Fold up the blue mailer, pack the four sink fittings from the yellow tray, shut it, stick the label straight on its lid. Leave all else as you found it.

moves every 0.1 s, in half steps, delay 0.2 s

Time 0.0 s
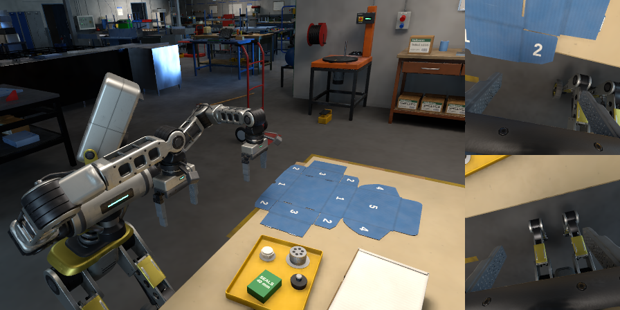C524 R461626432500600500443500418110e410583382 L517641513500600500444500417110e469599565

hold
R500496500 L500496500
R500484500e500484500 L500484500e500484500
R500470500e500468500 L500470500e500470500
R500458500e500458500 L500458500e500458500
R500448500e499456502 L500450500e499452497
R500448500e499456502 L500448500e499452497
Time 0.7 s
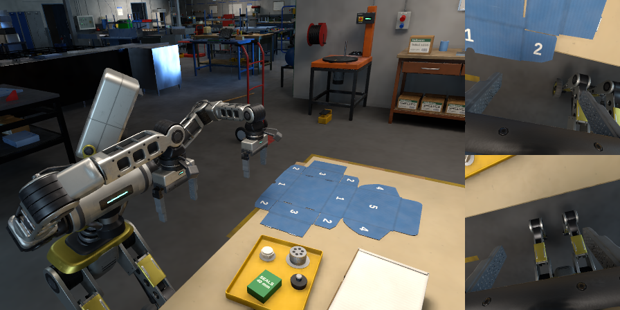C524 R461622432500600500443500418110e410580382 L517636513500600500444500417110e469595565

R500456500e500458500 L500454500e500458500
R500462500e500458500 L500460500e500460500
R500462500e500460500 L500462500e500460500
R500460500e500460500 L500460500e500460500
R500458500e500460500 L500460500e500460500
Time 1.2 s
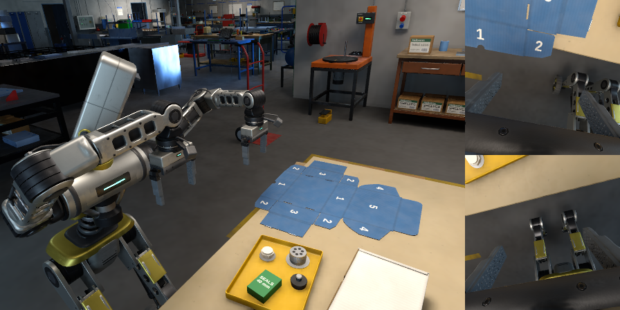C524 R461609432500600500443500418110e409568383 L518624513500600500444500417110e469583565

R500462500e500460500 L500462500e500460500
R500462500e500460500 L500462500e500460500
R500468500e501462498 L500466500e502464501
R500478500e502470496 L500478500e503474504
hold
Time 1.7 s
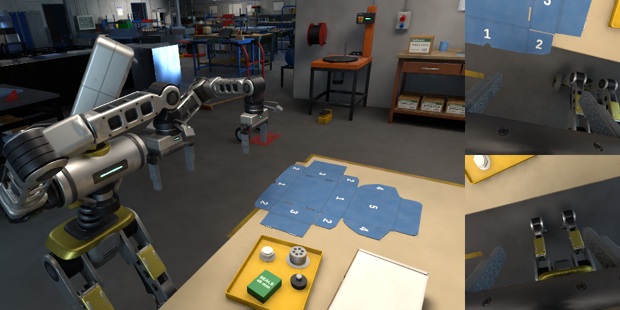C524 R461598432500600500443500418110e409557383 L518613513500600500444500417110e469572565

hold
hold
L500498500
hold
B500500501
B498500507
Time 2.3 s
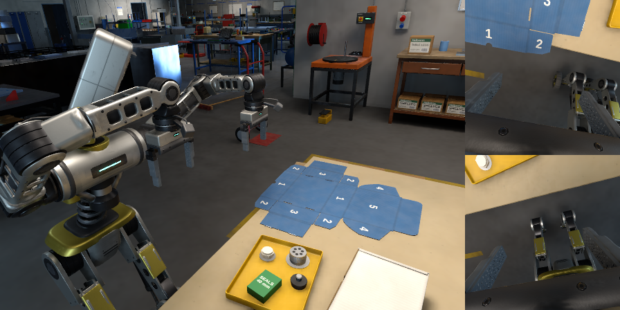C524 R461597432500600500443500418110e410554382 L517611513500600500444500417110e469569565

B496500517
B493500528
L499500502 B491500538
L499500502 B489499547
R499500502 L498500504 B487499555
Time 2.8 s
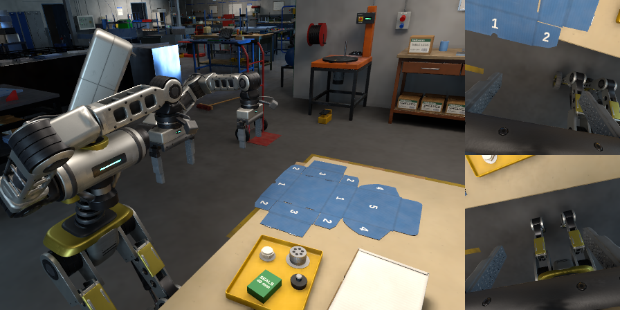C524 R461597437500600500448500414110e413554384 L513611522500600500449500414110e463569570

R499500502 B485499562
B484499568
B483499573
B482499577
B481499579
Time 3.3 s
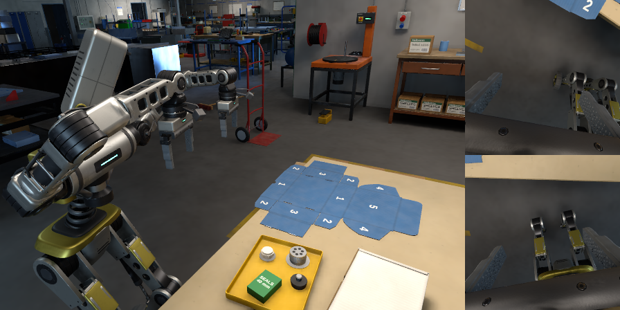C524 R460597459500600500469500405110e424554395 L492612554500600500469500405110e434570588

B481499580
R500500500 B481498580
B481498579
B482499576
B483499572
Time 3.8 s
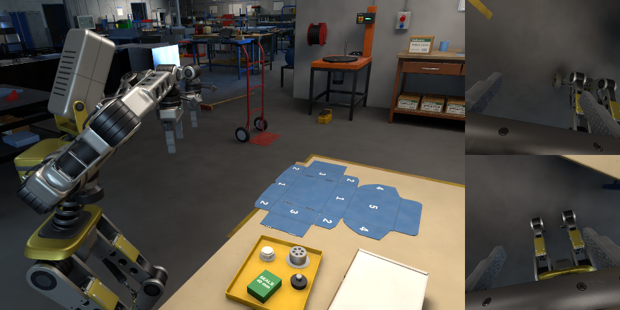C524 R452597486500600500499500400110e436554415 L454612586500600500499500400110e389570602

B484499566
B486499560
B488499552
B490500544
B492500535
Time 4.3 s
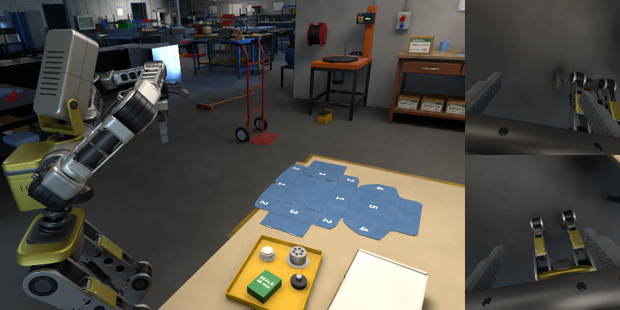C524 R439597506500600500524500403110e442554434 L416611603500600500524500403110e348570602

B494500525
L503500499 B496500514
R502500496 L504500497 B500500506
L503500499 B508500509
B518500519
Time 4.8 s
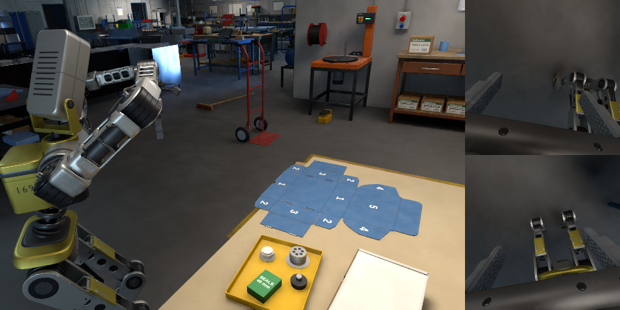C524 R432597513500600500533500406110e442554443 L400611607500600500533500406110e329569599

R503500504 B529501533
L501502503 B539502545
B548502555
R501502503 L499500502 B556503563
B561504569
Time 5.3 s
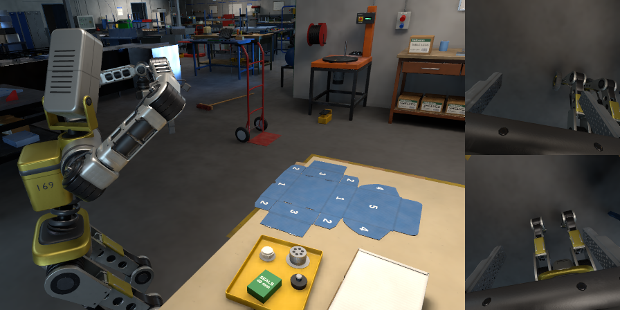C524 R441596527500600500543500410110e456554455 L398611616500600500544500410110e329569600

L499502502 B565504574
R499500502 B566505576
B566505576
B564505574
B561504570
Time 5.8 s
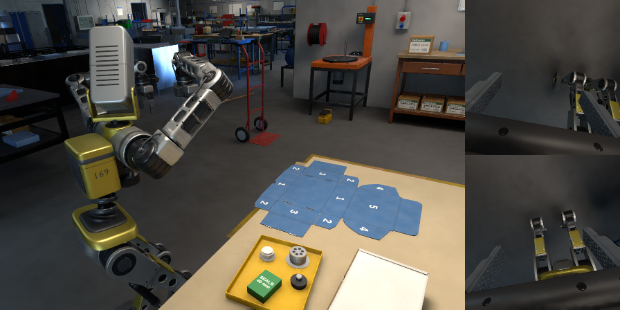C524 R455597563500600500566500425110e488554497 L390611638500600500566500425110e327570604

B555503563
B547502554
B539502544
B529501533
L500500500 B518501521
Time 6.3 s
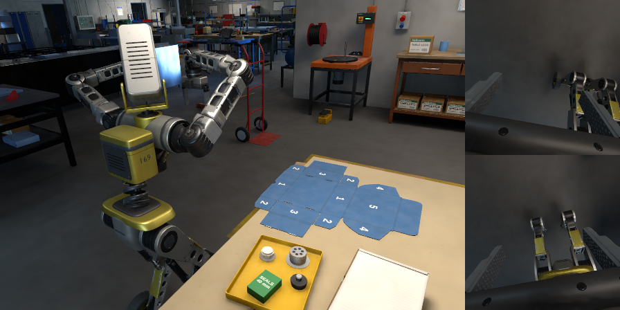C524 R458597598500600500582500443110e506554543 L377612655500600500582500443110e325570607

L501498498 B508500509
R500498496 L501498498 B506500498
B512499488
B524499481
B535499474
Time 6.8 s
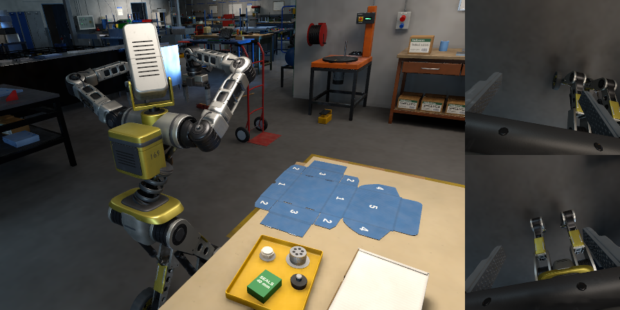C524 R459596606500600500584500446110e510554557 L375611660500600500584500446110e325569609

L504500502 B544499467
L504500502 B551499461
B557498457
B562497453
R503502499 B566497450
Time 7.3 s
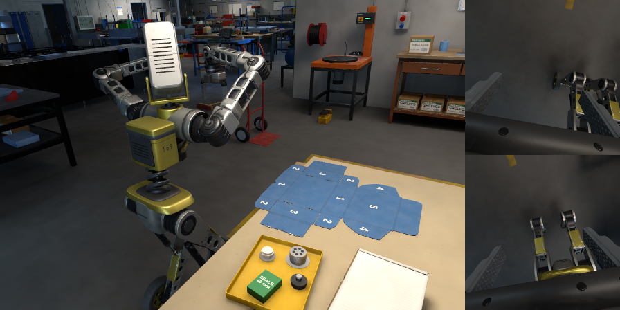C524 R480596619500600500577500437110e524554563 L404611682500600500578500437110e345569635

B568497448
R502500501 B568497447
B567496448
B565497450
B562497453
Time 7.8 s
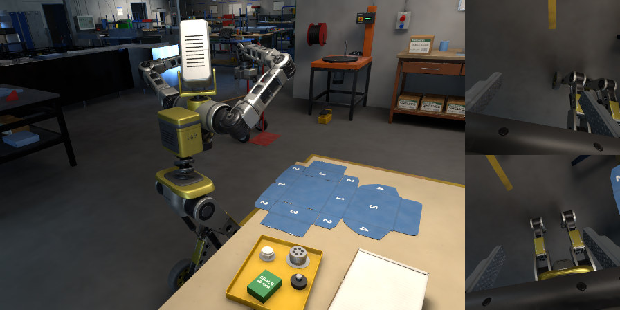C524 R519597634500600500564500423110e550554571 L456611711500600500564500423110e388569675

B556498457
B549498462
B541499468
B533499475
B523500482
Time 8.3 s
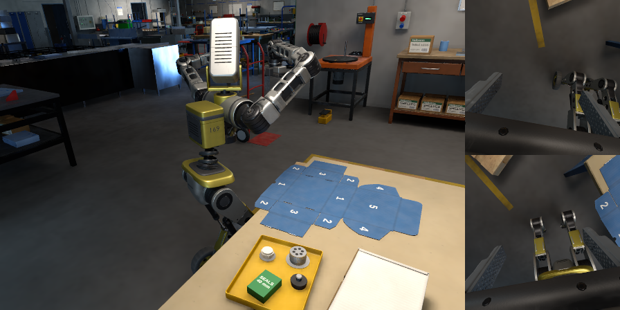C524 R553597641500600500551500414110e575554574 L504611727500600500551500414110e433569704

L496500500 B513500490
R496498500 B504500495
B499500493
R498500499 B498500484
B498500474
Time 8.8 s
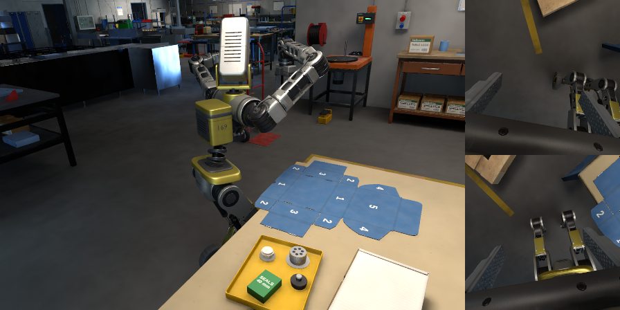C524 R563597642500600500546500411110e583554574 L518611730500600500546500411110e449569712

L503500499 B497500464
R501500498 B496500456
L501498498 B495500448
B494500441
L503500499 B493501434
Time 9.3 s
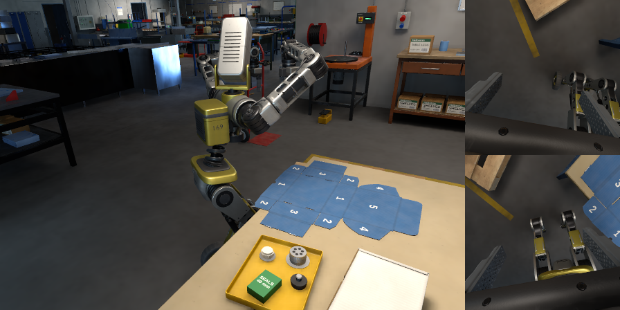C524 R566597632500600500535500406110e579554563 L533611725500600500535500406110e460569715

B492501429
R500500500 B492501424
B492500421
R501500498 B492500419
B492501419
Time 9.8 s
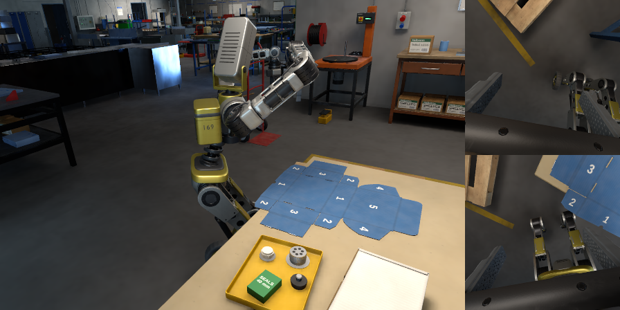C524 R570597610500600500509500400110e564554541 L562611709500600500509500400110e488569718

B492501419
L500500500 B492501421
B492500423
B492500427
B493500432
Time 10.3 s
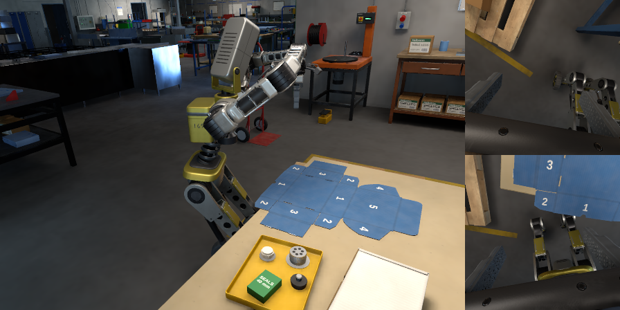C524 R566597584500600500479500402110e541554520 L588611681500600500479500402110e521568712

B494501438
B494501445
B495500452
R499500502 L499500502 B496500461
B497500470
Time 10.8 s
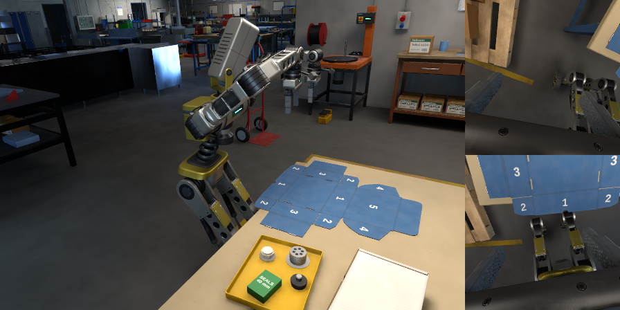C524 R558597565500600500457500410110e517554509 L602611654500600500457500410110e545568700

B498500480
R501500503 L499500502 B499500489
L499500502
hold
hold
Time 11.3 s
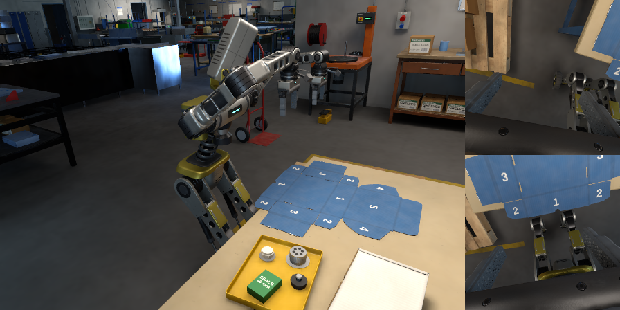C524 R554597559500600500449500414110e507554506 L606611644500600500449500414110e554569693

hold
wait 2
L504502500500502496500
L510506499499504493500
L513508498499506490500e493502505
L517508498497508485500e489502508
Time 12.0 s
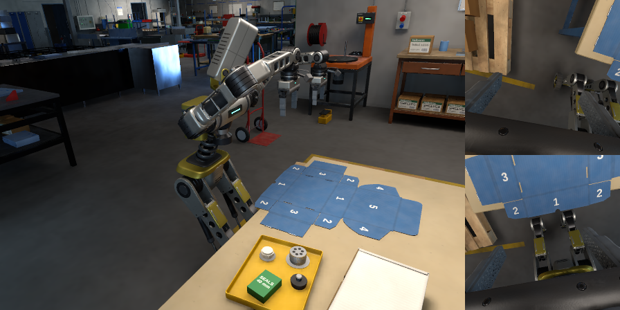C524 R555597560500600500449500414110e507554506 L606612645502600500449501414110e554569694

L523508496498512478500e488504509
L526510494497514476500e490508510
L530510491497516473500e489512512
L531508485497520469500e488514514
L532506479499526465500e488516514
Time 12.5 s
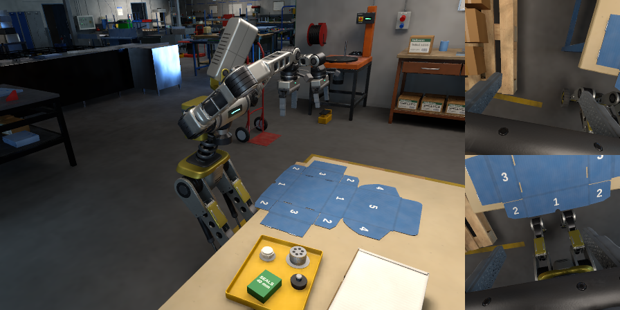C524 R555597560500600500449500414110e507554506 L612614643519598496441509420110e552571696

L533502473498530462500e487518516
L531498465495534459500e485520515
L526492453495538456500e484522516
L518486442497542452500
L509476430496548450500
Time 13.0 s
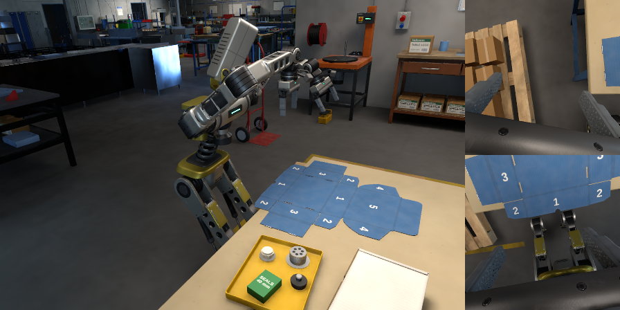C524 R555597560500600500449500414110e507554506 L621615636549586484428530437110e548575700

L500468418496554445500e491528513
L496454409498560437500e498538512
L500438409502562426500e504540509
L510424419508558415500e514542503
L519418433515552410500e524544497
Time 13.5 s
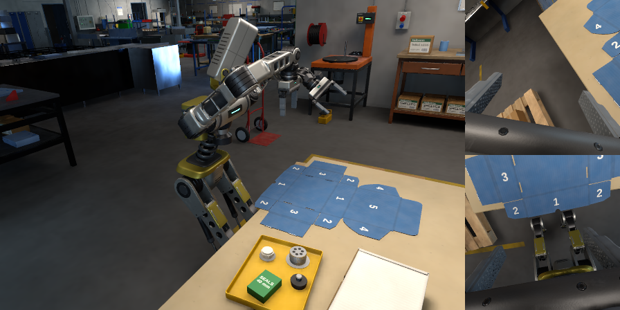C524 R555597560500600500449500414110e507554506 L622606615570552451431567473110e546583703

L522420444521544404500e530540491
L513430448527540401500e534540489
L499442444532536397500
L484452441534534393500
L470472435536534394500
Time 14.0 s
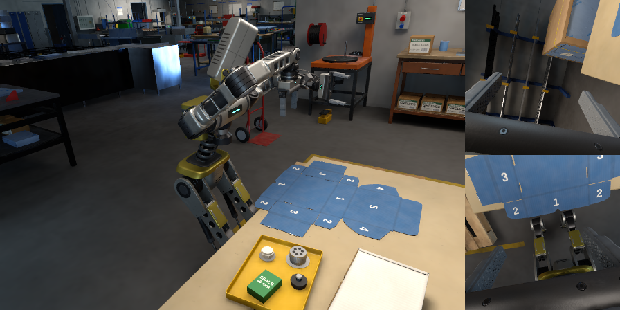C524 R555597560500600500449500414110e507554506 L625586598564502423506600507110e552594702

L456490430538534393500
Re500500500 L446510429539534391500e542520469
L439530432539536391500e541512468
L435548436539538391500e540510465
L434574441540540394500e537510466
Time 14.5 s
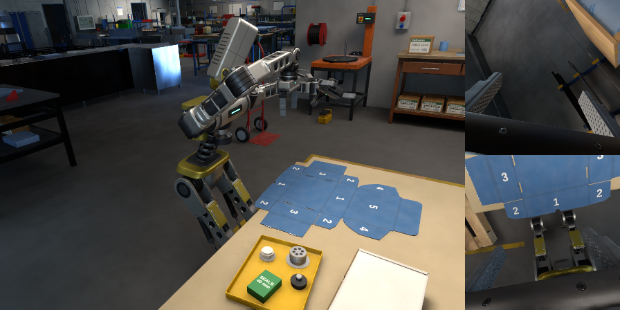C524 R555597560500600500449500414110e507554506 L614583580525484404589542517110e563602695

L436588451540544399500e539500462
L442600464539548405500e536498460
L451608477540550410500e534496459
L462616490542552416500e533488461
L477614505541554422500e530488457
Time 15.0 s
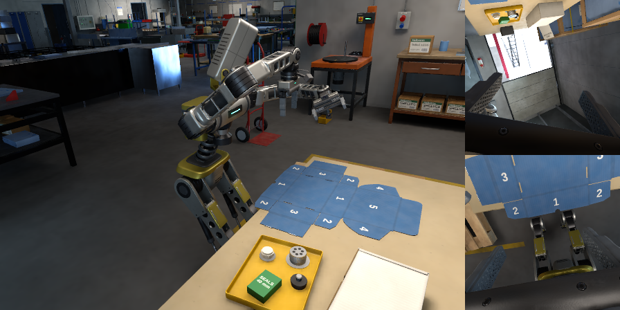C524 R555596560500600500449500414110e507554507 L597605567482517403583451476110e573603685

L492606518541554429500e528484461
L504598530543550435500e523482462
L515588538542548441500e520482463
L525574546542546448500e517484468
L533560548541542454500e516480468
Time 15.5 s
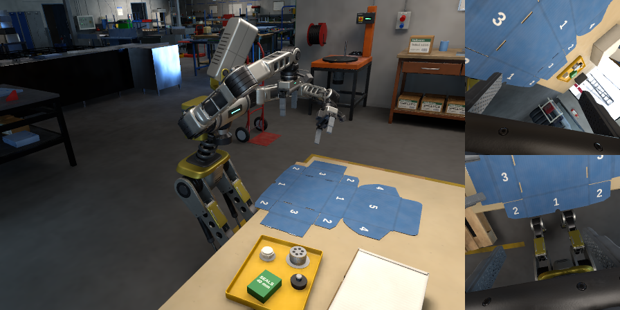C524 R555597560500600500449500414110e507554506 L594634571469568433515434426110e581600674

L535548549537538461500
L538536546534534466500
L538526544533528473500
L533516539530522475500
L527510533524518481500
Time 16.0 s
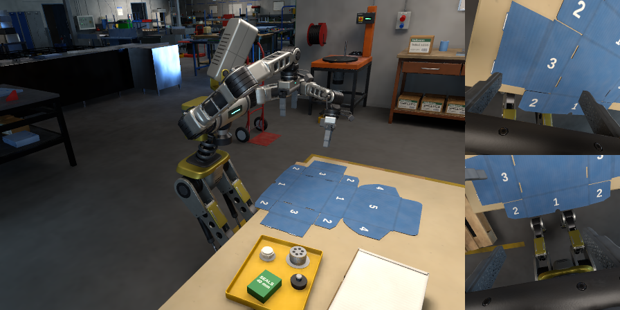C524 R555597560500600500449500414110e507554507 L603647583483594471464467413110e584596666

L522506526519516486500
L519502520515510490500
L512500511510506494500e502488492
L504500505
hold
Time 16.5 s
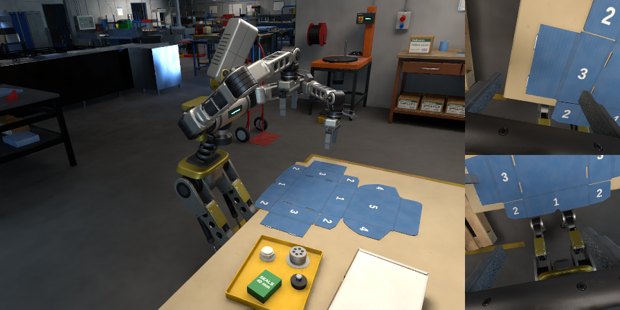C524 R555597560500600500449500414110e507554507 L610649591495599491448490415110e586593663

hold
R500502496500500500494 L500500500500500500460
R493518471 L500500500501500498460
R488534443501500498492 L500500500499500497460
R484546421503500499500 L500500500498500499468
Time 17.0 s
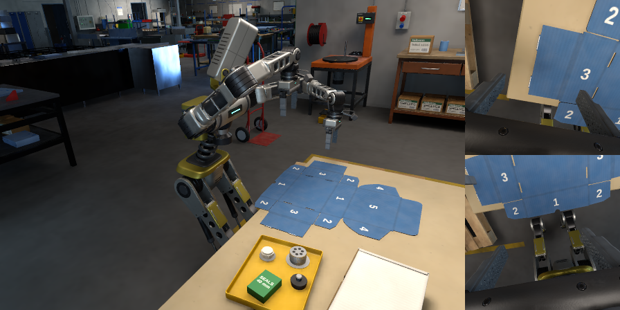C524 R554597559500600500449500414104e507554506 L610649591495600493448491415086e586592662

R483550415503500499493 L500500500500500500500
R484552413503502499500e454534434
R484550413501502498493e450534438
R482550412501500498500e450538442
R481552414503500499492e448540449
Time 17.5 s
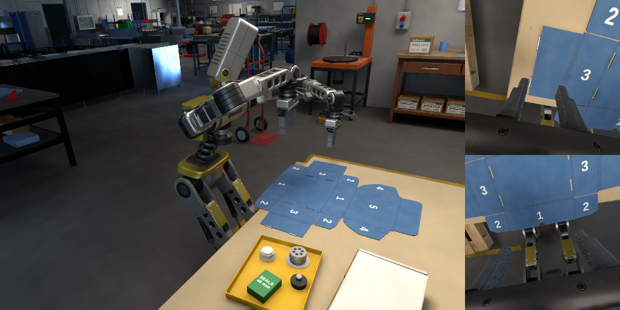C524 R550610537501600502448503414082e498562489 L610649591496600493447492415040e586592662

R484552413
R484552413501502498493
R484552413 L500498500
R482552412501500498492
R481550414503500499500
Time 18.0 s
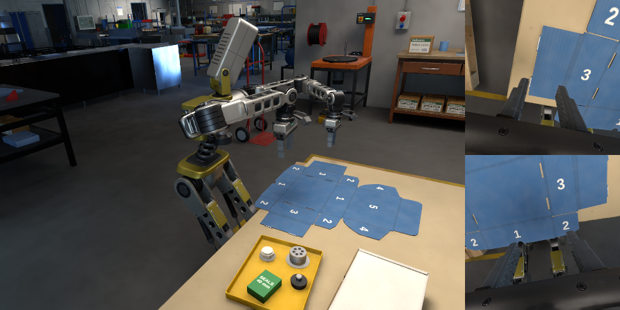C524 R545624514503600504448505415067e483573475 L610649591496600493447492415040e586592662

R481550414503502499493e449530481
R484552413
R484550413501500498492
R484552413
R483550415501500498496
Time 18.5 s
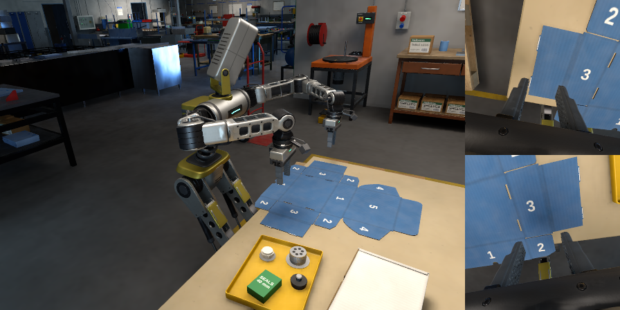C524 R540638491504600506448507415044e469584469 L610649591496600493447492415040e586592662

R485542428
R489532446500502500500
R496516470500502500500
R499506490
R500500500
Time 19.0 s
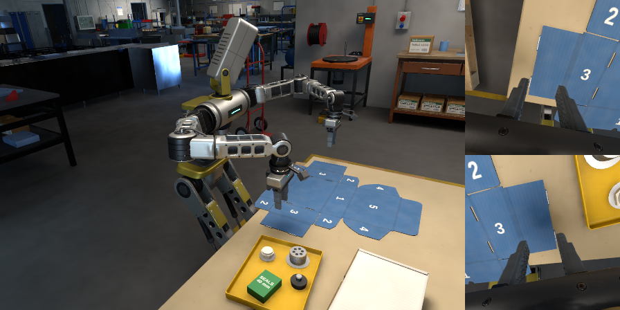C524 R536649472504600507447509416040e462591467 L610649591496600493447492415040e586592662

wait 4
R502498501
hold
hold
hold
R502540505499500502500 L498540495503500499500
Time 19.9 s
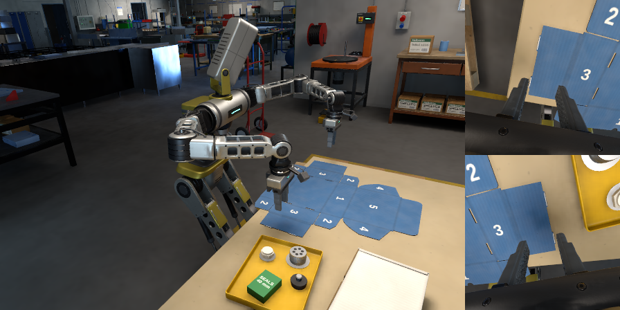C524 R536649472505600507447509416040e461591467 L610649591496600493447492415040e586592662

R504580509496500503500e514516499 L498580492
R505592507 L498592495503500499500
R503578506497500501500 L499580497
R501562503 L498562499501500498500
R500546500 L500546500
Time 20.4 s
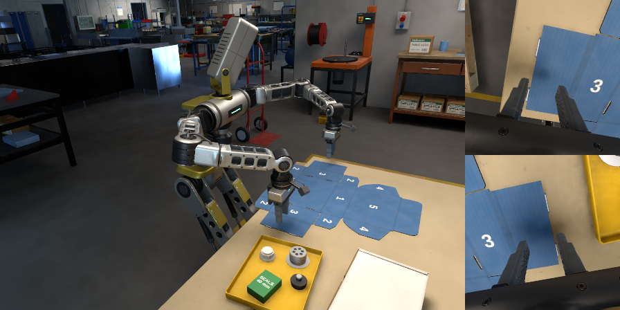C524 R537664473503600506447507415040e464594467 L610664590496600495447494415040e587596660

R500530500 L500530500
R500520500 L500518500
L500510500
hold
L500508500
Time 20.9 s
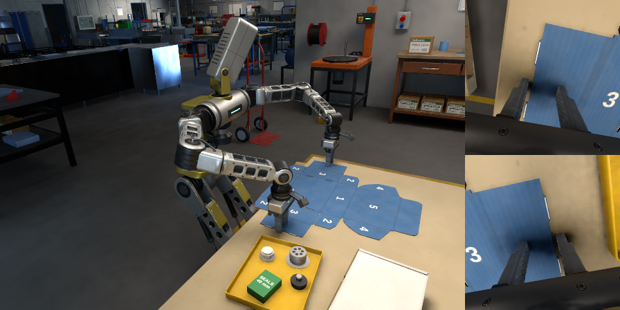C524 R537673473503600505447506415040e466598467 L610673590497600495447494415040e587601658

hold
R500506500
R501506503 L497506496
R504504509 L495506493
R508502514 L492504486
R509502516 L489504483
R507502513
R507502513 L492502489
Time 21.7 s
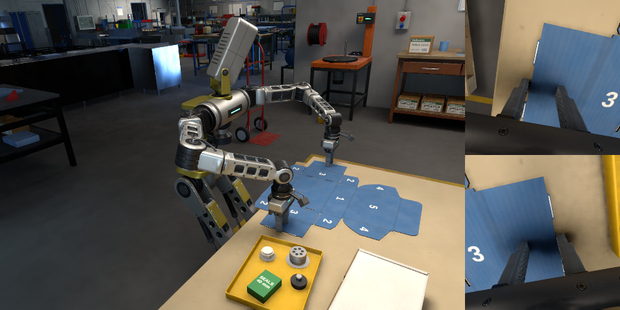C524 R538673474503600505447506415040e467598467 L609673589497600495447494415039e588601658

hold
hold
R508490514506500497500 L492492486496502503500
R511480517507498495500 L489482483494502503500
R512472520 L487472482
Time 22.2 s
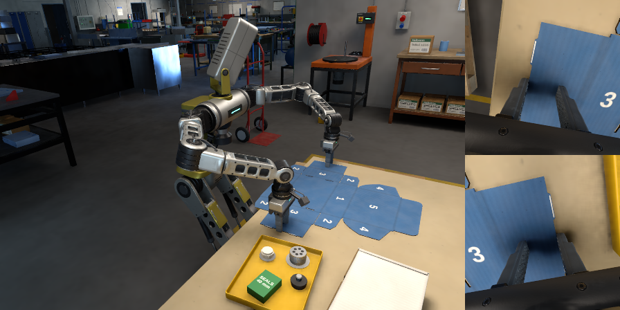C524 R538673475503600504447505416041e467598467 L609673588498600496448495415041e588601657

R514468524 L485468478494502503500
R515468527 L482468474
R518468530506500497507 L481470471494502503507
R520470534 L480470466
R523474538e514486503 L477474462e504484484
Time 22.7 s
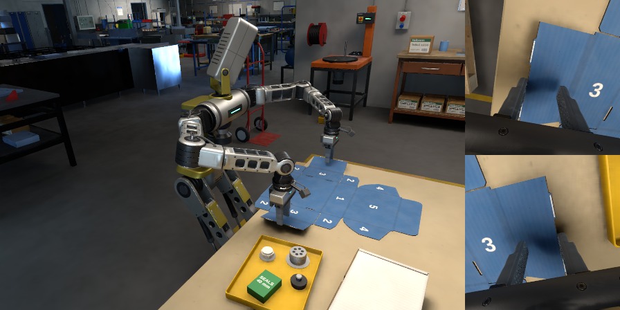C524 R539666476503600504447505416043e467596467 L608666587498600496448495415043e588599657

R523480540 L475478459
R526484544 L471484457
R528490545 L471490454
R525496541 L473496458
R512504520 L487504479
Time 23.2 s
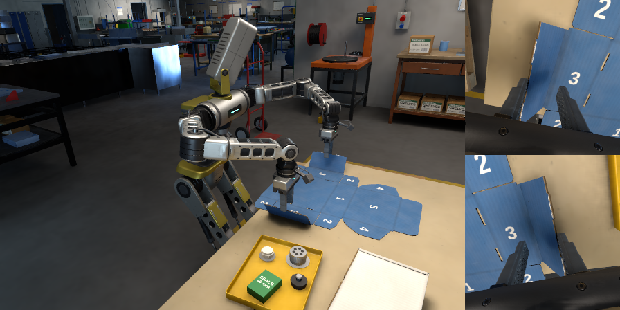C524 R543657483503600504446506416042e471592468 L604657581498600495447495415042e589594653

R497506494 L502506505
R481494469 L518496530
R473480458 L524482543498500504510
R481478469 L518480533
L507490513500500500492
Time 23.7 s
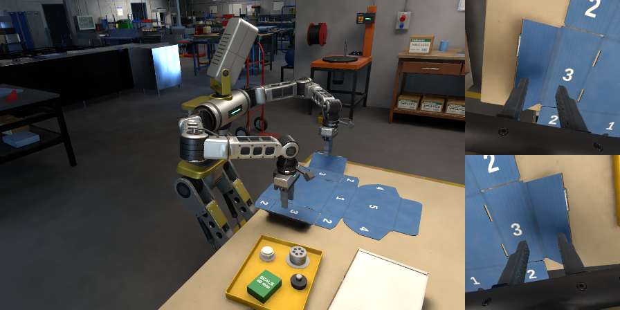C524 R542654482504600507447509416040e470592468 L604654581496600493447492416040e588594654

R499500497
hold
hold
hold
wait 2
R500502500
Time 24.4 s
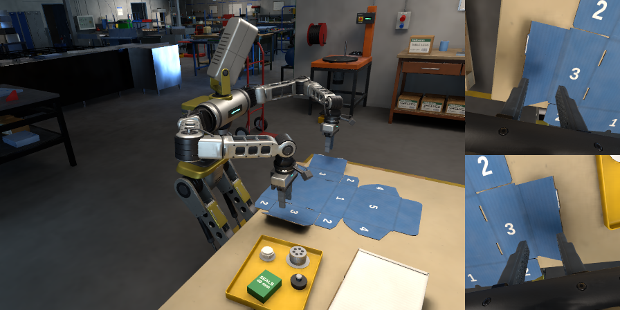C524 R541652479505600507447509416040e466591467 L606652584496600492447491416040e587593657

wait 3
R541498500 L519496462
R581494502 L537494425
R602500501e598488525 L546500409
R598510500e595500530 L546510413501500498500
R586532493497500501500e587518532 L545534427502500496500
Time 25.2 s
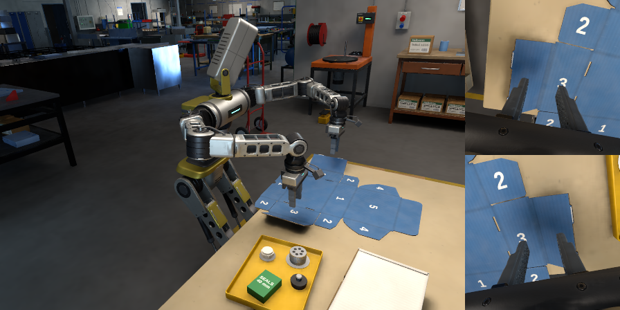C524 R552652479504600508447509416040e475591469 L611652574495600493447491416040e589593649

R571560487e576528533 L544560442
R550572484496500500500e554536525 L535574462503500499500
R530570487e536538518 L524572477
R513560493498500499500 L513560489501500498500
R504548497 L504548497
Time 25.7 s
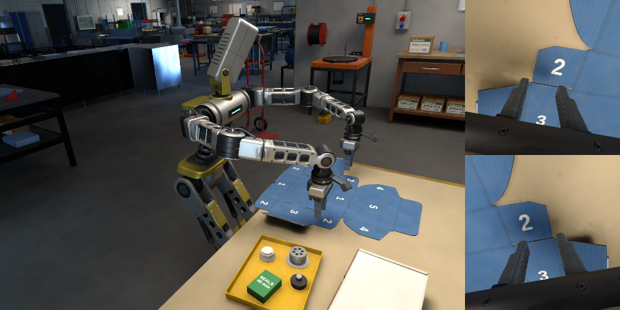C524 R571664477503600506447507416040e497595477 L621664558496600495447494415040e590599625

R500532500 L502532501
R500518500 L500520500
R503508504 L497508496
R505504507 L495504493
R508504514 L492504486500500500500
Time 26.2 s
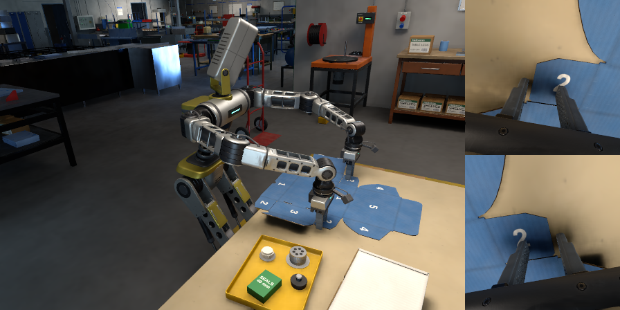C524 R572673476504600505447506416040e500601478 L622673557497600495447494415040e589605621

R511502517 L490502485
R507502513 L492502489
R507502513
hold
hold
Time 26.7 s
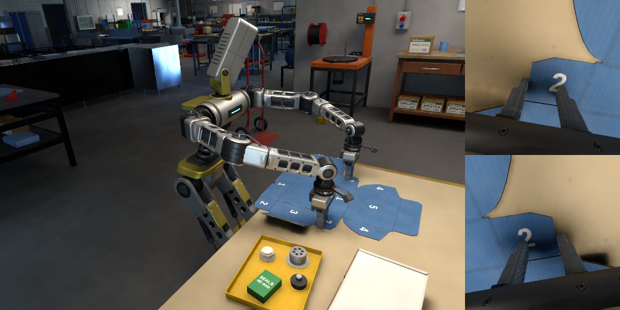C524 R573673477503600504447505416041e501601479 L621673555498600496447495415041e589604620

R507492516505498498500 L492492489496502503500
R508480518506498497500 L490480485494502503500
R510470519 L489470483494500503500
R512468523 L486468481
R514468524 L483468477
R517466528 L481468473
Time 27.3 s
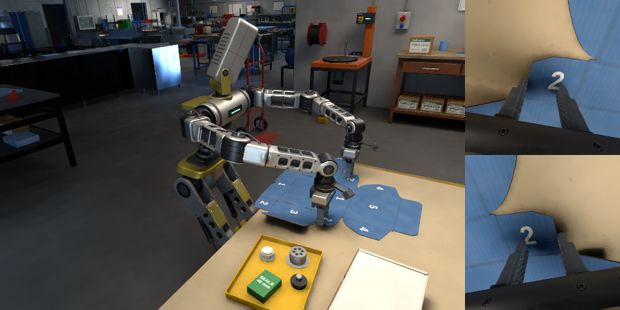C524 R573669478503600505447506416043e501600479 L621669555497600495448494415042e589603620

R518468533 L479468468
R521472537 L476472464
R523478540506498497500 L476478461
R524482543 L473482458
R526488544509498496500 L471488457493502505500
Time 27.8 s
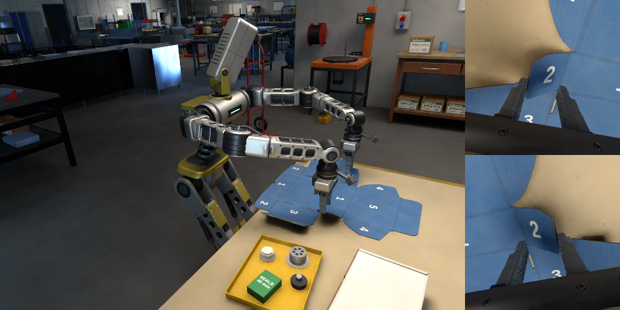C524 R576659482503600504447505416042e502595480 L618659551498600495448494415042e588598618

R526494544509500496500 L471494457492502507500
R526500544513500493500 L471502457488502509500
R526506544519498490500 L472506455482502513500
R525514541525498488500 L473514458478500515500
R523522540527500485505 L474522460477500517505
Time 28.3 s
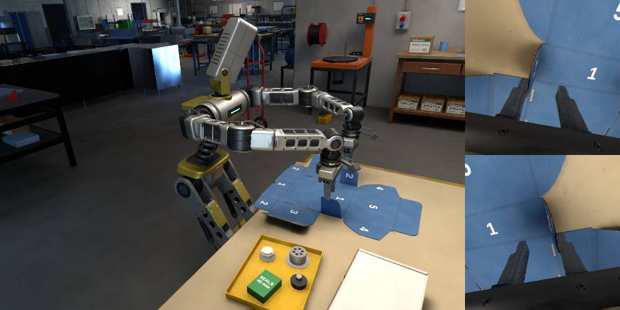C524 R582653492507599510447512416040e506593483 L612653541495599489447488416040e587596613

R523530538529500484500 L476532464473500519500
R520542534532500483511 L479542468472500521512
R517554528526500487500 L483554472477500517500
R519538529516500488500 L482538470481500510500
R512544520507500495500e507522508 L487542482
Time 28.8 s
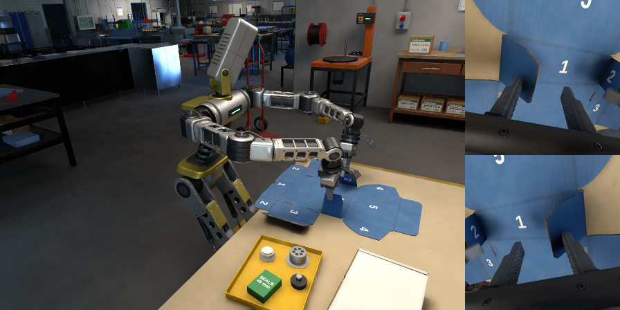C524 R588658502521592534451540422055e505600482 L606658531479592467451461422055e587603615

R508544511503500499490 L494544490499500502490
R500506500494500503500 L501506498506500497500
R495458493486500508493 L503460506514500492493
R491424488477500512500 L508424514521500487500
R490418485473500515500e507462508 L509416516525500484500e495428477
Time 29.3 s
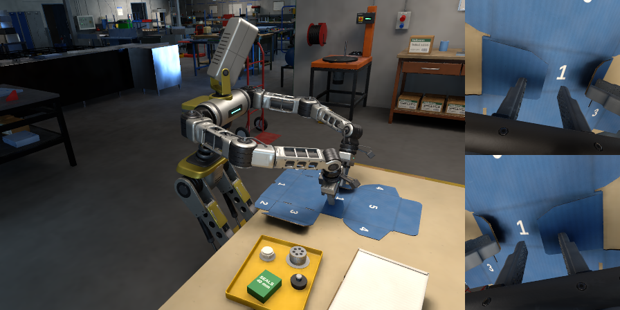C524 R590664505522591535452542423040e506605483 L604664528478591465452458423041e586609613

R494444490483500511500e513456514 L506444510518500487500
L503480504
R501498498
R500502500
R500500500500500500500
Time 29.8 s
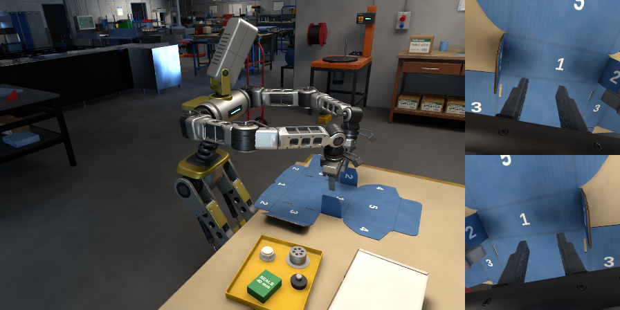C524 R589650503514597522449526418040e509594485 L605651530487597478449475418041e585597609

hold
R500502500
hold
R483500498499500502500 L493498517502500501500
R441494495495500504500 L477494554505500498500
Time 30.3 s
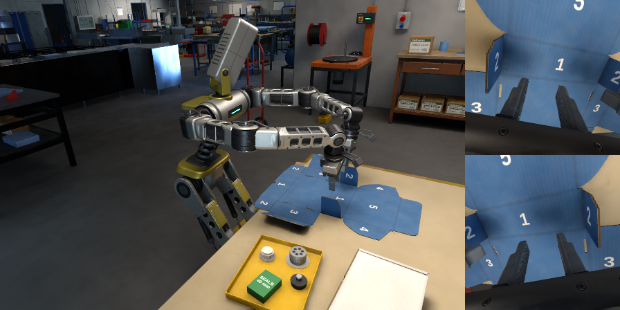C524 R589651503514597522449526418040e509594485 L605651530487597478448474418041e585597609

R405488491491500504500 L462490589507500495500
R387488490491500504500 L454490605510500494500
R385496494492500507500 L451496605510500494500
R386508496492500507500 L448506602509500496500
R385516501492500507500e414492469 L447516601509498496500e497490588
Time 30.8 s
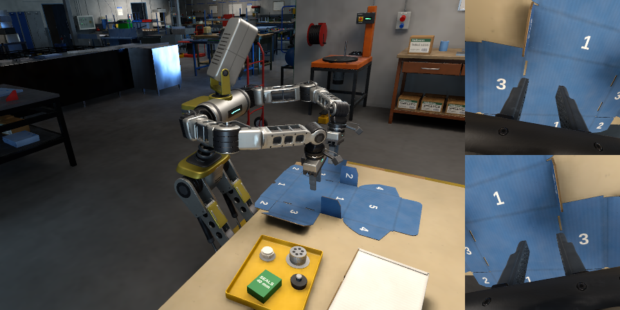C524 R568649501511598516448520417040e495590476 L597649549491598484448481417041e590593626

R386522503493500505500 L446522598509500496500e493494583
R390528505493500505500 L445530595508500498500e489500578
R393536507493500505500 L445538591508500498500e486508575
R409548507494500506500 L450548578508500498500
R439566507494500506500 L463566550506500497500
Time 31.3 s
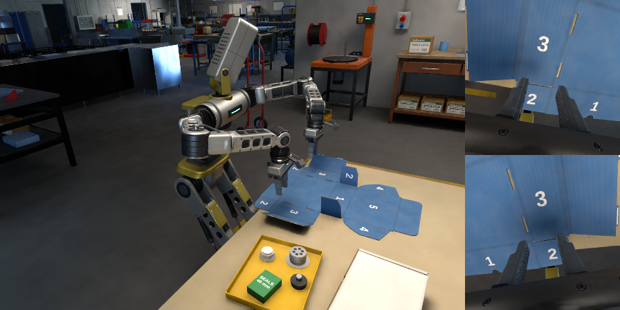C524 R538654502507599509447511416040e471589468 L583654575495599490448489416041e589592650

R468576508 L479574525505500498500
R488566505 L491566509
R497548501 L497548501
R500530500 L500530500
R502516501 L500516500
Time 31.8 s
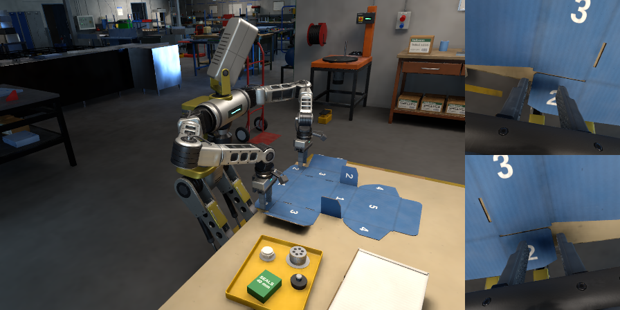C524 R526671504504600506447507415040e464596467 L577671585497600495447494415041e588598658

R504506505 L498506495
R507506508 L494506490
R510504515 L491504484
R509504516 L491504484
R507504513
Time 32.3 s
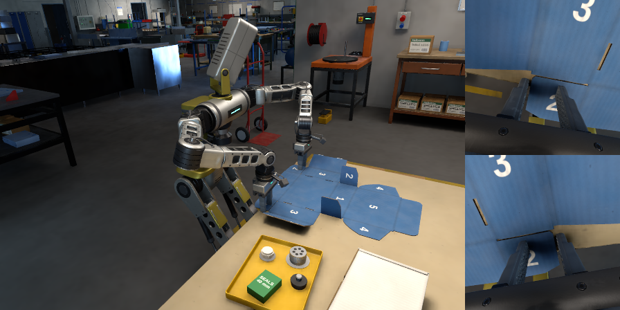C524 R527673505503600505447506415040e466597467 L576673584497600495447494415040e588600656

hold
hold
R508492514 L493494487495500502500
R511480517506500497500e500490500 L493482484494500503500
R510472519507500495500e502482501 L491472484e498486499
R512468520e502484501 L486466481e503480495
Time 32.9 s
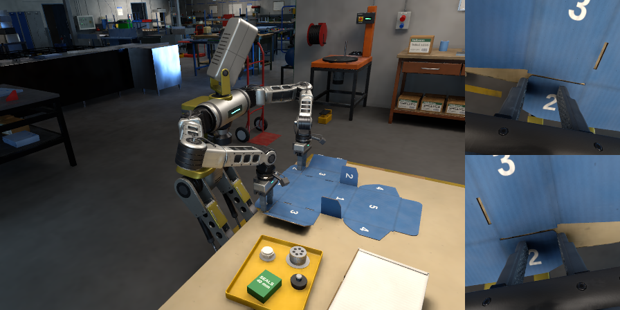C524 R527672506503600504447505415043e467597467 L576673583497600495448495415043e588600655

R514466524 L484466475494502503500
R517468528506498497507 L483468472494502503506
R519468531 L479468468
R520472534 L476472464
R523478538 L476478461
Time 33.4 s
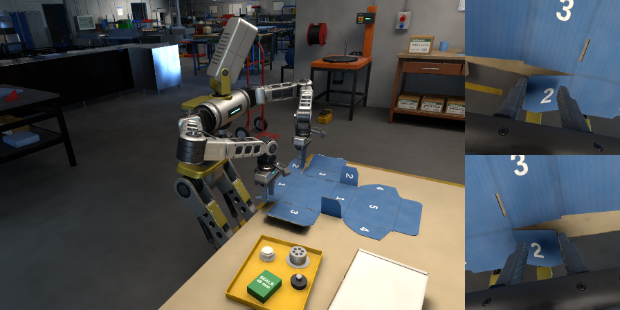C524 R529663508503600504447505415044e468593467 L574663581498600496448496415043e589596653

R525482541 L473484458
R526488544 L472490455490502506500
R526494544510498494500 L472496455488502509500
R526500544516498491500 L472502455484502512500
R528506545522498489500 L472508455481500514500
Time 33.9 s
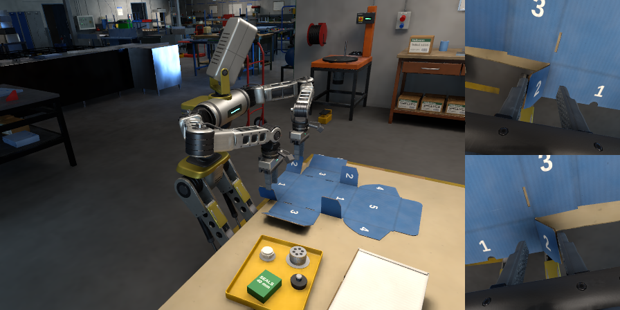C524 R534655516504600505447506416042e475589469 L569655574498600494447494415042e590592646

R527514542526500487500 L473516458478500515510
R526522540527500485504 L476524461474500518505
R524530536530500482500 L477532462471502519500e501536523
R523540533532498483512 L478546465471502520506e500542521
R519552529526500487500e488530493 L483558472477500517500e498548515
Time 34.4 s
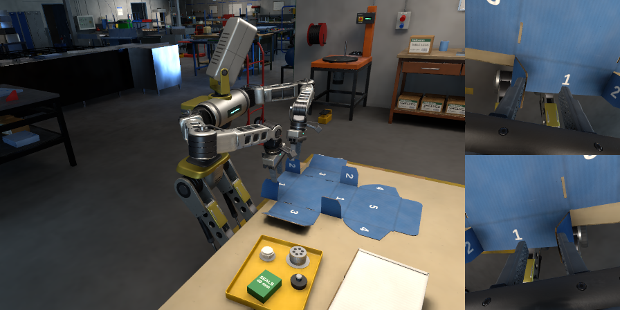C524 R540653527516596523449528419042e477591469 L562652562486596475449472419048e590594644

R519538529516500488500e504526500 L484540471481500510500
R511544522508500493500e512526502 L487544482491500504500
R508544511504500497490e512522502 L494544490499500502490e501518494
R500504500494500503500 L500504500506500497500
R495458493486500508495 L503458506512500491490
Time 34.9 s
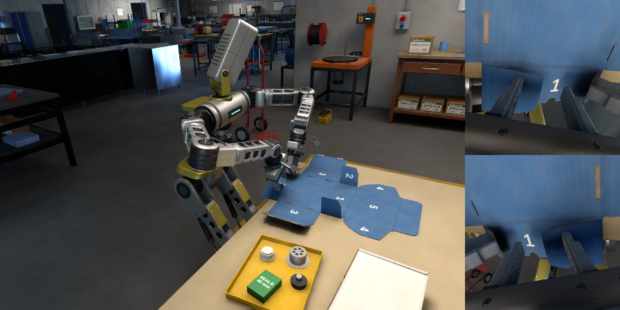C524 R545665534524589539453545424052e476600468 L558665556476589462452455424055e590605646

R493424487477500512500 L508426511521500487500
R490418485473500515500 L508416514527500485500
R494446490483500511500 L506444510518500487500
R497480496493500505500 L503480504507500495500
hold
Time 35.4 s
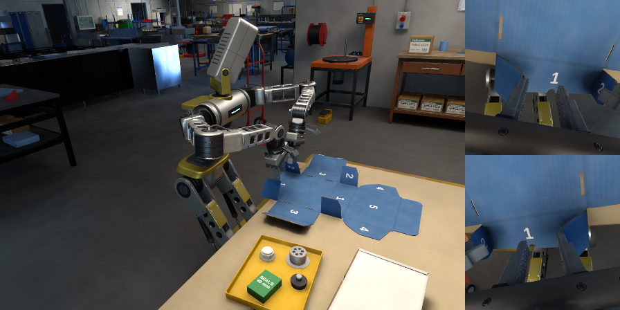C524 R543651531515596523449528418040e481591470 L560651558486596477449473419040e590595640

hold
hold
hold
hold
L500502500
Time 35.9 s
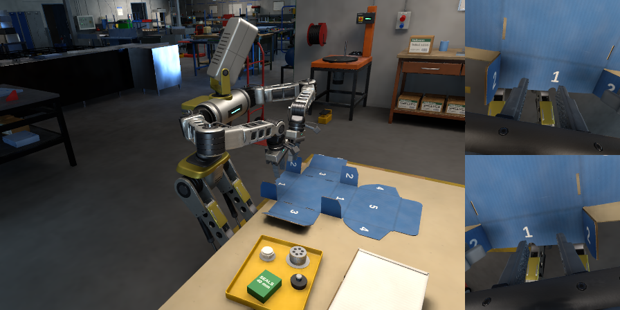C524 R543651531514597522449526418040e482589471 L560651558487597478449474418040e590593638

hold
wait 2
R478506520492500507485 L524500502502476513505
R456514542482500513469 L546500503503452524509
R449516554476500514500e564470533 L555500503502442529500
R453516561477500512492e576470544 L555498503505442528505
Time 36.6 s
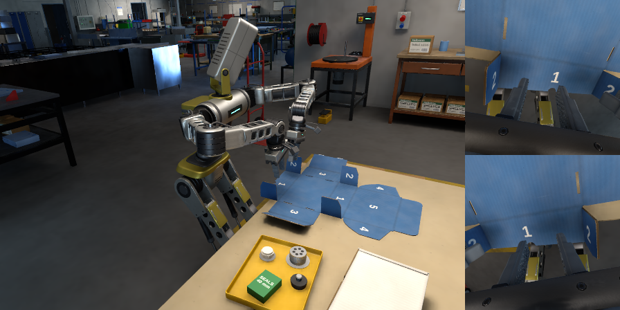C524 R541651532512597520449523417035e484589471 L562651558485596478455474415044e590594640

R469520569480500512500e590478556 L555496503505442528500
R491524579486500508500 L555498503505442528504
R517526585493500505500 L556498501502442529500
R535526586 L555500500502444529505e497502519
R544526586 L555506500505444528500e498504517
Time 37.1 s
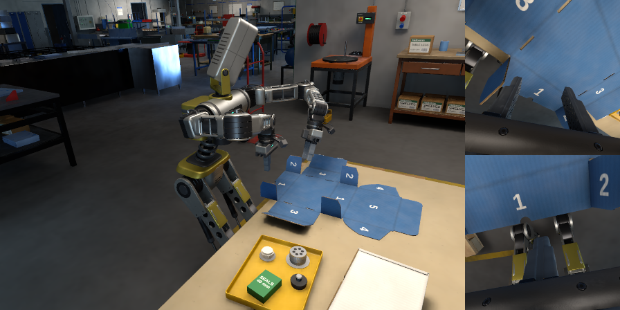C524 R532656550501600501447501415000e506583485 L577650559474592471513473405058e590597647

R544524586 L554516502505444528504
R547524585 L550538505503444527500
R548526579 L544556508504446525503
R547520560 L536566509504452523500
R542514539 L530568507502462517500
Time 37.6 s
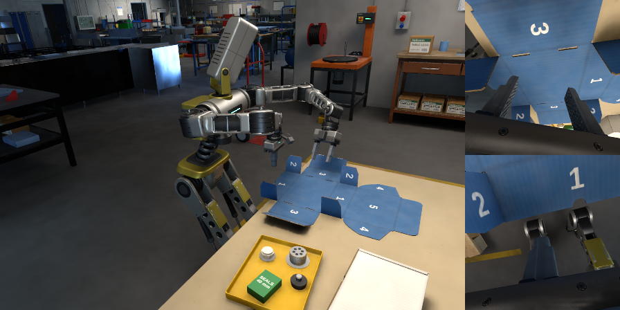C524 R543663573500600500447500415000e525588506 L591654559469585458565488425067e589601652

R526508519 L519560503501478510500
L506550501500492504500
L498538499500498500500
R500500500 L500528500
L500522500
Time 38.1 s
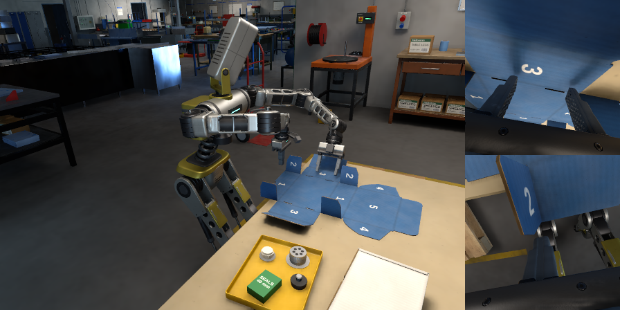C524 R552667583500600500447500415000e530592517 L598670561470582451585500447070e588609653

hold
hold
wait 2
R504500497
hold
R504500497
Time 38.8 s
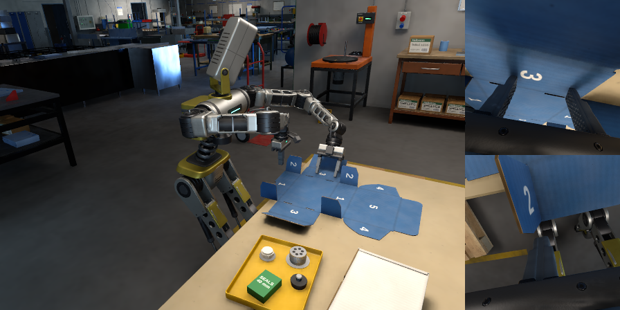C524 R551667583501600500447500415000e530592517 L598672561470582451585500447070e588610653

hold
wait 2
R514500492
R525500484
R525494484
R520486488
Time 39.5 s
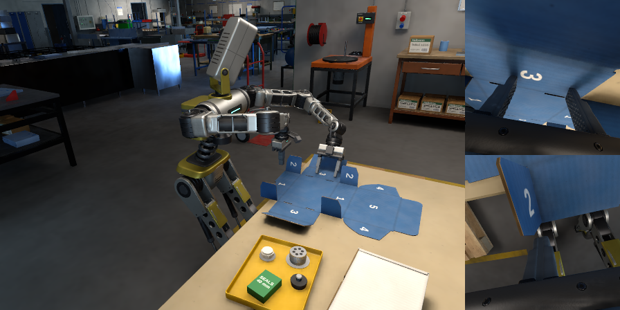C524 R553666582501600500447500415000e530592516 L598672561470581451585500447070e588610653

R520478488
R525474484
R529472480
R535472478
R541476475
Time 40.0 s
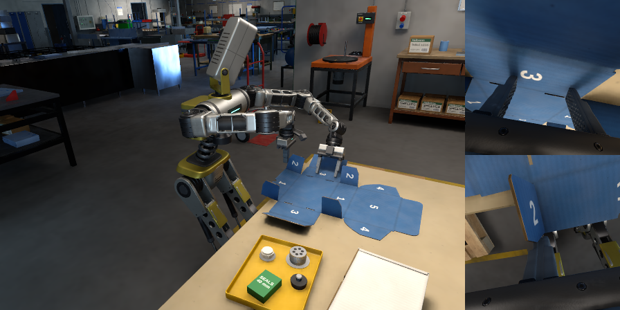C524 R557662579500600501448500415000e529591515 L598671560470581450585499448070e588610653

R546480471
R550486468
R551494466
R553506465
R552516467
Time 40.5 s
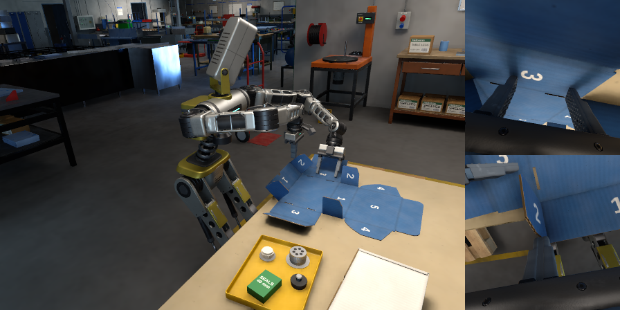C524 R565654574500600501448501415000e528588513 L598672560470581450585499448070e588610652

R547528469
R541534472 L498518504
R523532483 L502492513
L512464520500500500508
R498524499 L526442503484492505500e496484523
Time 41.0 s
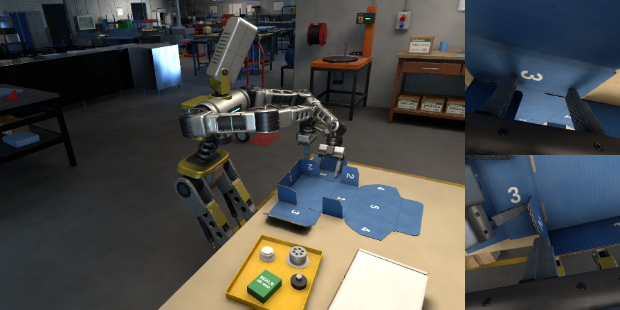C524 R578654567501600501447501415000e529590514 L598672560470581450585500448070e588610652

L532442479469484510510
L536458460461480513500
L537470454457478515508
L536476451457476515500
L536478451457476515508
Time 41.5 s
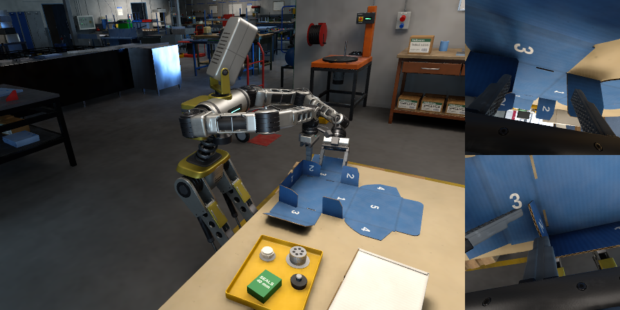C524 R579655566501600501447501415000e529591515 L604660558471569434590497457087e587610657

L537480450457476515500
L538486448459478516500
L530512441471484511500
L519536437483490506500
L503546445
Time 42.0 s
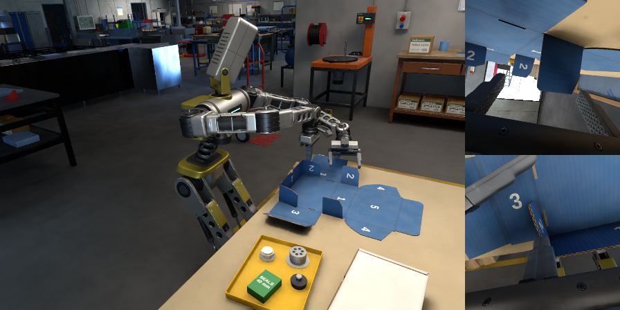C524 R579655566501600500447501415000e529591515 L614654545480534408598498478103e585623654

L493542459497498501503
L492526477
hold
hold
hold
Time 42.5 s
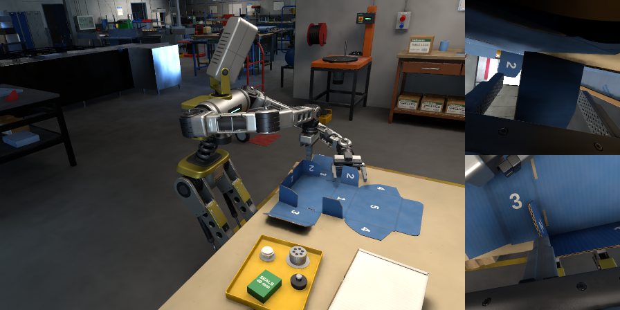C524 R579655566501600501447501415000e529591515 L614663533483525405598500483106e582633642

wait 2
L492502507500500500494
L482500515
L478490520500506500500
L477478521502514501500
L470472525502522501500
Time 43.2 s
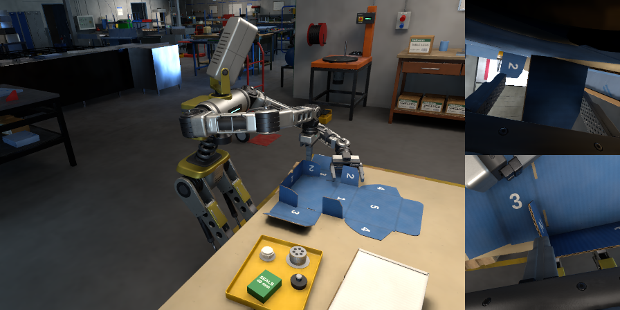C524 R579655566501600500447501415000e529591515 L612663534484526405599499483100e582633645

L463468530502526501500
L458468534499530502500e508476518
L455472537499530502500
L453480540502530501500
L451486539502528501490
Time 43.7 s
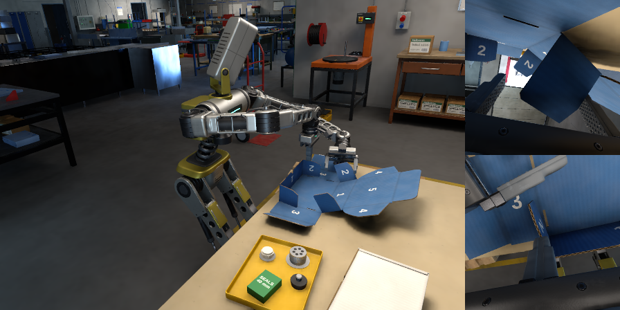C524 R579655566501600501447501415000e529591515 L605655541466526409594499465101e584627650

L454498534501520503500
L458508527501510503485
L466516520
L473520515502502501491
L477526512
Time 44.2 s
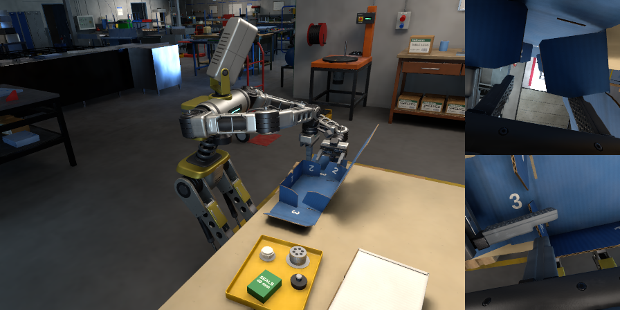C524 R579655566501600501447501415000e529591515 L594652550450526417585499448077e583625656

L482528513
L491524509
hold
hold
R496490500
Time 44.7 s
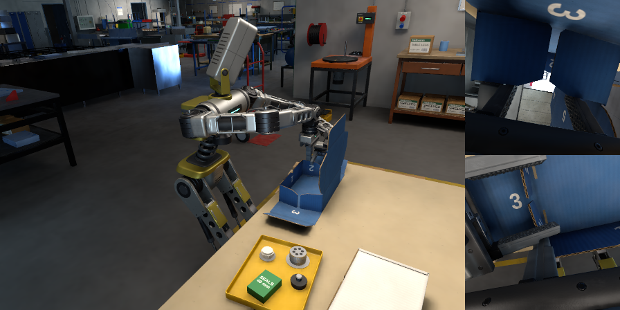C524 R579655566501600500447501415000e529591515 L589654553450526417585499448067e582626660

R492458493499500502512
R484444466
R473452437500500500514e467464443
R465472414
R460486407499500502514 L497518501503500499515
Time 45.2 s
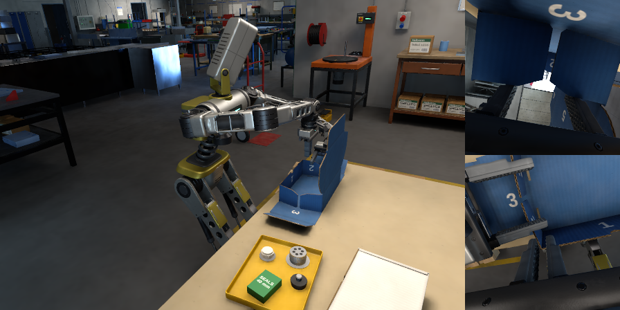C524 R576647561501600500447500415024e527587511 L589654553450525417585499448067e582627660

R457494403 L497516501
R457496403500498500510 L496522503504500500515
R460500403503498499500 L497520501
R460504403505500498507 L497524501
R462508404509500496500e416512433
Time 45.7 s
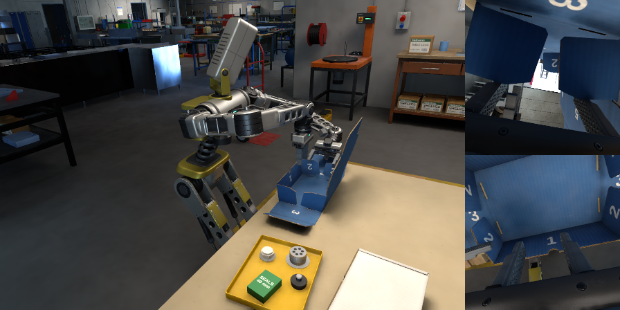C524 R565643536501600500448501415050e512583491 L589653553450525417585499448095e582626660

R464512405512500495506e412514440
R465516405513500493500
R465516405514500492505
R465516405514500492500
R465516405514500492506
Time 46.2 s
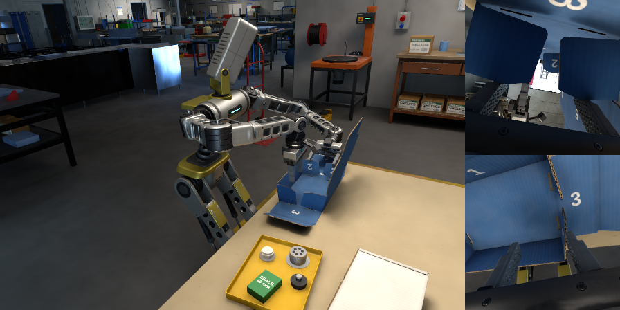C524 R554645511507599510448512415068e489588474 L589653553450525417585498448095e582626660

R465516405514500492500
R465516405514500492505
R465516405514500492500
R467520411516500493500
R481540444513500493500e470516500
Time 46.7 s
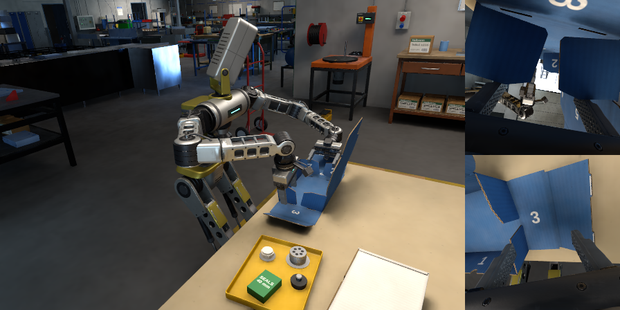C524 R544649485515596524450528418079e466595467 L589653553450525417585498448095e582626660

R495560479513500493500e488516500
R507566504510500494500
R513560514507500495460
R520540529505500496460
R524518539503500499464
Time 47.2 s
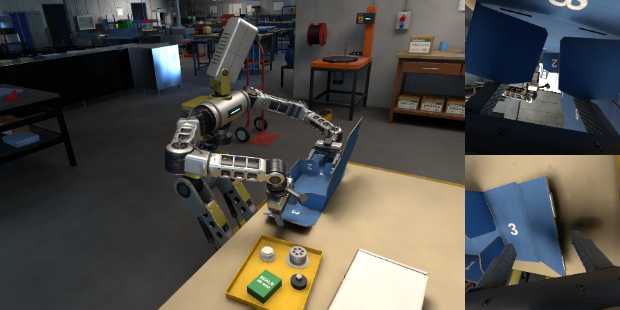C524 R541662476521591535452541422076e458600467 L589653553450525417585498448095e582626660

R519506531502500501461
hold
R501504498
R501502498
hold
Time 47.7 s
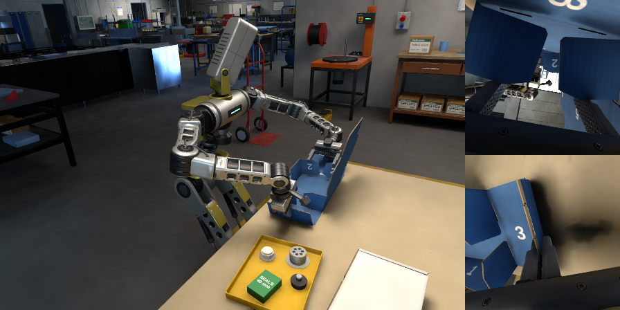C524 R545666482522590537453543423002e462603467 L589652553450525417585498448095e582626660

hold
R500498500496500503500
R504480505486500508500
R509462509473500515500
R514452517469500519500
R515452522469500519500
R519456529470500518500
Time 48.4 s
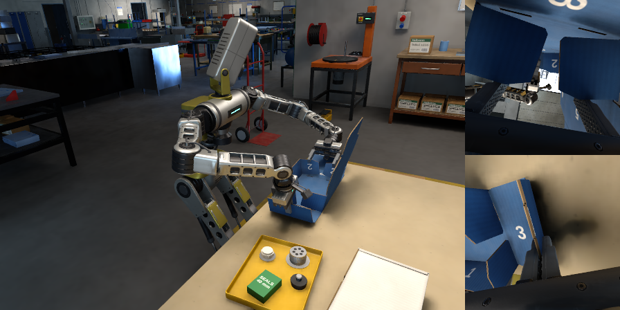C524 R545661484517595527450532419002e465600467 L589652553450525417585498448095e582626660

R524460536470500518500
R527464542471500519500e575458525
R528468545471500519500
R529476546470500518500
R527484542475500516518
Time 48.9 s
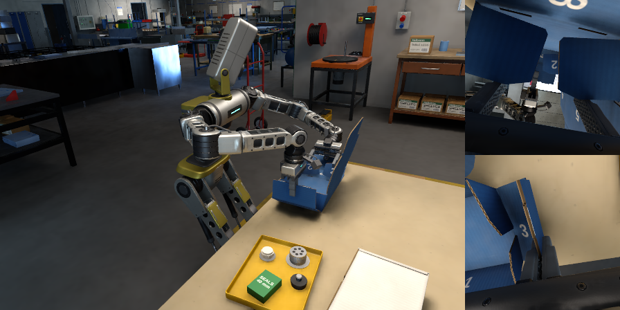C524 R550650491498600497447497415002e482589471 L589652553450525417585498448095e582626660

R509500509496500503500
R486516472521500487516
R473528453534500480500
R475526459537498479500
R481494464530498482500
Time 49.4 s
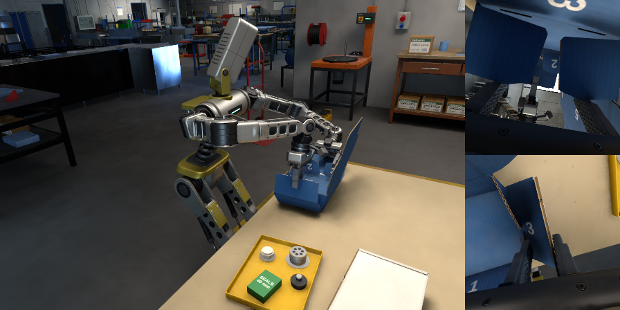C524 R552647495492599487448485416030e490586474 L589653553450525417585498448095e582626660

R480460462525500484497
R474456452524500486500
R466472442523500488500
R466488445519500490500
R475494454514500492500
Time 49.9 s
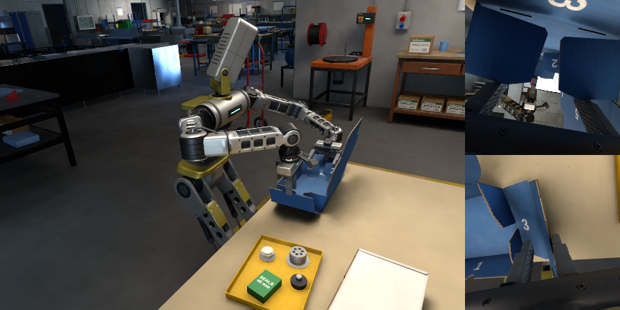C524 R545643484509599514449517416027e469592468 L589653553450525417585498448095e582626660

R487498474507500495500
R498502492503500499497
R503502499501500503497
hold
R503502499500500500500
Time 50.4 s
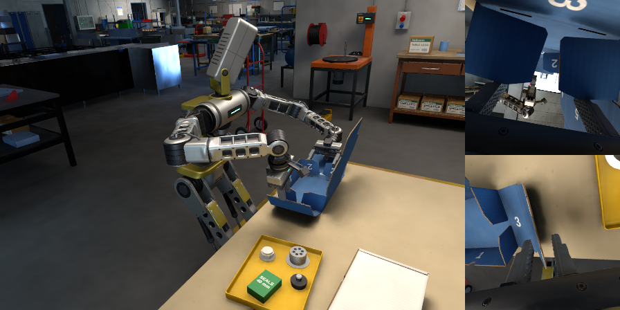C524 R539641474516595525450530418026e459594467 L589653553450525417585498448095e582626660

hold
hold
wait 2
R493528487506500497500e484504500
R488556480514500492500
R499566497514500492500
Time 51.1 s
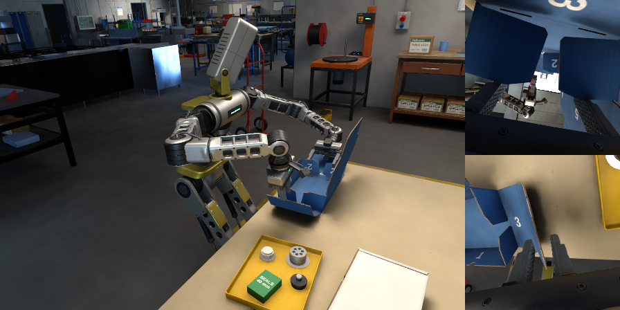C524 R540642474516595526451530418024e459594467 L589653553450525417585498448095e582626660

R517564523510500494500
R524560539507500495500
R526554540506500497516
R524526539505500498500
R526498544506500497524
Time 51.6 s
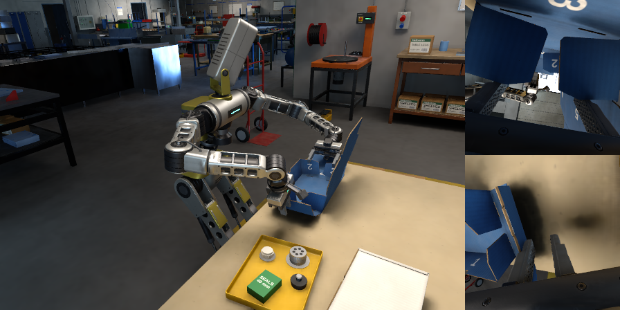C524 R541658477522591535453541422024e458599467 L589653553450525417585498448095e582626660

R528482548
R528480545504500497507
R529480546506500497500 L497530501
R531482547509500496500 L496538498504500502487
R531488547509500496500e522496501 L496538498
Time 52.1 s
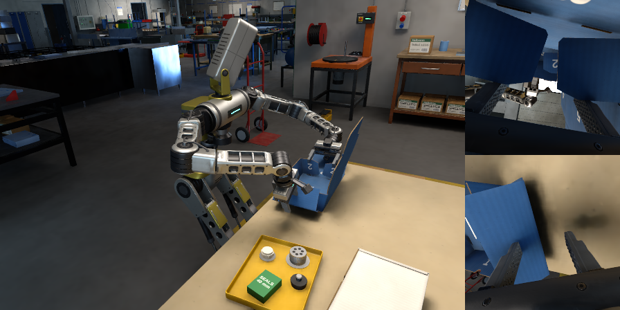C524 R548657488525589539453546424062e462600467 L589653553450525417585498448095e582626660

R531492547510500494500e524496502 L500532500504500500487
R530496544510498494500
R529498543509500496489
R527502542503500499500
R525504537
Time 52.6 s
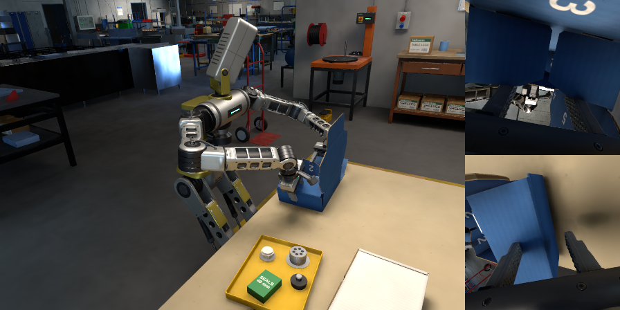C524 R556653501529584547456555429062e468600467 L588654552450525417585499448067e582627659

R517504523497500501500
R507504508
hold
hold
hold
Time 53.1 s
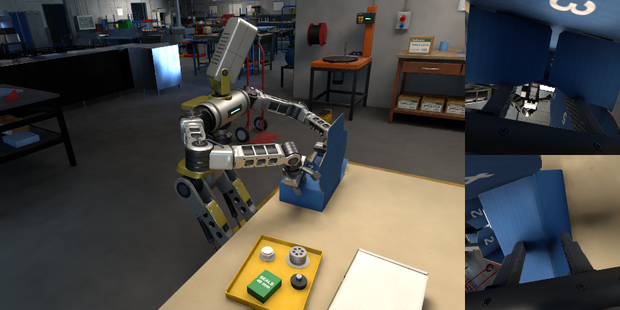C524 R560653507529584546456555429051e473600468 L588655552450525417585499448067e582627659

hold
R504504502
R506504506
R509504509
R509502509
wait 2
R504504502
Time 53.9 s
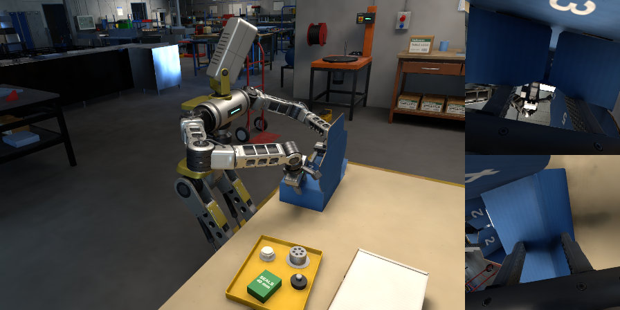C524 R560654509529584546456555429051e475600468 L588655552450525417585499448067e582627659

hold
hold
R503510504488500509503 L502520501504500500505
R504518505474500518500 L502518501504500500509
R506526506466500520500 L502518501
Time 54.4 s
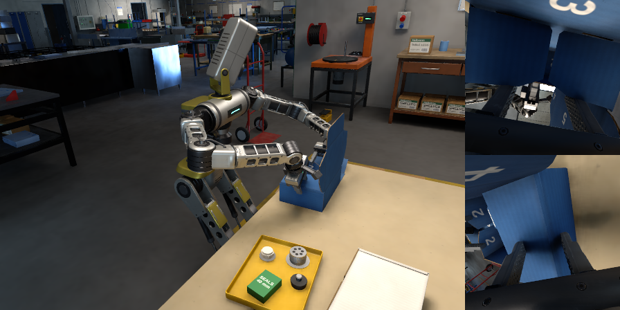C524 R561653509529584546456555429051e475600468 L588655552450525417585499448067e582627659

R505530503465500522497e559472521 L502518501
R503530499465500522500e562474525
R502528496466500520492e556476526
R498526495470500518500
R498526495475500516490
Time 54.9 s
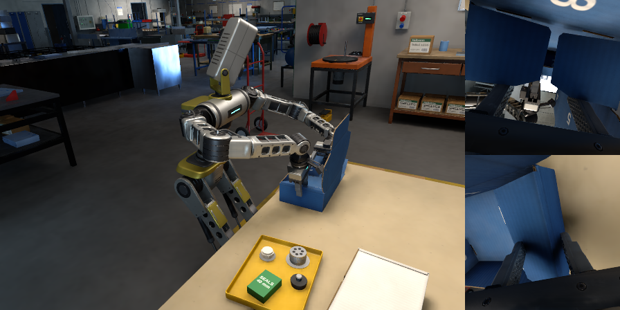C524 R561659510513597521449525417051e488594472 L588654552449525418585499447076e582626659

R498522492483500511489
R497522494490500506490
R496520491495500504491
R496520491499500502490
R494520490
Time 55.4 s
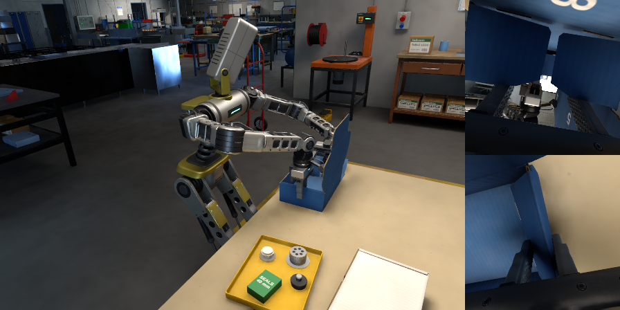C524 R560664508501600500448501415027e497591477 L588654552450526418585499447076e582627659

R496518491501500498492
R496518491494500490500
R497518494486500481500
R497516494483500477500 L499518497
R497514494488500484500
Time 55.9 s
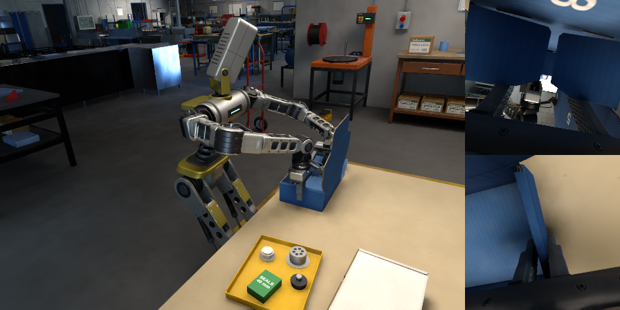C524 R560666507504600498448500415015e496592476 L588654552449525418585499448076e582627659

hold
hold
R501502498500500500500 L501502498500500500500
R501500498500500500503
R501500498
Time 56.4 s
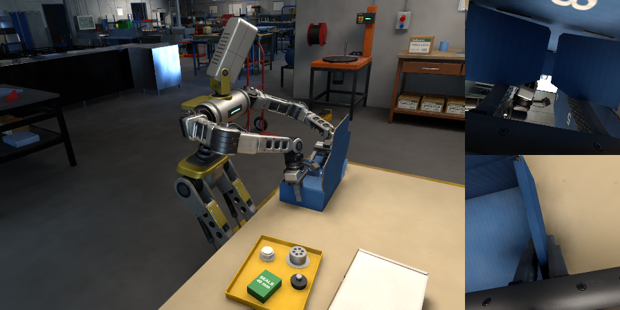C524 R559667507516598489448499415014e493591475 L588654552450525418585499448076e582627659

hold
hold
R498506499496500498497 L498512499502500501500
R496510498494500494500 L497518496504500502500
R495512497489500487496 L496520495
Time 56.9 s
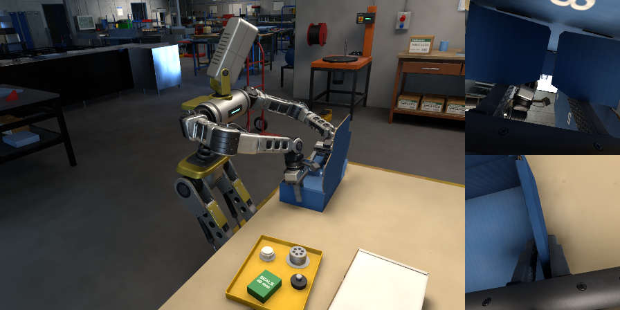C524 R560667507516598489448499415017e493591475 L588654552450525418585499448076e582627659

R495512497483500481500 L496518495
R495512497480500478500
R496510498482500479493 L497518496
R496508500489500487493
R499508502493500496495
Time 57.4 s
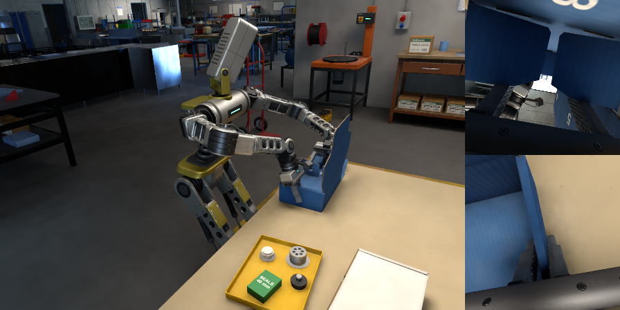C524 R559668506530593479448498415015e491591474 L588654551449526418585499448077e582627659

R501508503495500502495 L500518500
R501508503495500502495
R501514503
R501520503
R501526503
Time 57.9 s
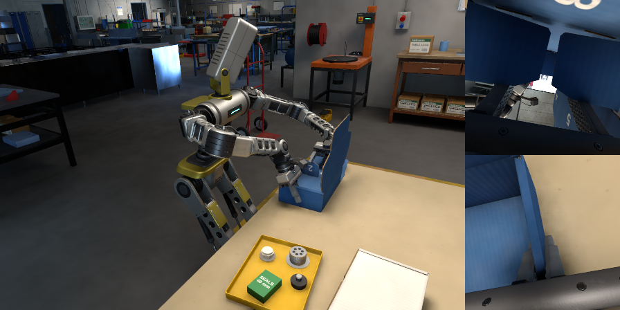C524 R559668506536590476448498415009e490592473 L587654551449526418585500447076e582627658

R501532503
R501534503
hold
hold
R499538502497500505507
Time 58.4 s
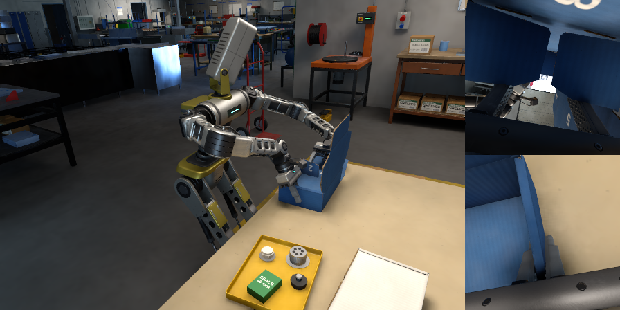C524 R559668506537590476448499415009e489592473 L587654551449526418585500447076e582627658

R499544502
R501540503497500505507
R501532503
hold
hold
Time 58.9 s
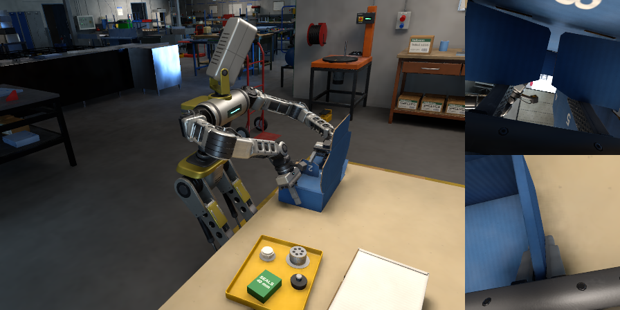C524 R559670506537590476447498415010e490593473 L587654551449526418585500448076e582627658

hold
hold
R502538501
R502548501
R502548501497498501507
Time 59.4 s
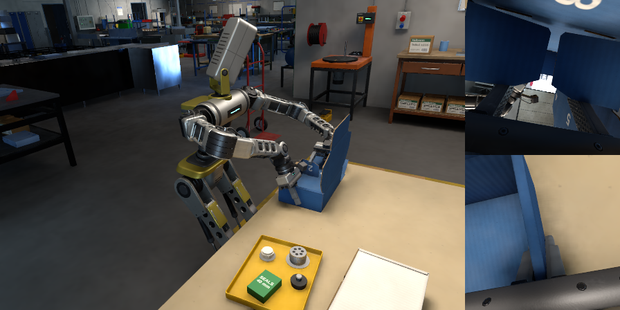C524 R558670506536590476447498415010e490593473 L587654551449526418585500448076e582627658

hold
hold
hold
hold
hold
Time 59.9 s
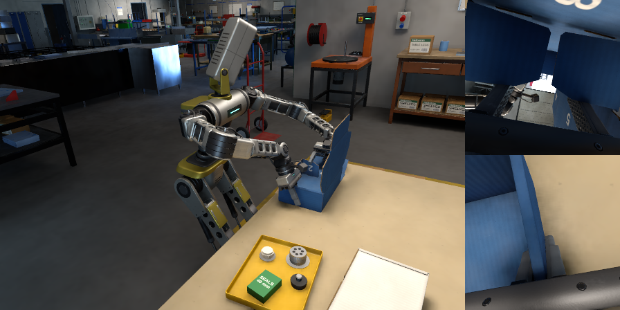C524 R558671506535591477447498415010e491594473 L587654551450526418585500448076e582627658

hold
hold
hold
hold
hold
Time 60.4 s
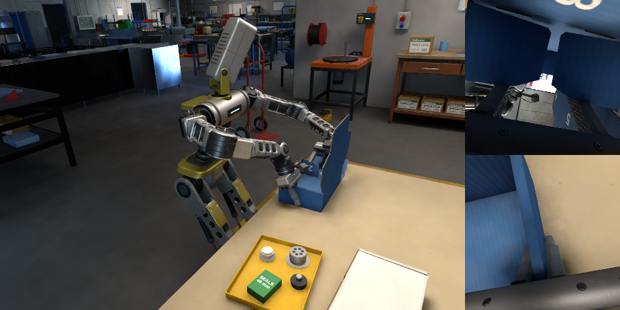C524 R558671506534591477447498415010e491594473 L587654551450526418585500448076e582627658

hold
hold
hold
hold
hold
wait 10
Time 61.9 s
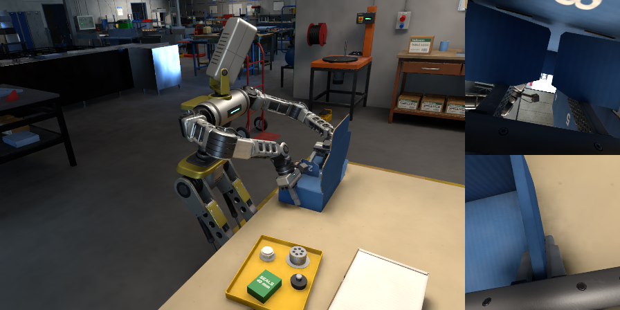C524 R558671506534591477447498415010e491594473 L587654551450526418585500448076e582627658

R504504497500500500500
hold
hold
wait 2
R503502499500500500507
hold
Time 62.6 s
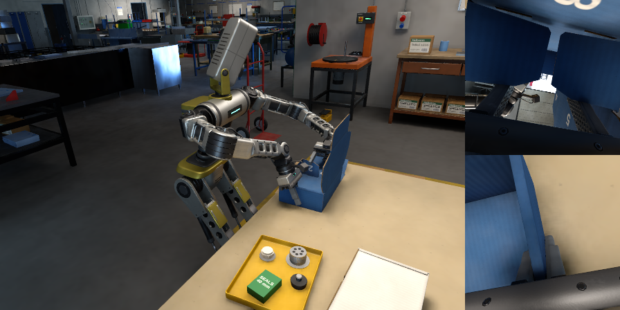C524 R559671506534591478448499415009e490594473 L587654551449526418585500448076e582627659

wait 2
R501506498500500500510
R501524498496500500504
R502544501492500498500
R499546502494500499500
R498546504 L499512502
L503486506
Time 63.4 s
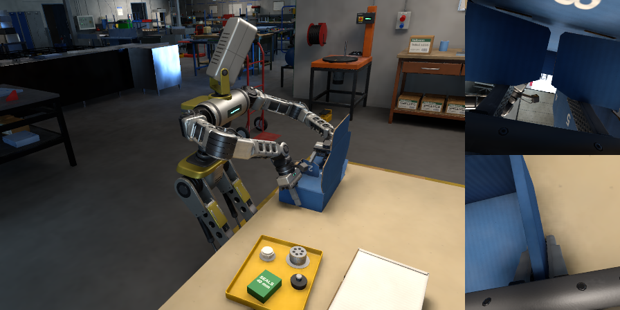C524 R559671505536590476448498415013e490594473 L587654551450526418585500448076e582627658

R501542503 L509454516501502498500
R500530500 L523438533499508490500
R500520500493502496487 L530450549500516479500
R500518500 L527474547500528466500
L519492540502536455500
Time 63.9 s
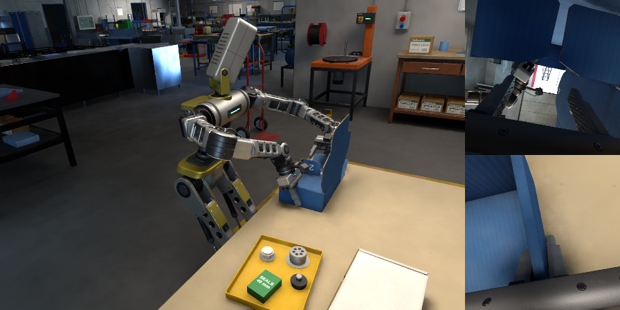C524 R559671506534591478449499414013e490594473 L589646555448528419584497446076e582623662

L516504534502538451500
L517508535502538451503
L518508533501538453500
L518508533501538453500
L518508533502538451500
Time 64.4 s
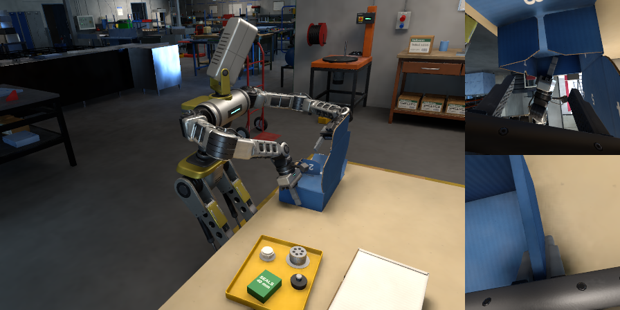C524 R559671506534591478449499414009e490594473 L595643566442551436556469423079e585616660

L520506534502538451500
L523506533502538451500e503474504
L523506533502538451500e502472508
L523506533501538453500
L525504534501538453500
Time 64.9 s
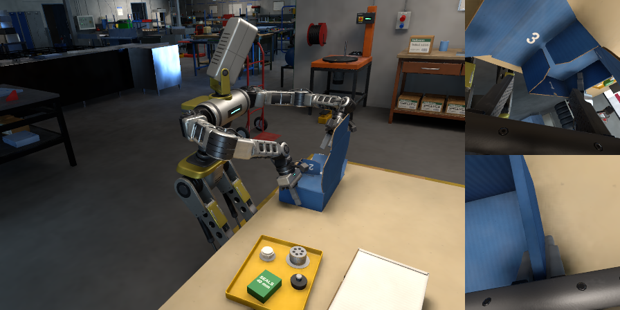C524 R559671506534591478448499414009e490594473 L600644575452576456508454411079e587610659

L527506533502538451500
L528512536503536454500
L528528536500524470500
L525540534501512487500
L515532522
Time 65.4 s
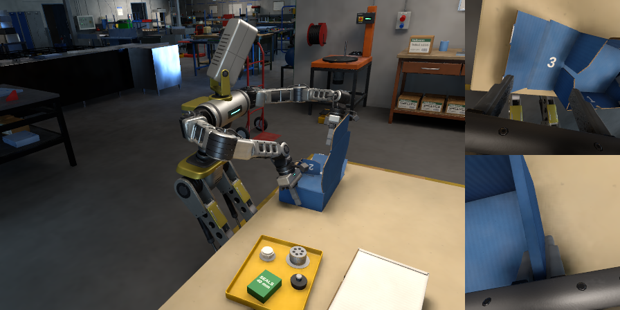C524 R559671506534591478448499414009e490594473 L606646585478593470457463417079e585605664

hold
hold
hold
L496530495495500502500
L491558491490500506500
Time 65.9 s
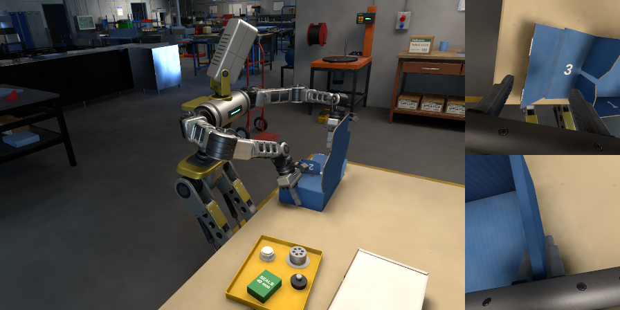C524 R559671506534591478448499414009e490594473 L610651589482594471451466420079e584607667

L491570488489498508500
L492560482493498505460
L482538470496500503460
L478518461497500501460
L482508467499500502460
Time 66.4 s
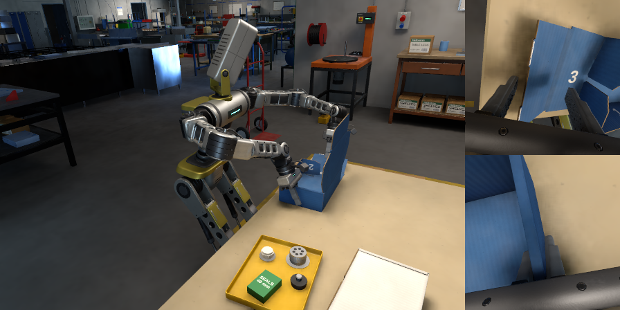C524 R559671506534591478448499414009e490594473 L607665586478591465453459422053e583612668

hold
L502502501500500500500
hold
hold
hold
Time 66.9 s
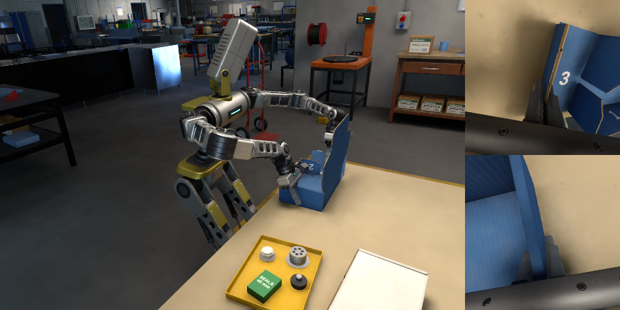C524 R559671506534591478448499414009e490594473 L604666581478591464453458423002e584614665

L501498498504500497500
L498480495514500492500
L495460488527500485500
L490452481531500481500
L488454475531500481500e522458444
L484456471530500482500e520462435
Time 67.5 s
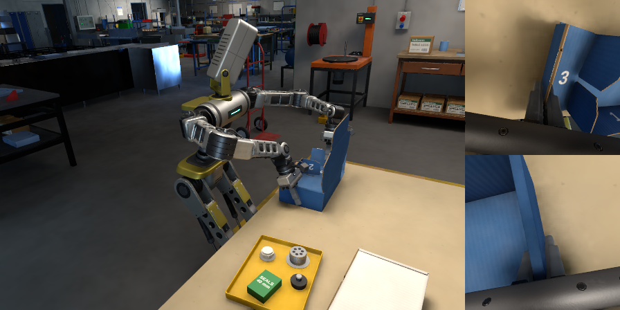C524 R559671506534591478448499414009e490594473 L603662580483595473451469419002e586611662

L483458465530502482500e517464423
L480464462530502482500
L477470460530500482500
L474474456530500482500
L477482460525500484518e494460412
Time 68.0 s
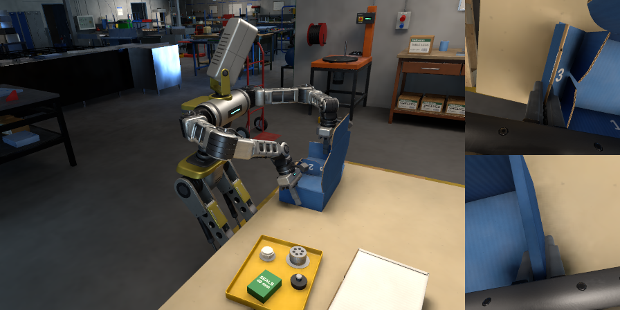C524 R559671506534591478448499415009e490594473 L599650573502600503448504415002e590601642

L498498492504500497500e498476487
L519516529479502513511e504506571
L528528545465502522500
L526526540463500521500
L524494536470500518500
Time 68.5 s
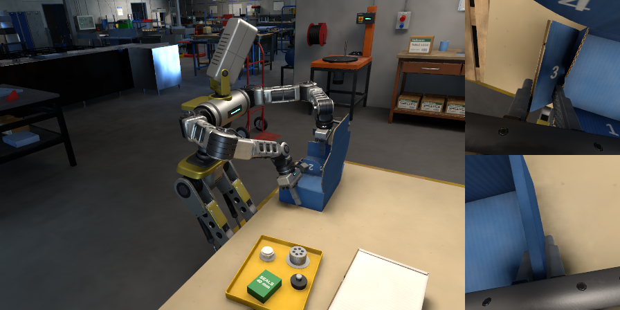C524 R559671506534591478448499415009e490594473 L597647569508599513449516416030e590595634

L524462536476500514497
L529456546478500515500
L537472557478500515497
L535486556480500512500
L526494544486500508500
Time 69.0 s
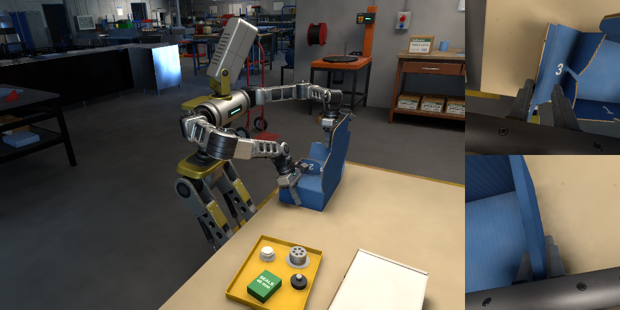C524 R559671506534591478448499415009e491594473 L603644580492599486448484416027e588599656

L514498524493500505500
hold
L503502499
hold
hold
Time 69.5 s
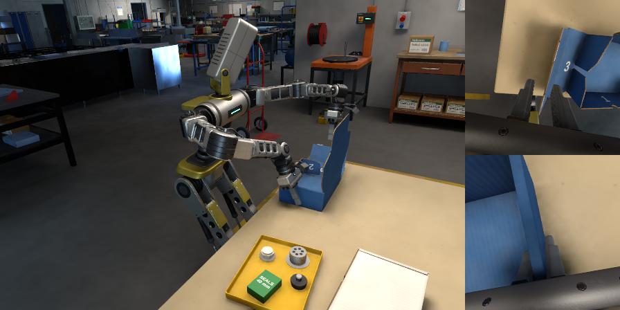C524 R559671506535591478448499415009e490594473 L609642590485596475450471419025e585600666

hold
L509528509493500505497
L512554516485500510500
L502566501486500508500
L488564475490500506503
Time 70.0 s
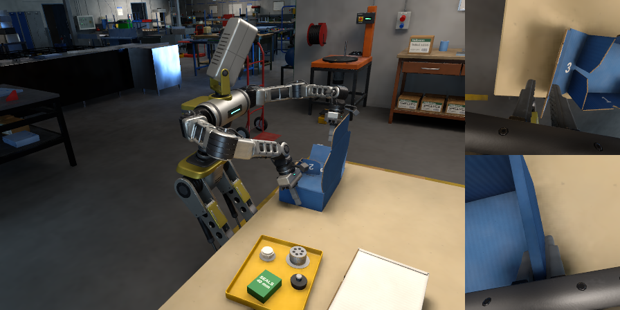C524 R559671506534591478448499414009e491594473 L610645591483594472451467419022e584601667

L481562464494500503500
L479556463494500503517
L477528462
L471500454495502504517
L475482454496502503500e509494480
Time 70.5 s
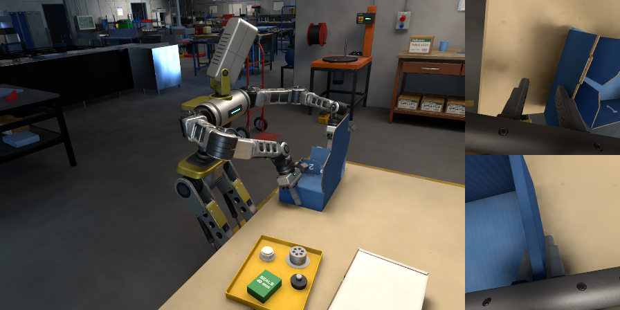C524 R559671506534591478448499415009e490594473 L607661585478591464453458422039e583609668

L474480456495500504507e510492478
L473480453494500503500e510494478
L472482452493500505500
L472486451492500507500
L474492452490500506500
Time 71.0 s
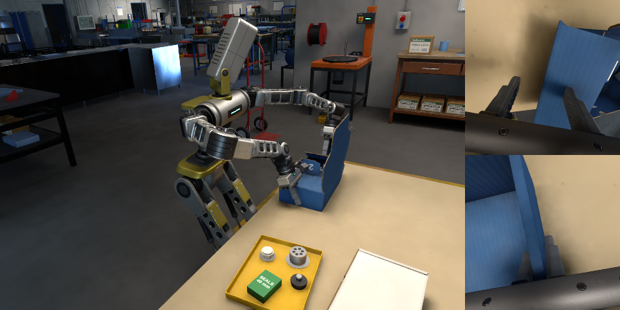C524 R559671506534591478448499415009e490594473 L599656573475588460454453425062e586608663

L473498453490500506500
L474500456493500505489
L476502457
L478504461
L487504474503500499500
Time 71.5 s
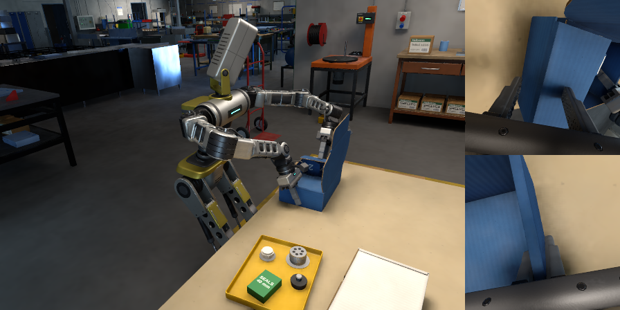C524 R559671506534591478448499415009e490594473 L592654561471583453457445429051e587610657

L496504491
hold
hold
hold
hold
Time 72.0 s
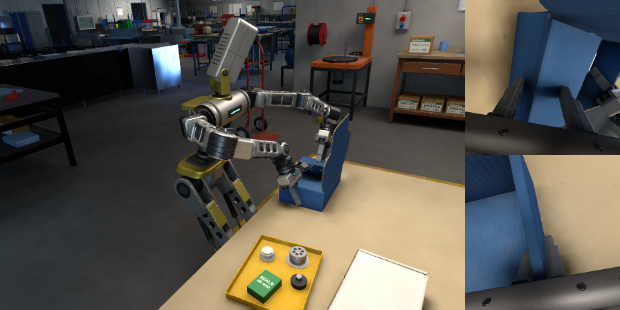C524 R559671506534591478448499415009e490594473 L589654557471584454456446428051e588610652

L500510496514500492503
L499518493528500483500
L498524492534500480500
L498528495534500480496
L501530498534500480500
L503528499534500480492
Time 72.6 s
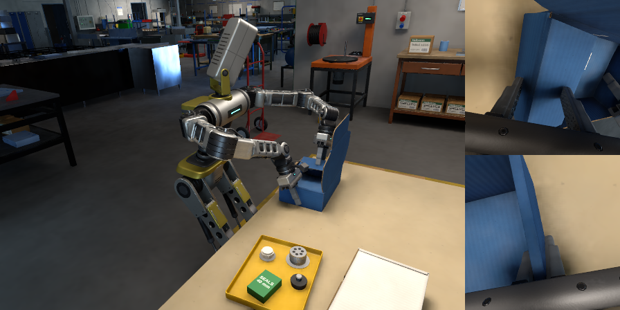C524 R559671506534591478448499415009e490594473 L589657556480592467452462421054e590607645

L505526503531500481500
L503524504527502485490
L505522507516500491500
L504522505509500496490
L505520507e500498500
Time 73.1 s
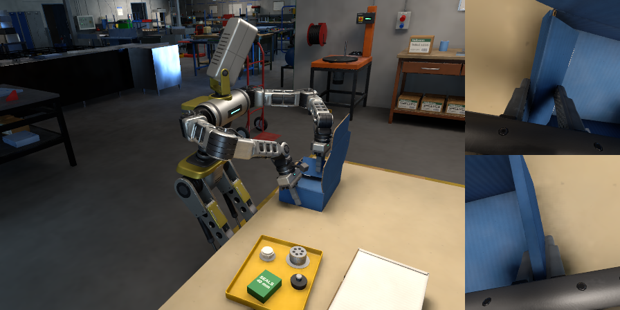C524 R559671506534591478448499415009e490594473 L590663557498600496448495415034e590604631

L505520507500500500490
L507520508
L505520507500500500493
L505520507496500491500
L504518505491500479492
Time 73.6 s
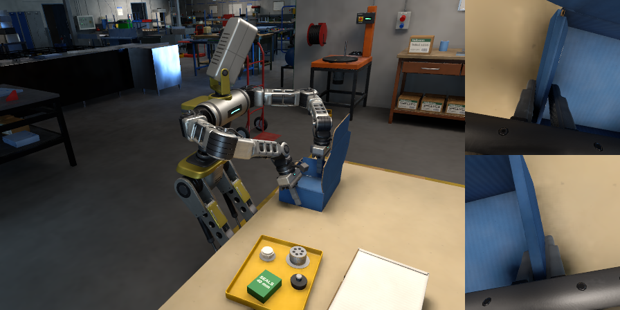C524 R559671506534591478448499415009e491594473 L591665559501600500448500415019e590603630

L504516505487502474500
L501514503488502475505
L501512503494500485500
L502508501498500495500
hold
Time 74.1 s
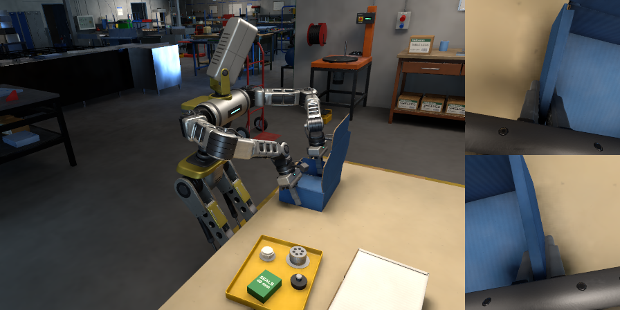C524 R559671506534591478448499415009e490594473 L591667560517598491447501415016e591603635

hold
R501502498500500500500 L501502498
hold
hold
hold
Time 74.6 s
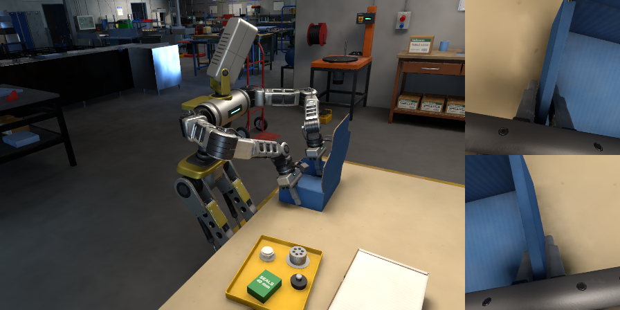C524 R559671506534591478448499415009e490594473 L591669560519598490447502415017e591603636

hold
R496510498494502499500 L503500504493500487500
R497518496490502497500 L503500504488500475500
R496520495 L502502505486500472500
L503504504488500475500
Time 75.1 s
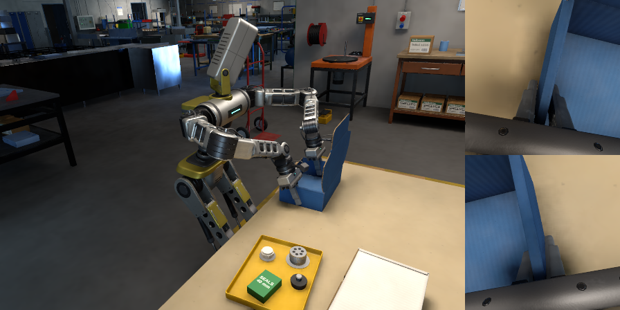C524 R559671506535591478448499415009e491594473 L591668560525596487447502415017e591603636

L503504504493500484500
hold
hold
L502504501502500501483
hold
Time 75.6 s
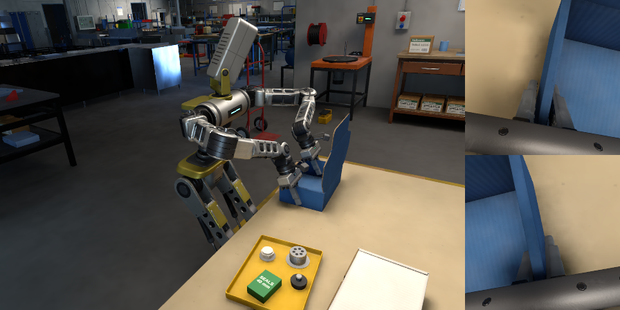C524 R559671506534591478448499415009e491594473 L591668560539590479448503415017e590604639

hold
hold
hold
L501508503
L501514503
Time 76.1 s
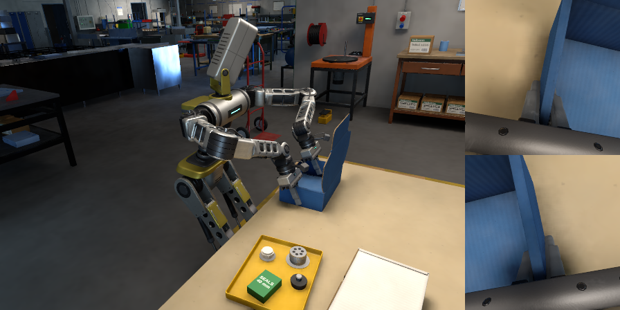C524 R559671506534591478448499415009e491594473 L591668560538590478447501415009e590604640

L501520503
L501526503
L501528503
hold
hold
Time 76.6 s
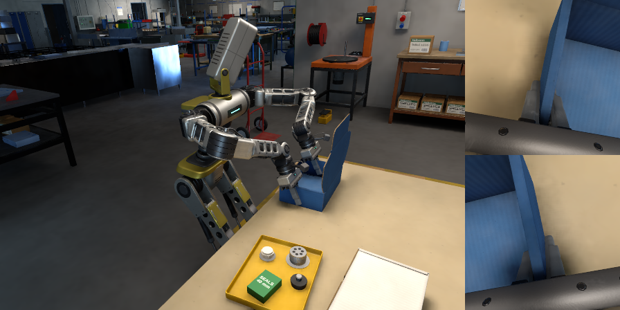C524 R559671506534591478448499415009e491594474 L591668560538590477447501415009e590605640

R497520496490500497507 L501536503505500498507
L501542503
L503538504505498498507
hold
hold
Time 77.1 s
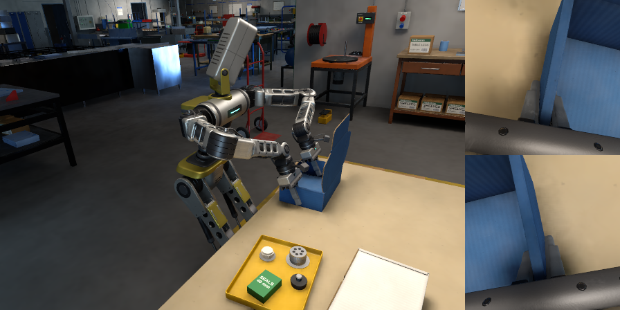C524 R559671506534591478448499415009e491594474 L591670560538590478448501415010e590605640

L502532501504500497500
hold
hold
hold
hold
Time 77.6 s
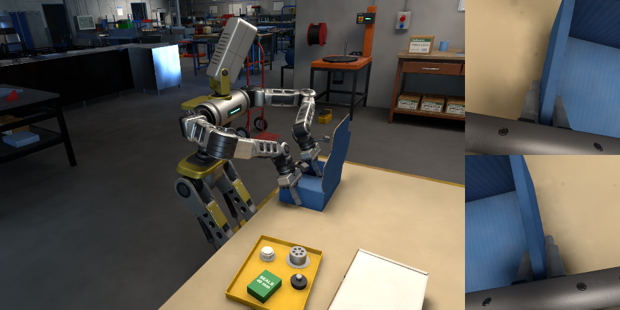C524 R559671506534591477448498414009e491594474 L591670560538590479448502415010e590606639

R497516496491502495510 L504536502504500497510
R497512496491502495504 L502544501504500497503
R497512496
hold
R497514501496500498500
R497508501498500499508 L504534502501500494509
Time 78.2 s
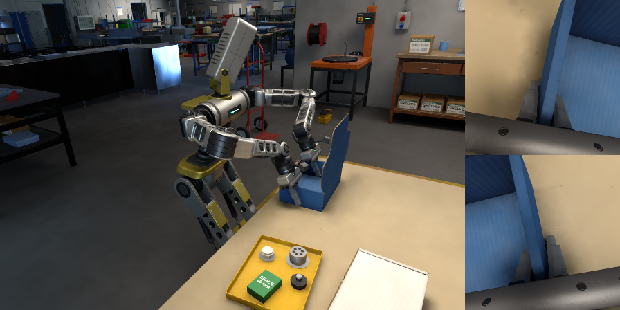C524 R559671506535591475447497415014e491594474 L591671560537591480448502415013e590606639

R494478503502500505500 L500504504502500496500
R490442506505500512511 L494468506503498499512
R490408510509500516500 L489426508502498501500
R484400509513502518515 L486400508503498504506
R475408486513510518500 L494402515502486513500
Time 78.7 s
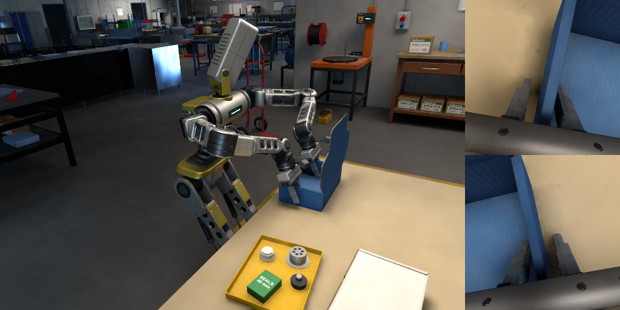C524 R558665506530593477447496415032e490591474 L591669561535592482448503415033e591604639

R465426460514522517515 L505414521501472519500
R455456425514536512500 L516436525499462522500
R450488397512544507507e426508477 L523456524497456521500
R458504381511548506500e428510481 L527468526497452521500
R471504379511550506500 L527470526496452523500
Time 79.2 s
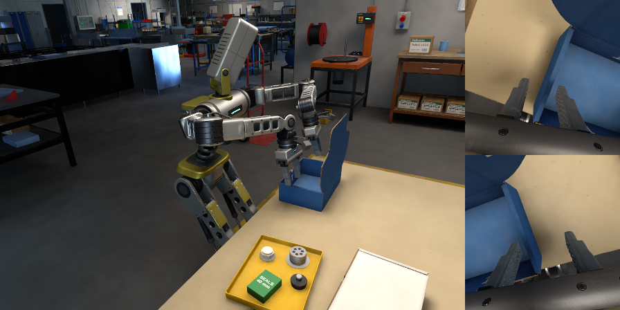C524 R549643499513598486435498424062e480582471 L590645566525596489464498407039e590593643

R485502378511550506500 L527470526496452523500
R495502376511548506500 L528470524496452520500
R501502375510546503500 L526470523496452520500
R501506377510544503500 L526470523496452523500e496488516
R502518385507534504500 L527468522496454523500
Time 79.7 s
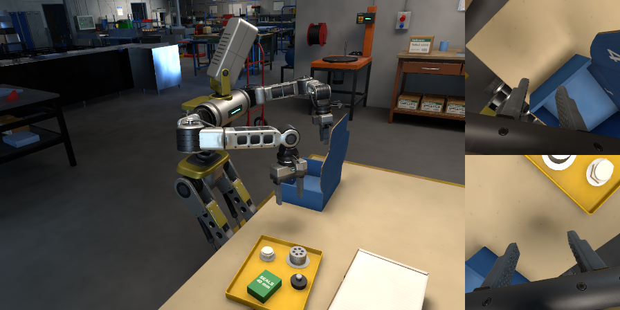C524 R542644466503600494408500460069e468586468 L598636573508599493509492401039e589591648

R503530395503522504500 L527468522496454523500
R505536416501512503500 L526468523497452521500
R505536441 L526468523497452521500
R503524470 L527468522496454520500
L527468522495454522500
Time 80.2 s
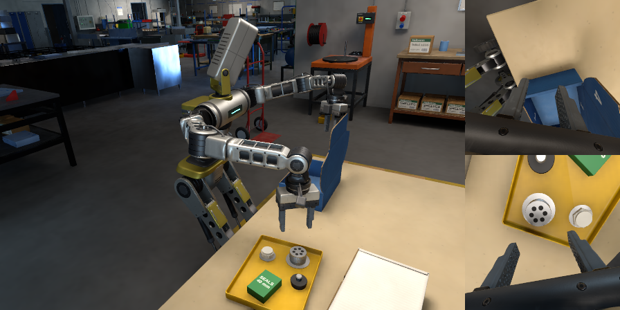C524 R542649437499600501401499487069e478590469 L605627579491599489553496415039e588589652

L527468522496454523500
R502500501498500499500 L526472519498458520500
L515482510499474511500
hold
L500500500
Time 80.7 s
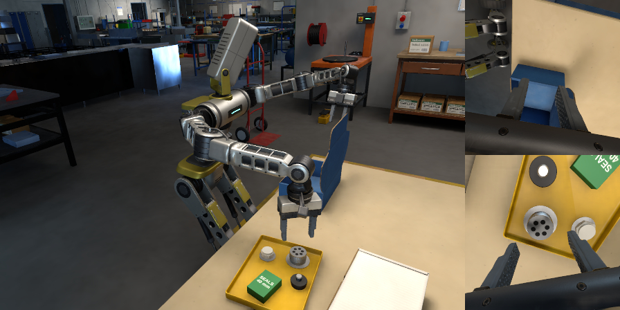C524 R542652434499600500401499487069e480592470 L612618584477595479583508445039e588588654

L501502498500500500500
hold
L500500500
hold
hold
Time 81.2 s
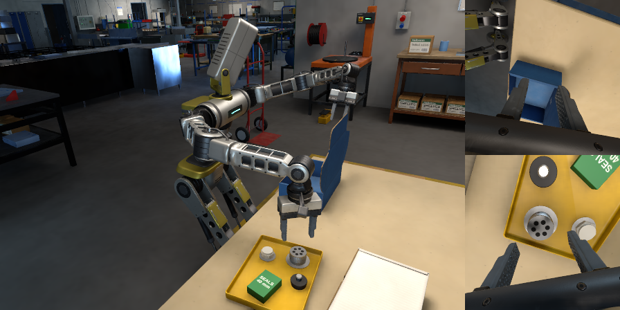C524 R542652434500600499401500487069e480592470 L613618585477595478585509448039e588588654

R497500501
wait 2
L500500500
hold
R501518498
R506546497501498498500
R506566497 L500500500
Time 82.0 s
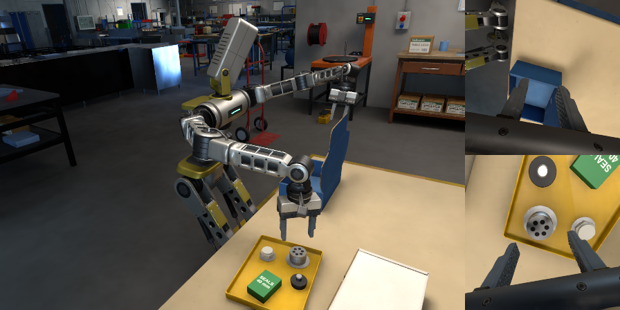C524 R542652434500600499401500487069e480592470 L613617585477595478585509448039e588588654

R505570498
R503560499
R500544500
R500526500
R500512500
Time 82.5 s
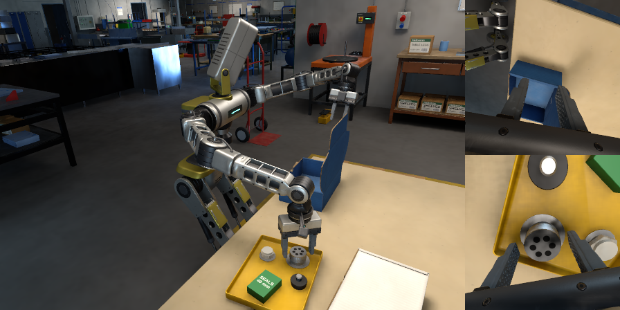C524 R543668433500600500401500486069e482599470 L612617585477595478585509448039e588588654

hold
hold
R500500500500500500466
hold
hold
hold
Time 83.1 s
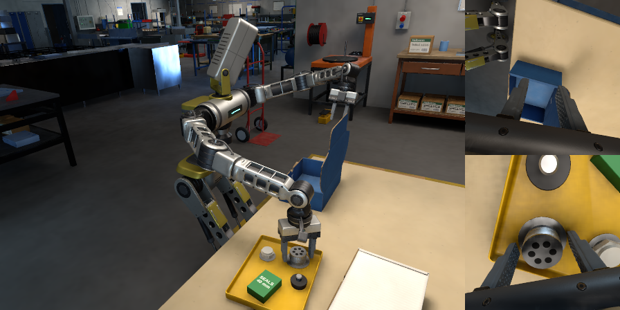C524 R543670433500600500401500486058e483601470 L612617585477595478585509448039e588588654

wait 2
R500460500e500474500
R499420502
R500394509
R498396524502496501500
R498418561502490501500
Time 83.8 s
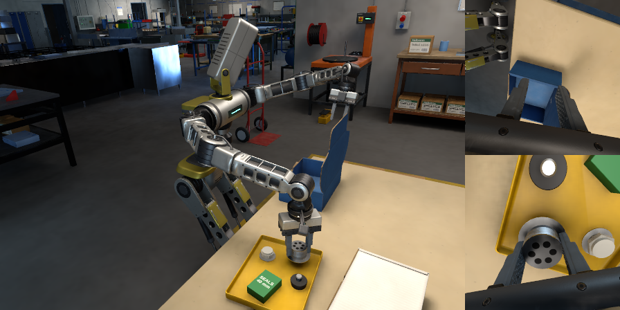C524 R543662433501600500401501486047e482596470 L613617585477595478585509448039e588588654

R496446598500484500500
R495474621500480500500
R496490631500478500500
R498500636502478501500
R501500635502478501500e503486504
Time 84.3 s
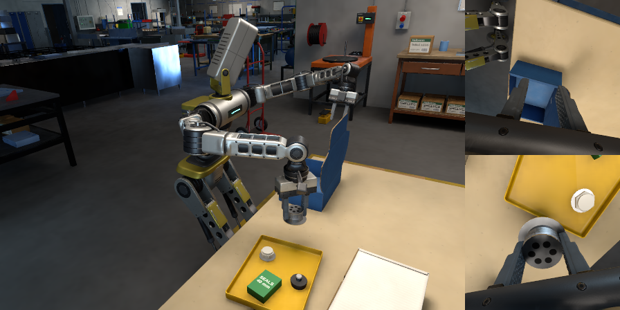C524 R543644452501600499403500476047e472587469 L612617585477595478585509448039e588588654

R515502634502474501500e529482509
R534502633502472501500e556484515
R555500624502472501500e580488524
R569500616503472499500e597490535
R579500610501470498500e602490547
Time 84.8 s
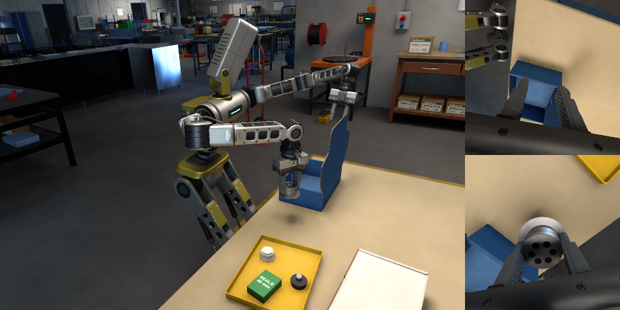C524 R546644488500600499411500454047e476583470 L612617585477595478585509448039e588588654

R583500605500470500500
R586500605500470500500
R586498605501470498500
R584498604501470498500
R583504598501470498500
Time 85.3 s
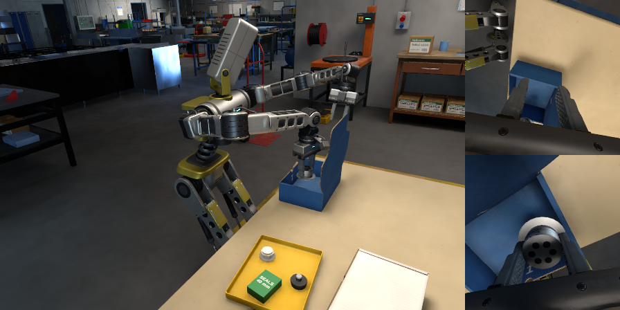C524 R567644517499600500427499432047e504582484 L613617585477595478585509448039e588588654

R572526585501474498500
R556550565499480497500
R533574536
R513586509500496500500e512540516
R502580496
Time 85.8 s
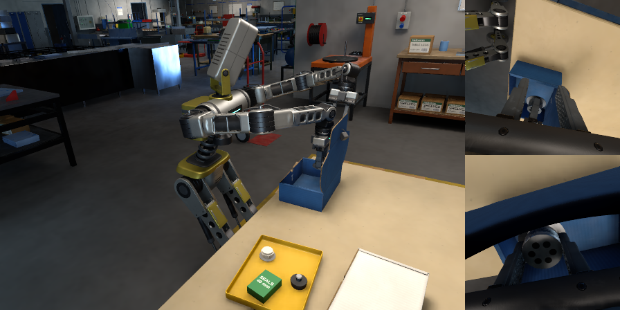C524 R587649541500600500446500416047e524588506 L613617585477595478585509448039e588588654

R500566496
R499548497
R500534500500500500511
R500518500
hold
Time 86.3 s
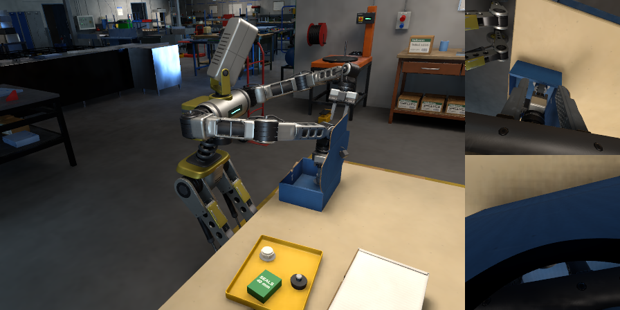C524 R589668543500600500448500415047e527598509 L613617585477595478585509448039e588588654

hold
hold
hold
R500462500
R499422497
R497398496
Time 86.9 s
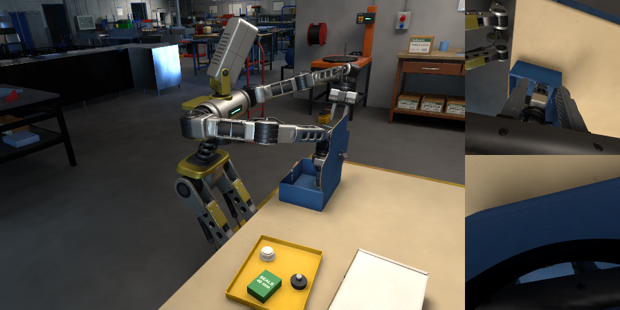C524 R589670543499600500448500415058e527599509 L613617585477595478585509448039e588588654

R491400491498502499495
R469420465497506496500
R444446432496508495494
R428474408497510494500
R420492401495512493495e413476409
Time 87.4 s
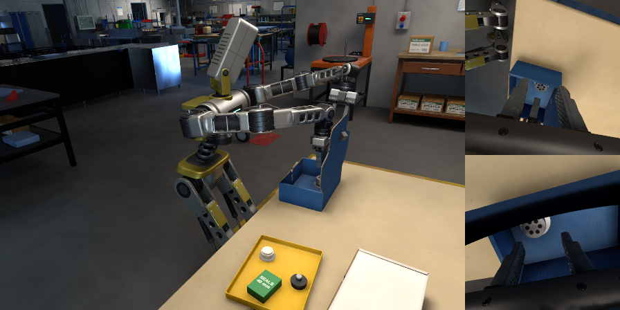C524 R584646537502600499445500416047e523586504 L613617585477595478585509448039e588588654

R416500399494512494500e405482416
R418500400494512494494e400492424
R419502398494512494500e395498433
R417502397494512494496
R423500396494512494500
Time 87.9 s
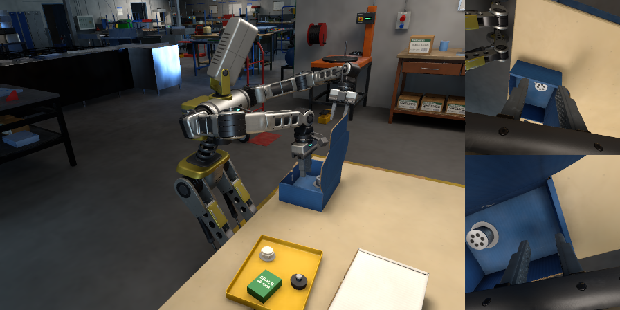C524 R562644511508599493437500423036e499581481 L612617585477595478585509448039e588588654

R427500391492512493497
R440500385493510492500
R455500379493508492500e408518484
R470502372490506492500e431514492
R483500370490504492500
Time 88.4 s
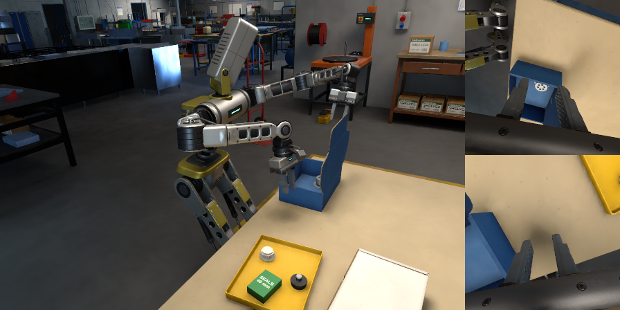C524 R543644482515598487429501429029e469584469 L612617585477595478585509448039e588588654

R487502370490504492500
R490502369489504491500
R490500369489504491500
R492502370490504492500
R491514376492504493500
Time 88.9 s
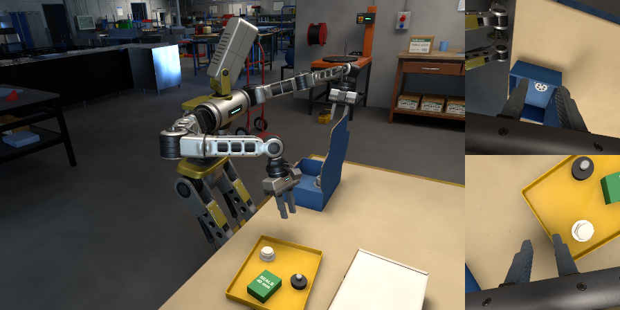C524 R538644447521595477427500432029e455589467 L612617585477595478585509448039e588588654

R493524389494502494500e519504499
R495530410e523508499
R498530437e526512498
R500522468
R502506492498500499500
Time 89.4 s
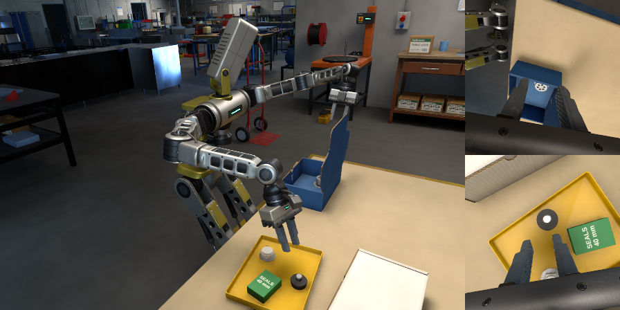C524 R536650418525593473425500434029e458592467 L613617585477595478585509448039e588588654

R502498501
hold
R504504497
R519522483
R531544469
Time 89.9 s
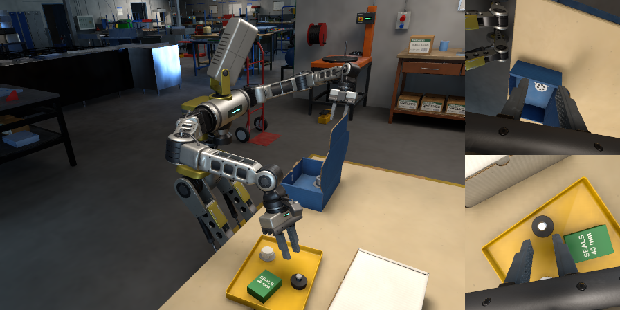C524 R536651415525593472425500434029e460593467 L612617585477595478585509448039e588588654

R526560473
R512564486
R502554496
R502538501
R502520501
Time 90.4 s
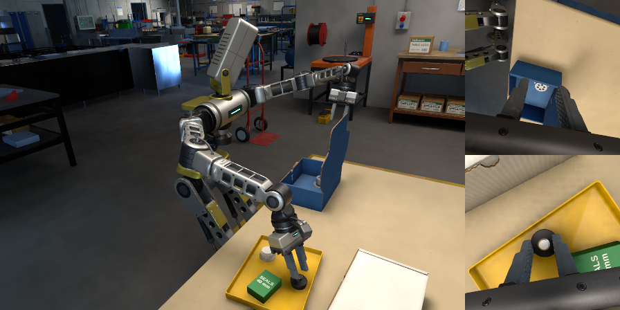C524 R540665410525593472425500434029e470598467 L612617585477595478585509448039e588588654

hold
hold
R498504499500500500478
hold
R499504502
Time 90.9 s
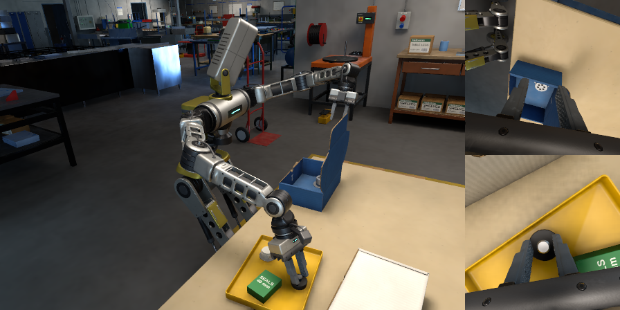C524 R541668410525593472425500434029e471600467 L612617585477595478585509448039e588588654

hold
R499504502502500501500
hold
hold
R497466501
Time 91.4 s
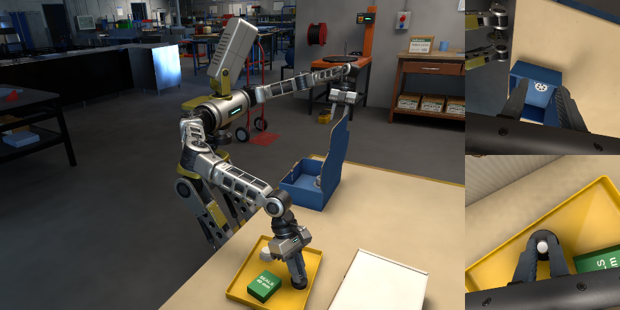C524 R541668410525593472425500434016e470600467 L612617585477595478585509448039e588588654

R499426502
R500398509
R500398525
R501420560e461460501
R501448597e452468501
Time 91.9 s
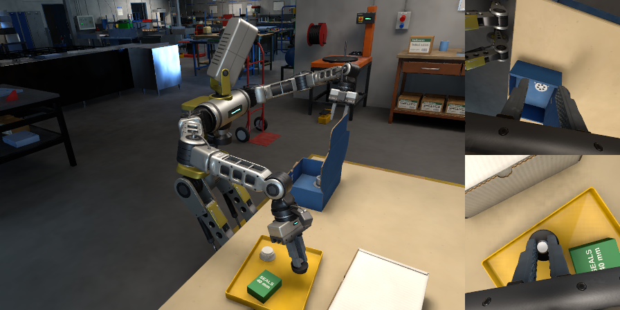C524 R541652412525593472425500434016e468595467 L613617585477595478585509448039e588588654

R501476619
R502492629
R503500632502498501500
R502500633
R502500633
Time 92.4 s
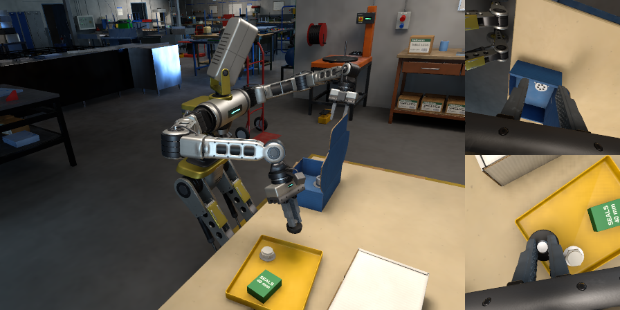C524 R541642440525593472425500434016e457589467 L612617585477595478585509448039e588588654

R502500633e517484502
R506500634502498501500e530478503
R513500633502496501500e550476505
R523502632502494501500e570476509
R533502630500492500500e587472516
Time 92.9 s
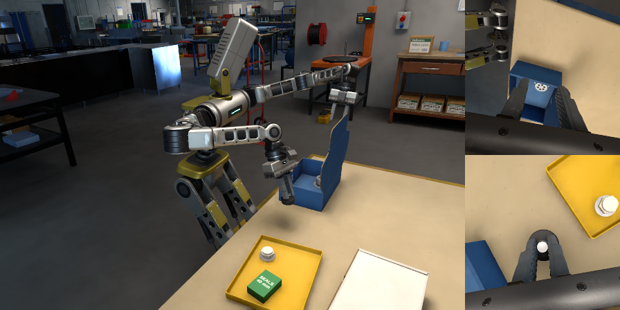C524 R542642475525593472426500432016e459586468 L612617585477595478585509448039e588588654

R545502625500490500500e604472528
R554502621503488499500
R558502619503486499500
R558502619500486500500
R560500620500486500500
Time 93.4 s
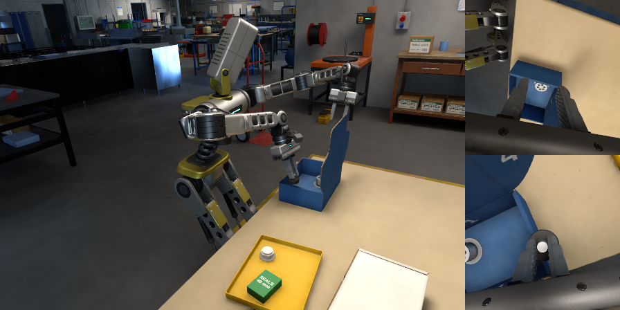C524 R554642509528593475432500426016e483579474 L613617585477595478585509448039e588588654

R560500620501486498500e597492576
R561502618501484498500e587492582
R558506614501486498500e579502585
R550526600500488500500
R539548579500490500500
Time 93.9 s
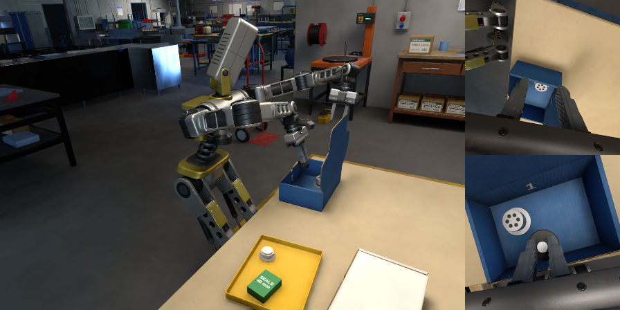C524 R570642541531593478443500418016e511576492 L612617585477595478585509448039e588588654

R524572543
R508584514
R500578500
R499562497
R501546498
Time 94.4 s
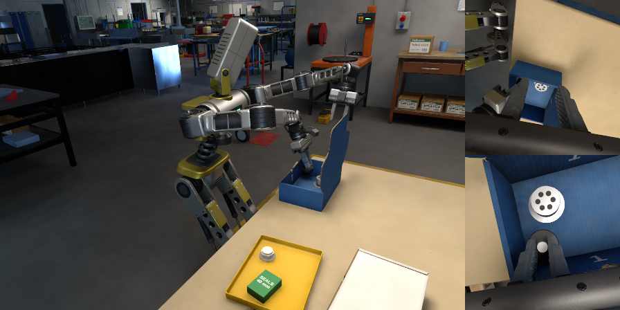C524 R577659555532593480447500415016e524585507 L613617585477595478585509448039e588588654

R500534500500498500511
R498518499
hold
hold
hold
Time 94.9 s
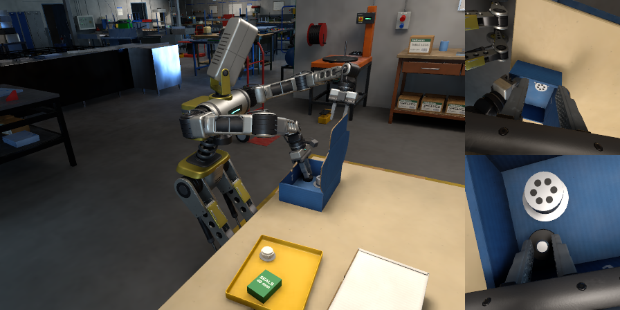C524 R577668555532593480448500415027e526591507 L612617585477595478585509448039e588588654

R500464500
R499426497
R497400494500502500500
R492400482502504501506
R474428447504506505500
R455462411505510507507
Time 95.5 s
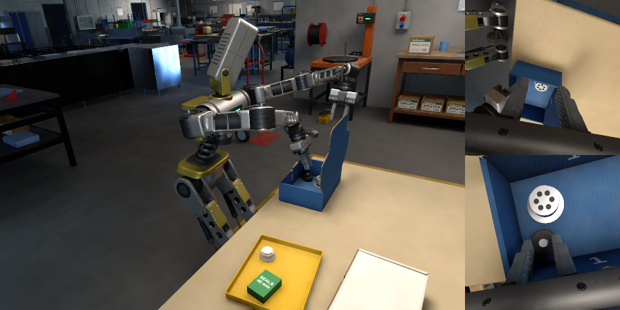C524 R577655554532593480447500415027e523584505 L612617585477595478585509448039e588588654

R444484391507514508500
R442494386507516508506
R442500386507516508500e410504423
R443502384506514510506e405506432
R440502385506514510500e401512439
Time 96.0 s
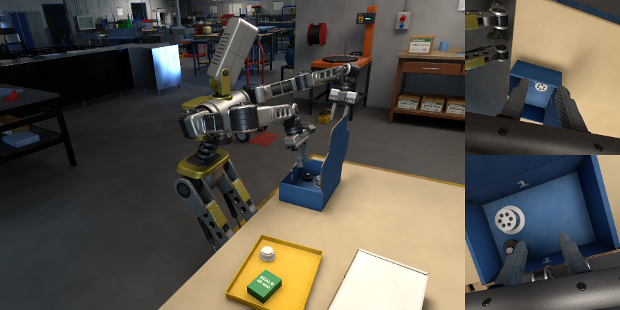C524 R565644531525595483439501421046e506579486 L612617585477595478585509448039e588588654

R440500385506516510505e402512450
R442500386507516508500
R445500385507514508503
R446500383509514509500
R446500383509516509500
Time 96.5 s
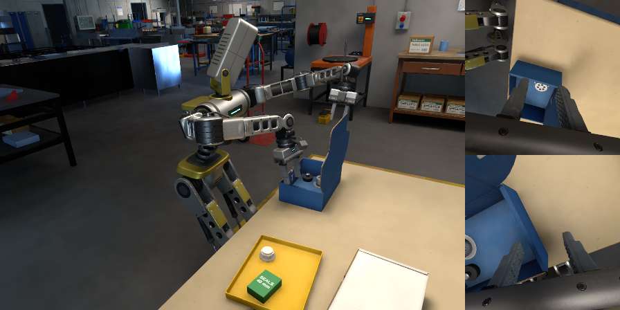C524 R549644501515598486429501430057e479582471 L612618585477595478585509448039e588588654

R447502384509516509500
R450502383509516509500e450514495
R450502383510516510500e460508498
R452502384510514508500e470506500
R455516391508510507500
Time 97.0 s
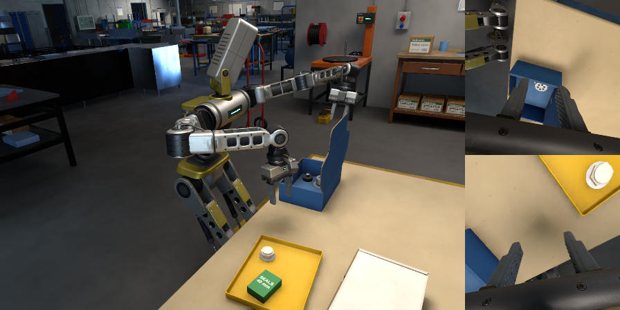C524 R534644469506600494419501441060e459588467 L612617585477595478585509448039e588588654

R460530403504508505500
R467538423
R478536445
R491522470
hold
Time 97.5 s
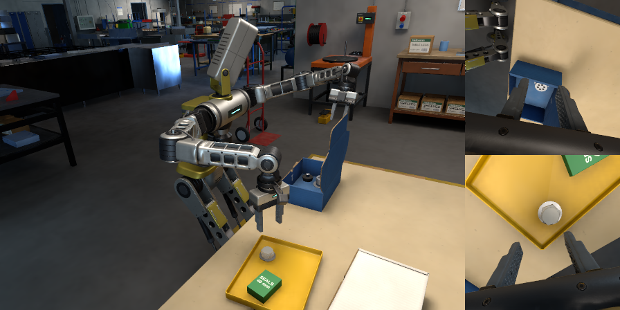C524 R523650442500600501414501448060e455591467 L612617585477595478585509448039e588588654

R502500501500500500500
hold
R500504500
R500528500
R500556500499502502500
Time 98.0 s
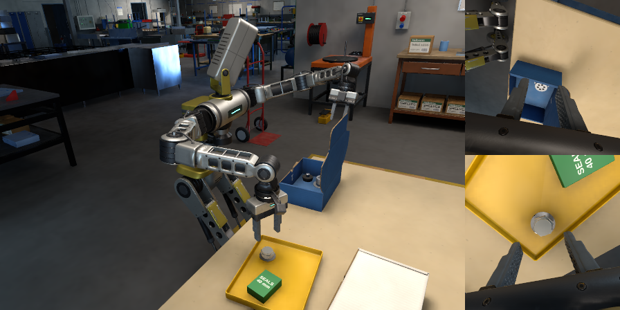C524 R521653438500600500414501448060e455592467 L612617585477595478585509448039e588588654

R498568499
R500564500
R500550500
R500534500
R500518500
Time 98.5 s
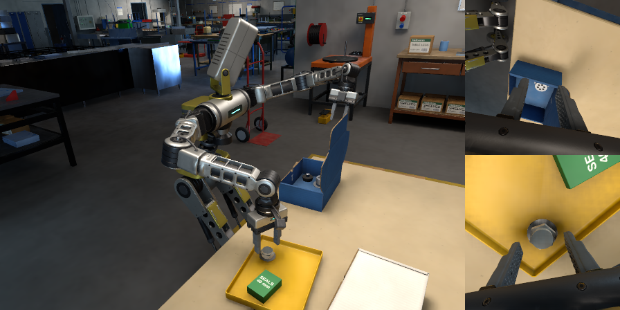C524 R521666438500600500414500449060e457596467 L612617585477595478585509448039e588588654

hold
hold
R500498500500500500467
hold
hold
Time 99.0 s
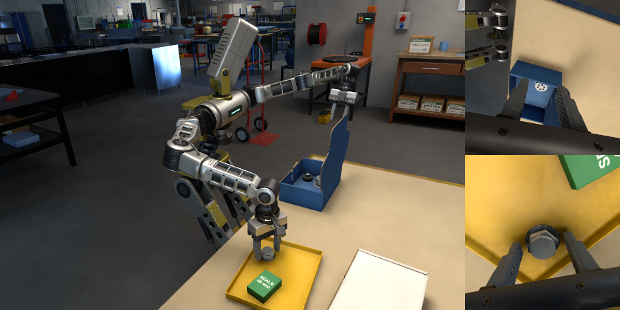C524 R521670438500600500414500449060e457598467 L612617585477595478585509448039e588588654

R500500500
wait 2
R500464500e495482502
R500426500
R502404505
R506404517500498500500
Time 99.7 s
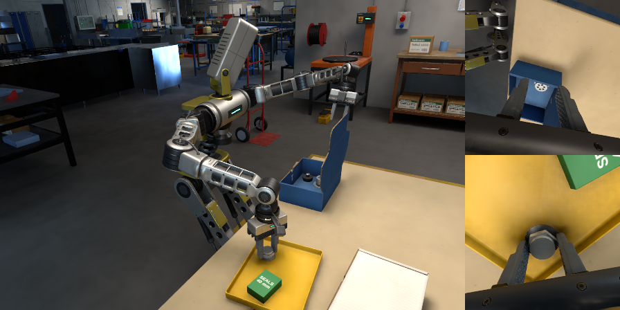C524 R521668438500600500414500449040e457596467 L613617585477595478585509448039e588588654

R519416545500494500500
R531438576502492501500
R543468599502488501500
R547490610500486500500e529482502
R548500616500486500500
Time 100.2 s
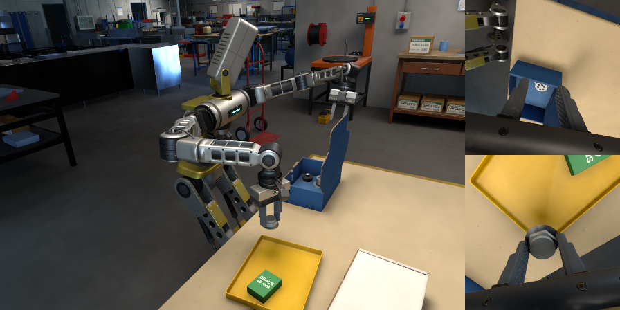C524 R525645448500600500416500446040e456590467 L612617585477595478585509448039e588588654

R548500616500488500500
R550502617502488501500
R550500617503486499500
R551498615501484498500e573480517
R552500613500484500500e580478524
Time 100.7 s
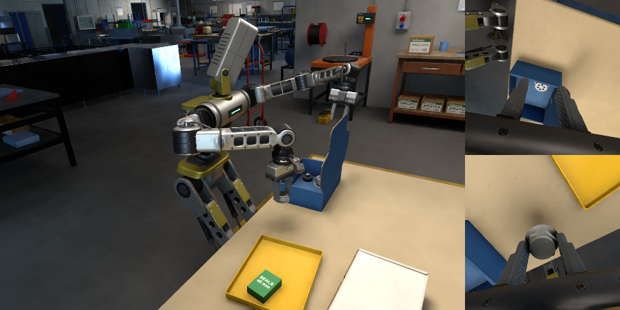C524 R538644478499600499423499436040e467586468 L612617585477595478585509448039e588588654

R554500612502484501500e588486530
R556500613503484499500e589490538
R554500612501482498500e589488547
R555500611500482500500
R555500611500482500500
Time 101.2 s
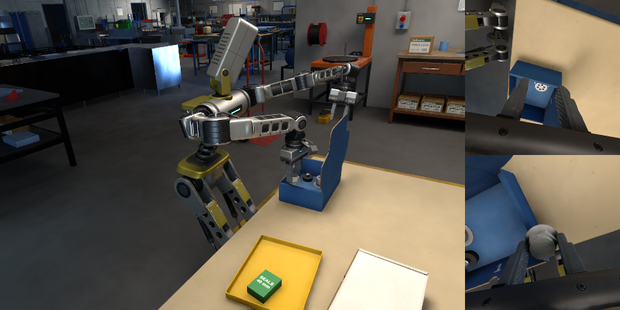C524 R553644509499600500433500425040e490582475 L613617585477595478585509448039e588588654

R553508607501484498500
R540534584501488498500
R527562554501492498500
R512580523
R503582506
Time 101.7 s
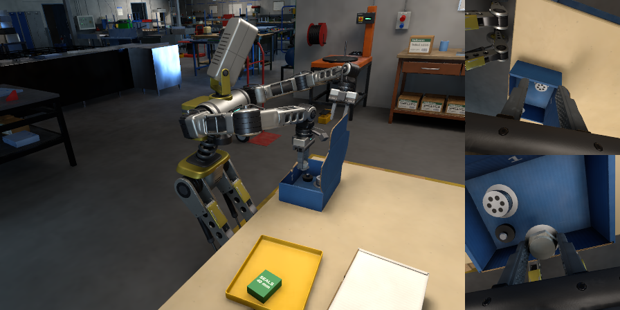C524 R567647537499600500445499416040e512583491 L613617585477595478585509448039e588588654

R500572500e506530501
R498558499
R501542498
R500530500500498500511
R500514500
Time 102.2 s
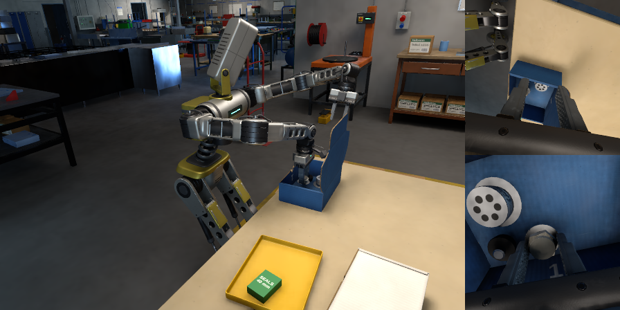C524 R569667540500600500447500415040e517592494 L613617585477595478585509448039e588588654

R498504499500500500500
hold
R500500500
hold
hold
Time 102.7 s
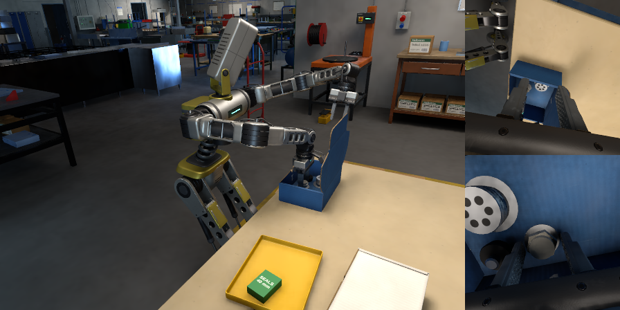C524 R569671540500600500447500415051e517594494 L612617585477595478585509448039e588588654

hold
R500464500
R500426500
R499402497
R496400491500504500505
R481416460498518499500
R464442425498534499506e441460454
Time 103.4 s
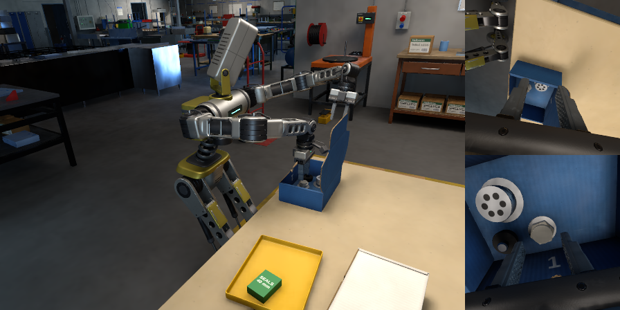C524 R569658540500600500447500415051e515588493 L612617585477595478585509448039e588588654

R452470400496544498500
R446490390495548497506
R444500387495550497500
R443502384496552500505
R444500382496552500500
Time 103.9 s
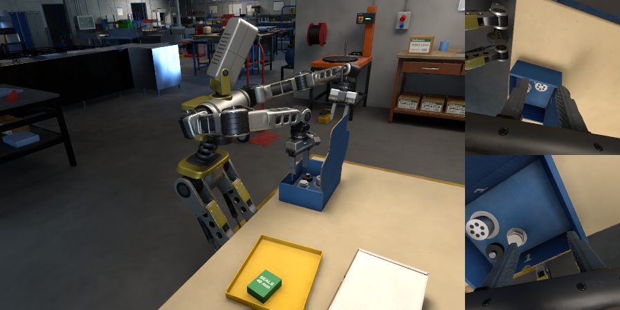C524 R559644520502600497424500435068e499580481 L612617585477595478585509448039e588588654

R446500383494552499503e413504468
R448500382494550499500e420504476
R454500381494550499500e430508482
R458500378493550501500
R460500378492550502500
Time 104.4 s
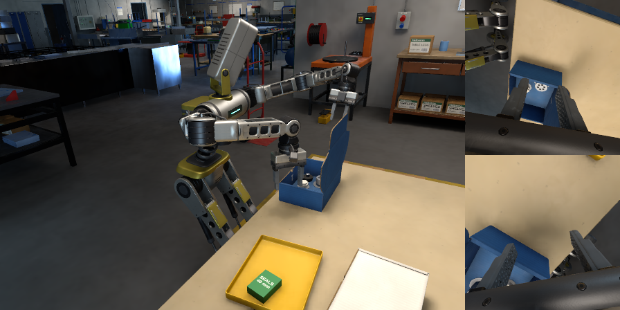C524 R544644488501600492402499478076e475582470 L612617585477595478585509448039e588588654

R462500378492552502500
R463500377492552502500
R463500377492550502500
R463500377492550502500e500500500
R463502377492550502500e515496502
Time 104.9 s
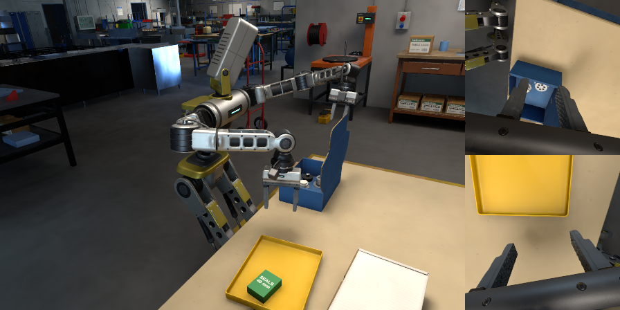C524 R532644455495599487404498526076e463585468 L612617585477595478585509448039e588588654

R466502379493548501500e527504501
R469516387495538502500
R471528399495524502500
R478536419496512500500
R486534442
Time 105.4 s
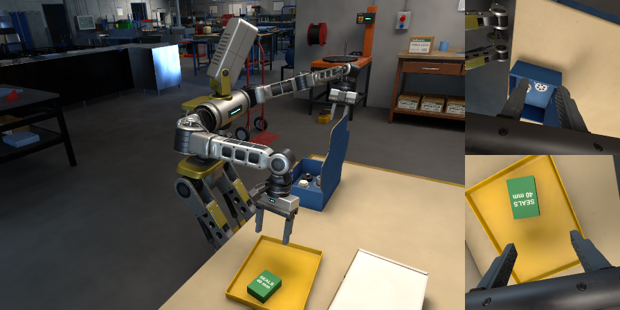C524 R522645423486598486424499565076e468587468 L612617585477595478585509448039e588588654

R496522470
hold
hold
hold
R494528490
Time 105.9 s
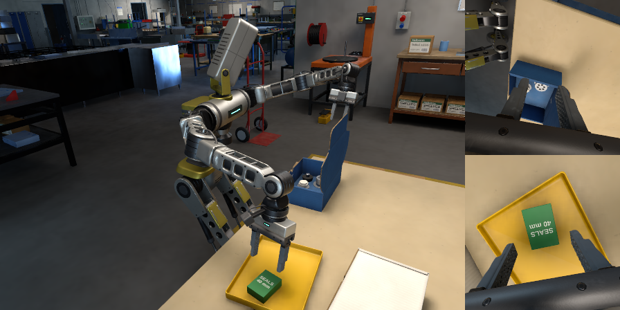C524 R518652410485598485428500569076e474592468 L613617585477595478585509448039e588588654

R488556480
R491570484
R497564494
R500550500
R500536500
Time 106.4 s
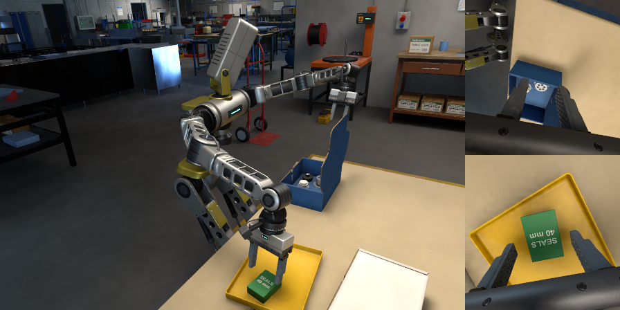C524 R516662407485598485428500569076e476597468 L612617585477595478585509448039e588588654

R500520500
hold
hold
R500498500500500500497
hold
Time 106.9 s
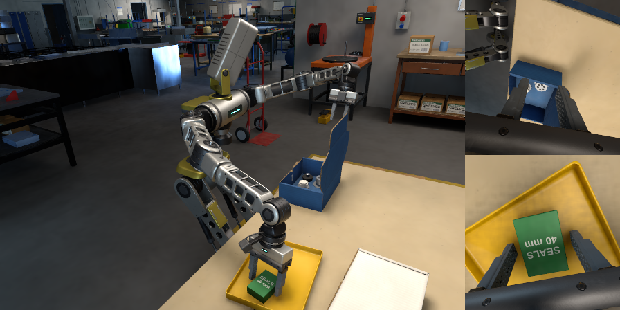C524 R516670407486598485428500569076e478601469 L612617585477595478585509448039e588588654

R500500500500500500497
hold
R500500500500500500497
hold
R500500500500500500497
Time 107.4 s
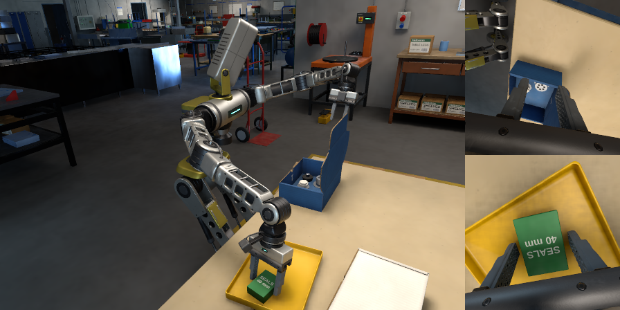C524 R516670407486598485428500569070e478601469 L612617585477595478585509448039e588588654

hold
R500500500500500500497
hold
R500500500500500500497
hold
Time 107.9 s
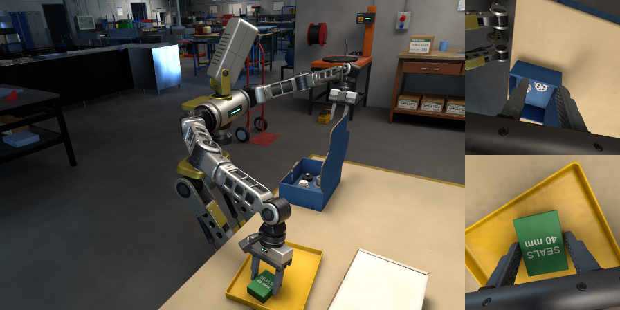C524 R516670407486598485428500569061e478601469 L612617585477595478585509448039e588588654

R500500500500500500497
hold
R500500500500500500497
hold
hold
hold
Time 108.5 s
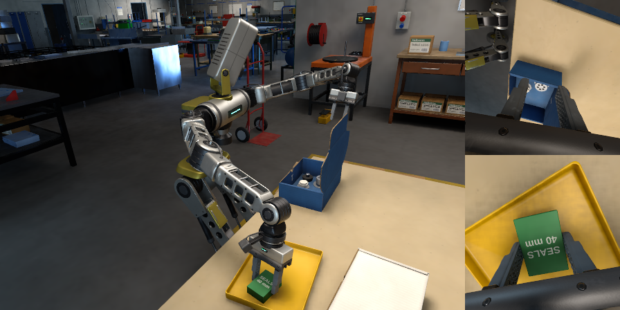C524 R516670407486598485428500569055e478601469 L612617585477595478585509448039e588588654

R500464500
R502428501
R502404505500498500500
R505402516502494501500
R515420547502482501500
R524442577500472500500e446460495
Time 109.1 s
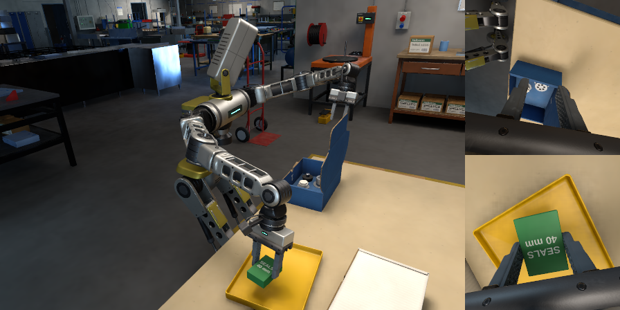C524 R517654408486598485427500568055e475595468 L612617585477595478585509448039e588588654

R531468602500462500500e444468499
R536490613500458500500
R539500620502456501500
R538500622502456501500
R538502622502454501500
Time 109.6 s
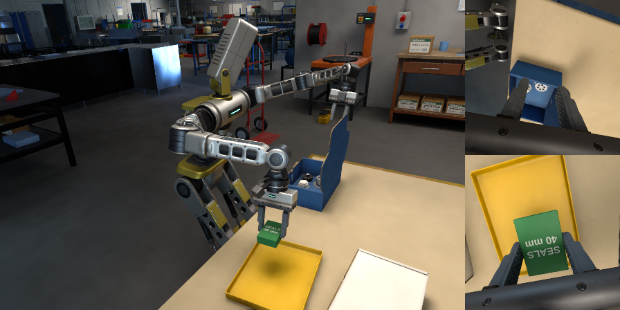C524 R524644432491598481409500542055e463586468 L612617585477595478585509448039e588588654

R538502622502454501500
R540500622503454499500e519486503
R539502624503456499500e531482506
R542502622500454500500e544482508
R549502618500454500500e558484511
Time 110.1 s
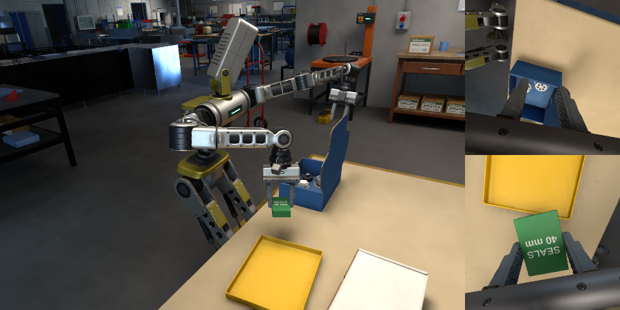C524 R535643464500598479400500501055e463584468 L612617585477595478585509448039e588588654

R556500613503452499500e568484517
R560500606502452501500
R567500599502452501500
R572502592502452501500
R574504589501452498500
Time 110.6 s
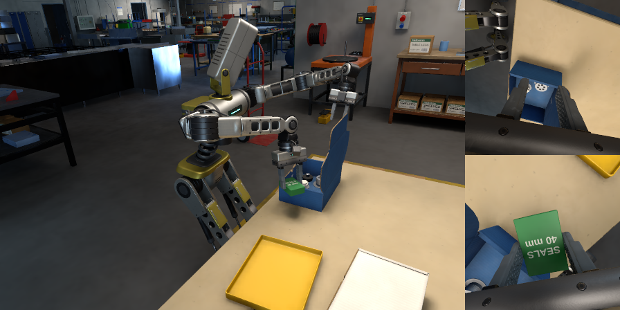C524 R550643494508598480409499458055e479579472 L612617585477595478585509448039e588588654

R573506586501454498500
R562528571501462498500e569508540
R546558553501472498500
R524578527500484500500
R507584508
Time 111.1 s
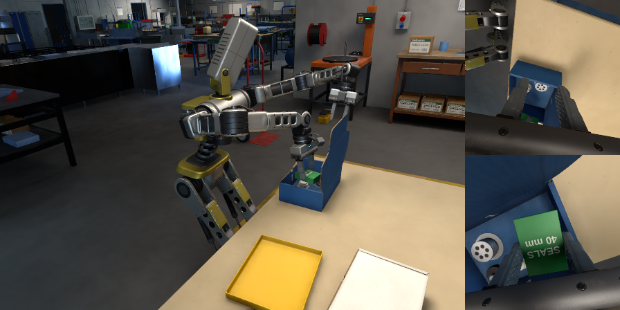C524 R568648516515598486433500426055e501580482 L613617585477595478585509448039e588588654

R500572500
R498558499
R498542499
R498532499501500498511
R500518500
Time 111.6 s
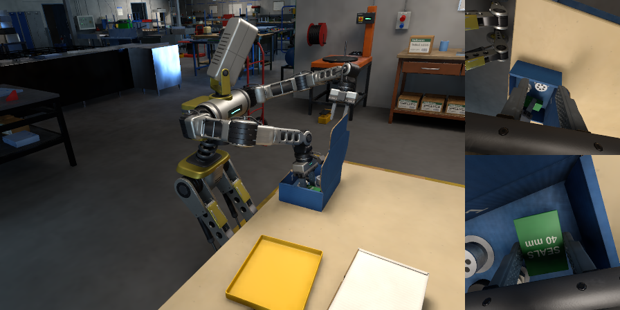C524 R570667518515598487436499423055e507589484 L612617585477595478585509448039e588588654

R500506500
hold
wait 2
R500462500 L482508520500522496503
R500424500 L467518539500544488500
R500402500 L461522549500552488500
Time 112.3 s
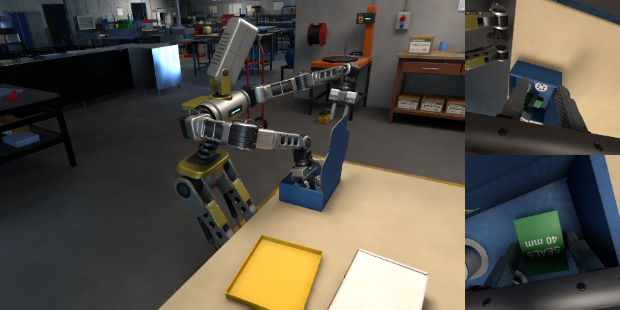C524 R570670518516598487436500423066e507592484 L612617585477595478585509448039e588588654

R494400499499500502497 L462522548500552488500
R468412492502498505500 L463522546500552488500e482504545
R438430484505494507500e444462474 L460522547500552488503
R415456476507492508497 L460520547501552489500
R401476473506490510493 L463520546501552489500
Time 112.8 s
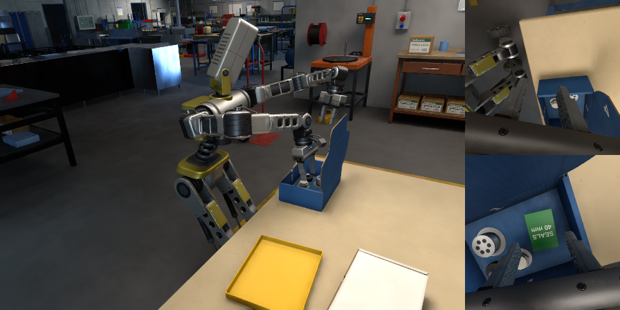C524 R567647518515598487437500423063e502581482 L603623597479597487554501416042e584591666

R394486473508490511500 L463522546500552488500
R394486473508490511496 L463522546500552488500
R394486473507490513500 L463520546501552487500
R398488473507490513500 L464522544501552489504
R412490477508492511500 L464522544501552489500
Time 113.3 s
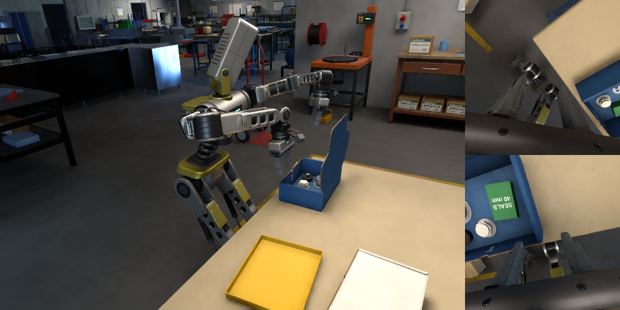C524 R541639511508600495444500417052e478579472 L593629609487599496508497400045e578594678

R432492483505494507500e433510493 L464520544500552488500
R462496490502496505500 L467520543500550488500
R488498498501498503497 L470518538500546491500
R500502500501500503497 L483512523501528494500
hold
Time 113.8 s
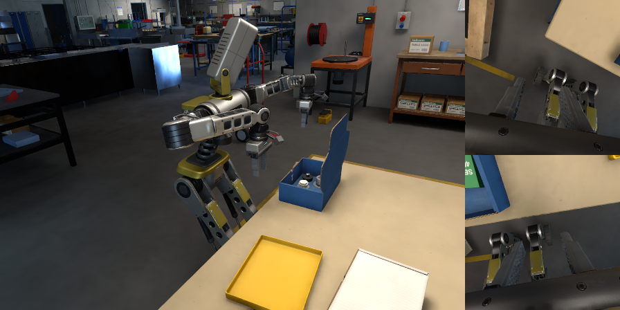C524 R521636506501600500449500414052e459582469 L583634621497600499460499408049e568597690

hold
R500500500
hold
hold
B500500502
B499500507
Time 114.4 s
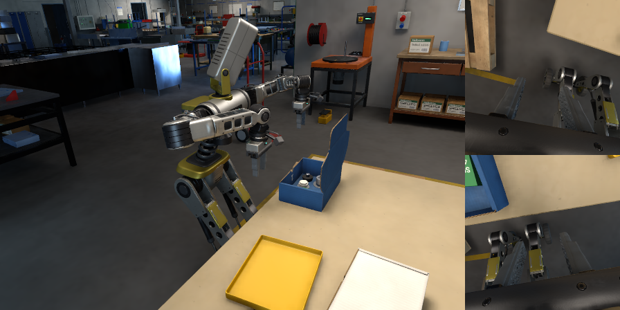C524 R521636506499600500449500414049e459582469 L581636624500600500449500414049e565597693

B498500514
B498500522
L499500502 B497500529
B496500536
B495500543
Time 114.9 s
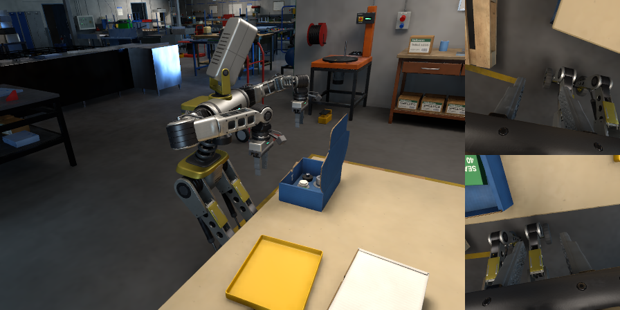C524 R524636508500600500453500412049e464582468 L579636629500600500453500412049e561597696

B495500550
R502500501 B494499556
L499500502 B494499562
B493500566
B493500571
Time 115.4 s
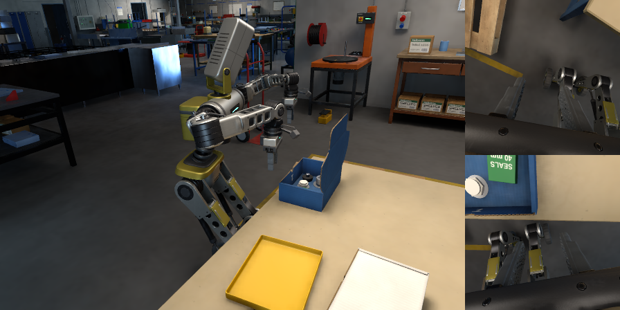C524 R535636519499600500468500405049e483582469 L570636647500600500468500405049e540597710

B492499575
R500500500 B492499578
B492499580
B491500582
B491500584
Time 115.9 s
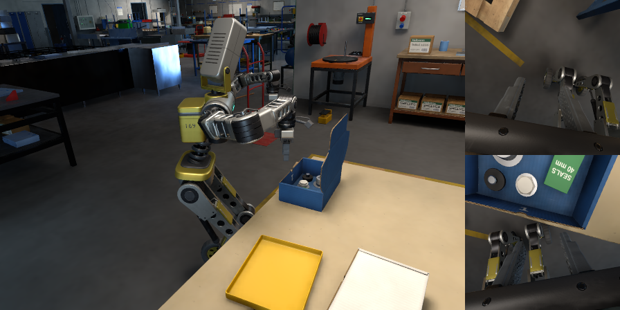C524 R550636539499600500495500400049e513582477 L549636671500600500495500400049e503597725

B491499584
B491499584
B491499583
B492499582
B492499579
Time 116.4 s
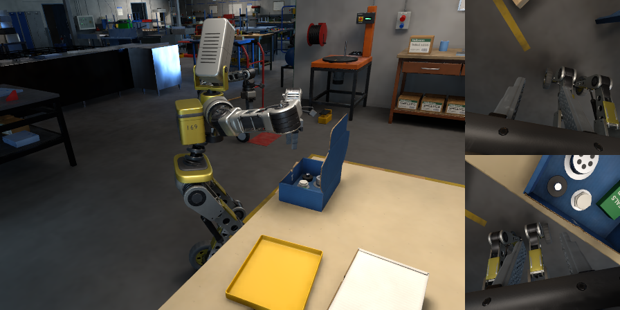C524 R560636566499600500526500403049e544582496 L517636692500600500526500403049e457597728

B492500576
B493500573
B493500569
B493499564
B494499558
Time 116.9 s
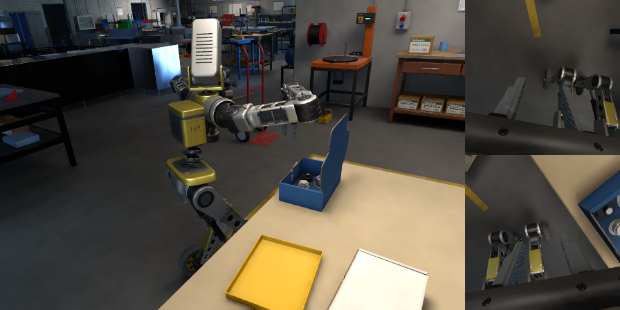C524 R561636593500600499553500415049e566582521 L483636701500600500553500415049e415597718

B495500553
B495500547
B496500540
R501500498 B496500533
L503500499 B497500525
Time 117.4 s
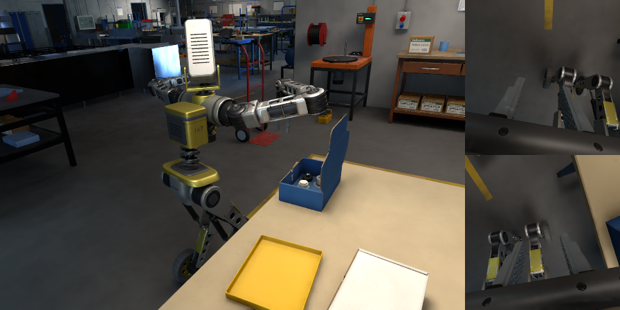C524 R556636612500600499570500429049e577582543 L458636701500600500570500429049e388597704

B498500518
R499500497 L503500499 B499500511
R501500498 L502500501 B499500503
B493500495
B483500488
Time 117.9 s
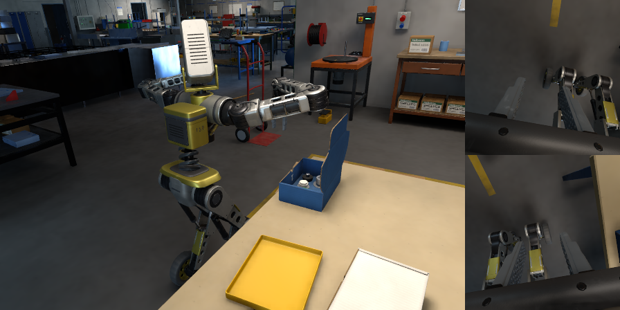C524 R553636619500600499576500435049e580582552 L448636700500600500576500435049e378597696

B472500481
B463501474
R499500497 L501500498 B454502467
B446502462
B440502458
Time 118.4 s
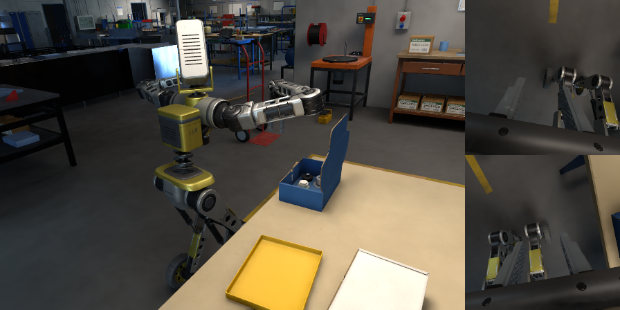C524 R548636606500600499572500431049e570582538 L447636692500600500572500431049e376597692

B436502455
B433503452
B432503451
B432503452
B435503454
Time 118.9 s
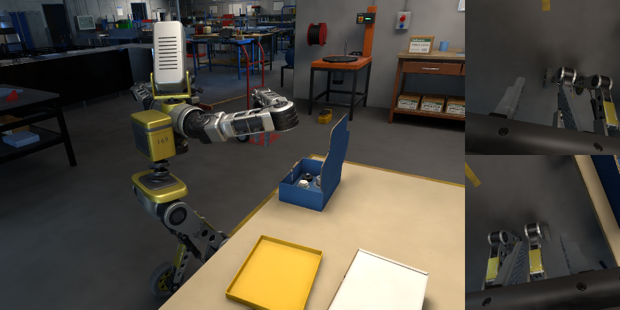C524 R526636568500600500560500420049e537582497 L440636669500600500560500420049e370597681

B439503456
B444503460
L502500501 B451502465
B460501471
B469500478
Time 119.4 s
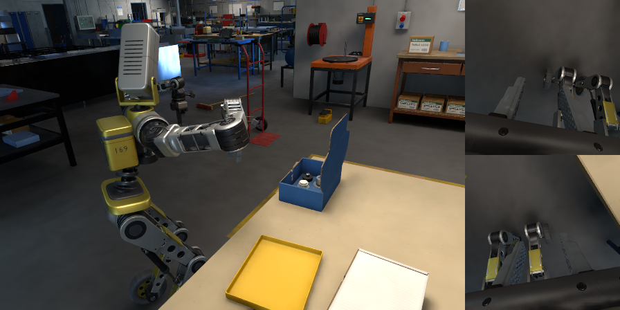C524 R496636533500600500546500411049e495582461 L428636647500600500546500411049e362597671

B479500485
R501500503 L499500502 B489500492
B500500494
B509500488
B518500477
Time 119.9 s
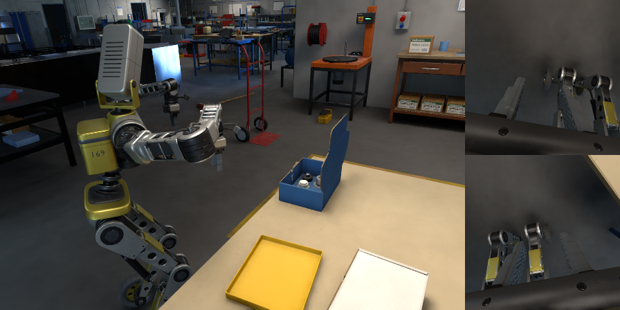C524 R481636519500600500539500408049e475582448 L422636638500600500539500408049e358597667

B526499464
R501502498 L503502499 B533498453
B540498443
R501500498500502500500 L503500499 B545498435
B550497429
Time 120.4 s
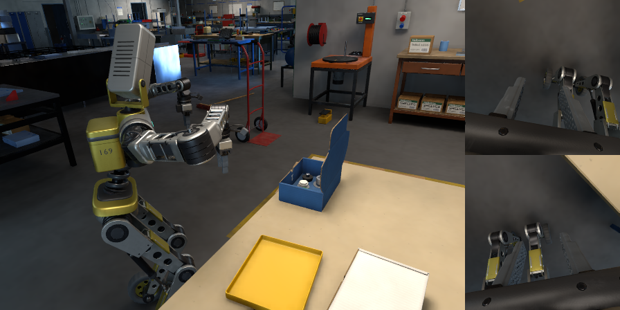C524 R489636514500600500530500404049e475582443 L443636638500600500530500404049e381597672

R501500498 L503500499500502500500 B553496425
L501500498 B554496423
B554496422
B554496424
B551496427
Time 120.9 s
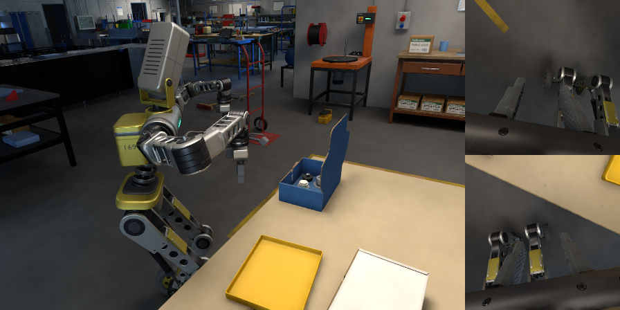C524 R505636494500600500502500400049e473582429 L493636626500600500502500400049e444597675

B547497433
B542498440
B536498449
B529498459
L497498501 B520499471
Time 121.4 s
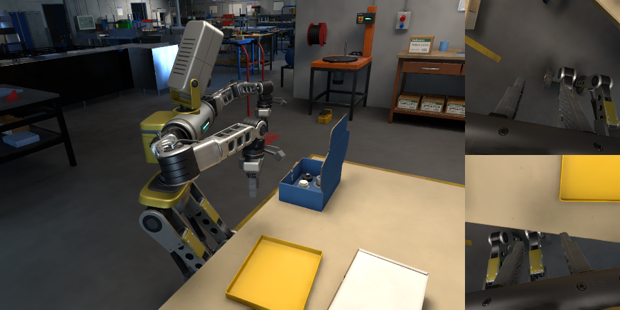C524 R515636471500600500476500403049e467582417 L538636601500600500476500403049e503597662

R499500502 B512500483
R500498504500498500500 L497500505500498500500
L498500504
R500500500
hold
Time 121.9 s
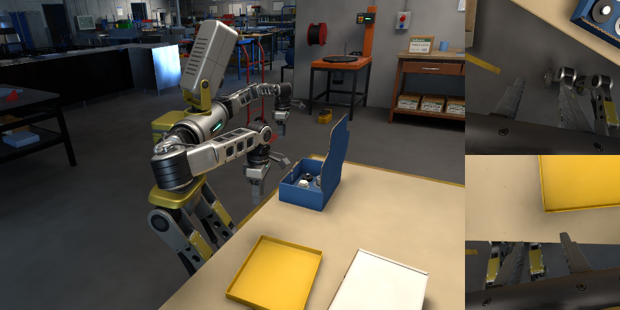C524 R517636462499600500467500406049e464582413 L553636589500600500467500405049e524597653

L501500498
hold
hold
R519488515504522502500
R540474531507544504500 L505498498500498500500
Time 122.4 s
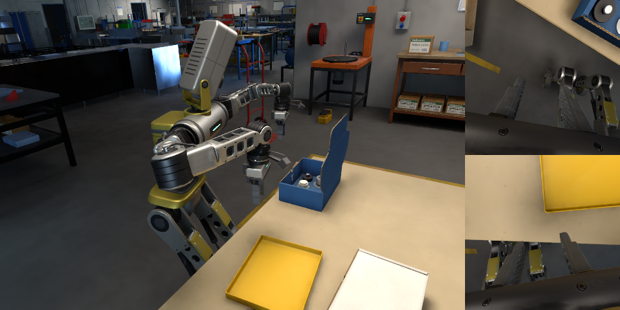C524 R517636462500600500468500405049e464582413 L552636590500600500468500405049e523597654

R549468539509552505500 L530488491498482504500
R550470537511552504497 L555476483496466507500
R550470537511554504500e539474524 L570468477494458511500
R550470537510554503500 L576466474494454511497
R549470539510552503500 L578466475494452511500
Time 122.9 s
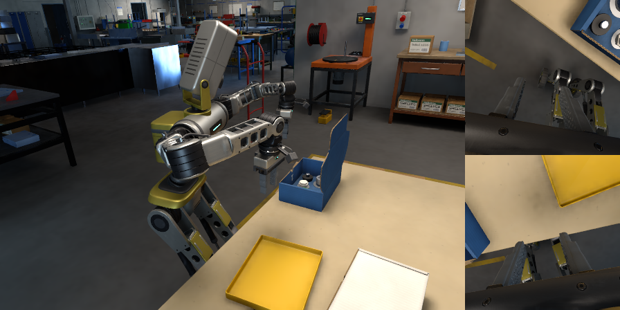C524 R526630469498600507437504422046e474578417 L558633588497600499480498402049e528597651

R549470536511552504500 L579464473494452511500
R549470536510552503500 L579464473495452509500
R550470537510552503497 L581466474495452509497e540478452
R550470537510554503500 L581466474495452509500
R552470533511554504500 L581464474495452509500
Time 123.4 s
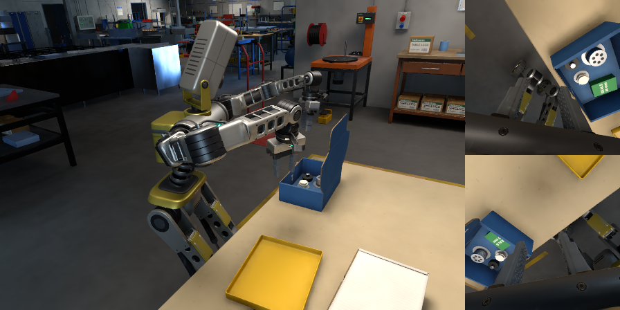C524 R540622479500599517407506463046e484572424 L579624580489599490525493403046e542594638

R555472528511552504500e525478530 L580468471494452511500
R557478520510552503500 L580474467494452511500
R563488505510552503500 L581486458495452509500
R569498490509552505497 L579496448496454507497
R571504480509548505500 L566504450496462507500
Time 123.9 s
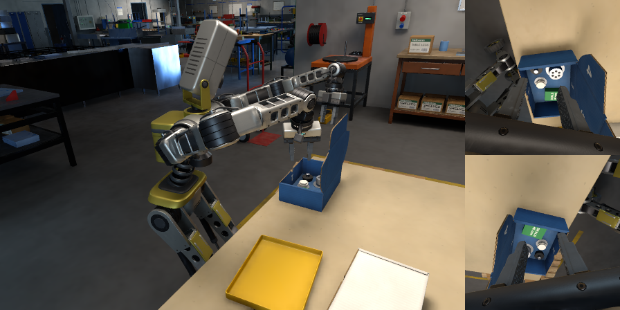C524 R555614487507597525401504512043e492566432 L601615572485597479565494424043e553587621

R560506478508540502500 L550506459497470505500
R536504485504522500500 L528504479
hold
L500500500
hold
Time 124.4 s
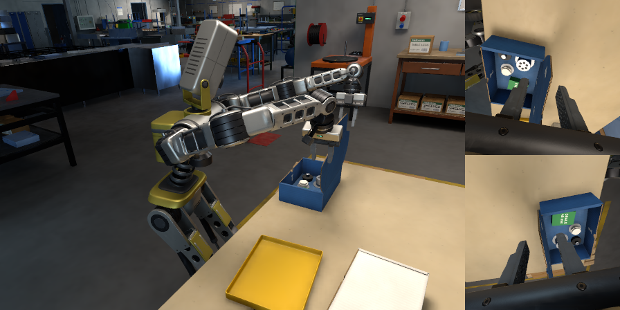C524 R570615483513595528412498548040e498568436 L615615561486595472585497447040e558584600

L500500500500498500500
hold
L500500500
hold
hold
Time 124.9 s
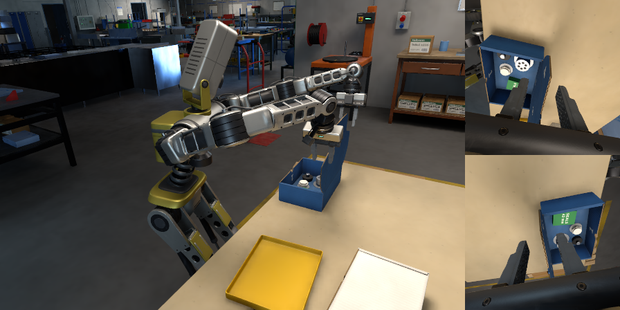C524 R570615483514595528412499548040e498568436 L615615561486595472585497448040e558584600

R502524508500504500500 L498524492
R506548515500506500500 L494548485
R508558518500504500500 L493558484
R506550517500504500500e511510506 L494550485
R501530510 L496530491
hold
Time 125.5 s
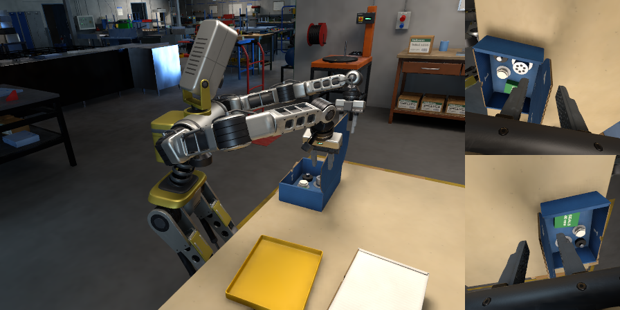C524 R572623485515595527414499550040e500571436 L614623559486595472585497448040e558589604

hold
R500500500500500500460 L500498500498500499460
hold
hold
hold
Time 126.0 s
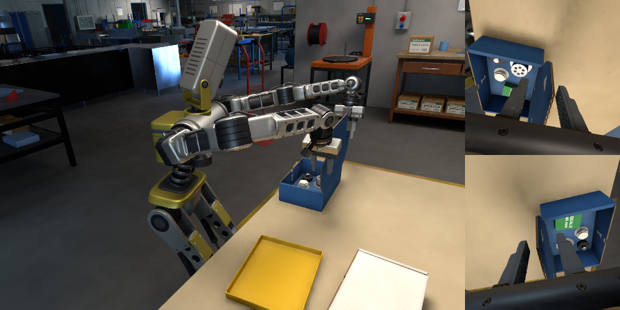C524 R572627487515595527414499551025e501571437 L614627558487595472585496448032e558591605

hold
hold
R497500501502502501500 L500502500499498497500
R486500508497512494500 L490502506494488490500
R475502516491522484500 L479504513490476485500
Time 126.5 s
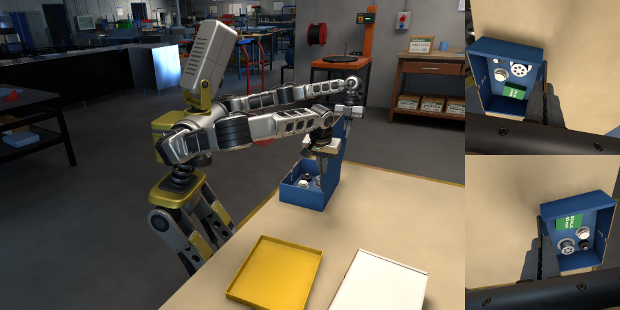C524 R572627487516595526414500551002e500571437 L614627558486595472586497448002e559591605

R471504520490526481500 L473506515486470483500
R473504519494530483500 L474508513487468486500
R480504516498534487500 L479506509488466493500
R484504516500536491500 L480506507489464499500
R487504516504536493500 L482506504491464500500
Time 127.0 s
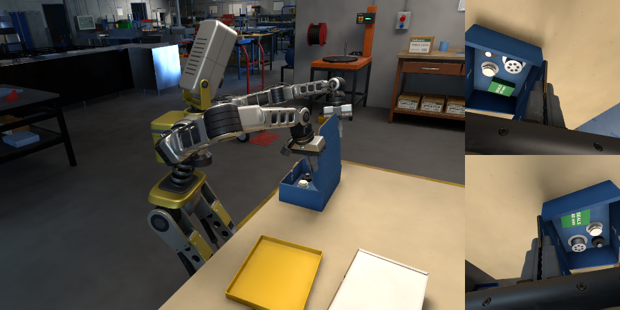C524 R566628491535593514429516569002e494563436 L608628561505592462594483470002e552595624

R490504515504538493500 L483506502491464500500
R491504516504538493500e500468534 L483506502492464502500
R491504516506538494500e502468538 L484506500492464502500e477498529
R492504518506538494500e507472538 L482506499492464502500
R495504518506538494500 L483504498492464502500
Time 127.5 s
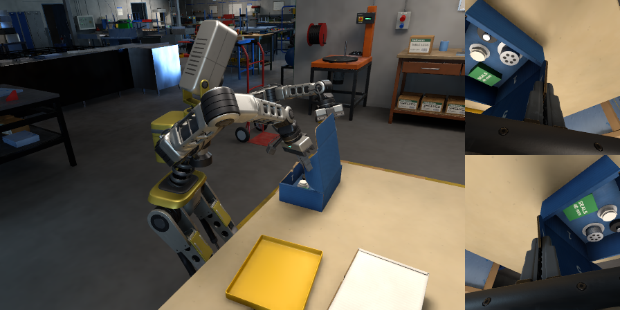C524 R562629495545589503457518589002e492555441 L603629562518589459598482504002e545597634

R495504518506536494500 L483504498492464502500
R498504517507536495500 L484504496491464504500
R498502517506536497500 L485504494493464505500
R499502518506538497500 L488504493493464505500
R501502519507538495500 L488504493493464505500
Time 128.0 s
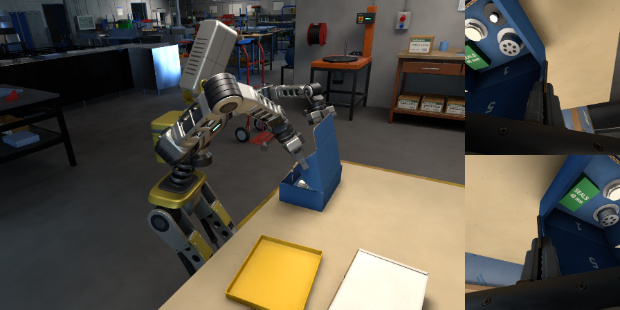C524 R561630499550586492491514599002e495549451 L599630561530586460591486538002e541597640

R502502517507536495500 L486504492492464502500
R504502518507536495500e512492545 L486504492492464502500
R504502518507536495500 L487502491491466504500
R505502516507538495500 L488502489491466504500
R505502516507536495500 L489502487491466504500
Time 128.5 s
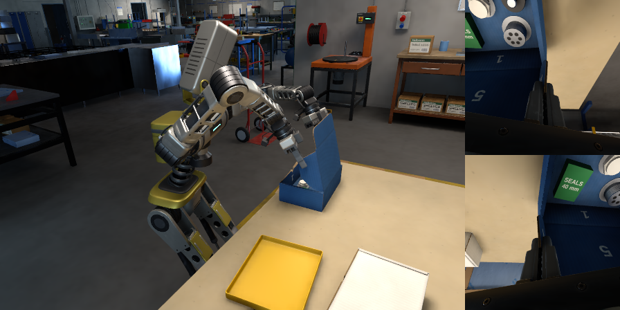C524 R561630503549585480526507596002e498547462 L595630559540585465574493567002e540597641

R503504515507536492500 L488504489490466501500
R500506516504532489500 L486508492488470498500
R491514516495520481500 L483516502484482487500
R483522514487506474500 L481524510482494474500
R477528512481498471500e504500571 L481530514482500470500
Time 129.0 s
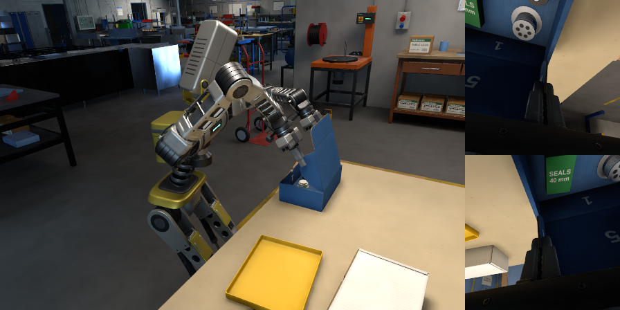C524 R561632508549581469555499584002e501546474 L592631557550581470551501586002e541598640

R480528512481498473500e515514561 L482528513485502473500
R487518507489500483500e513516535 L488518509491502484500
hold
R500500500500500500500 L500502500
hold
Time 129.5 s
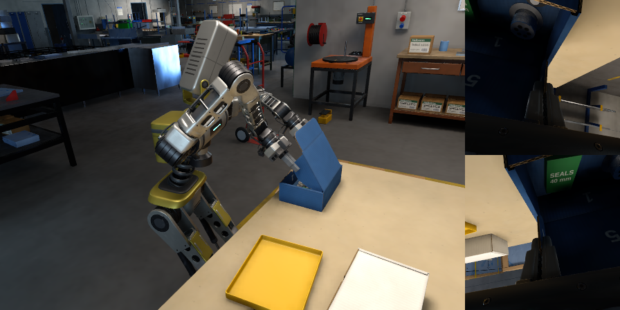C524 R557637510565564459554499584002e503547489 L587637560566563460551501586002e529602650

L500502500502500501518
hold
hold
hold
L499494502
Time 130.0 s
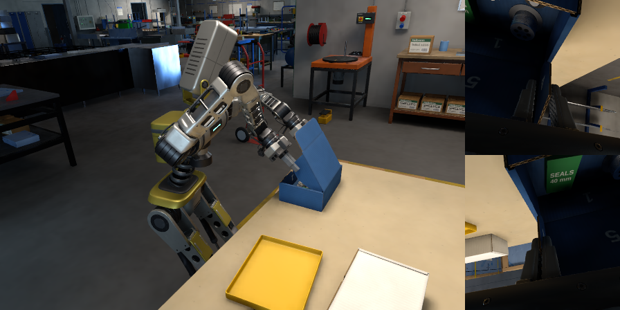C524 R557637510565564459554499584002e503547489 L587637560565564460551501586020e529602650

L485472510500502500500
L477452521500502504500
L486454533495500522500
L504464539487498541503
L516472541480498553500
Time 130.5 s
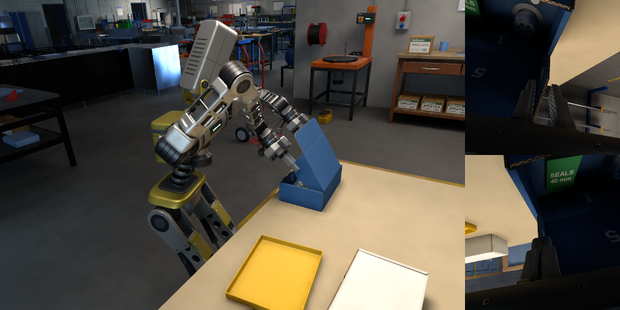C524 R557637510565564459554499584002e503547489 L584631563563566460552503585020e526600652

L521480537479498559500
L519484531479496559500
L513484521479496559503
L507484513479496559500e534492475
L503486504479496559500e539490471
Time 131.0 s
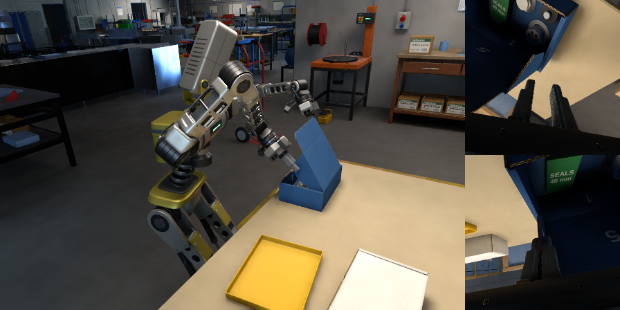C524 R557637510565564459554499584002e503547489 L589624573527581448538541583026e525598652

L498486495480496557500
L493488487480496557503
L493488484482494558500
L494486485482496558500
L494484485479496559500
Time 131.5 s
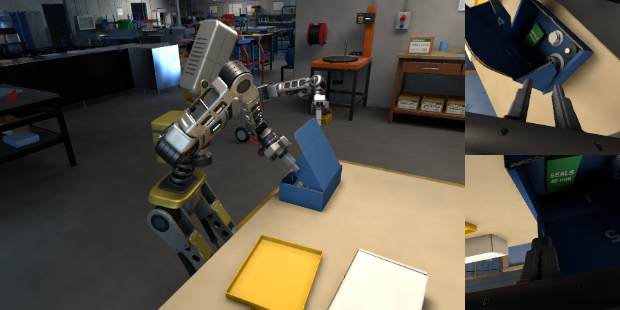C524 R557637510565564459554499584002e503547489 L588620572485573433504568573029e535597645

L494482485479496559503
L496482486480496557500
L497482485480496557500
L499480486480496557500
L501478487480496557503
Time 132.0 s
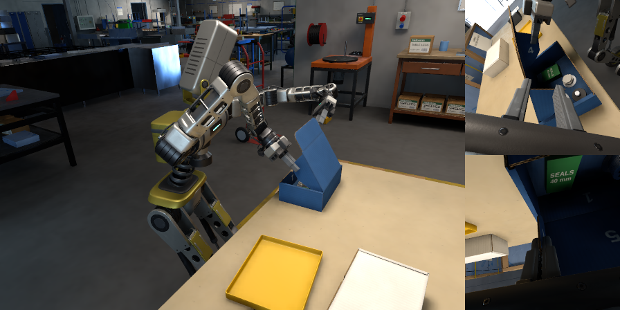C524 R557637510565564459554499584002e503547489 L587616568455542421462571559032e544601636

L501478487480496557500
L501482489482496554500
L501488494488498534500
hold
hold
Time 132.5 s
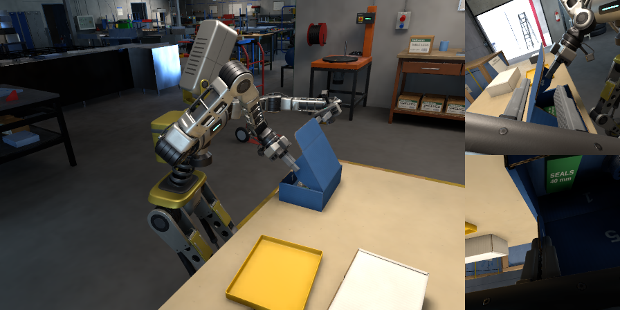C524 R557637510565564459554499584002e503547489 L587610565447502415428551547035e547607631

hold
L489500483502500501500
L481500464
L478500458501500503500
L481500464501500503465
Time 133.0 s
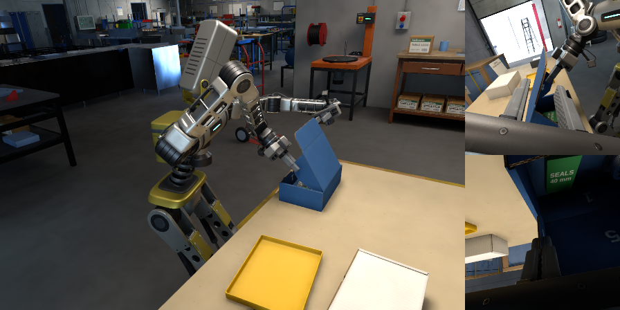C524 R557637510565564459554499584002e503547489 L586610562447500415426549546035e547608631

L489498478e498494504
Le499492502
L500500500
R501502498500500500518
hold
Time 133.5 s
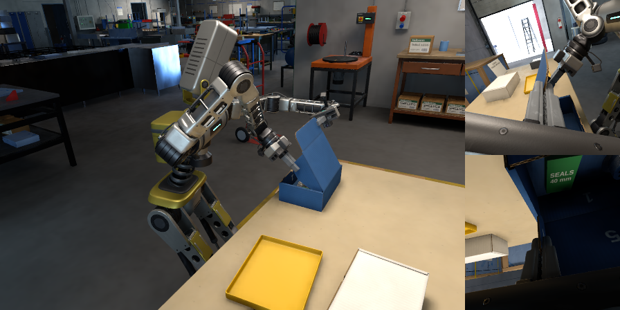C524 R557637510565564459554499584002e503547489 L583610556447500415426548546002e546608633

hold
hold
R498494504
R485474510e497496480
R468454512498498499500e488486468
R454456484
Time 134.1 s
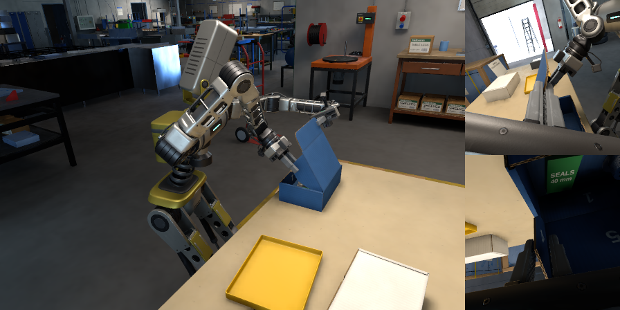C524 R557637510565564459554499584020e503547489 L583610556447500415426548546002e546607633

R446470452499498502504
R449488431499490506500
R460502428496480511511 L497502501499500497500
R480512450495466518500e466494417 L493508505492500486500
R497516480494456524509e473504425 L486512508485500473500
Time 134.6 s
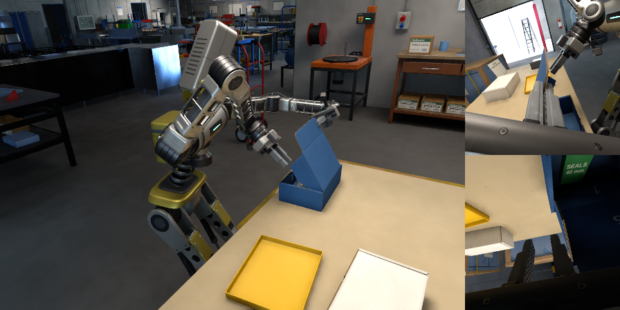C524 R545628503565565461550501586024e496541476 L582610556447500415426549546002e546608633

R508516498494450527500e479510434 L484516509481500469500
R512516502494450527509e485514439 L484518509482500467500
R513516505493450526500e490518449 L483520511480500466500
R511516504493450526509e490520456 L484520509480500466500
R511514504493450526500e493520459 L485522510480500466500
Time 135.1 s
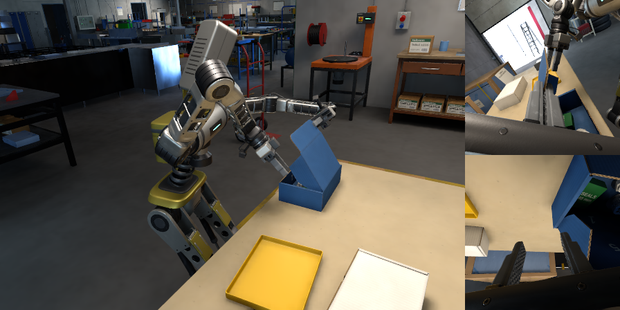C524 R544632497562577484511512599051e489542456 L579612558447500415438569538002e543609636

R511514504494448527509e501524462 L486522508478500465500
R510516503494448527500 L488522509478500465500
R509516500493448526509 L489522508479500463500
R509516500493448526500 L489524508479500463500
R509514500493448526508 L490524506480500466500
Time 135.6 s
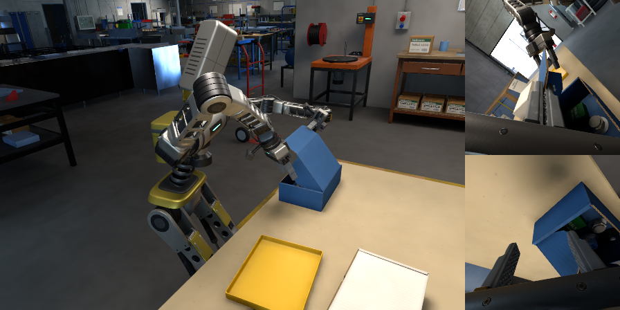C524 R547636498543590504463514592069e488549445 L575618561447500415463590523002e539612640

R510516503493448526500 L492524507480500466500
R511522509494450524504 L493524505478500465500
R520534522496460520500 L493524505478500465500
R526542535497472514500 L493524505480500466500
R526544540 L495524504480500466500
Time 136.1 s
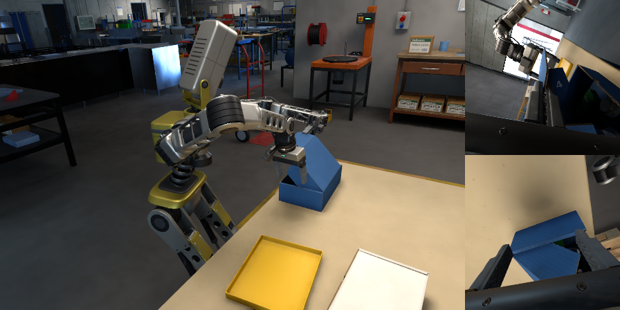C524 R549641499516598513423504564090e497561440 L572624563447500415493600504002e537614641

R524538536500496500500 L495522504478500465500
R513522521 L496522503478500465500
R505508507 L499522502480500466500
L499520502480500466500
R500500500 L500520500478500465500e502506496
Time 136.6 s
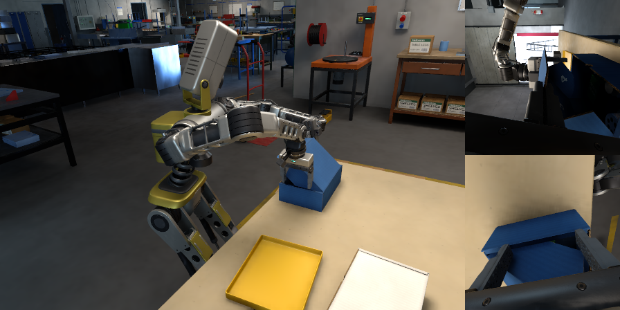C524 R555650507508599513415500553090e508569448 L570630564447500415523596485002e536617642

L500522500478500465500
L503520499478500465500
L503520499480500466500
L503518499481498469500
L501510498488500480500
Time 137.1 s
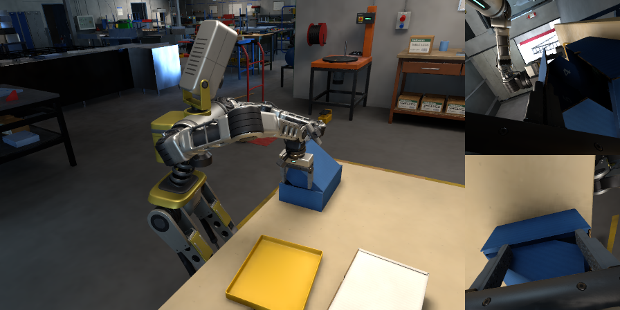C524 R555651507508599514415500553090e508569448 L570636564447500415551580468002e536620641

L501502498495500493500
L500500500
hold
hold
R503510499
R504520497500498500500
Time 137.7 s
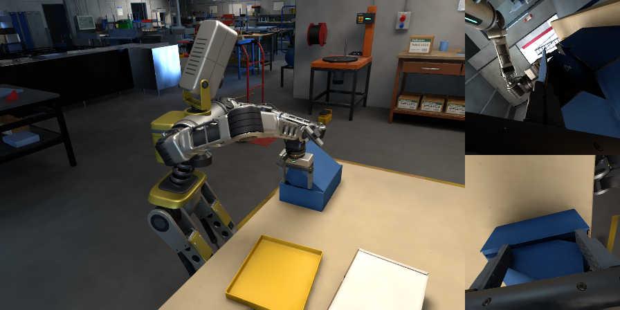C524 R555650507509599514415500553090e508569448 L571638564447500415562569462002e536622640

R501522498
R500520500 L500500500497500496500
R499520502 L504506497492500486500
R499526502 L507510495484500475500
R498528499 L507514495481500469500
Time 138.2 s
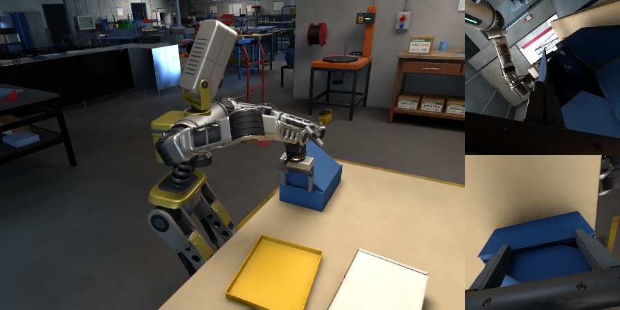C524 R556654507509599514415500552090e509571448 L571638564447500415563567461002e536622640

L508514493481500469500
L508514493481500469500
L510516494481500469500
L511518492481500469500
L511518492482500470500
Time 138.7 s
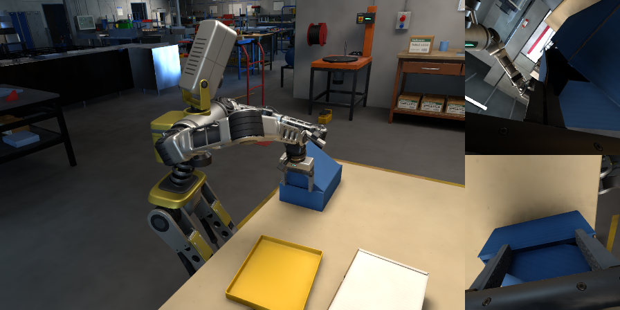C524 R556654507509598515415500552090e509571448 L572641563447500415578540452002e537625637

R498528499496500503500 L508522493481500471500
L505526496483498472500
L502526496485498478500
L499522497488498484500
L500514496
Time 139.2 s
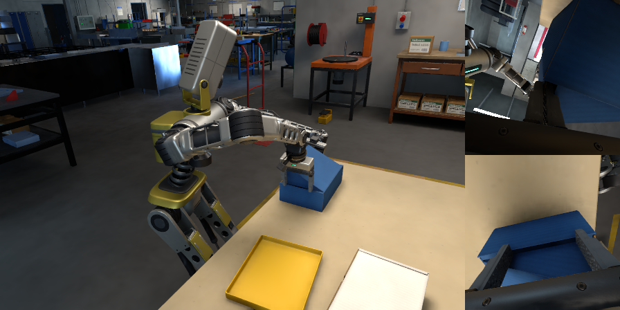C524 R556654507509599514416500554089e509571448 L573647562447500415584515448002e538629634

L502506496496500495500
hold
hold
L499498497498500499510
L498498499
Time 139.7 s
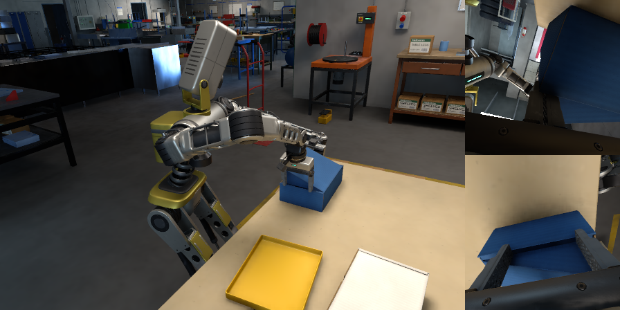C524 R556654507509599514416500554089e509571448 L573650563447500415584509447002e537631634

L497502501e498492508
Re508502511 L497502505502500501500
L507502520
L521498537
L529482543500500500503
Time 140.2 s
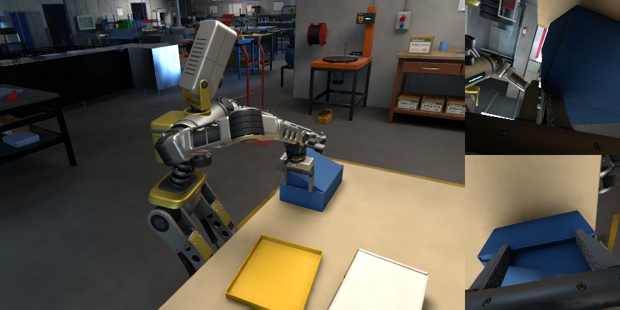C524 R556654507509598515415500553089e509571448 L572650563447500415584509447013e537629635

R495522497 L528460541500500500496
R491496488 L522432530
R485464478496502503500 L512414511505500498500
R477432467503506499500 L499424486521502487500
R466424454510512499495 L492450468538502473500
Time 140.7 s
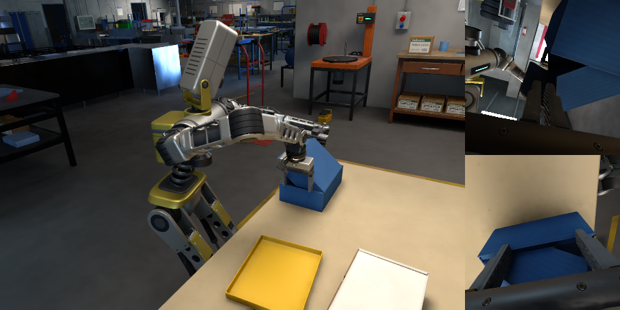C524 R555653506508599514415500553090e509570448 L578639573447501415585509447007e538626636

R454448431522520498500 L491482458548502467500
R441470413531528497492 L492502457550502468503
R432480403534532496500e360540386 L492508457548504467503
R432482403537534495496e344554402 L492508457549504465497
R432484403537534495500 L493508459549502465500
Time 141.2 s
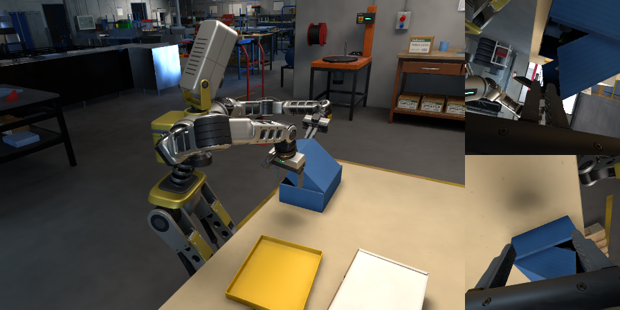C524 R543638489515594529426491567080e488567428 L576631564451545425585507448009e539615639

R433484401537534495495 L494508460551502466495
R434482400536532497500 L494506460551502466500
R434482400536532497496 L494504460549502465500
R435482398536534497500 L495504463551504466500
R436482396536534497495 L497504464552504465500e541458434
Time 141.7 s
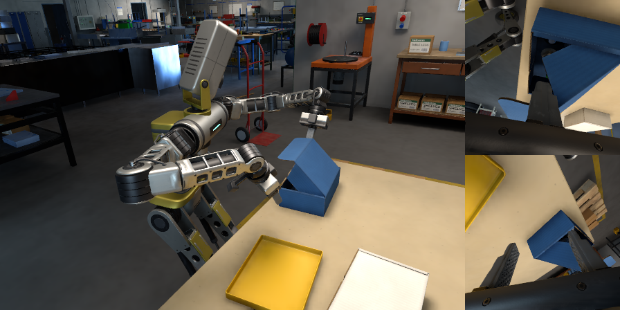C524 R525633463532579552448469580067e443589410 L574632553471585457585503448000e547607632

R436482396537534495500 L499504465552502465500e537452425
R440486403534532496500 L498498467548502467500e531448428
R461492438520520497500 L497498480529502480500e517462452
Le504482484
hold
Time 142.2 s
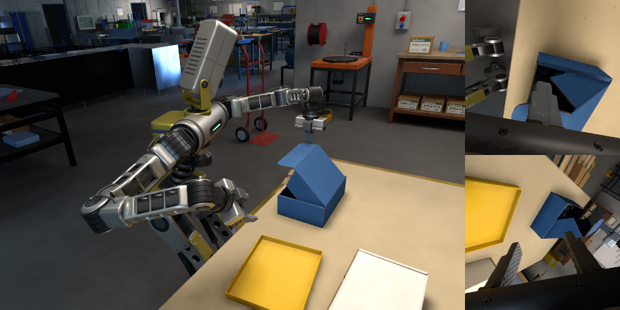C524 R508628437553558561470445578062e413616421 L573632544499600498584500446000e556596614

R501500498 L502502501
R499500497500500500505
R513506514492492502500 L507500513498492512500
R536514538477478505510 L515500536492478532510
R553520557465468506500 L518500542487468543507
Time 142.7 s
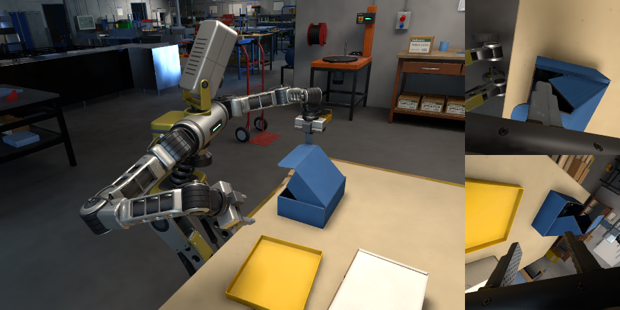C524 R508628436554558561471445578067e412618423 L573632544499600500584501446000e557594612

R558522564460464506505 L512500532486466547507
R558522564459462505500 L502498517485468549500
R561522563459462505505 L499496511486468550509
R561522563458462506500 L500496509487466548500
R562520562458462506505e638406507 L501494507487466548504
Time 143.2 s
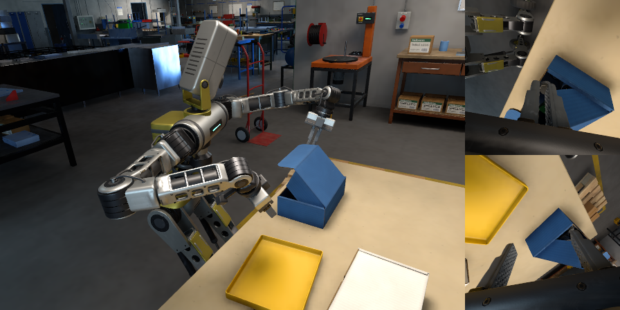C524 R522634452532580551448470580082e431599412 L576632551461590483590533470015e555598617

R562518562459462505500 L500492504487466548500
R563518560459462505503 L497492501487466548505
R556518556463466505500 L497492496485466549500
R549514548469470503500 L497492494485466549503
R531508531478480502500 L493490487487468548500
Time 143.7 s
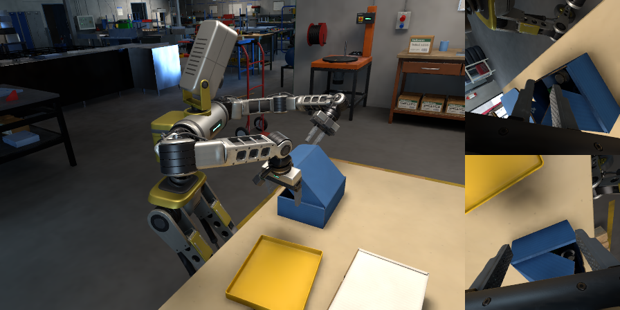C524 R539639468512596524423494563090e468576415 L576630552435563457573568491024e554605619

R513502514 L493490484487468548504
R502500501 L494490483486466547500
L494490483486466547504
L495490484486466550500
L498490483486466550500
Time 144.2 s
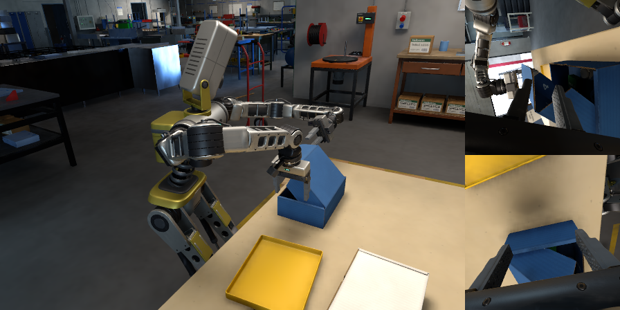C524 R545641473509599513416500554090e484571424 L574627549433525430537593498035e550613625

L500494488490476535500e478510527
L500496496494490515500
hold
L500502500500500500500
hold
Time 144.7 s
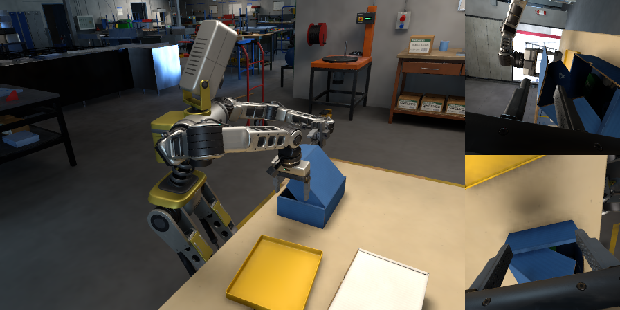C524 R544641473509599513416500554090e483571424 L574625546446499416508599494035e544618632

hold
L489500483
L477500467
L472500459
L475502466
L487502479
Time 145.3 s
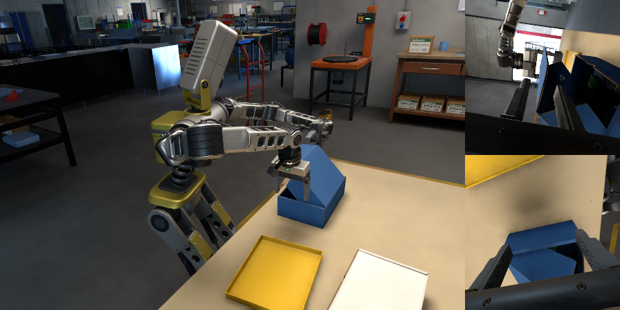C524 R544641473509599513416500554090e483571424 L571625542445500416508600494035e544618632

L495500493
hold
L500500500500500500465
hold
hold
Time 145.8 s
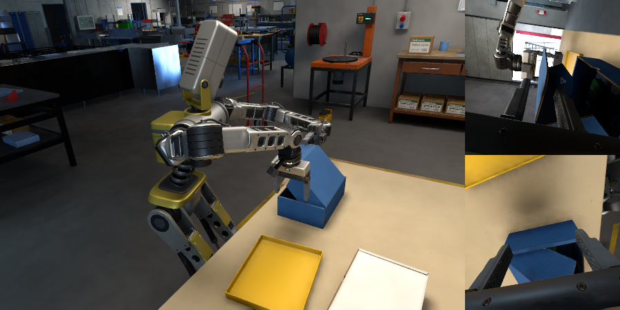C524 R544641473509599513416500554090e483571424 L568626538445500416508600494032e544619631

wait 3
L499502502499500497500
L498510504492500486500
L495520504484500475500
L494526506481500469500
L495526504479500468500
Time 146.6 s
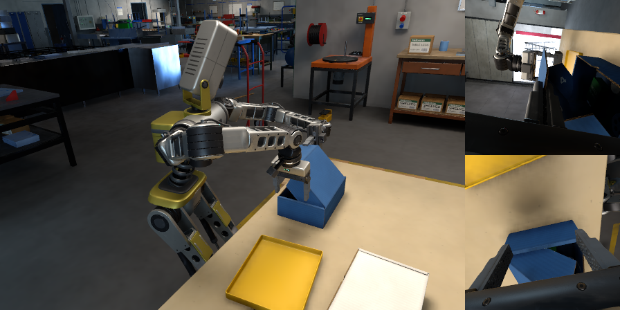C524 R544641473509599513416500554090e483571424 L568626538445500416513599492002e544620632

L496524503479500468500
R504502505 L497524501479500468500
R517514528 L500522500479500468500
R530530549e553496536 L500522500479500468500
R529542546 L501522498479500468500
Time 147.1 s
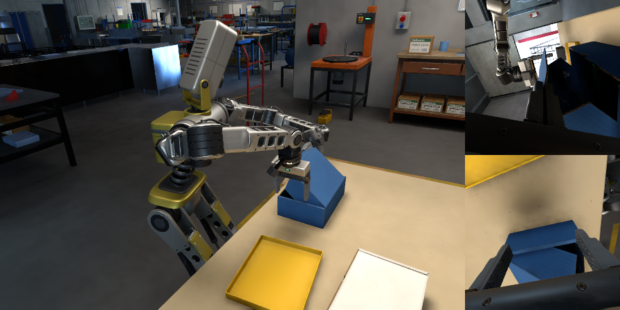C524 R545641474509599513416500554090e484571424 L567633539445500416541587473002e542624632

R519546531 L503520499480500471500
R508532514 L503512499487500482500
hold
hold
L500500500
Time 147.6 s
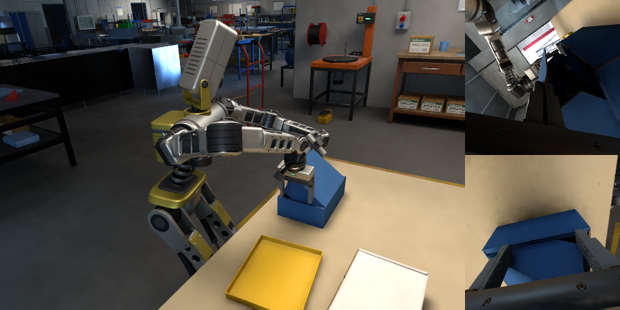C524 R550650483509599513416500554090e495572430 L567638539445500416561568460002e542628630

R500500500
R500510500
R500518500
R499522502
R501520503 L500500500499498497500
R500520500 L503506499492498489500
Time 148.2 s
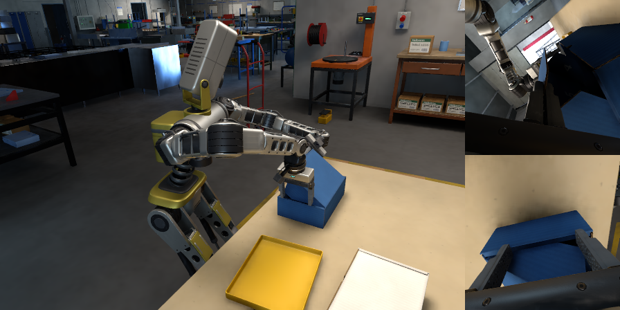C524 R550652483509599513416500554090e495573430 L567638539445500416561568460002e542628630

R500526500 L505510498483500477500
R499528497 L506514497480500471500
L507514495480500471500
L509514496480500471500
L510514494480500471500
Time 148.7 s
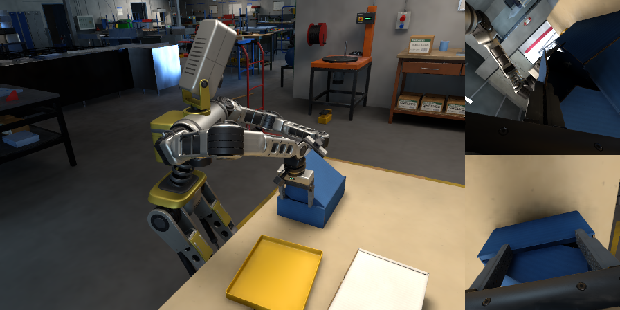C524 R551654483509599514416500554090e496574430 L567640538446500416570555455002e541630629

L510516494480500471500e504508489
L510518494481500471500
R499526497496500503500 L510520494481498471500
L505524496482498474500
L502524496485498478500
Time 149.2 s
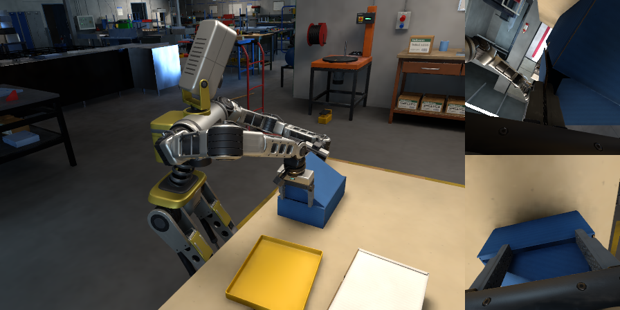C524 R551654483509598515416500555090e495575430 L569644538445500416581527447002e542632626

L501522498488500484500
L501512498492500489500
L502504496
L502500496
hold
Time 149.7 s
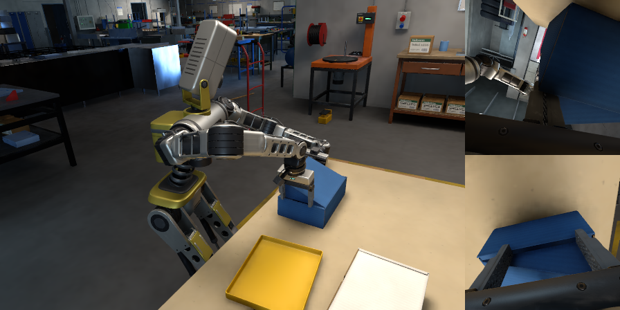C524 R551654483509599514417500555090e496574430 L569650538445500416583509446002e541636624

R498522499497498501471
R494494499
R490462497497498501460
R491424500498498499465
R493412505499498502462e479460505
R503434527495500504500e507460529
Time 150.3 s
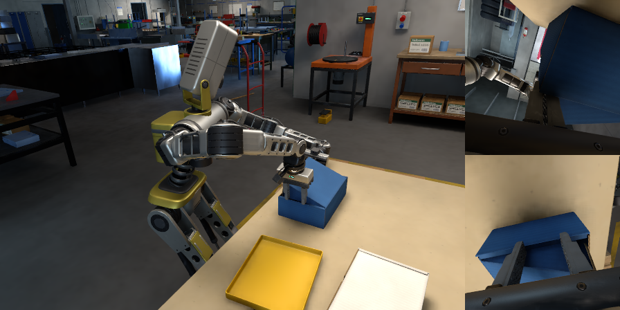C524 R550651483509599513416500555048e494573430 L569650537445500416583508445002e541636624

R517460555490502506497
R526482574487502507500
R530496578488500509495
R527506575489500508500
R524514564490500506500
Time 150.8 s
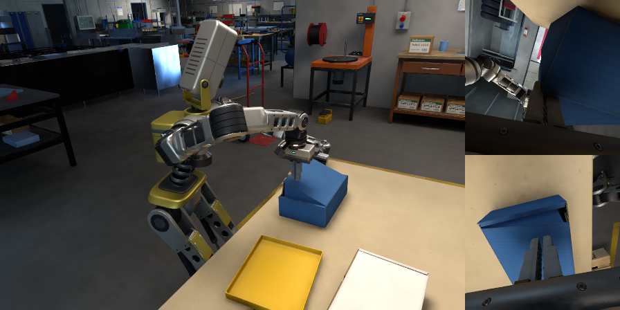C524 R552635493505600507416500555005e499564440 L569650537445500416583508445002e541636624

R514522537
R504528514 L502500501498498499510
R502520501500502500500 L499500502500500500506
L495500504
R501506498 L493498505499502502503
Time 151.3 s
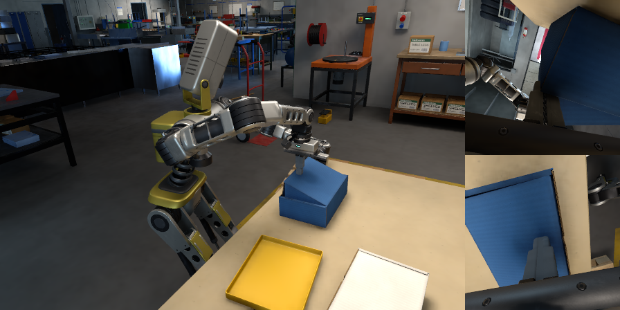C524 R557640506500600500416500555000e510566455 L569650537446500416584508446010e541636624

L493498508
L506498522
L522498539
L529500546
L528500541
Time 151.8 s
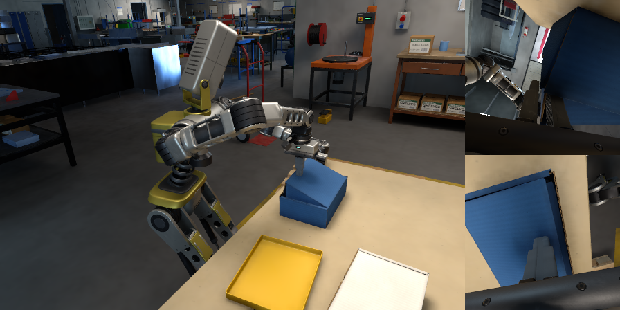C524 R557640506500600500417500556000e510566455 L568650540445500416583509445012e540635626

L516500525
hold
L500502500
hold
R500502500 L503500504
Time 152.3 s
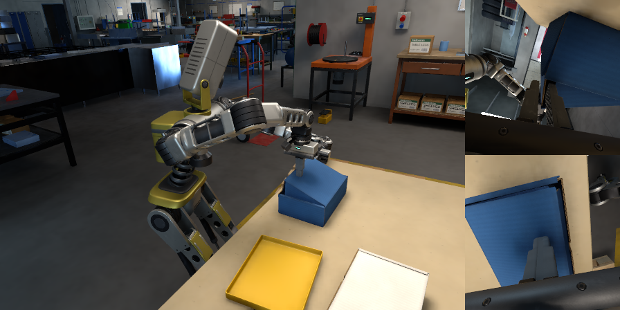C524 R557641506500600500417500556000e510566455 L574649548445500416583509445012e541634626

R496514503 L518490521
R493526505500502500500 L533474539503500499497
R492534507e505504507 L538446535507500495500
R493536505 L536426518513500489500
R494536503 L532438500527502481500
R496536503 L527468488541504472500
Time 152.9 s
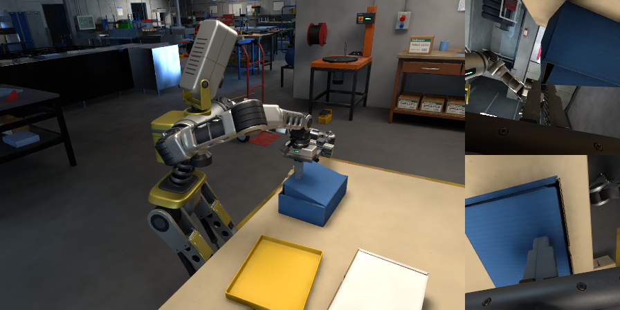C524 R556645507500600500417500556000e511567455 L579644554445502416583509446007e543630626

R497532501 L526488482545504468500
R500526500 L524496481546502466503
R500518500 L523500483546502466503
R499502497 L522500485546504466496
R494470490 L524498486546504466500e520448477
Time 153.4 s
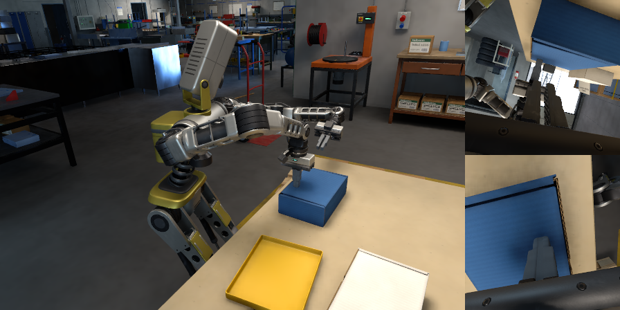C524 R555653507500600500417500556000e513570456 L587635551449544426584506446010e550617623

R485436478500502500500 L526496487546502466490
R472422459508508498500 L526494487546502466500
R458430440518518496510 L526494487548502467500
R445454417529528493507 L526494487548504467500
R435474407534534492505e371514369 L525490488546504466500
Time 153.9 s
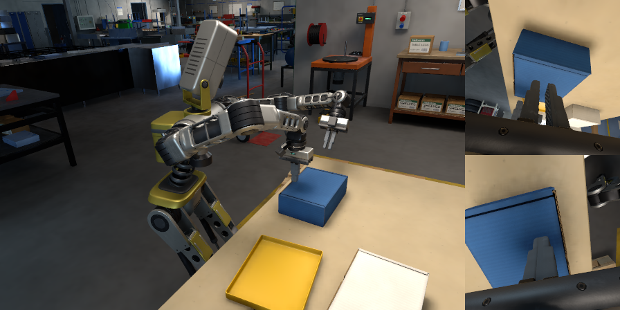C524 R552643503501600502419499558000e507565449 L593634547468584455584502446010e556604616

R431484402537536491500e352534379 L526490489545502468500
R432486403536536493504 L525488491542502469500
R434486404538536493500 L517492494528502479500
R437484403536536493503
R437484403537536491500
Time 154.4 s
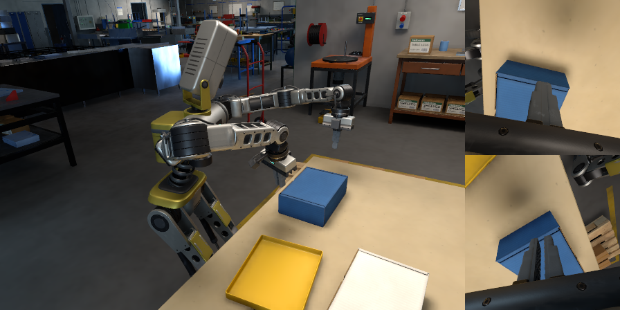C524 R535635479514594530439484578007e471571418 L600631544496600495583500444000e559593602

R436484401537536491500
R436484396536536493500
R435484394536536493505e380624543
R435488394537538491500
R437492394538540489500
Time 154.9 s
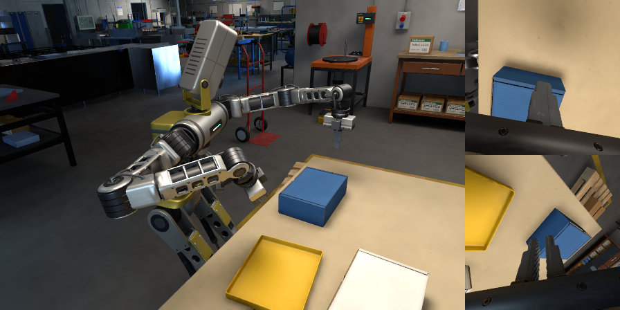C524 R517630453536577552464460584010e427602413 L601631544500600500583500444000e559592601

R439496395536542488500e435578564
R441502396535544487504e449566563
R443508396533546486500e460556560
R445510397531548485500e467546555
R444512398532548483500e475540550
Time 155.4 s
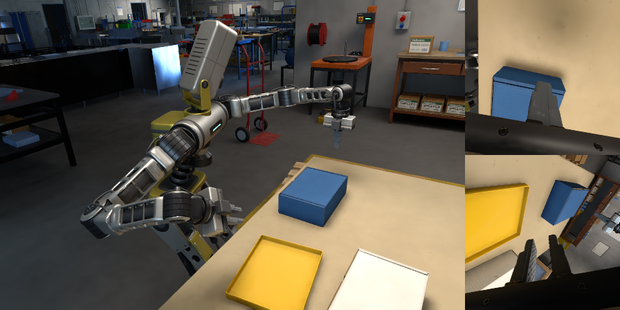C524 R500628426565551555488435575019e407627430 L601631544500600500583500444000e559592601

R443514400532548483504e483534543
R444516398529548484500e489530537
R446516399529548484500e493524528
R444514398530548482500e496520523
R441514399530548482504e501518519
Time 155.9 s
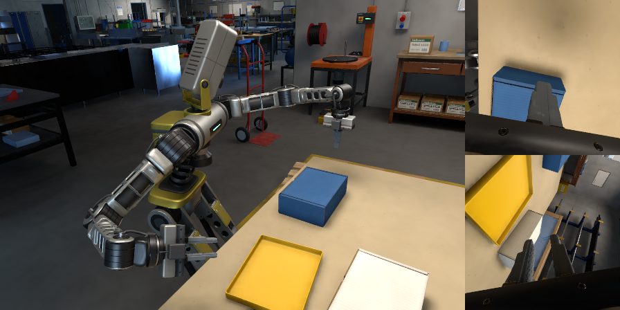C524 R485631399591526531505416554023e401637442 L601631544500600500583500444000e559592601

R440516398529548484500e504516514
R440518398531548485500e505514507
R440518398532548483500e507510504
R440516398530548482503e507508499
R445516410527544485500e507504495
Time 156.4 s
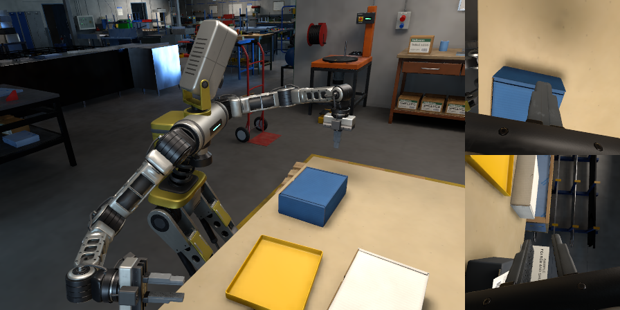C524 R469636372599507492508403524027e402642446 L601631544500600500583500444000e559592601

R455514425522536489500e507502495
R472506452513522493500
hold
R499500497
R500500500500502500500
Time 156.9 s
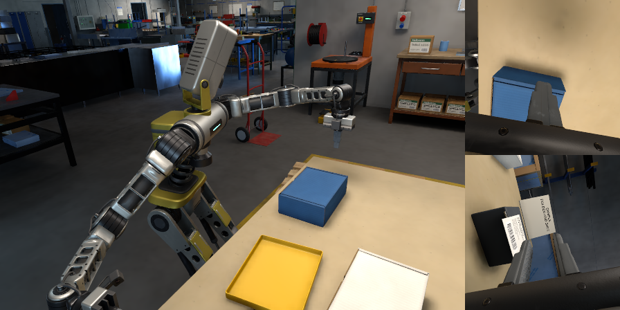C524 R455639351591500460500400501030e404643445 L601631544500600500583500444000e559592601

hold
hold
R498530499
R496558498500498500500
R504568493
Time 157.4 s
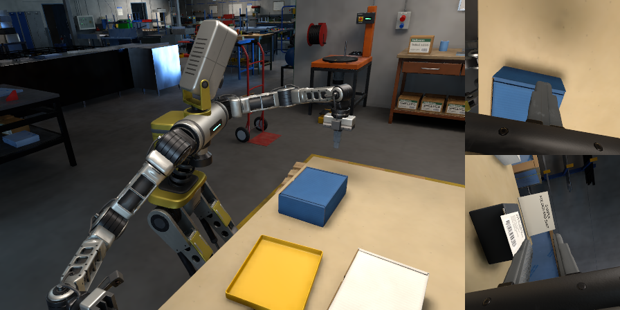C524 R455639350591500458500400500030e404643445 L601631544500600500583500444000e559592601

R517558489
R531536485
R540516481e516494479
R540504481
R534500484
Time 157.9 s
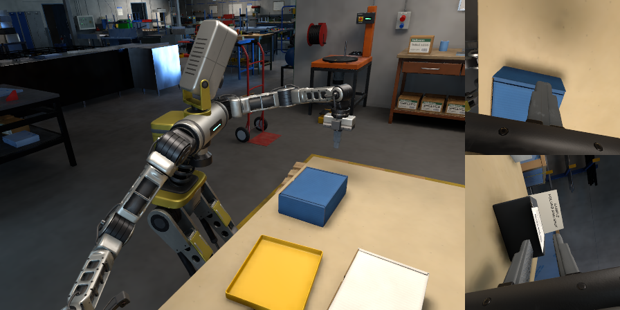C524 R458654348591499459499400500030e410647442 L601631544500600500583500444000e559592601

R520500493
R506500497
hold
R500500500500500500470
hold
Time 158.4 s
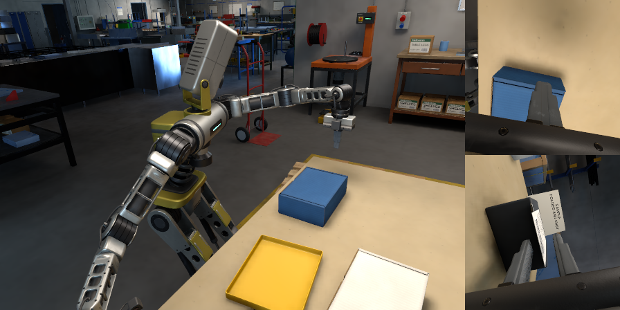C524 R465654345591500459500400500030e412645439 L601631544500600500583500443000e559592601

hold
hold
hold
hold
R499478502 L486502476
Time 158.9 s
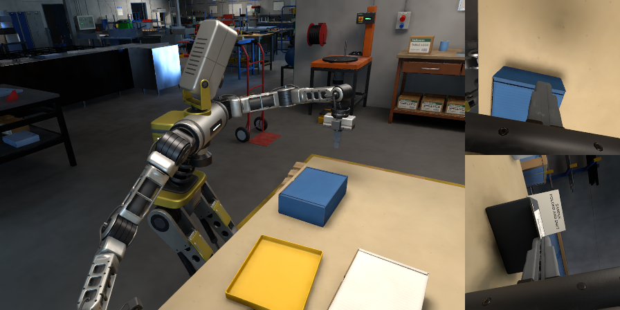C524 R465654344591500459500400500000e412645439 L601631544500600500583500444000e559592601

R499452502 L471502450
R494430506 L461502430
R498422512 L459502425
R524436539 L459504425
R553460566e466510545 L460504428
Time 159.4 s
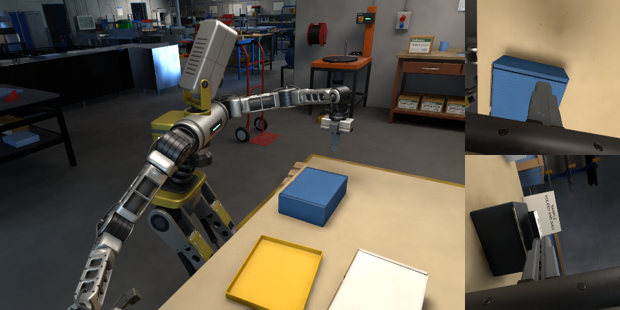C524 R465645345591500459500400500000e408643440 L596631535500600500583500443000e560592596

R571482583e471518553 L465504439
R581492588e466498545 L475502454
R584496592e462476532 L487500474
R584500592
R584502592
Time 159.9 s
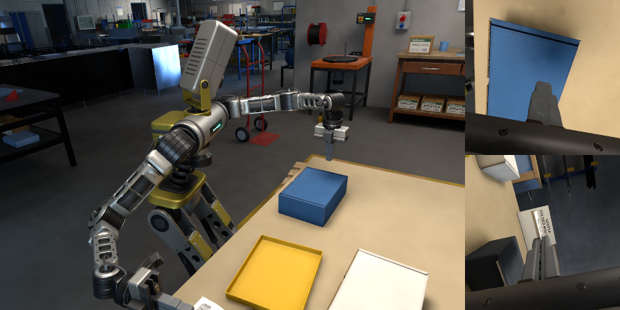C524 R479635362591500458500400500000e399642450 L586632518500600500583500443000e560592584

R584500592
R582498591
R583498589
R583500589
R582500587e524448424
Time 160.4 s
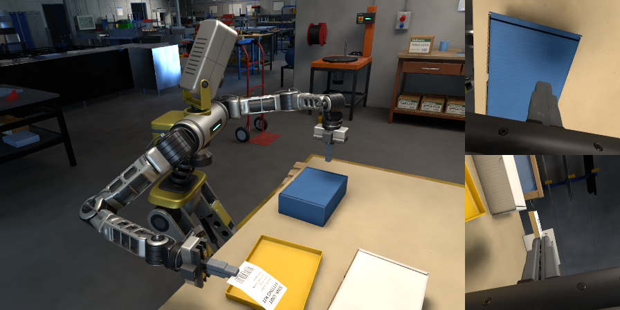C524 R502635386591500459500400500000e394636452 L586632517500600500583500444000e560592583

R566500571e532454426
R551498553e536472442
R542500544e548448430
R544498545e571412409
R552500551e602402403
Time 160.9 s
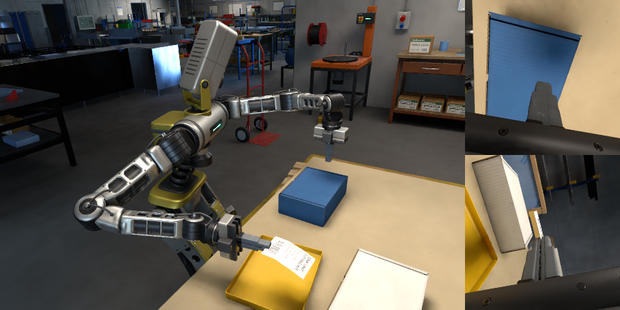C524 R521635407591500459500400500000e400625435 L586632517500600500583500444000e560592583

R558498557e630414414
R564500563e652428431
R569498574e670450452 Le501502498
R573498588e671482476 Le500500500
R567500601e659516498
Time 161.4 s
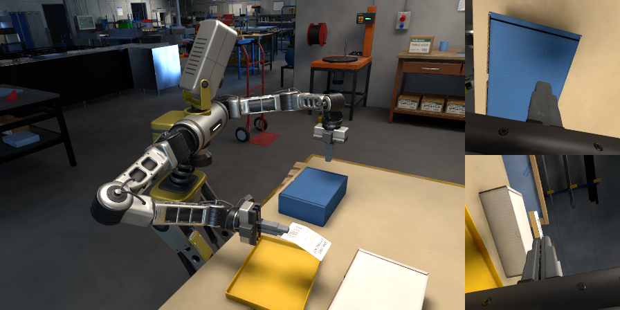C524 R535635421591500459500400500000e428603413 L586632517500600500583500444000e560592583

R556500609e645536514
R542500614
R533498619
R524498623e636534564
R516500623e622544577
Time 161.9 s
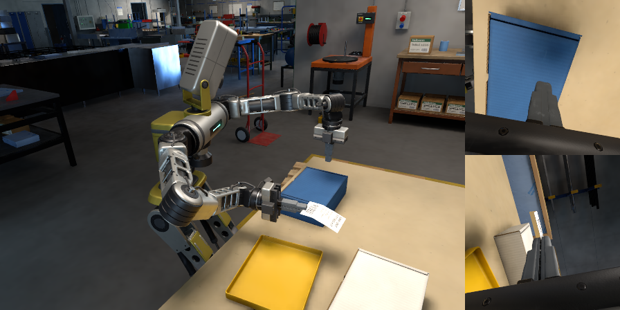C524 R552635448591500459500400500000e470607412 L586632517500600500583500444000e560592583

R509500624e596572587
R505500624e568598592
R503500623e548608604
R503500623e528612614
R503498623e512606623
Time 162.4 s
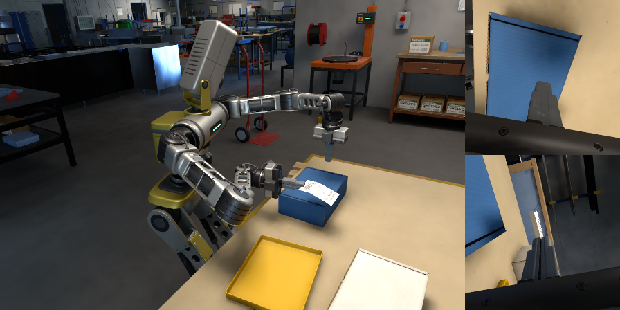C524 R556635481591500459500400500000e499623433 L586632517500600500583500444000e560592583

R502502620e500590628
R507512607e486576616
R515526584e471564594
R522538542e459552550
R524544506500498500500e457540515
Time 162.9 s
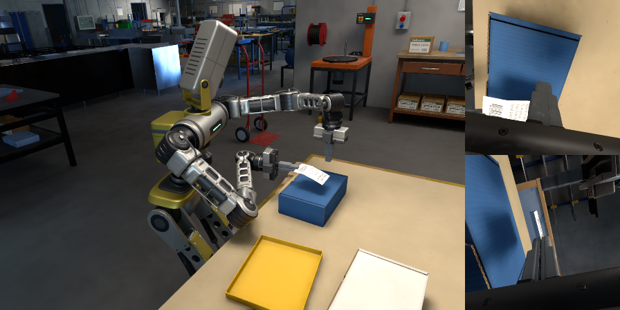C524 R557636513591500458500400500000e502650465 L586632517500600500583500444000e560592583

R515530494e473522499
R505510496
hold
hold
R499502502500500500500
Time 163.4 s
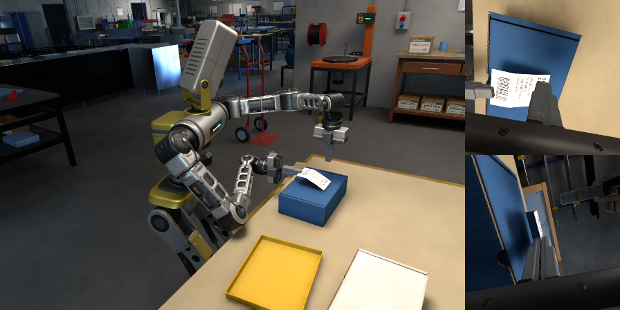C524 R562644518591500458500400500000e495658472 L586632517500600500583500443000e560592583

Re497494501 L500502500e500494500
Re494488499 Le501490503
Re492480498 Le501488503
Re489478499 Le501486503
R501500498e491478500 L500500500e501486503
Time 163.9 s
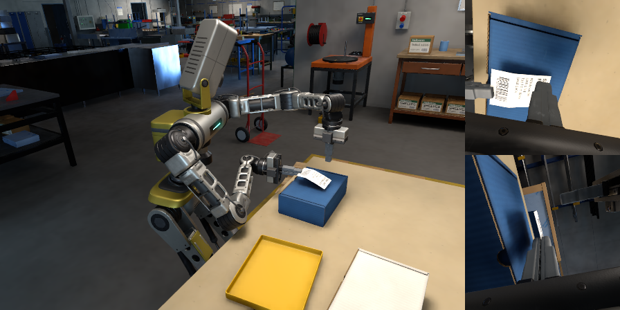C524 R562644518591500459500400500000e494657472 L586632517500600500583500443000e560591583

R501500498e494484499 L500500500e501490503
Re498492499
hold
hold
R500498500
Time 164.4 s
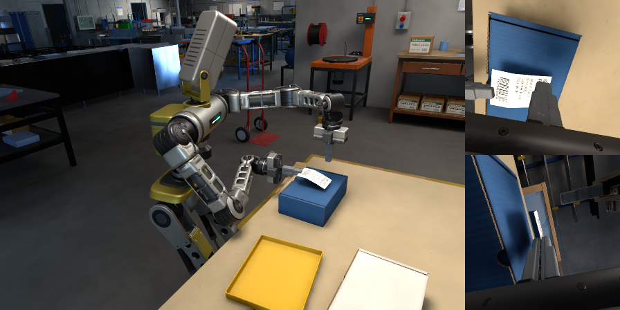C524 R562644518591500459500400500000e492652471 L586632517500600500583500444000e560588584

hold
R500500500 L498500499
R500508500 L491516484
R499520502e484510505 L480536462
R500526500e476516507 L473550449
R500524500e478514506 L473556453
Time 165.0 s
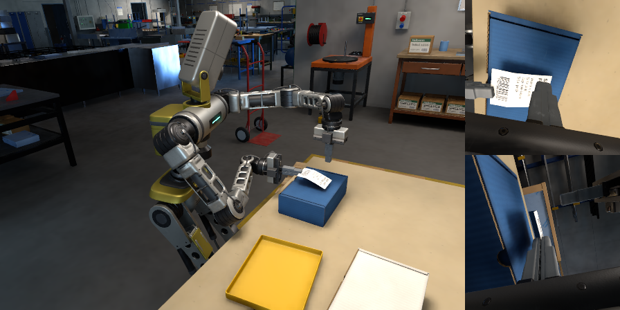C524 R562644518591500459500400500000e492653471 L585634516500600500583500444000e560589583

R500514500e487508502 L482558470
L493558487500500500500
R500500500 L499548497
L500534500
L500524500
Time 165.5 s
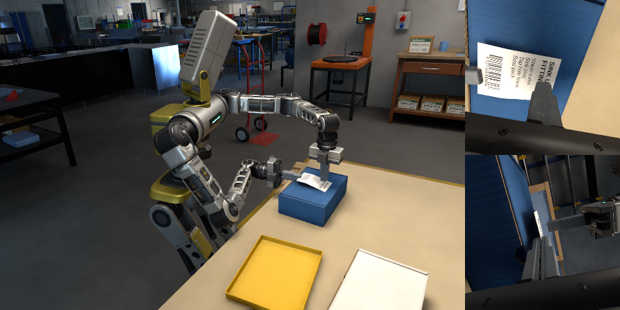C524 R562649518591500458500400500000e488655472 L580648506500600500583500444000e559596575

R500500500500500500510 L500520500
R500498500500500500507 L500516500
R499496502500500500509
R500496500
R500496500
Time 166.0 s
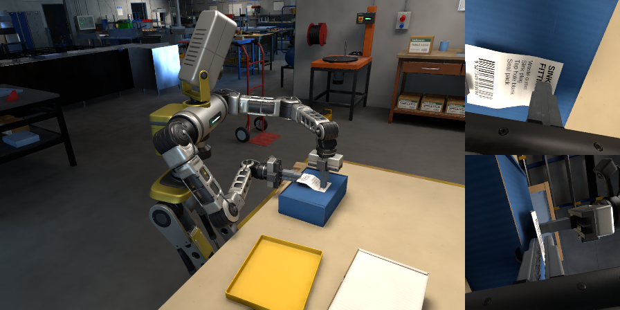C524 R562649518591500459500400500004e488655472 L580654506500600500582500443000e559598575

R486496504
R466498511500500500504e481514510 L500512500502500501510
R457490513e466522516 L495496504502500501507
R463478509e464522516 L488474509500500500516
R477480504e476512510 L471468520
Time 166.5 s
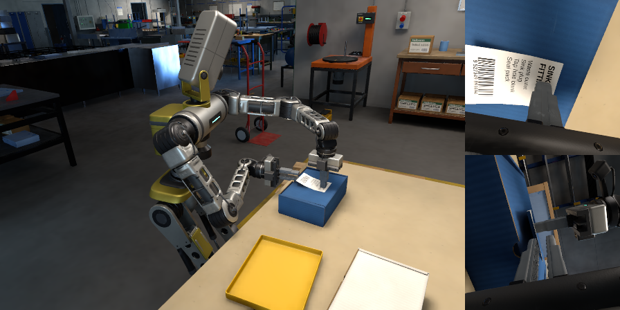C524 R558648519591500459500400500012e486656473 L580654506500600500582500443002e559598575

R490490501 L453480531500500500524
L451500535
L456512530
L471520519
L489528508
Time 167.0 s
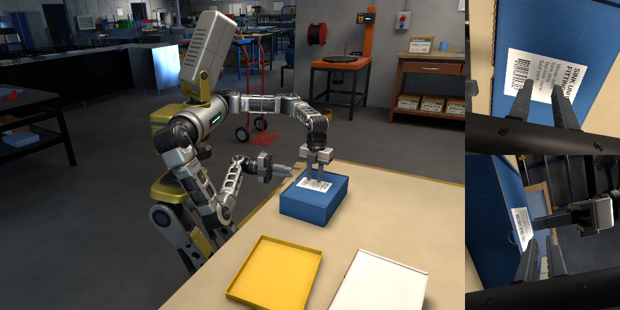C524 R553644520591500459500400500012e481659475 L571649512500600500583500444028e560597584

L499530502
L500524500
L501520498
hold
hold
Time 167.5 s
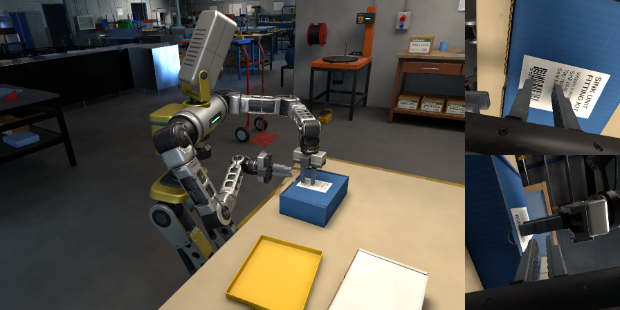C524 R552644520591500459500400500012e481659475 L567654515501600500583499444028e560599587

L500520500
hold
L500508500
L500480500
R494494494500500500516e489504499 L503450504501500503505
R476478482e468512492 L506426515
R459464466500500500524e463512480 L510426535500500500513
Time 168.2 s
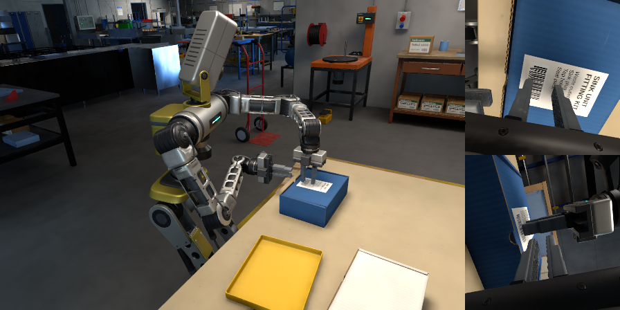C524 R553645520591500459500400500012e481660475 L568651514500600500583500444028e560599586

R450456459e457512474 L518438558
R452456460500500500512e454512479 L524450573502500501514
R461464467e466508483 L526456581
R474476477 L528458582500500500513
L528460582
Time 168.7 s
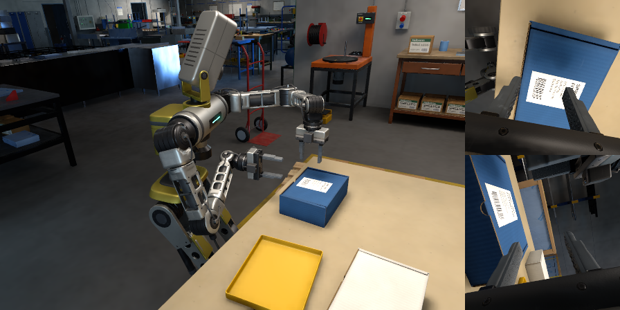C524 R541634511591500459500400500060e471663471 L572634528500600500583500443060e560591597

R498498499 L524464577500500500507
R500500500 L520470563
L514478544
L507490520
hold
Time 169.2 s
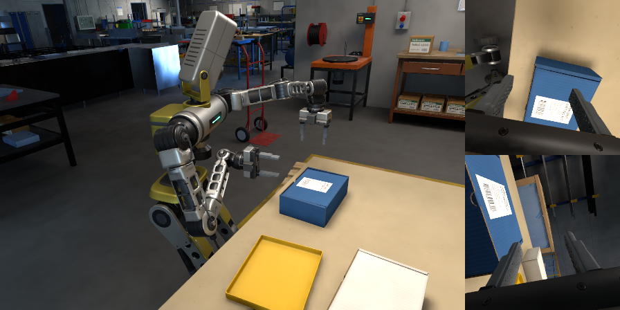C524 R539632509591500459500400500060e469663469 L579625548500600499583500444080e556587613

hold
L500500500
hold
hold
hold
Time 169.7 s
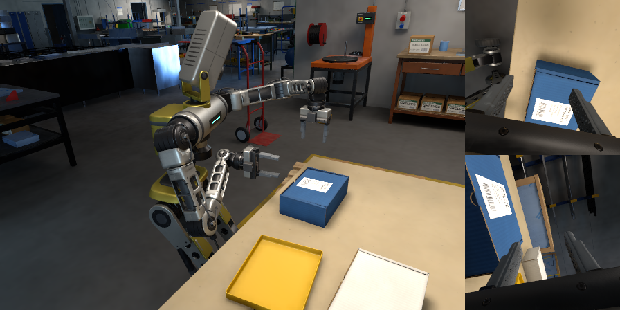C524 R539632509591500459500400500060e469663469 L579624549500600500583500444080e556587615

hold
hold
hold
hold
hold
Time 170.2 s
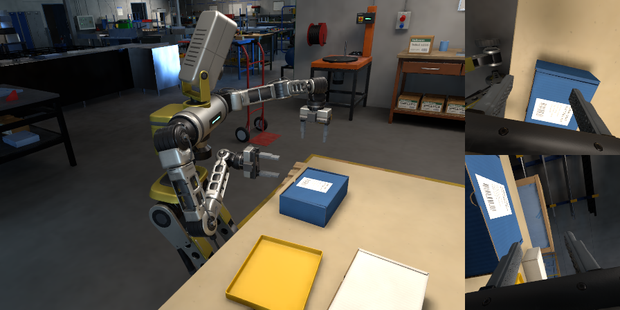C524 R539632509591500459500400500060e469663469 L579624549500600500583500444080e556587615

done
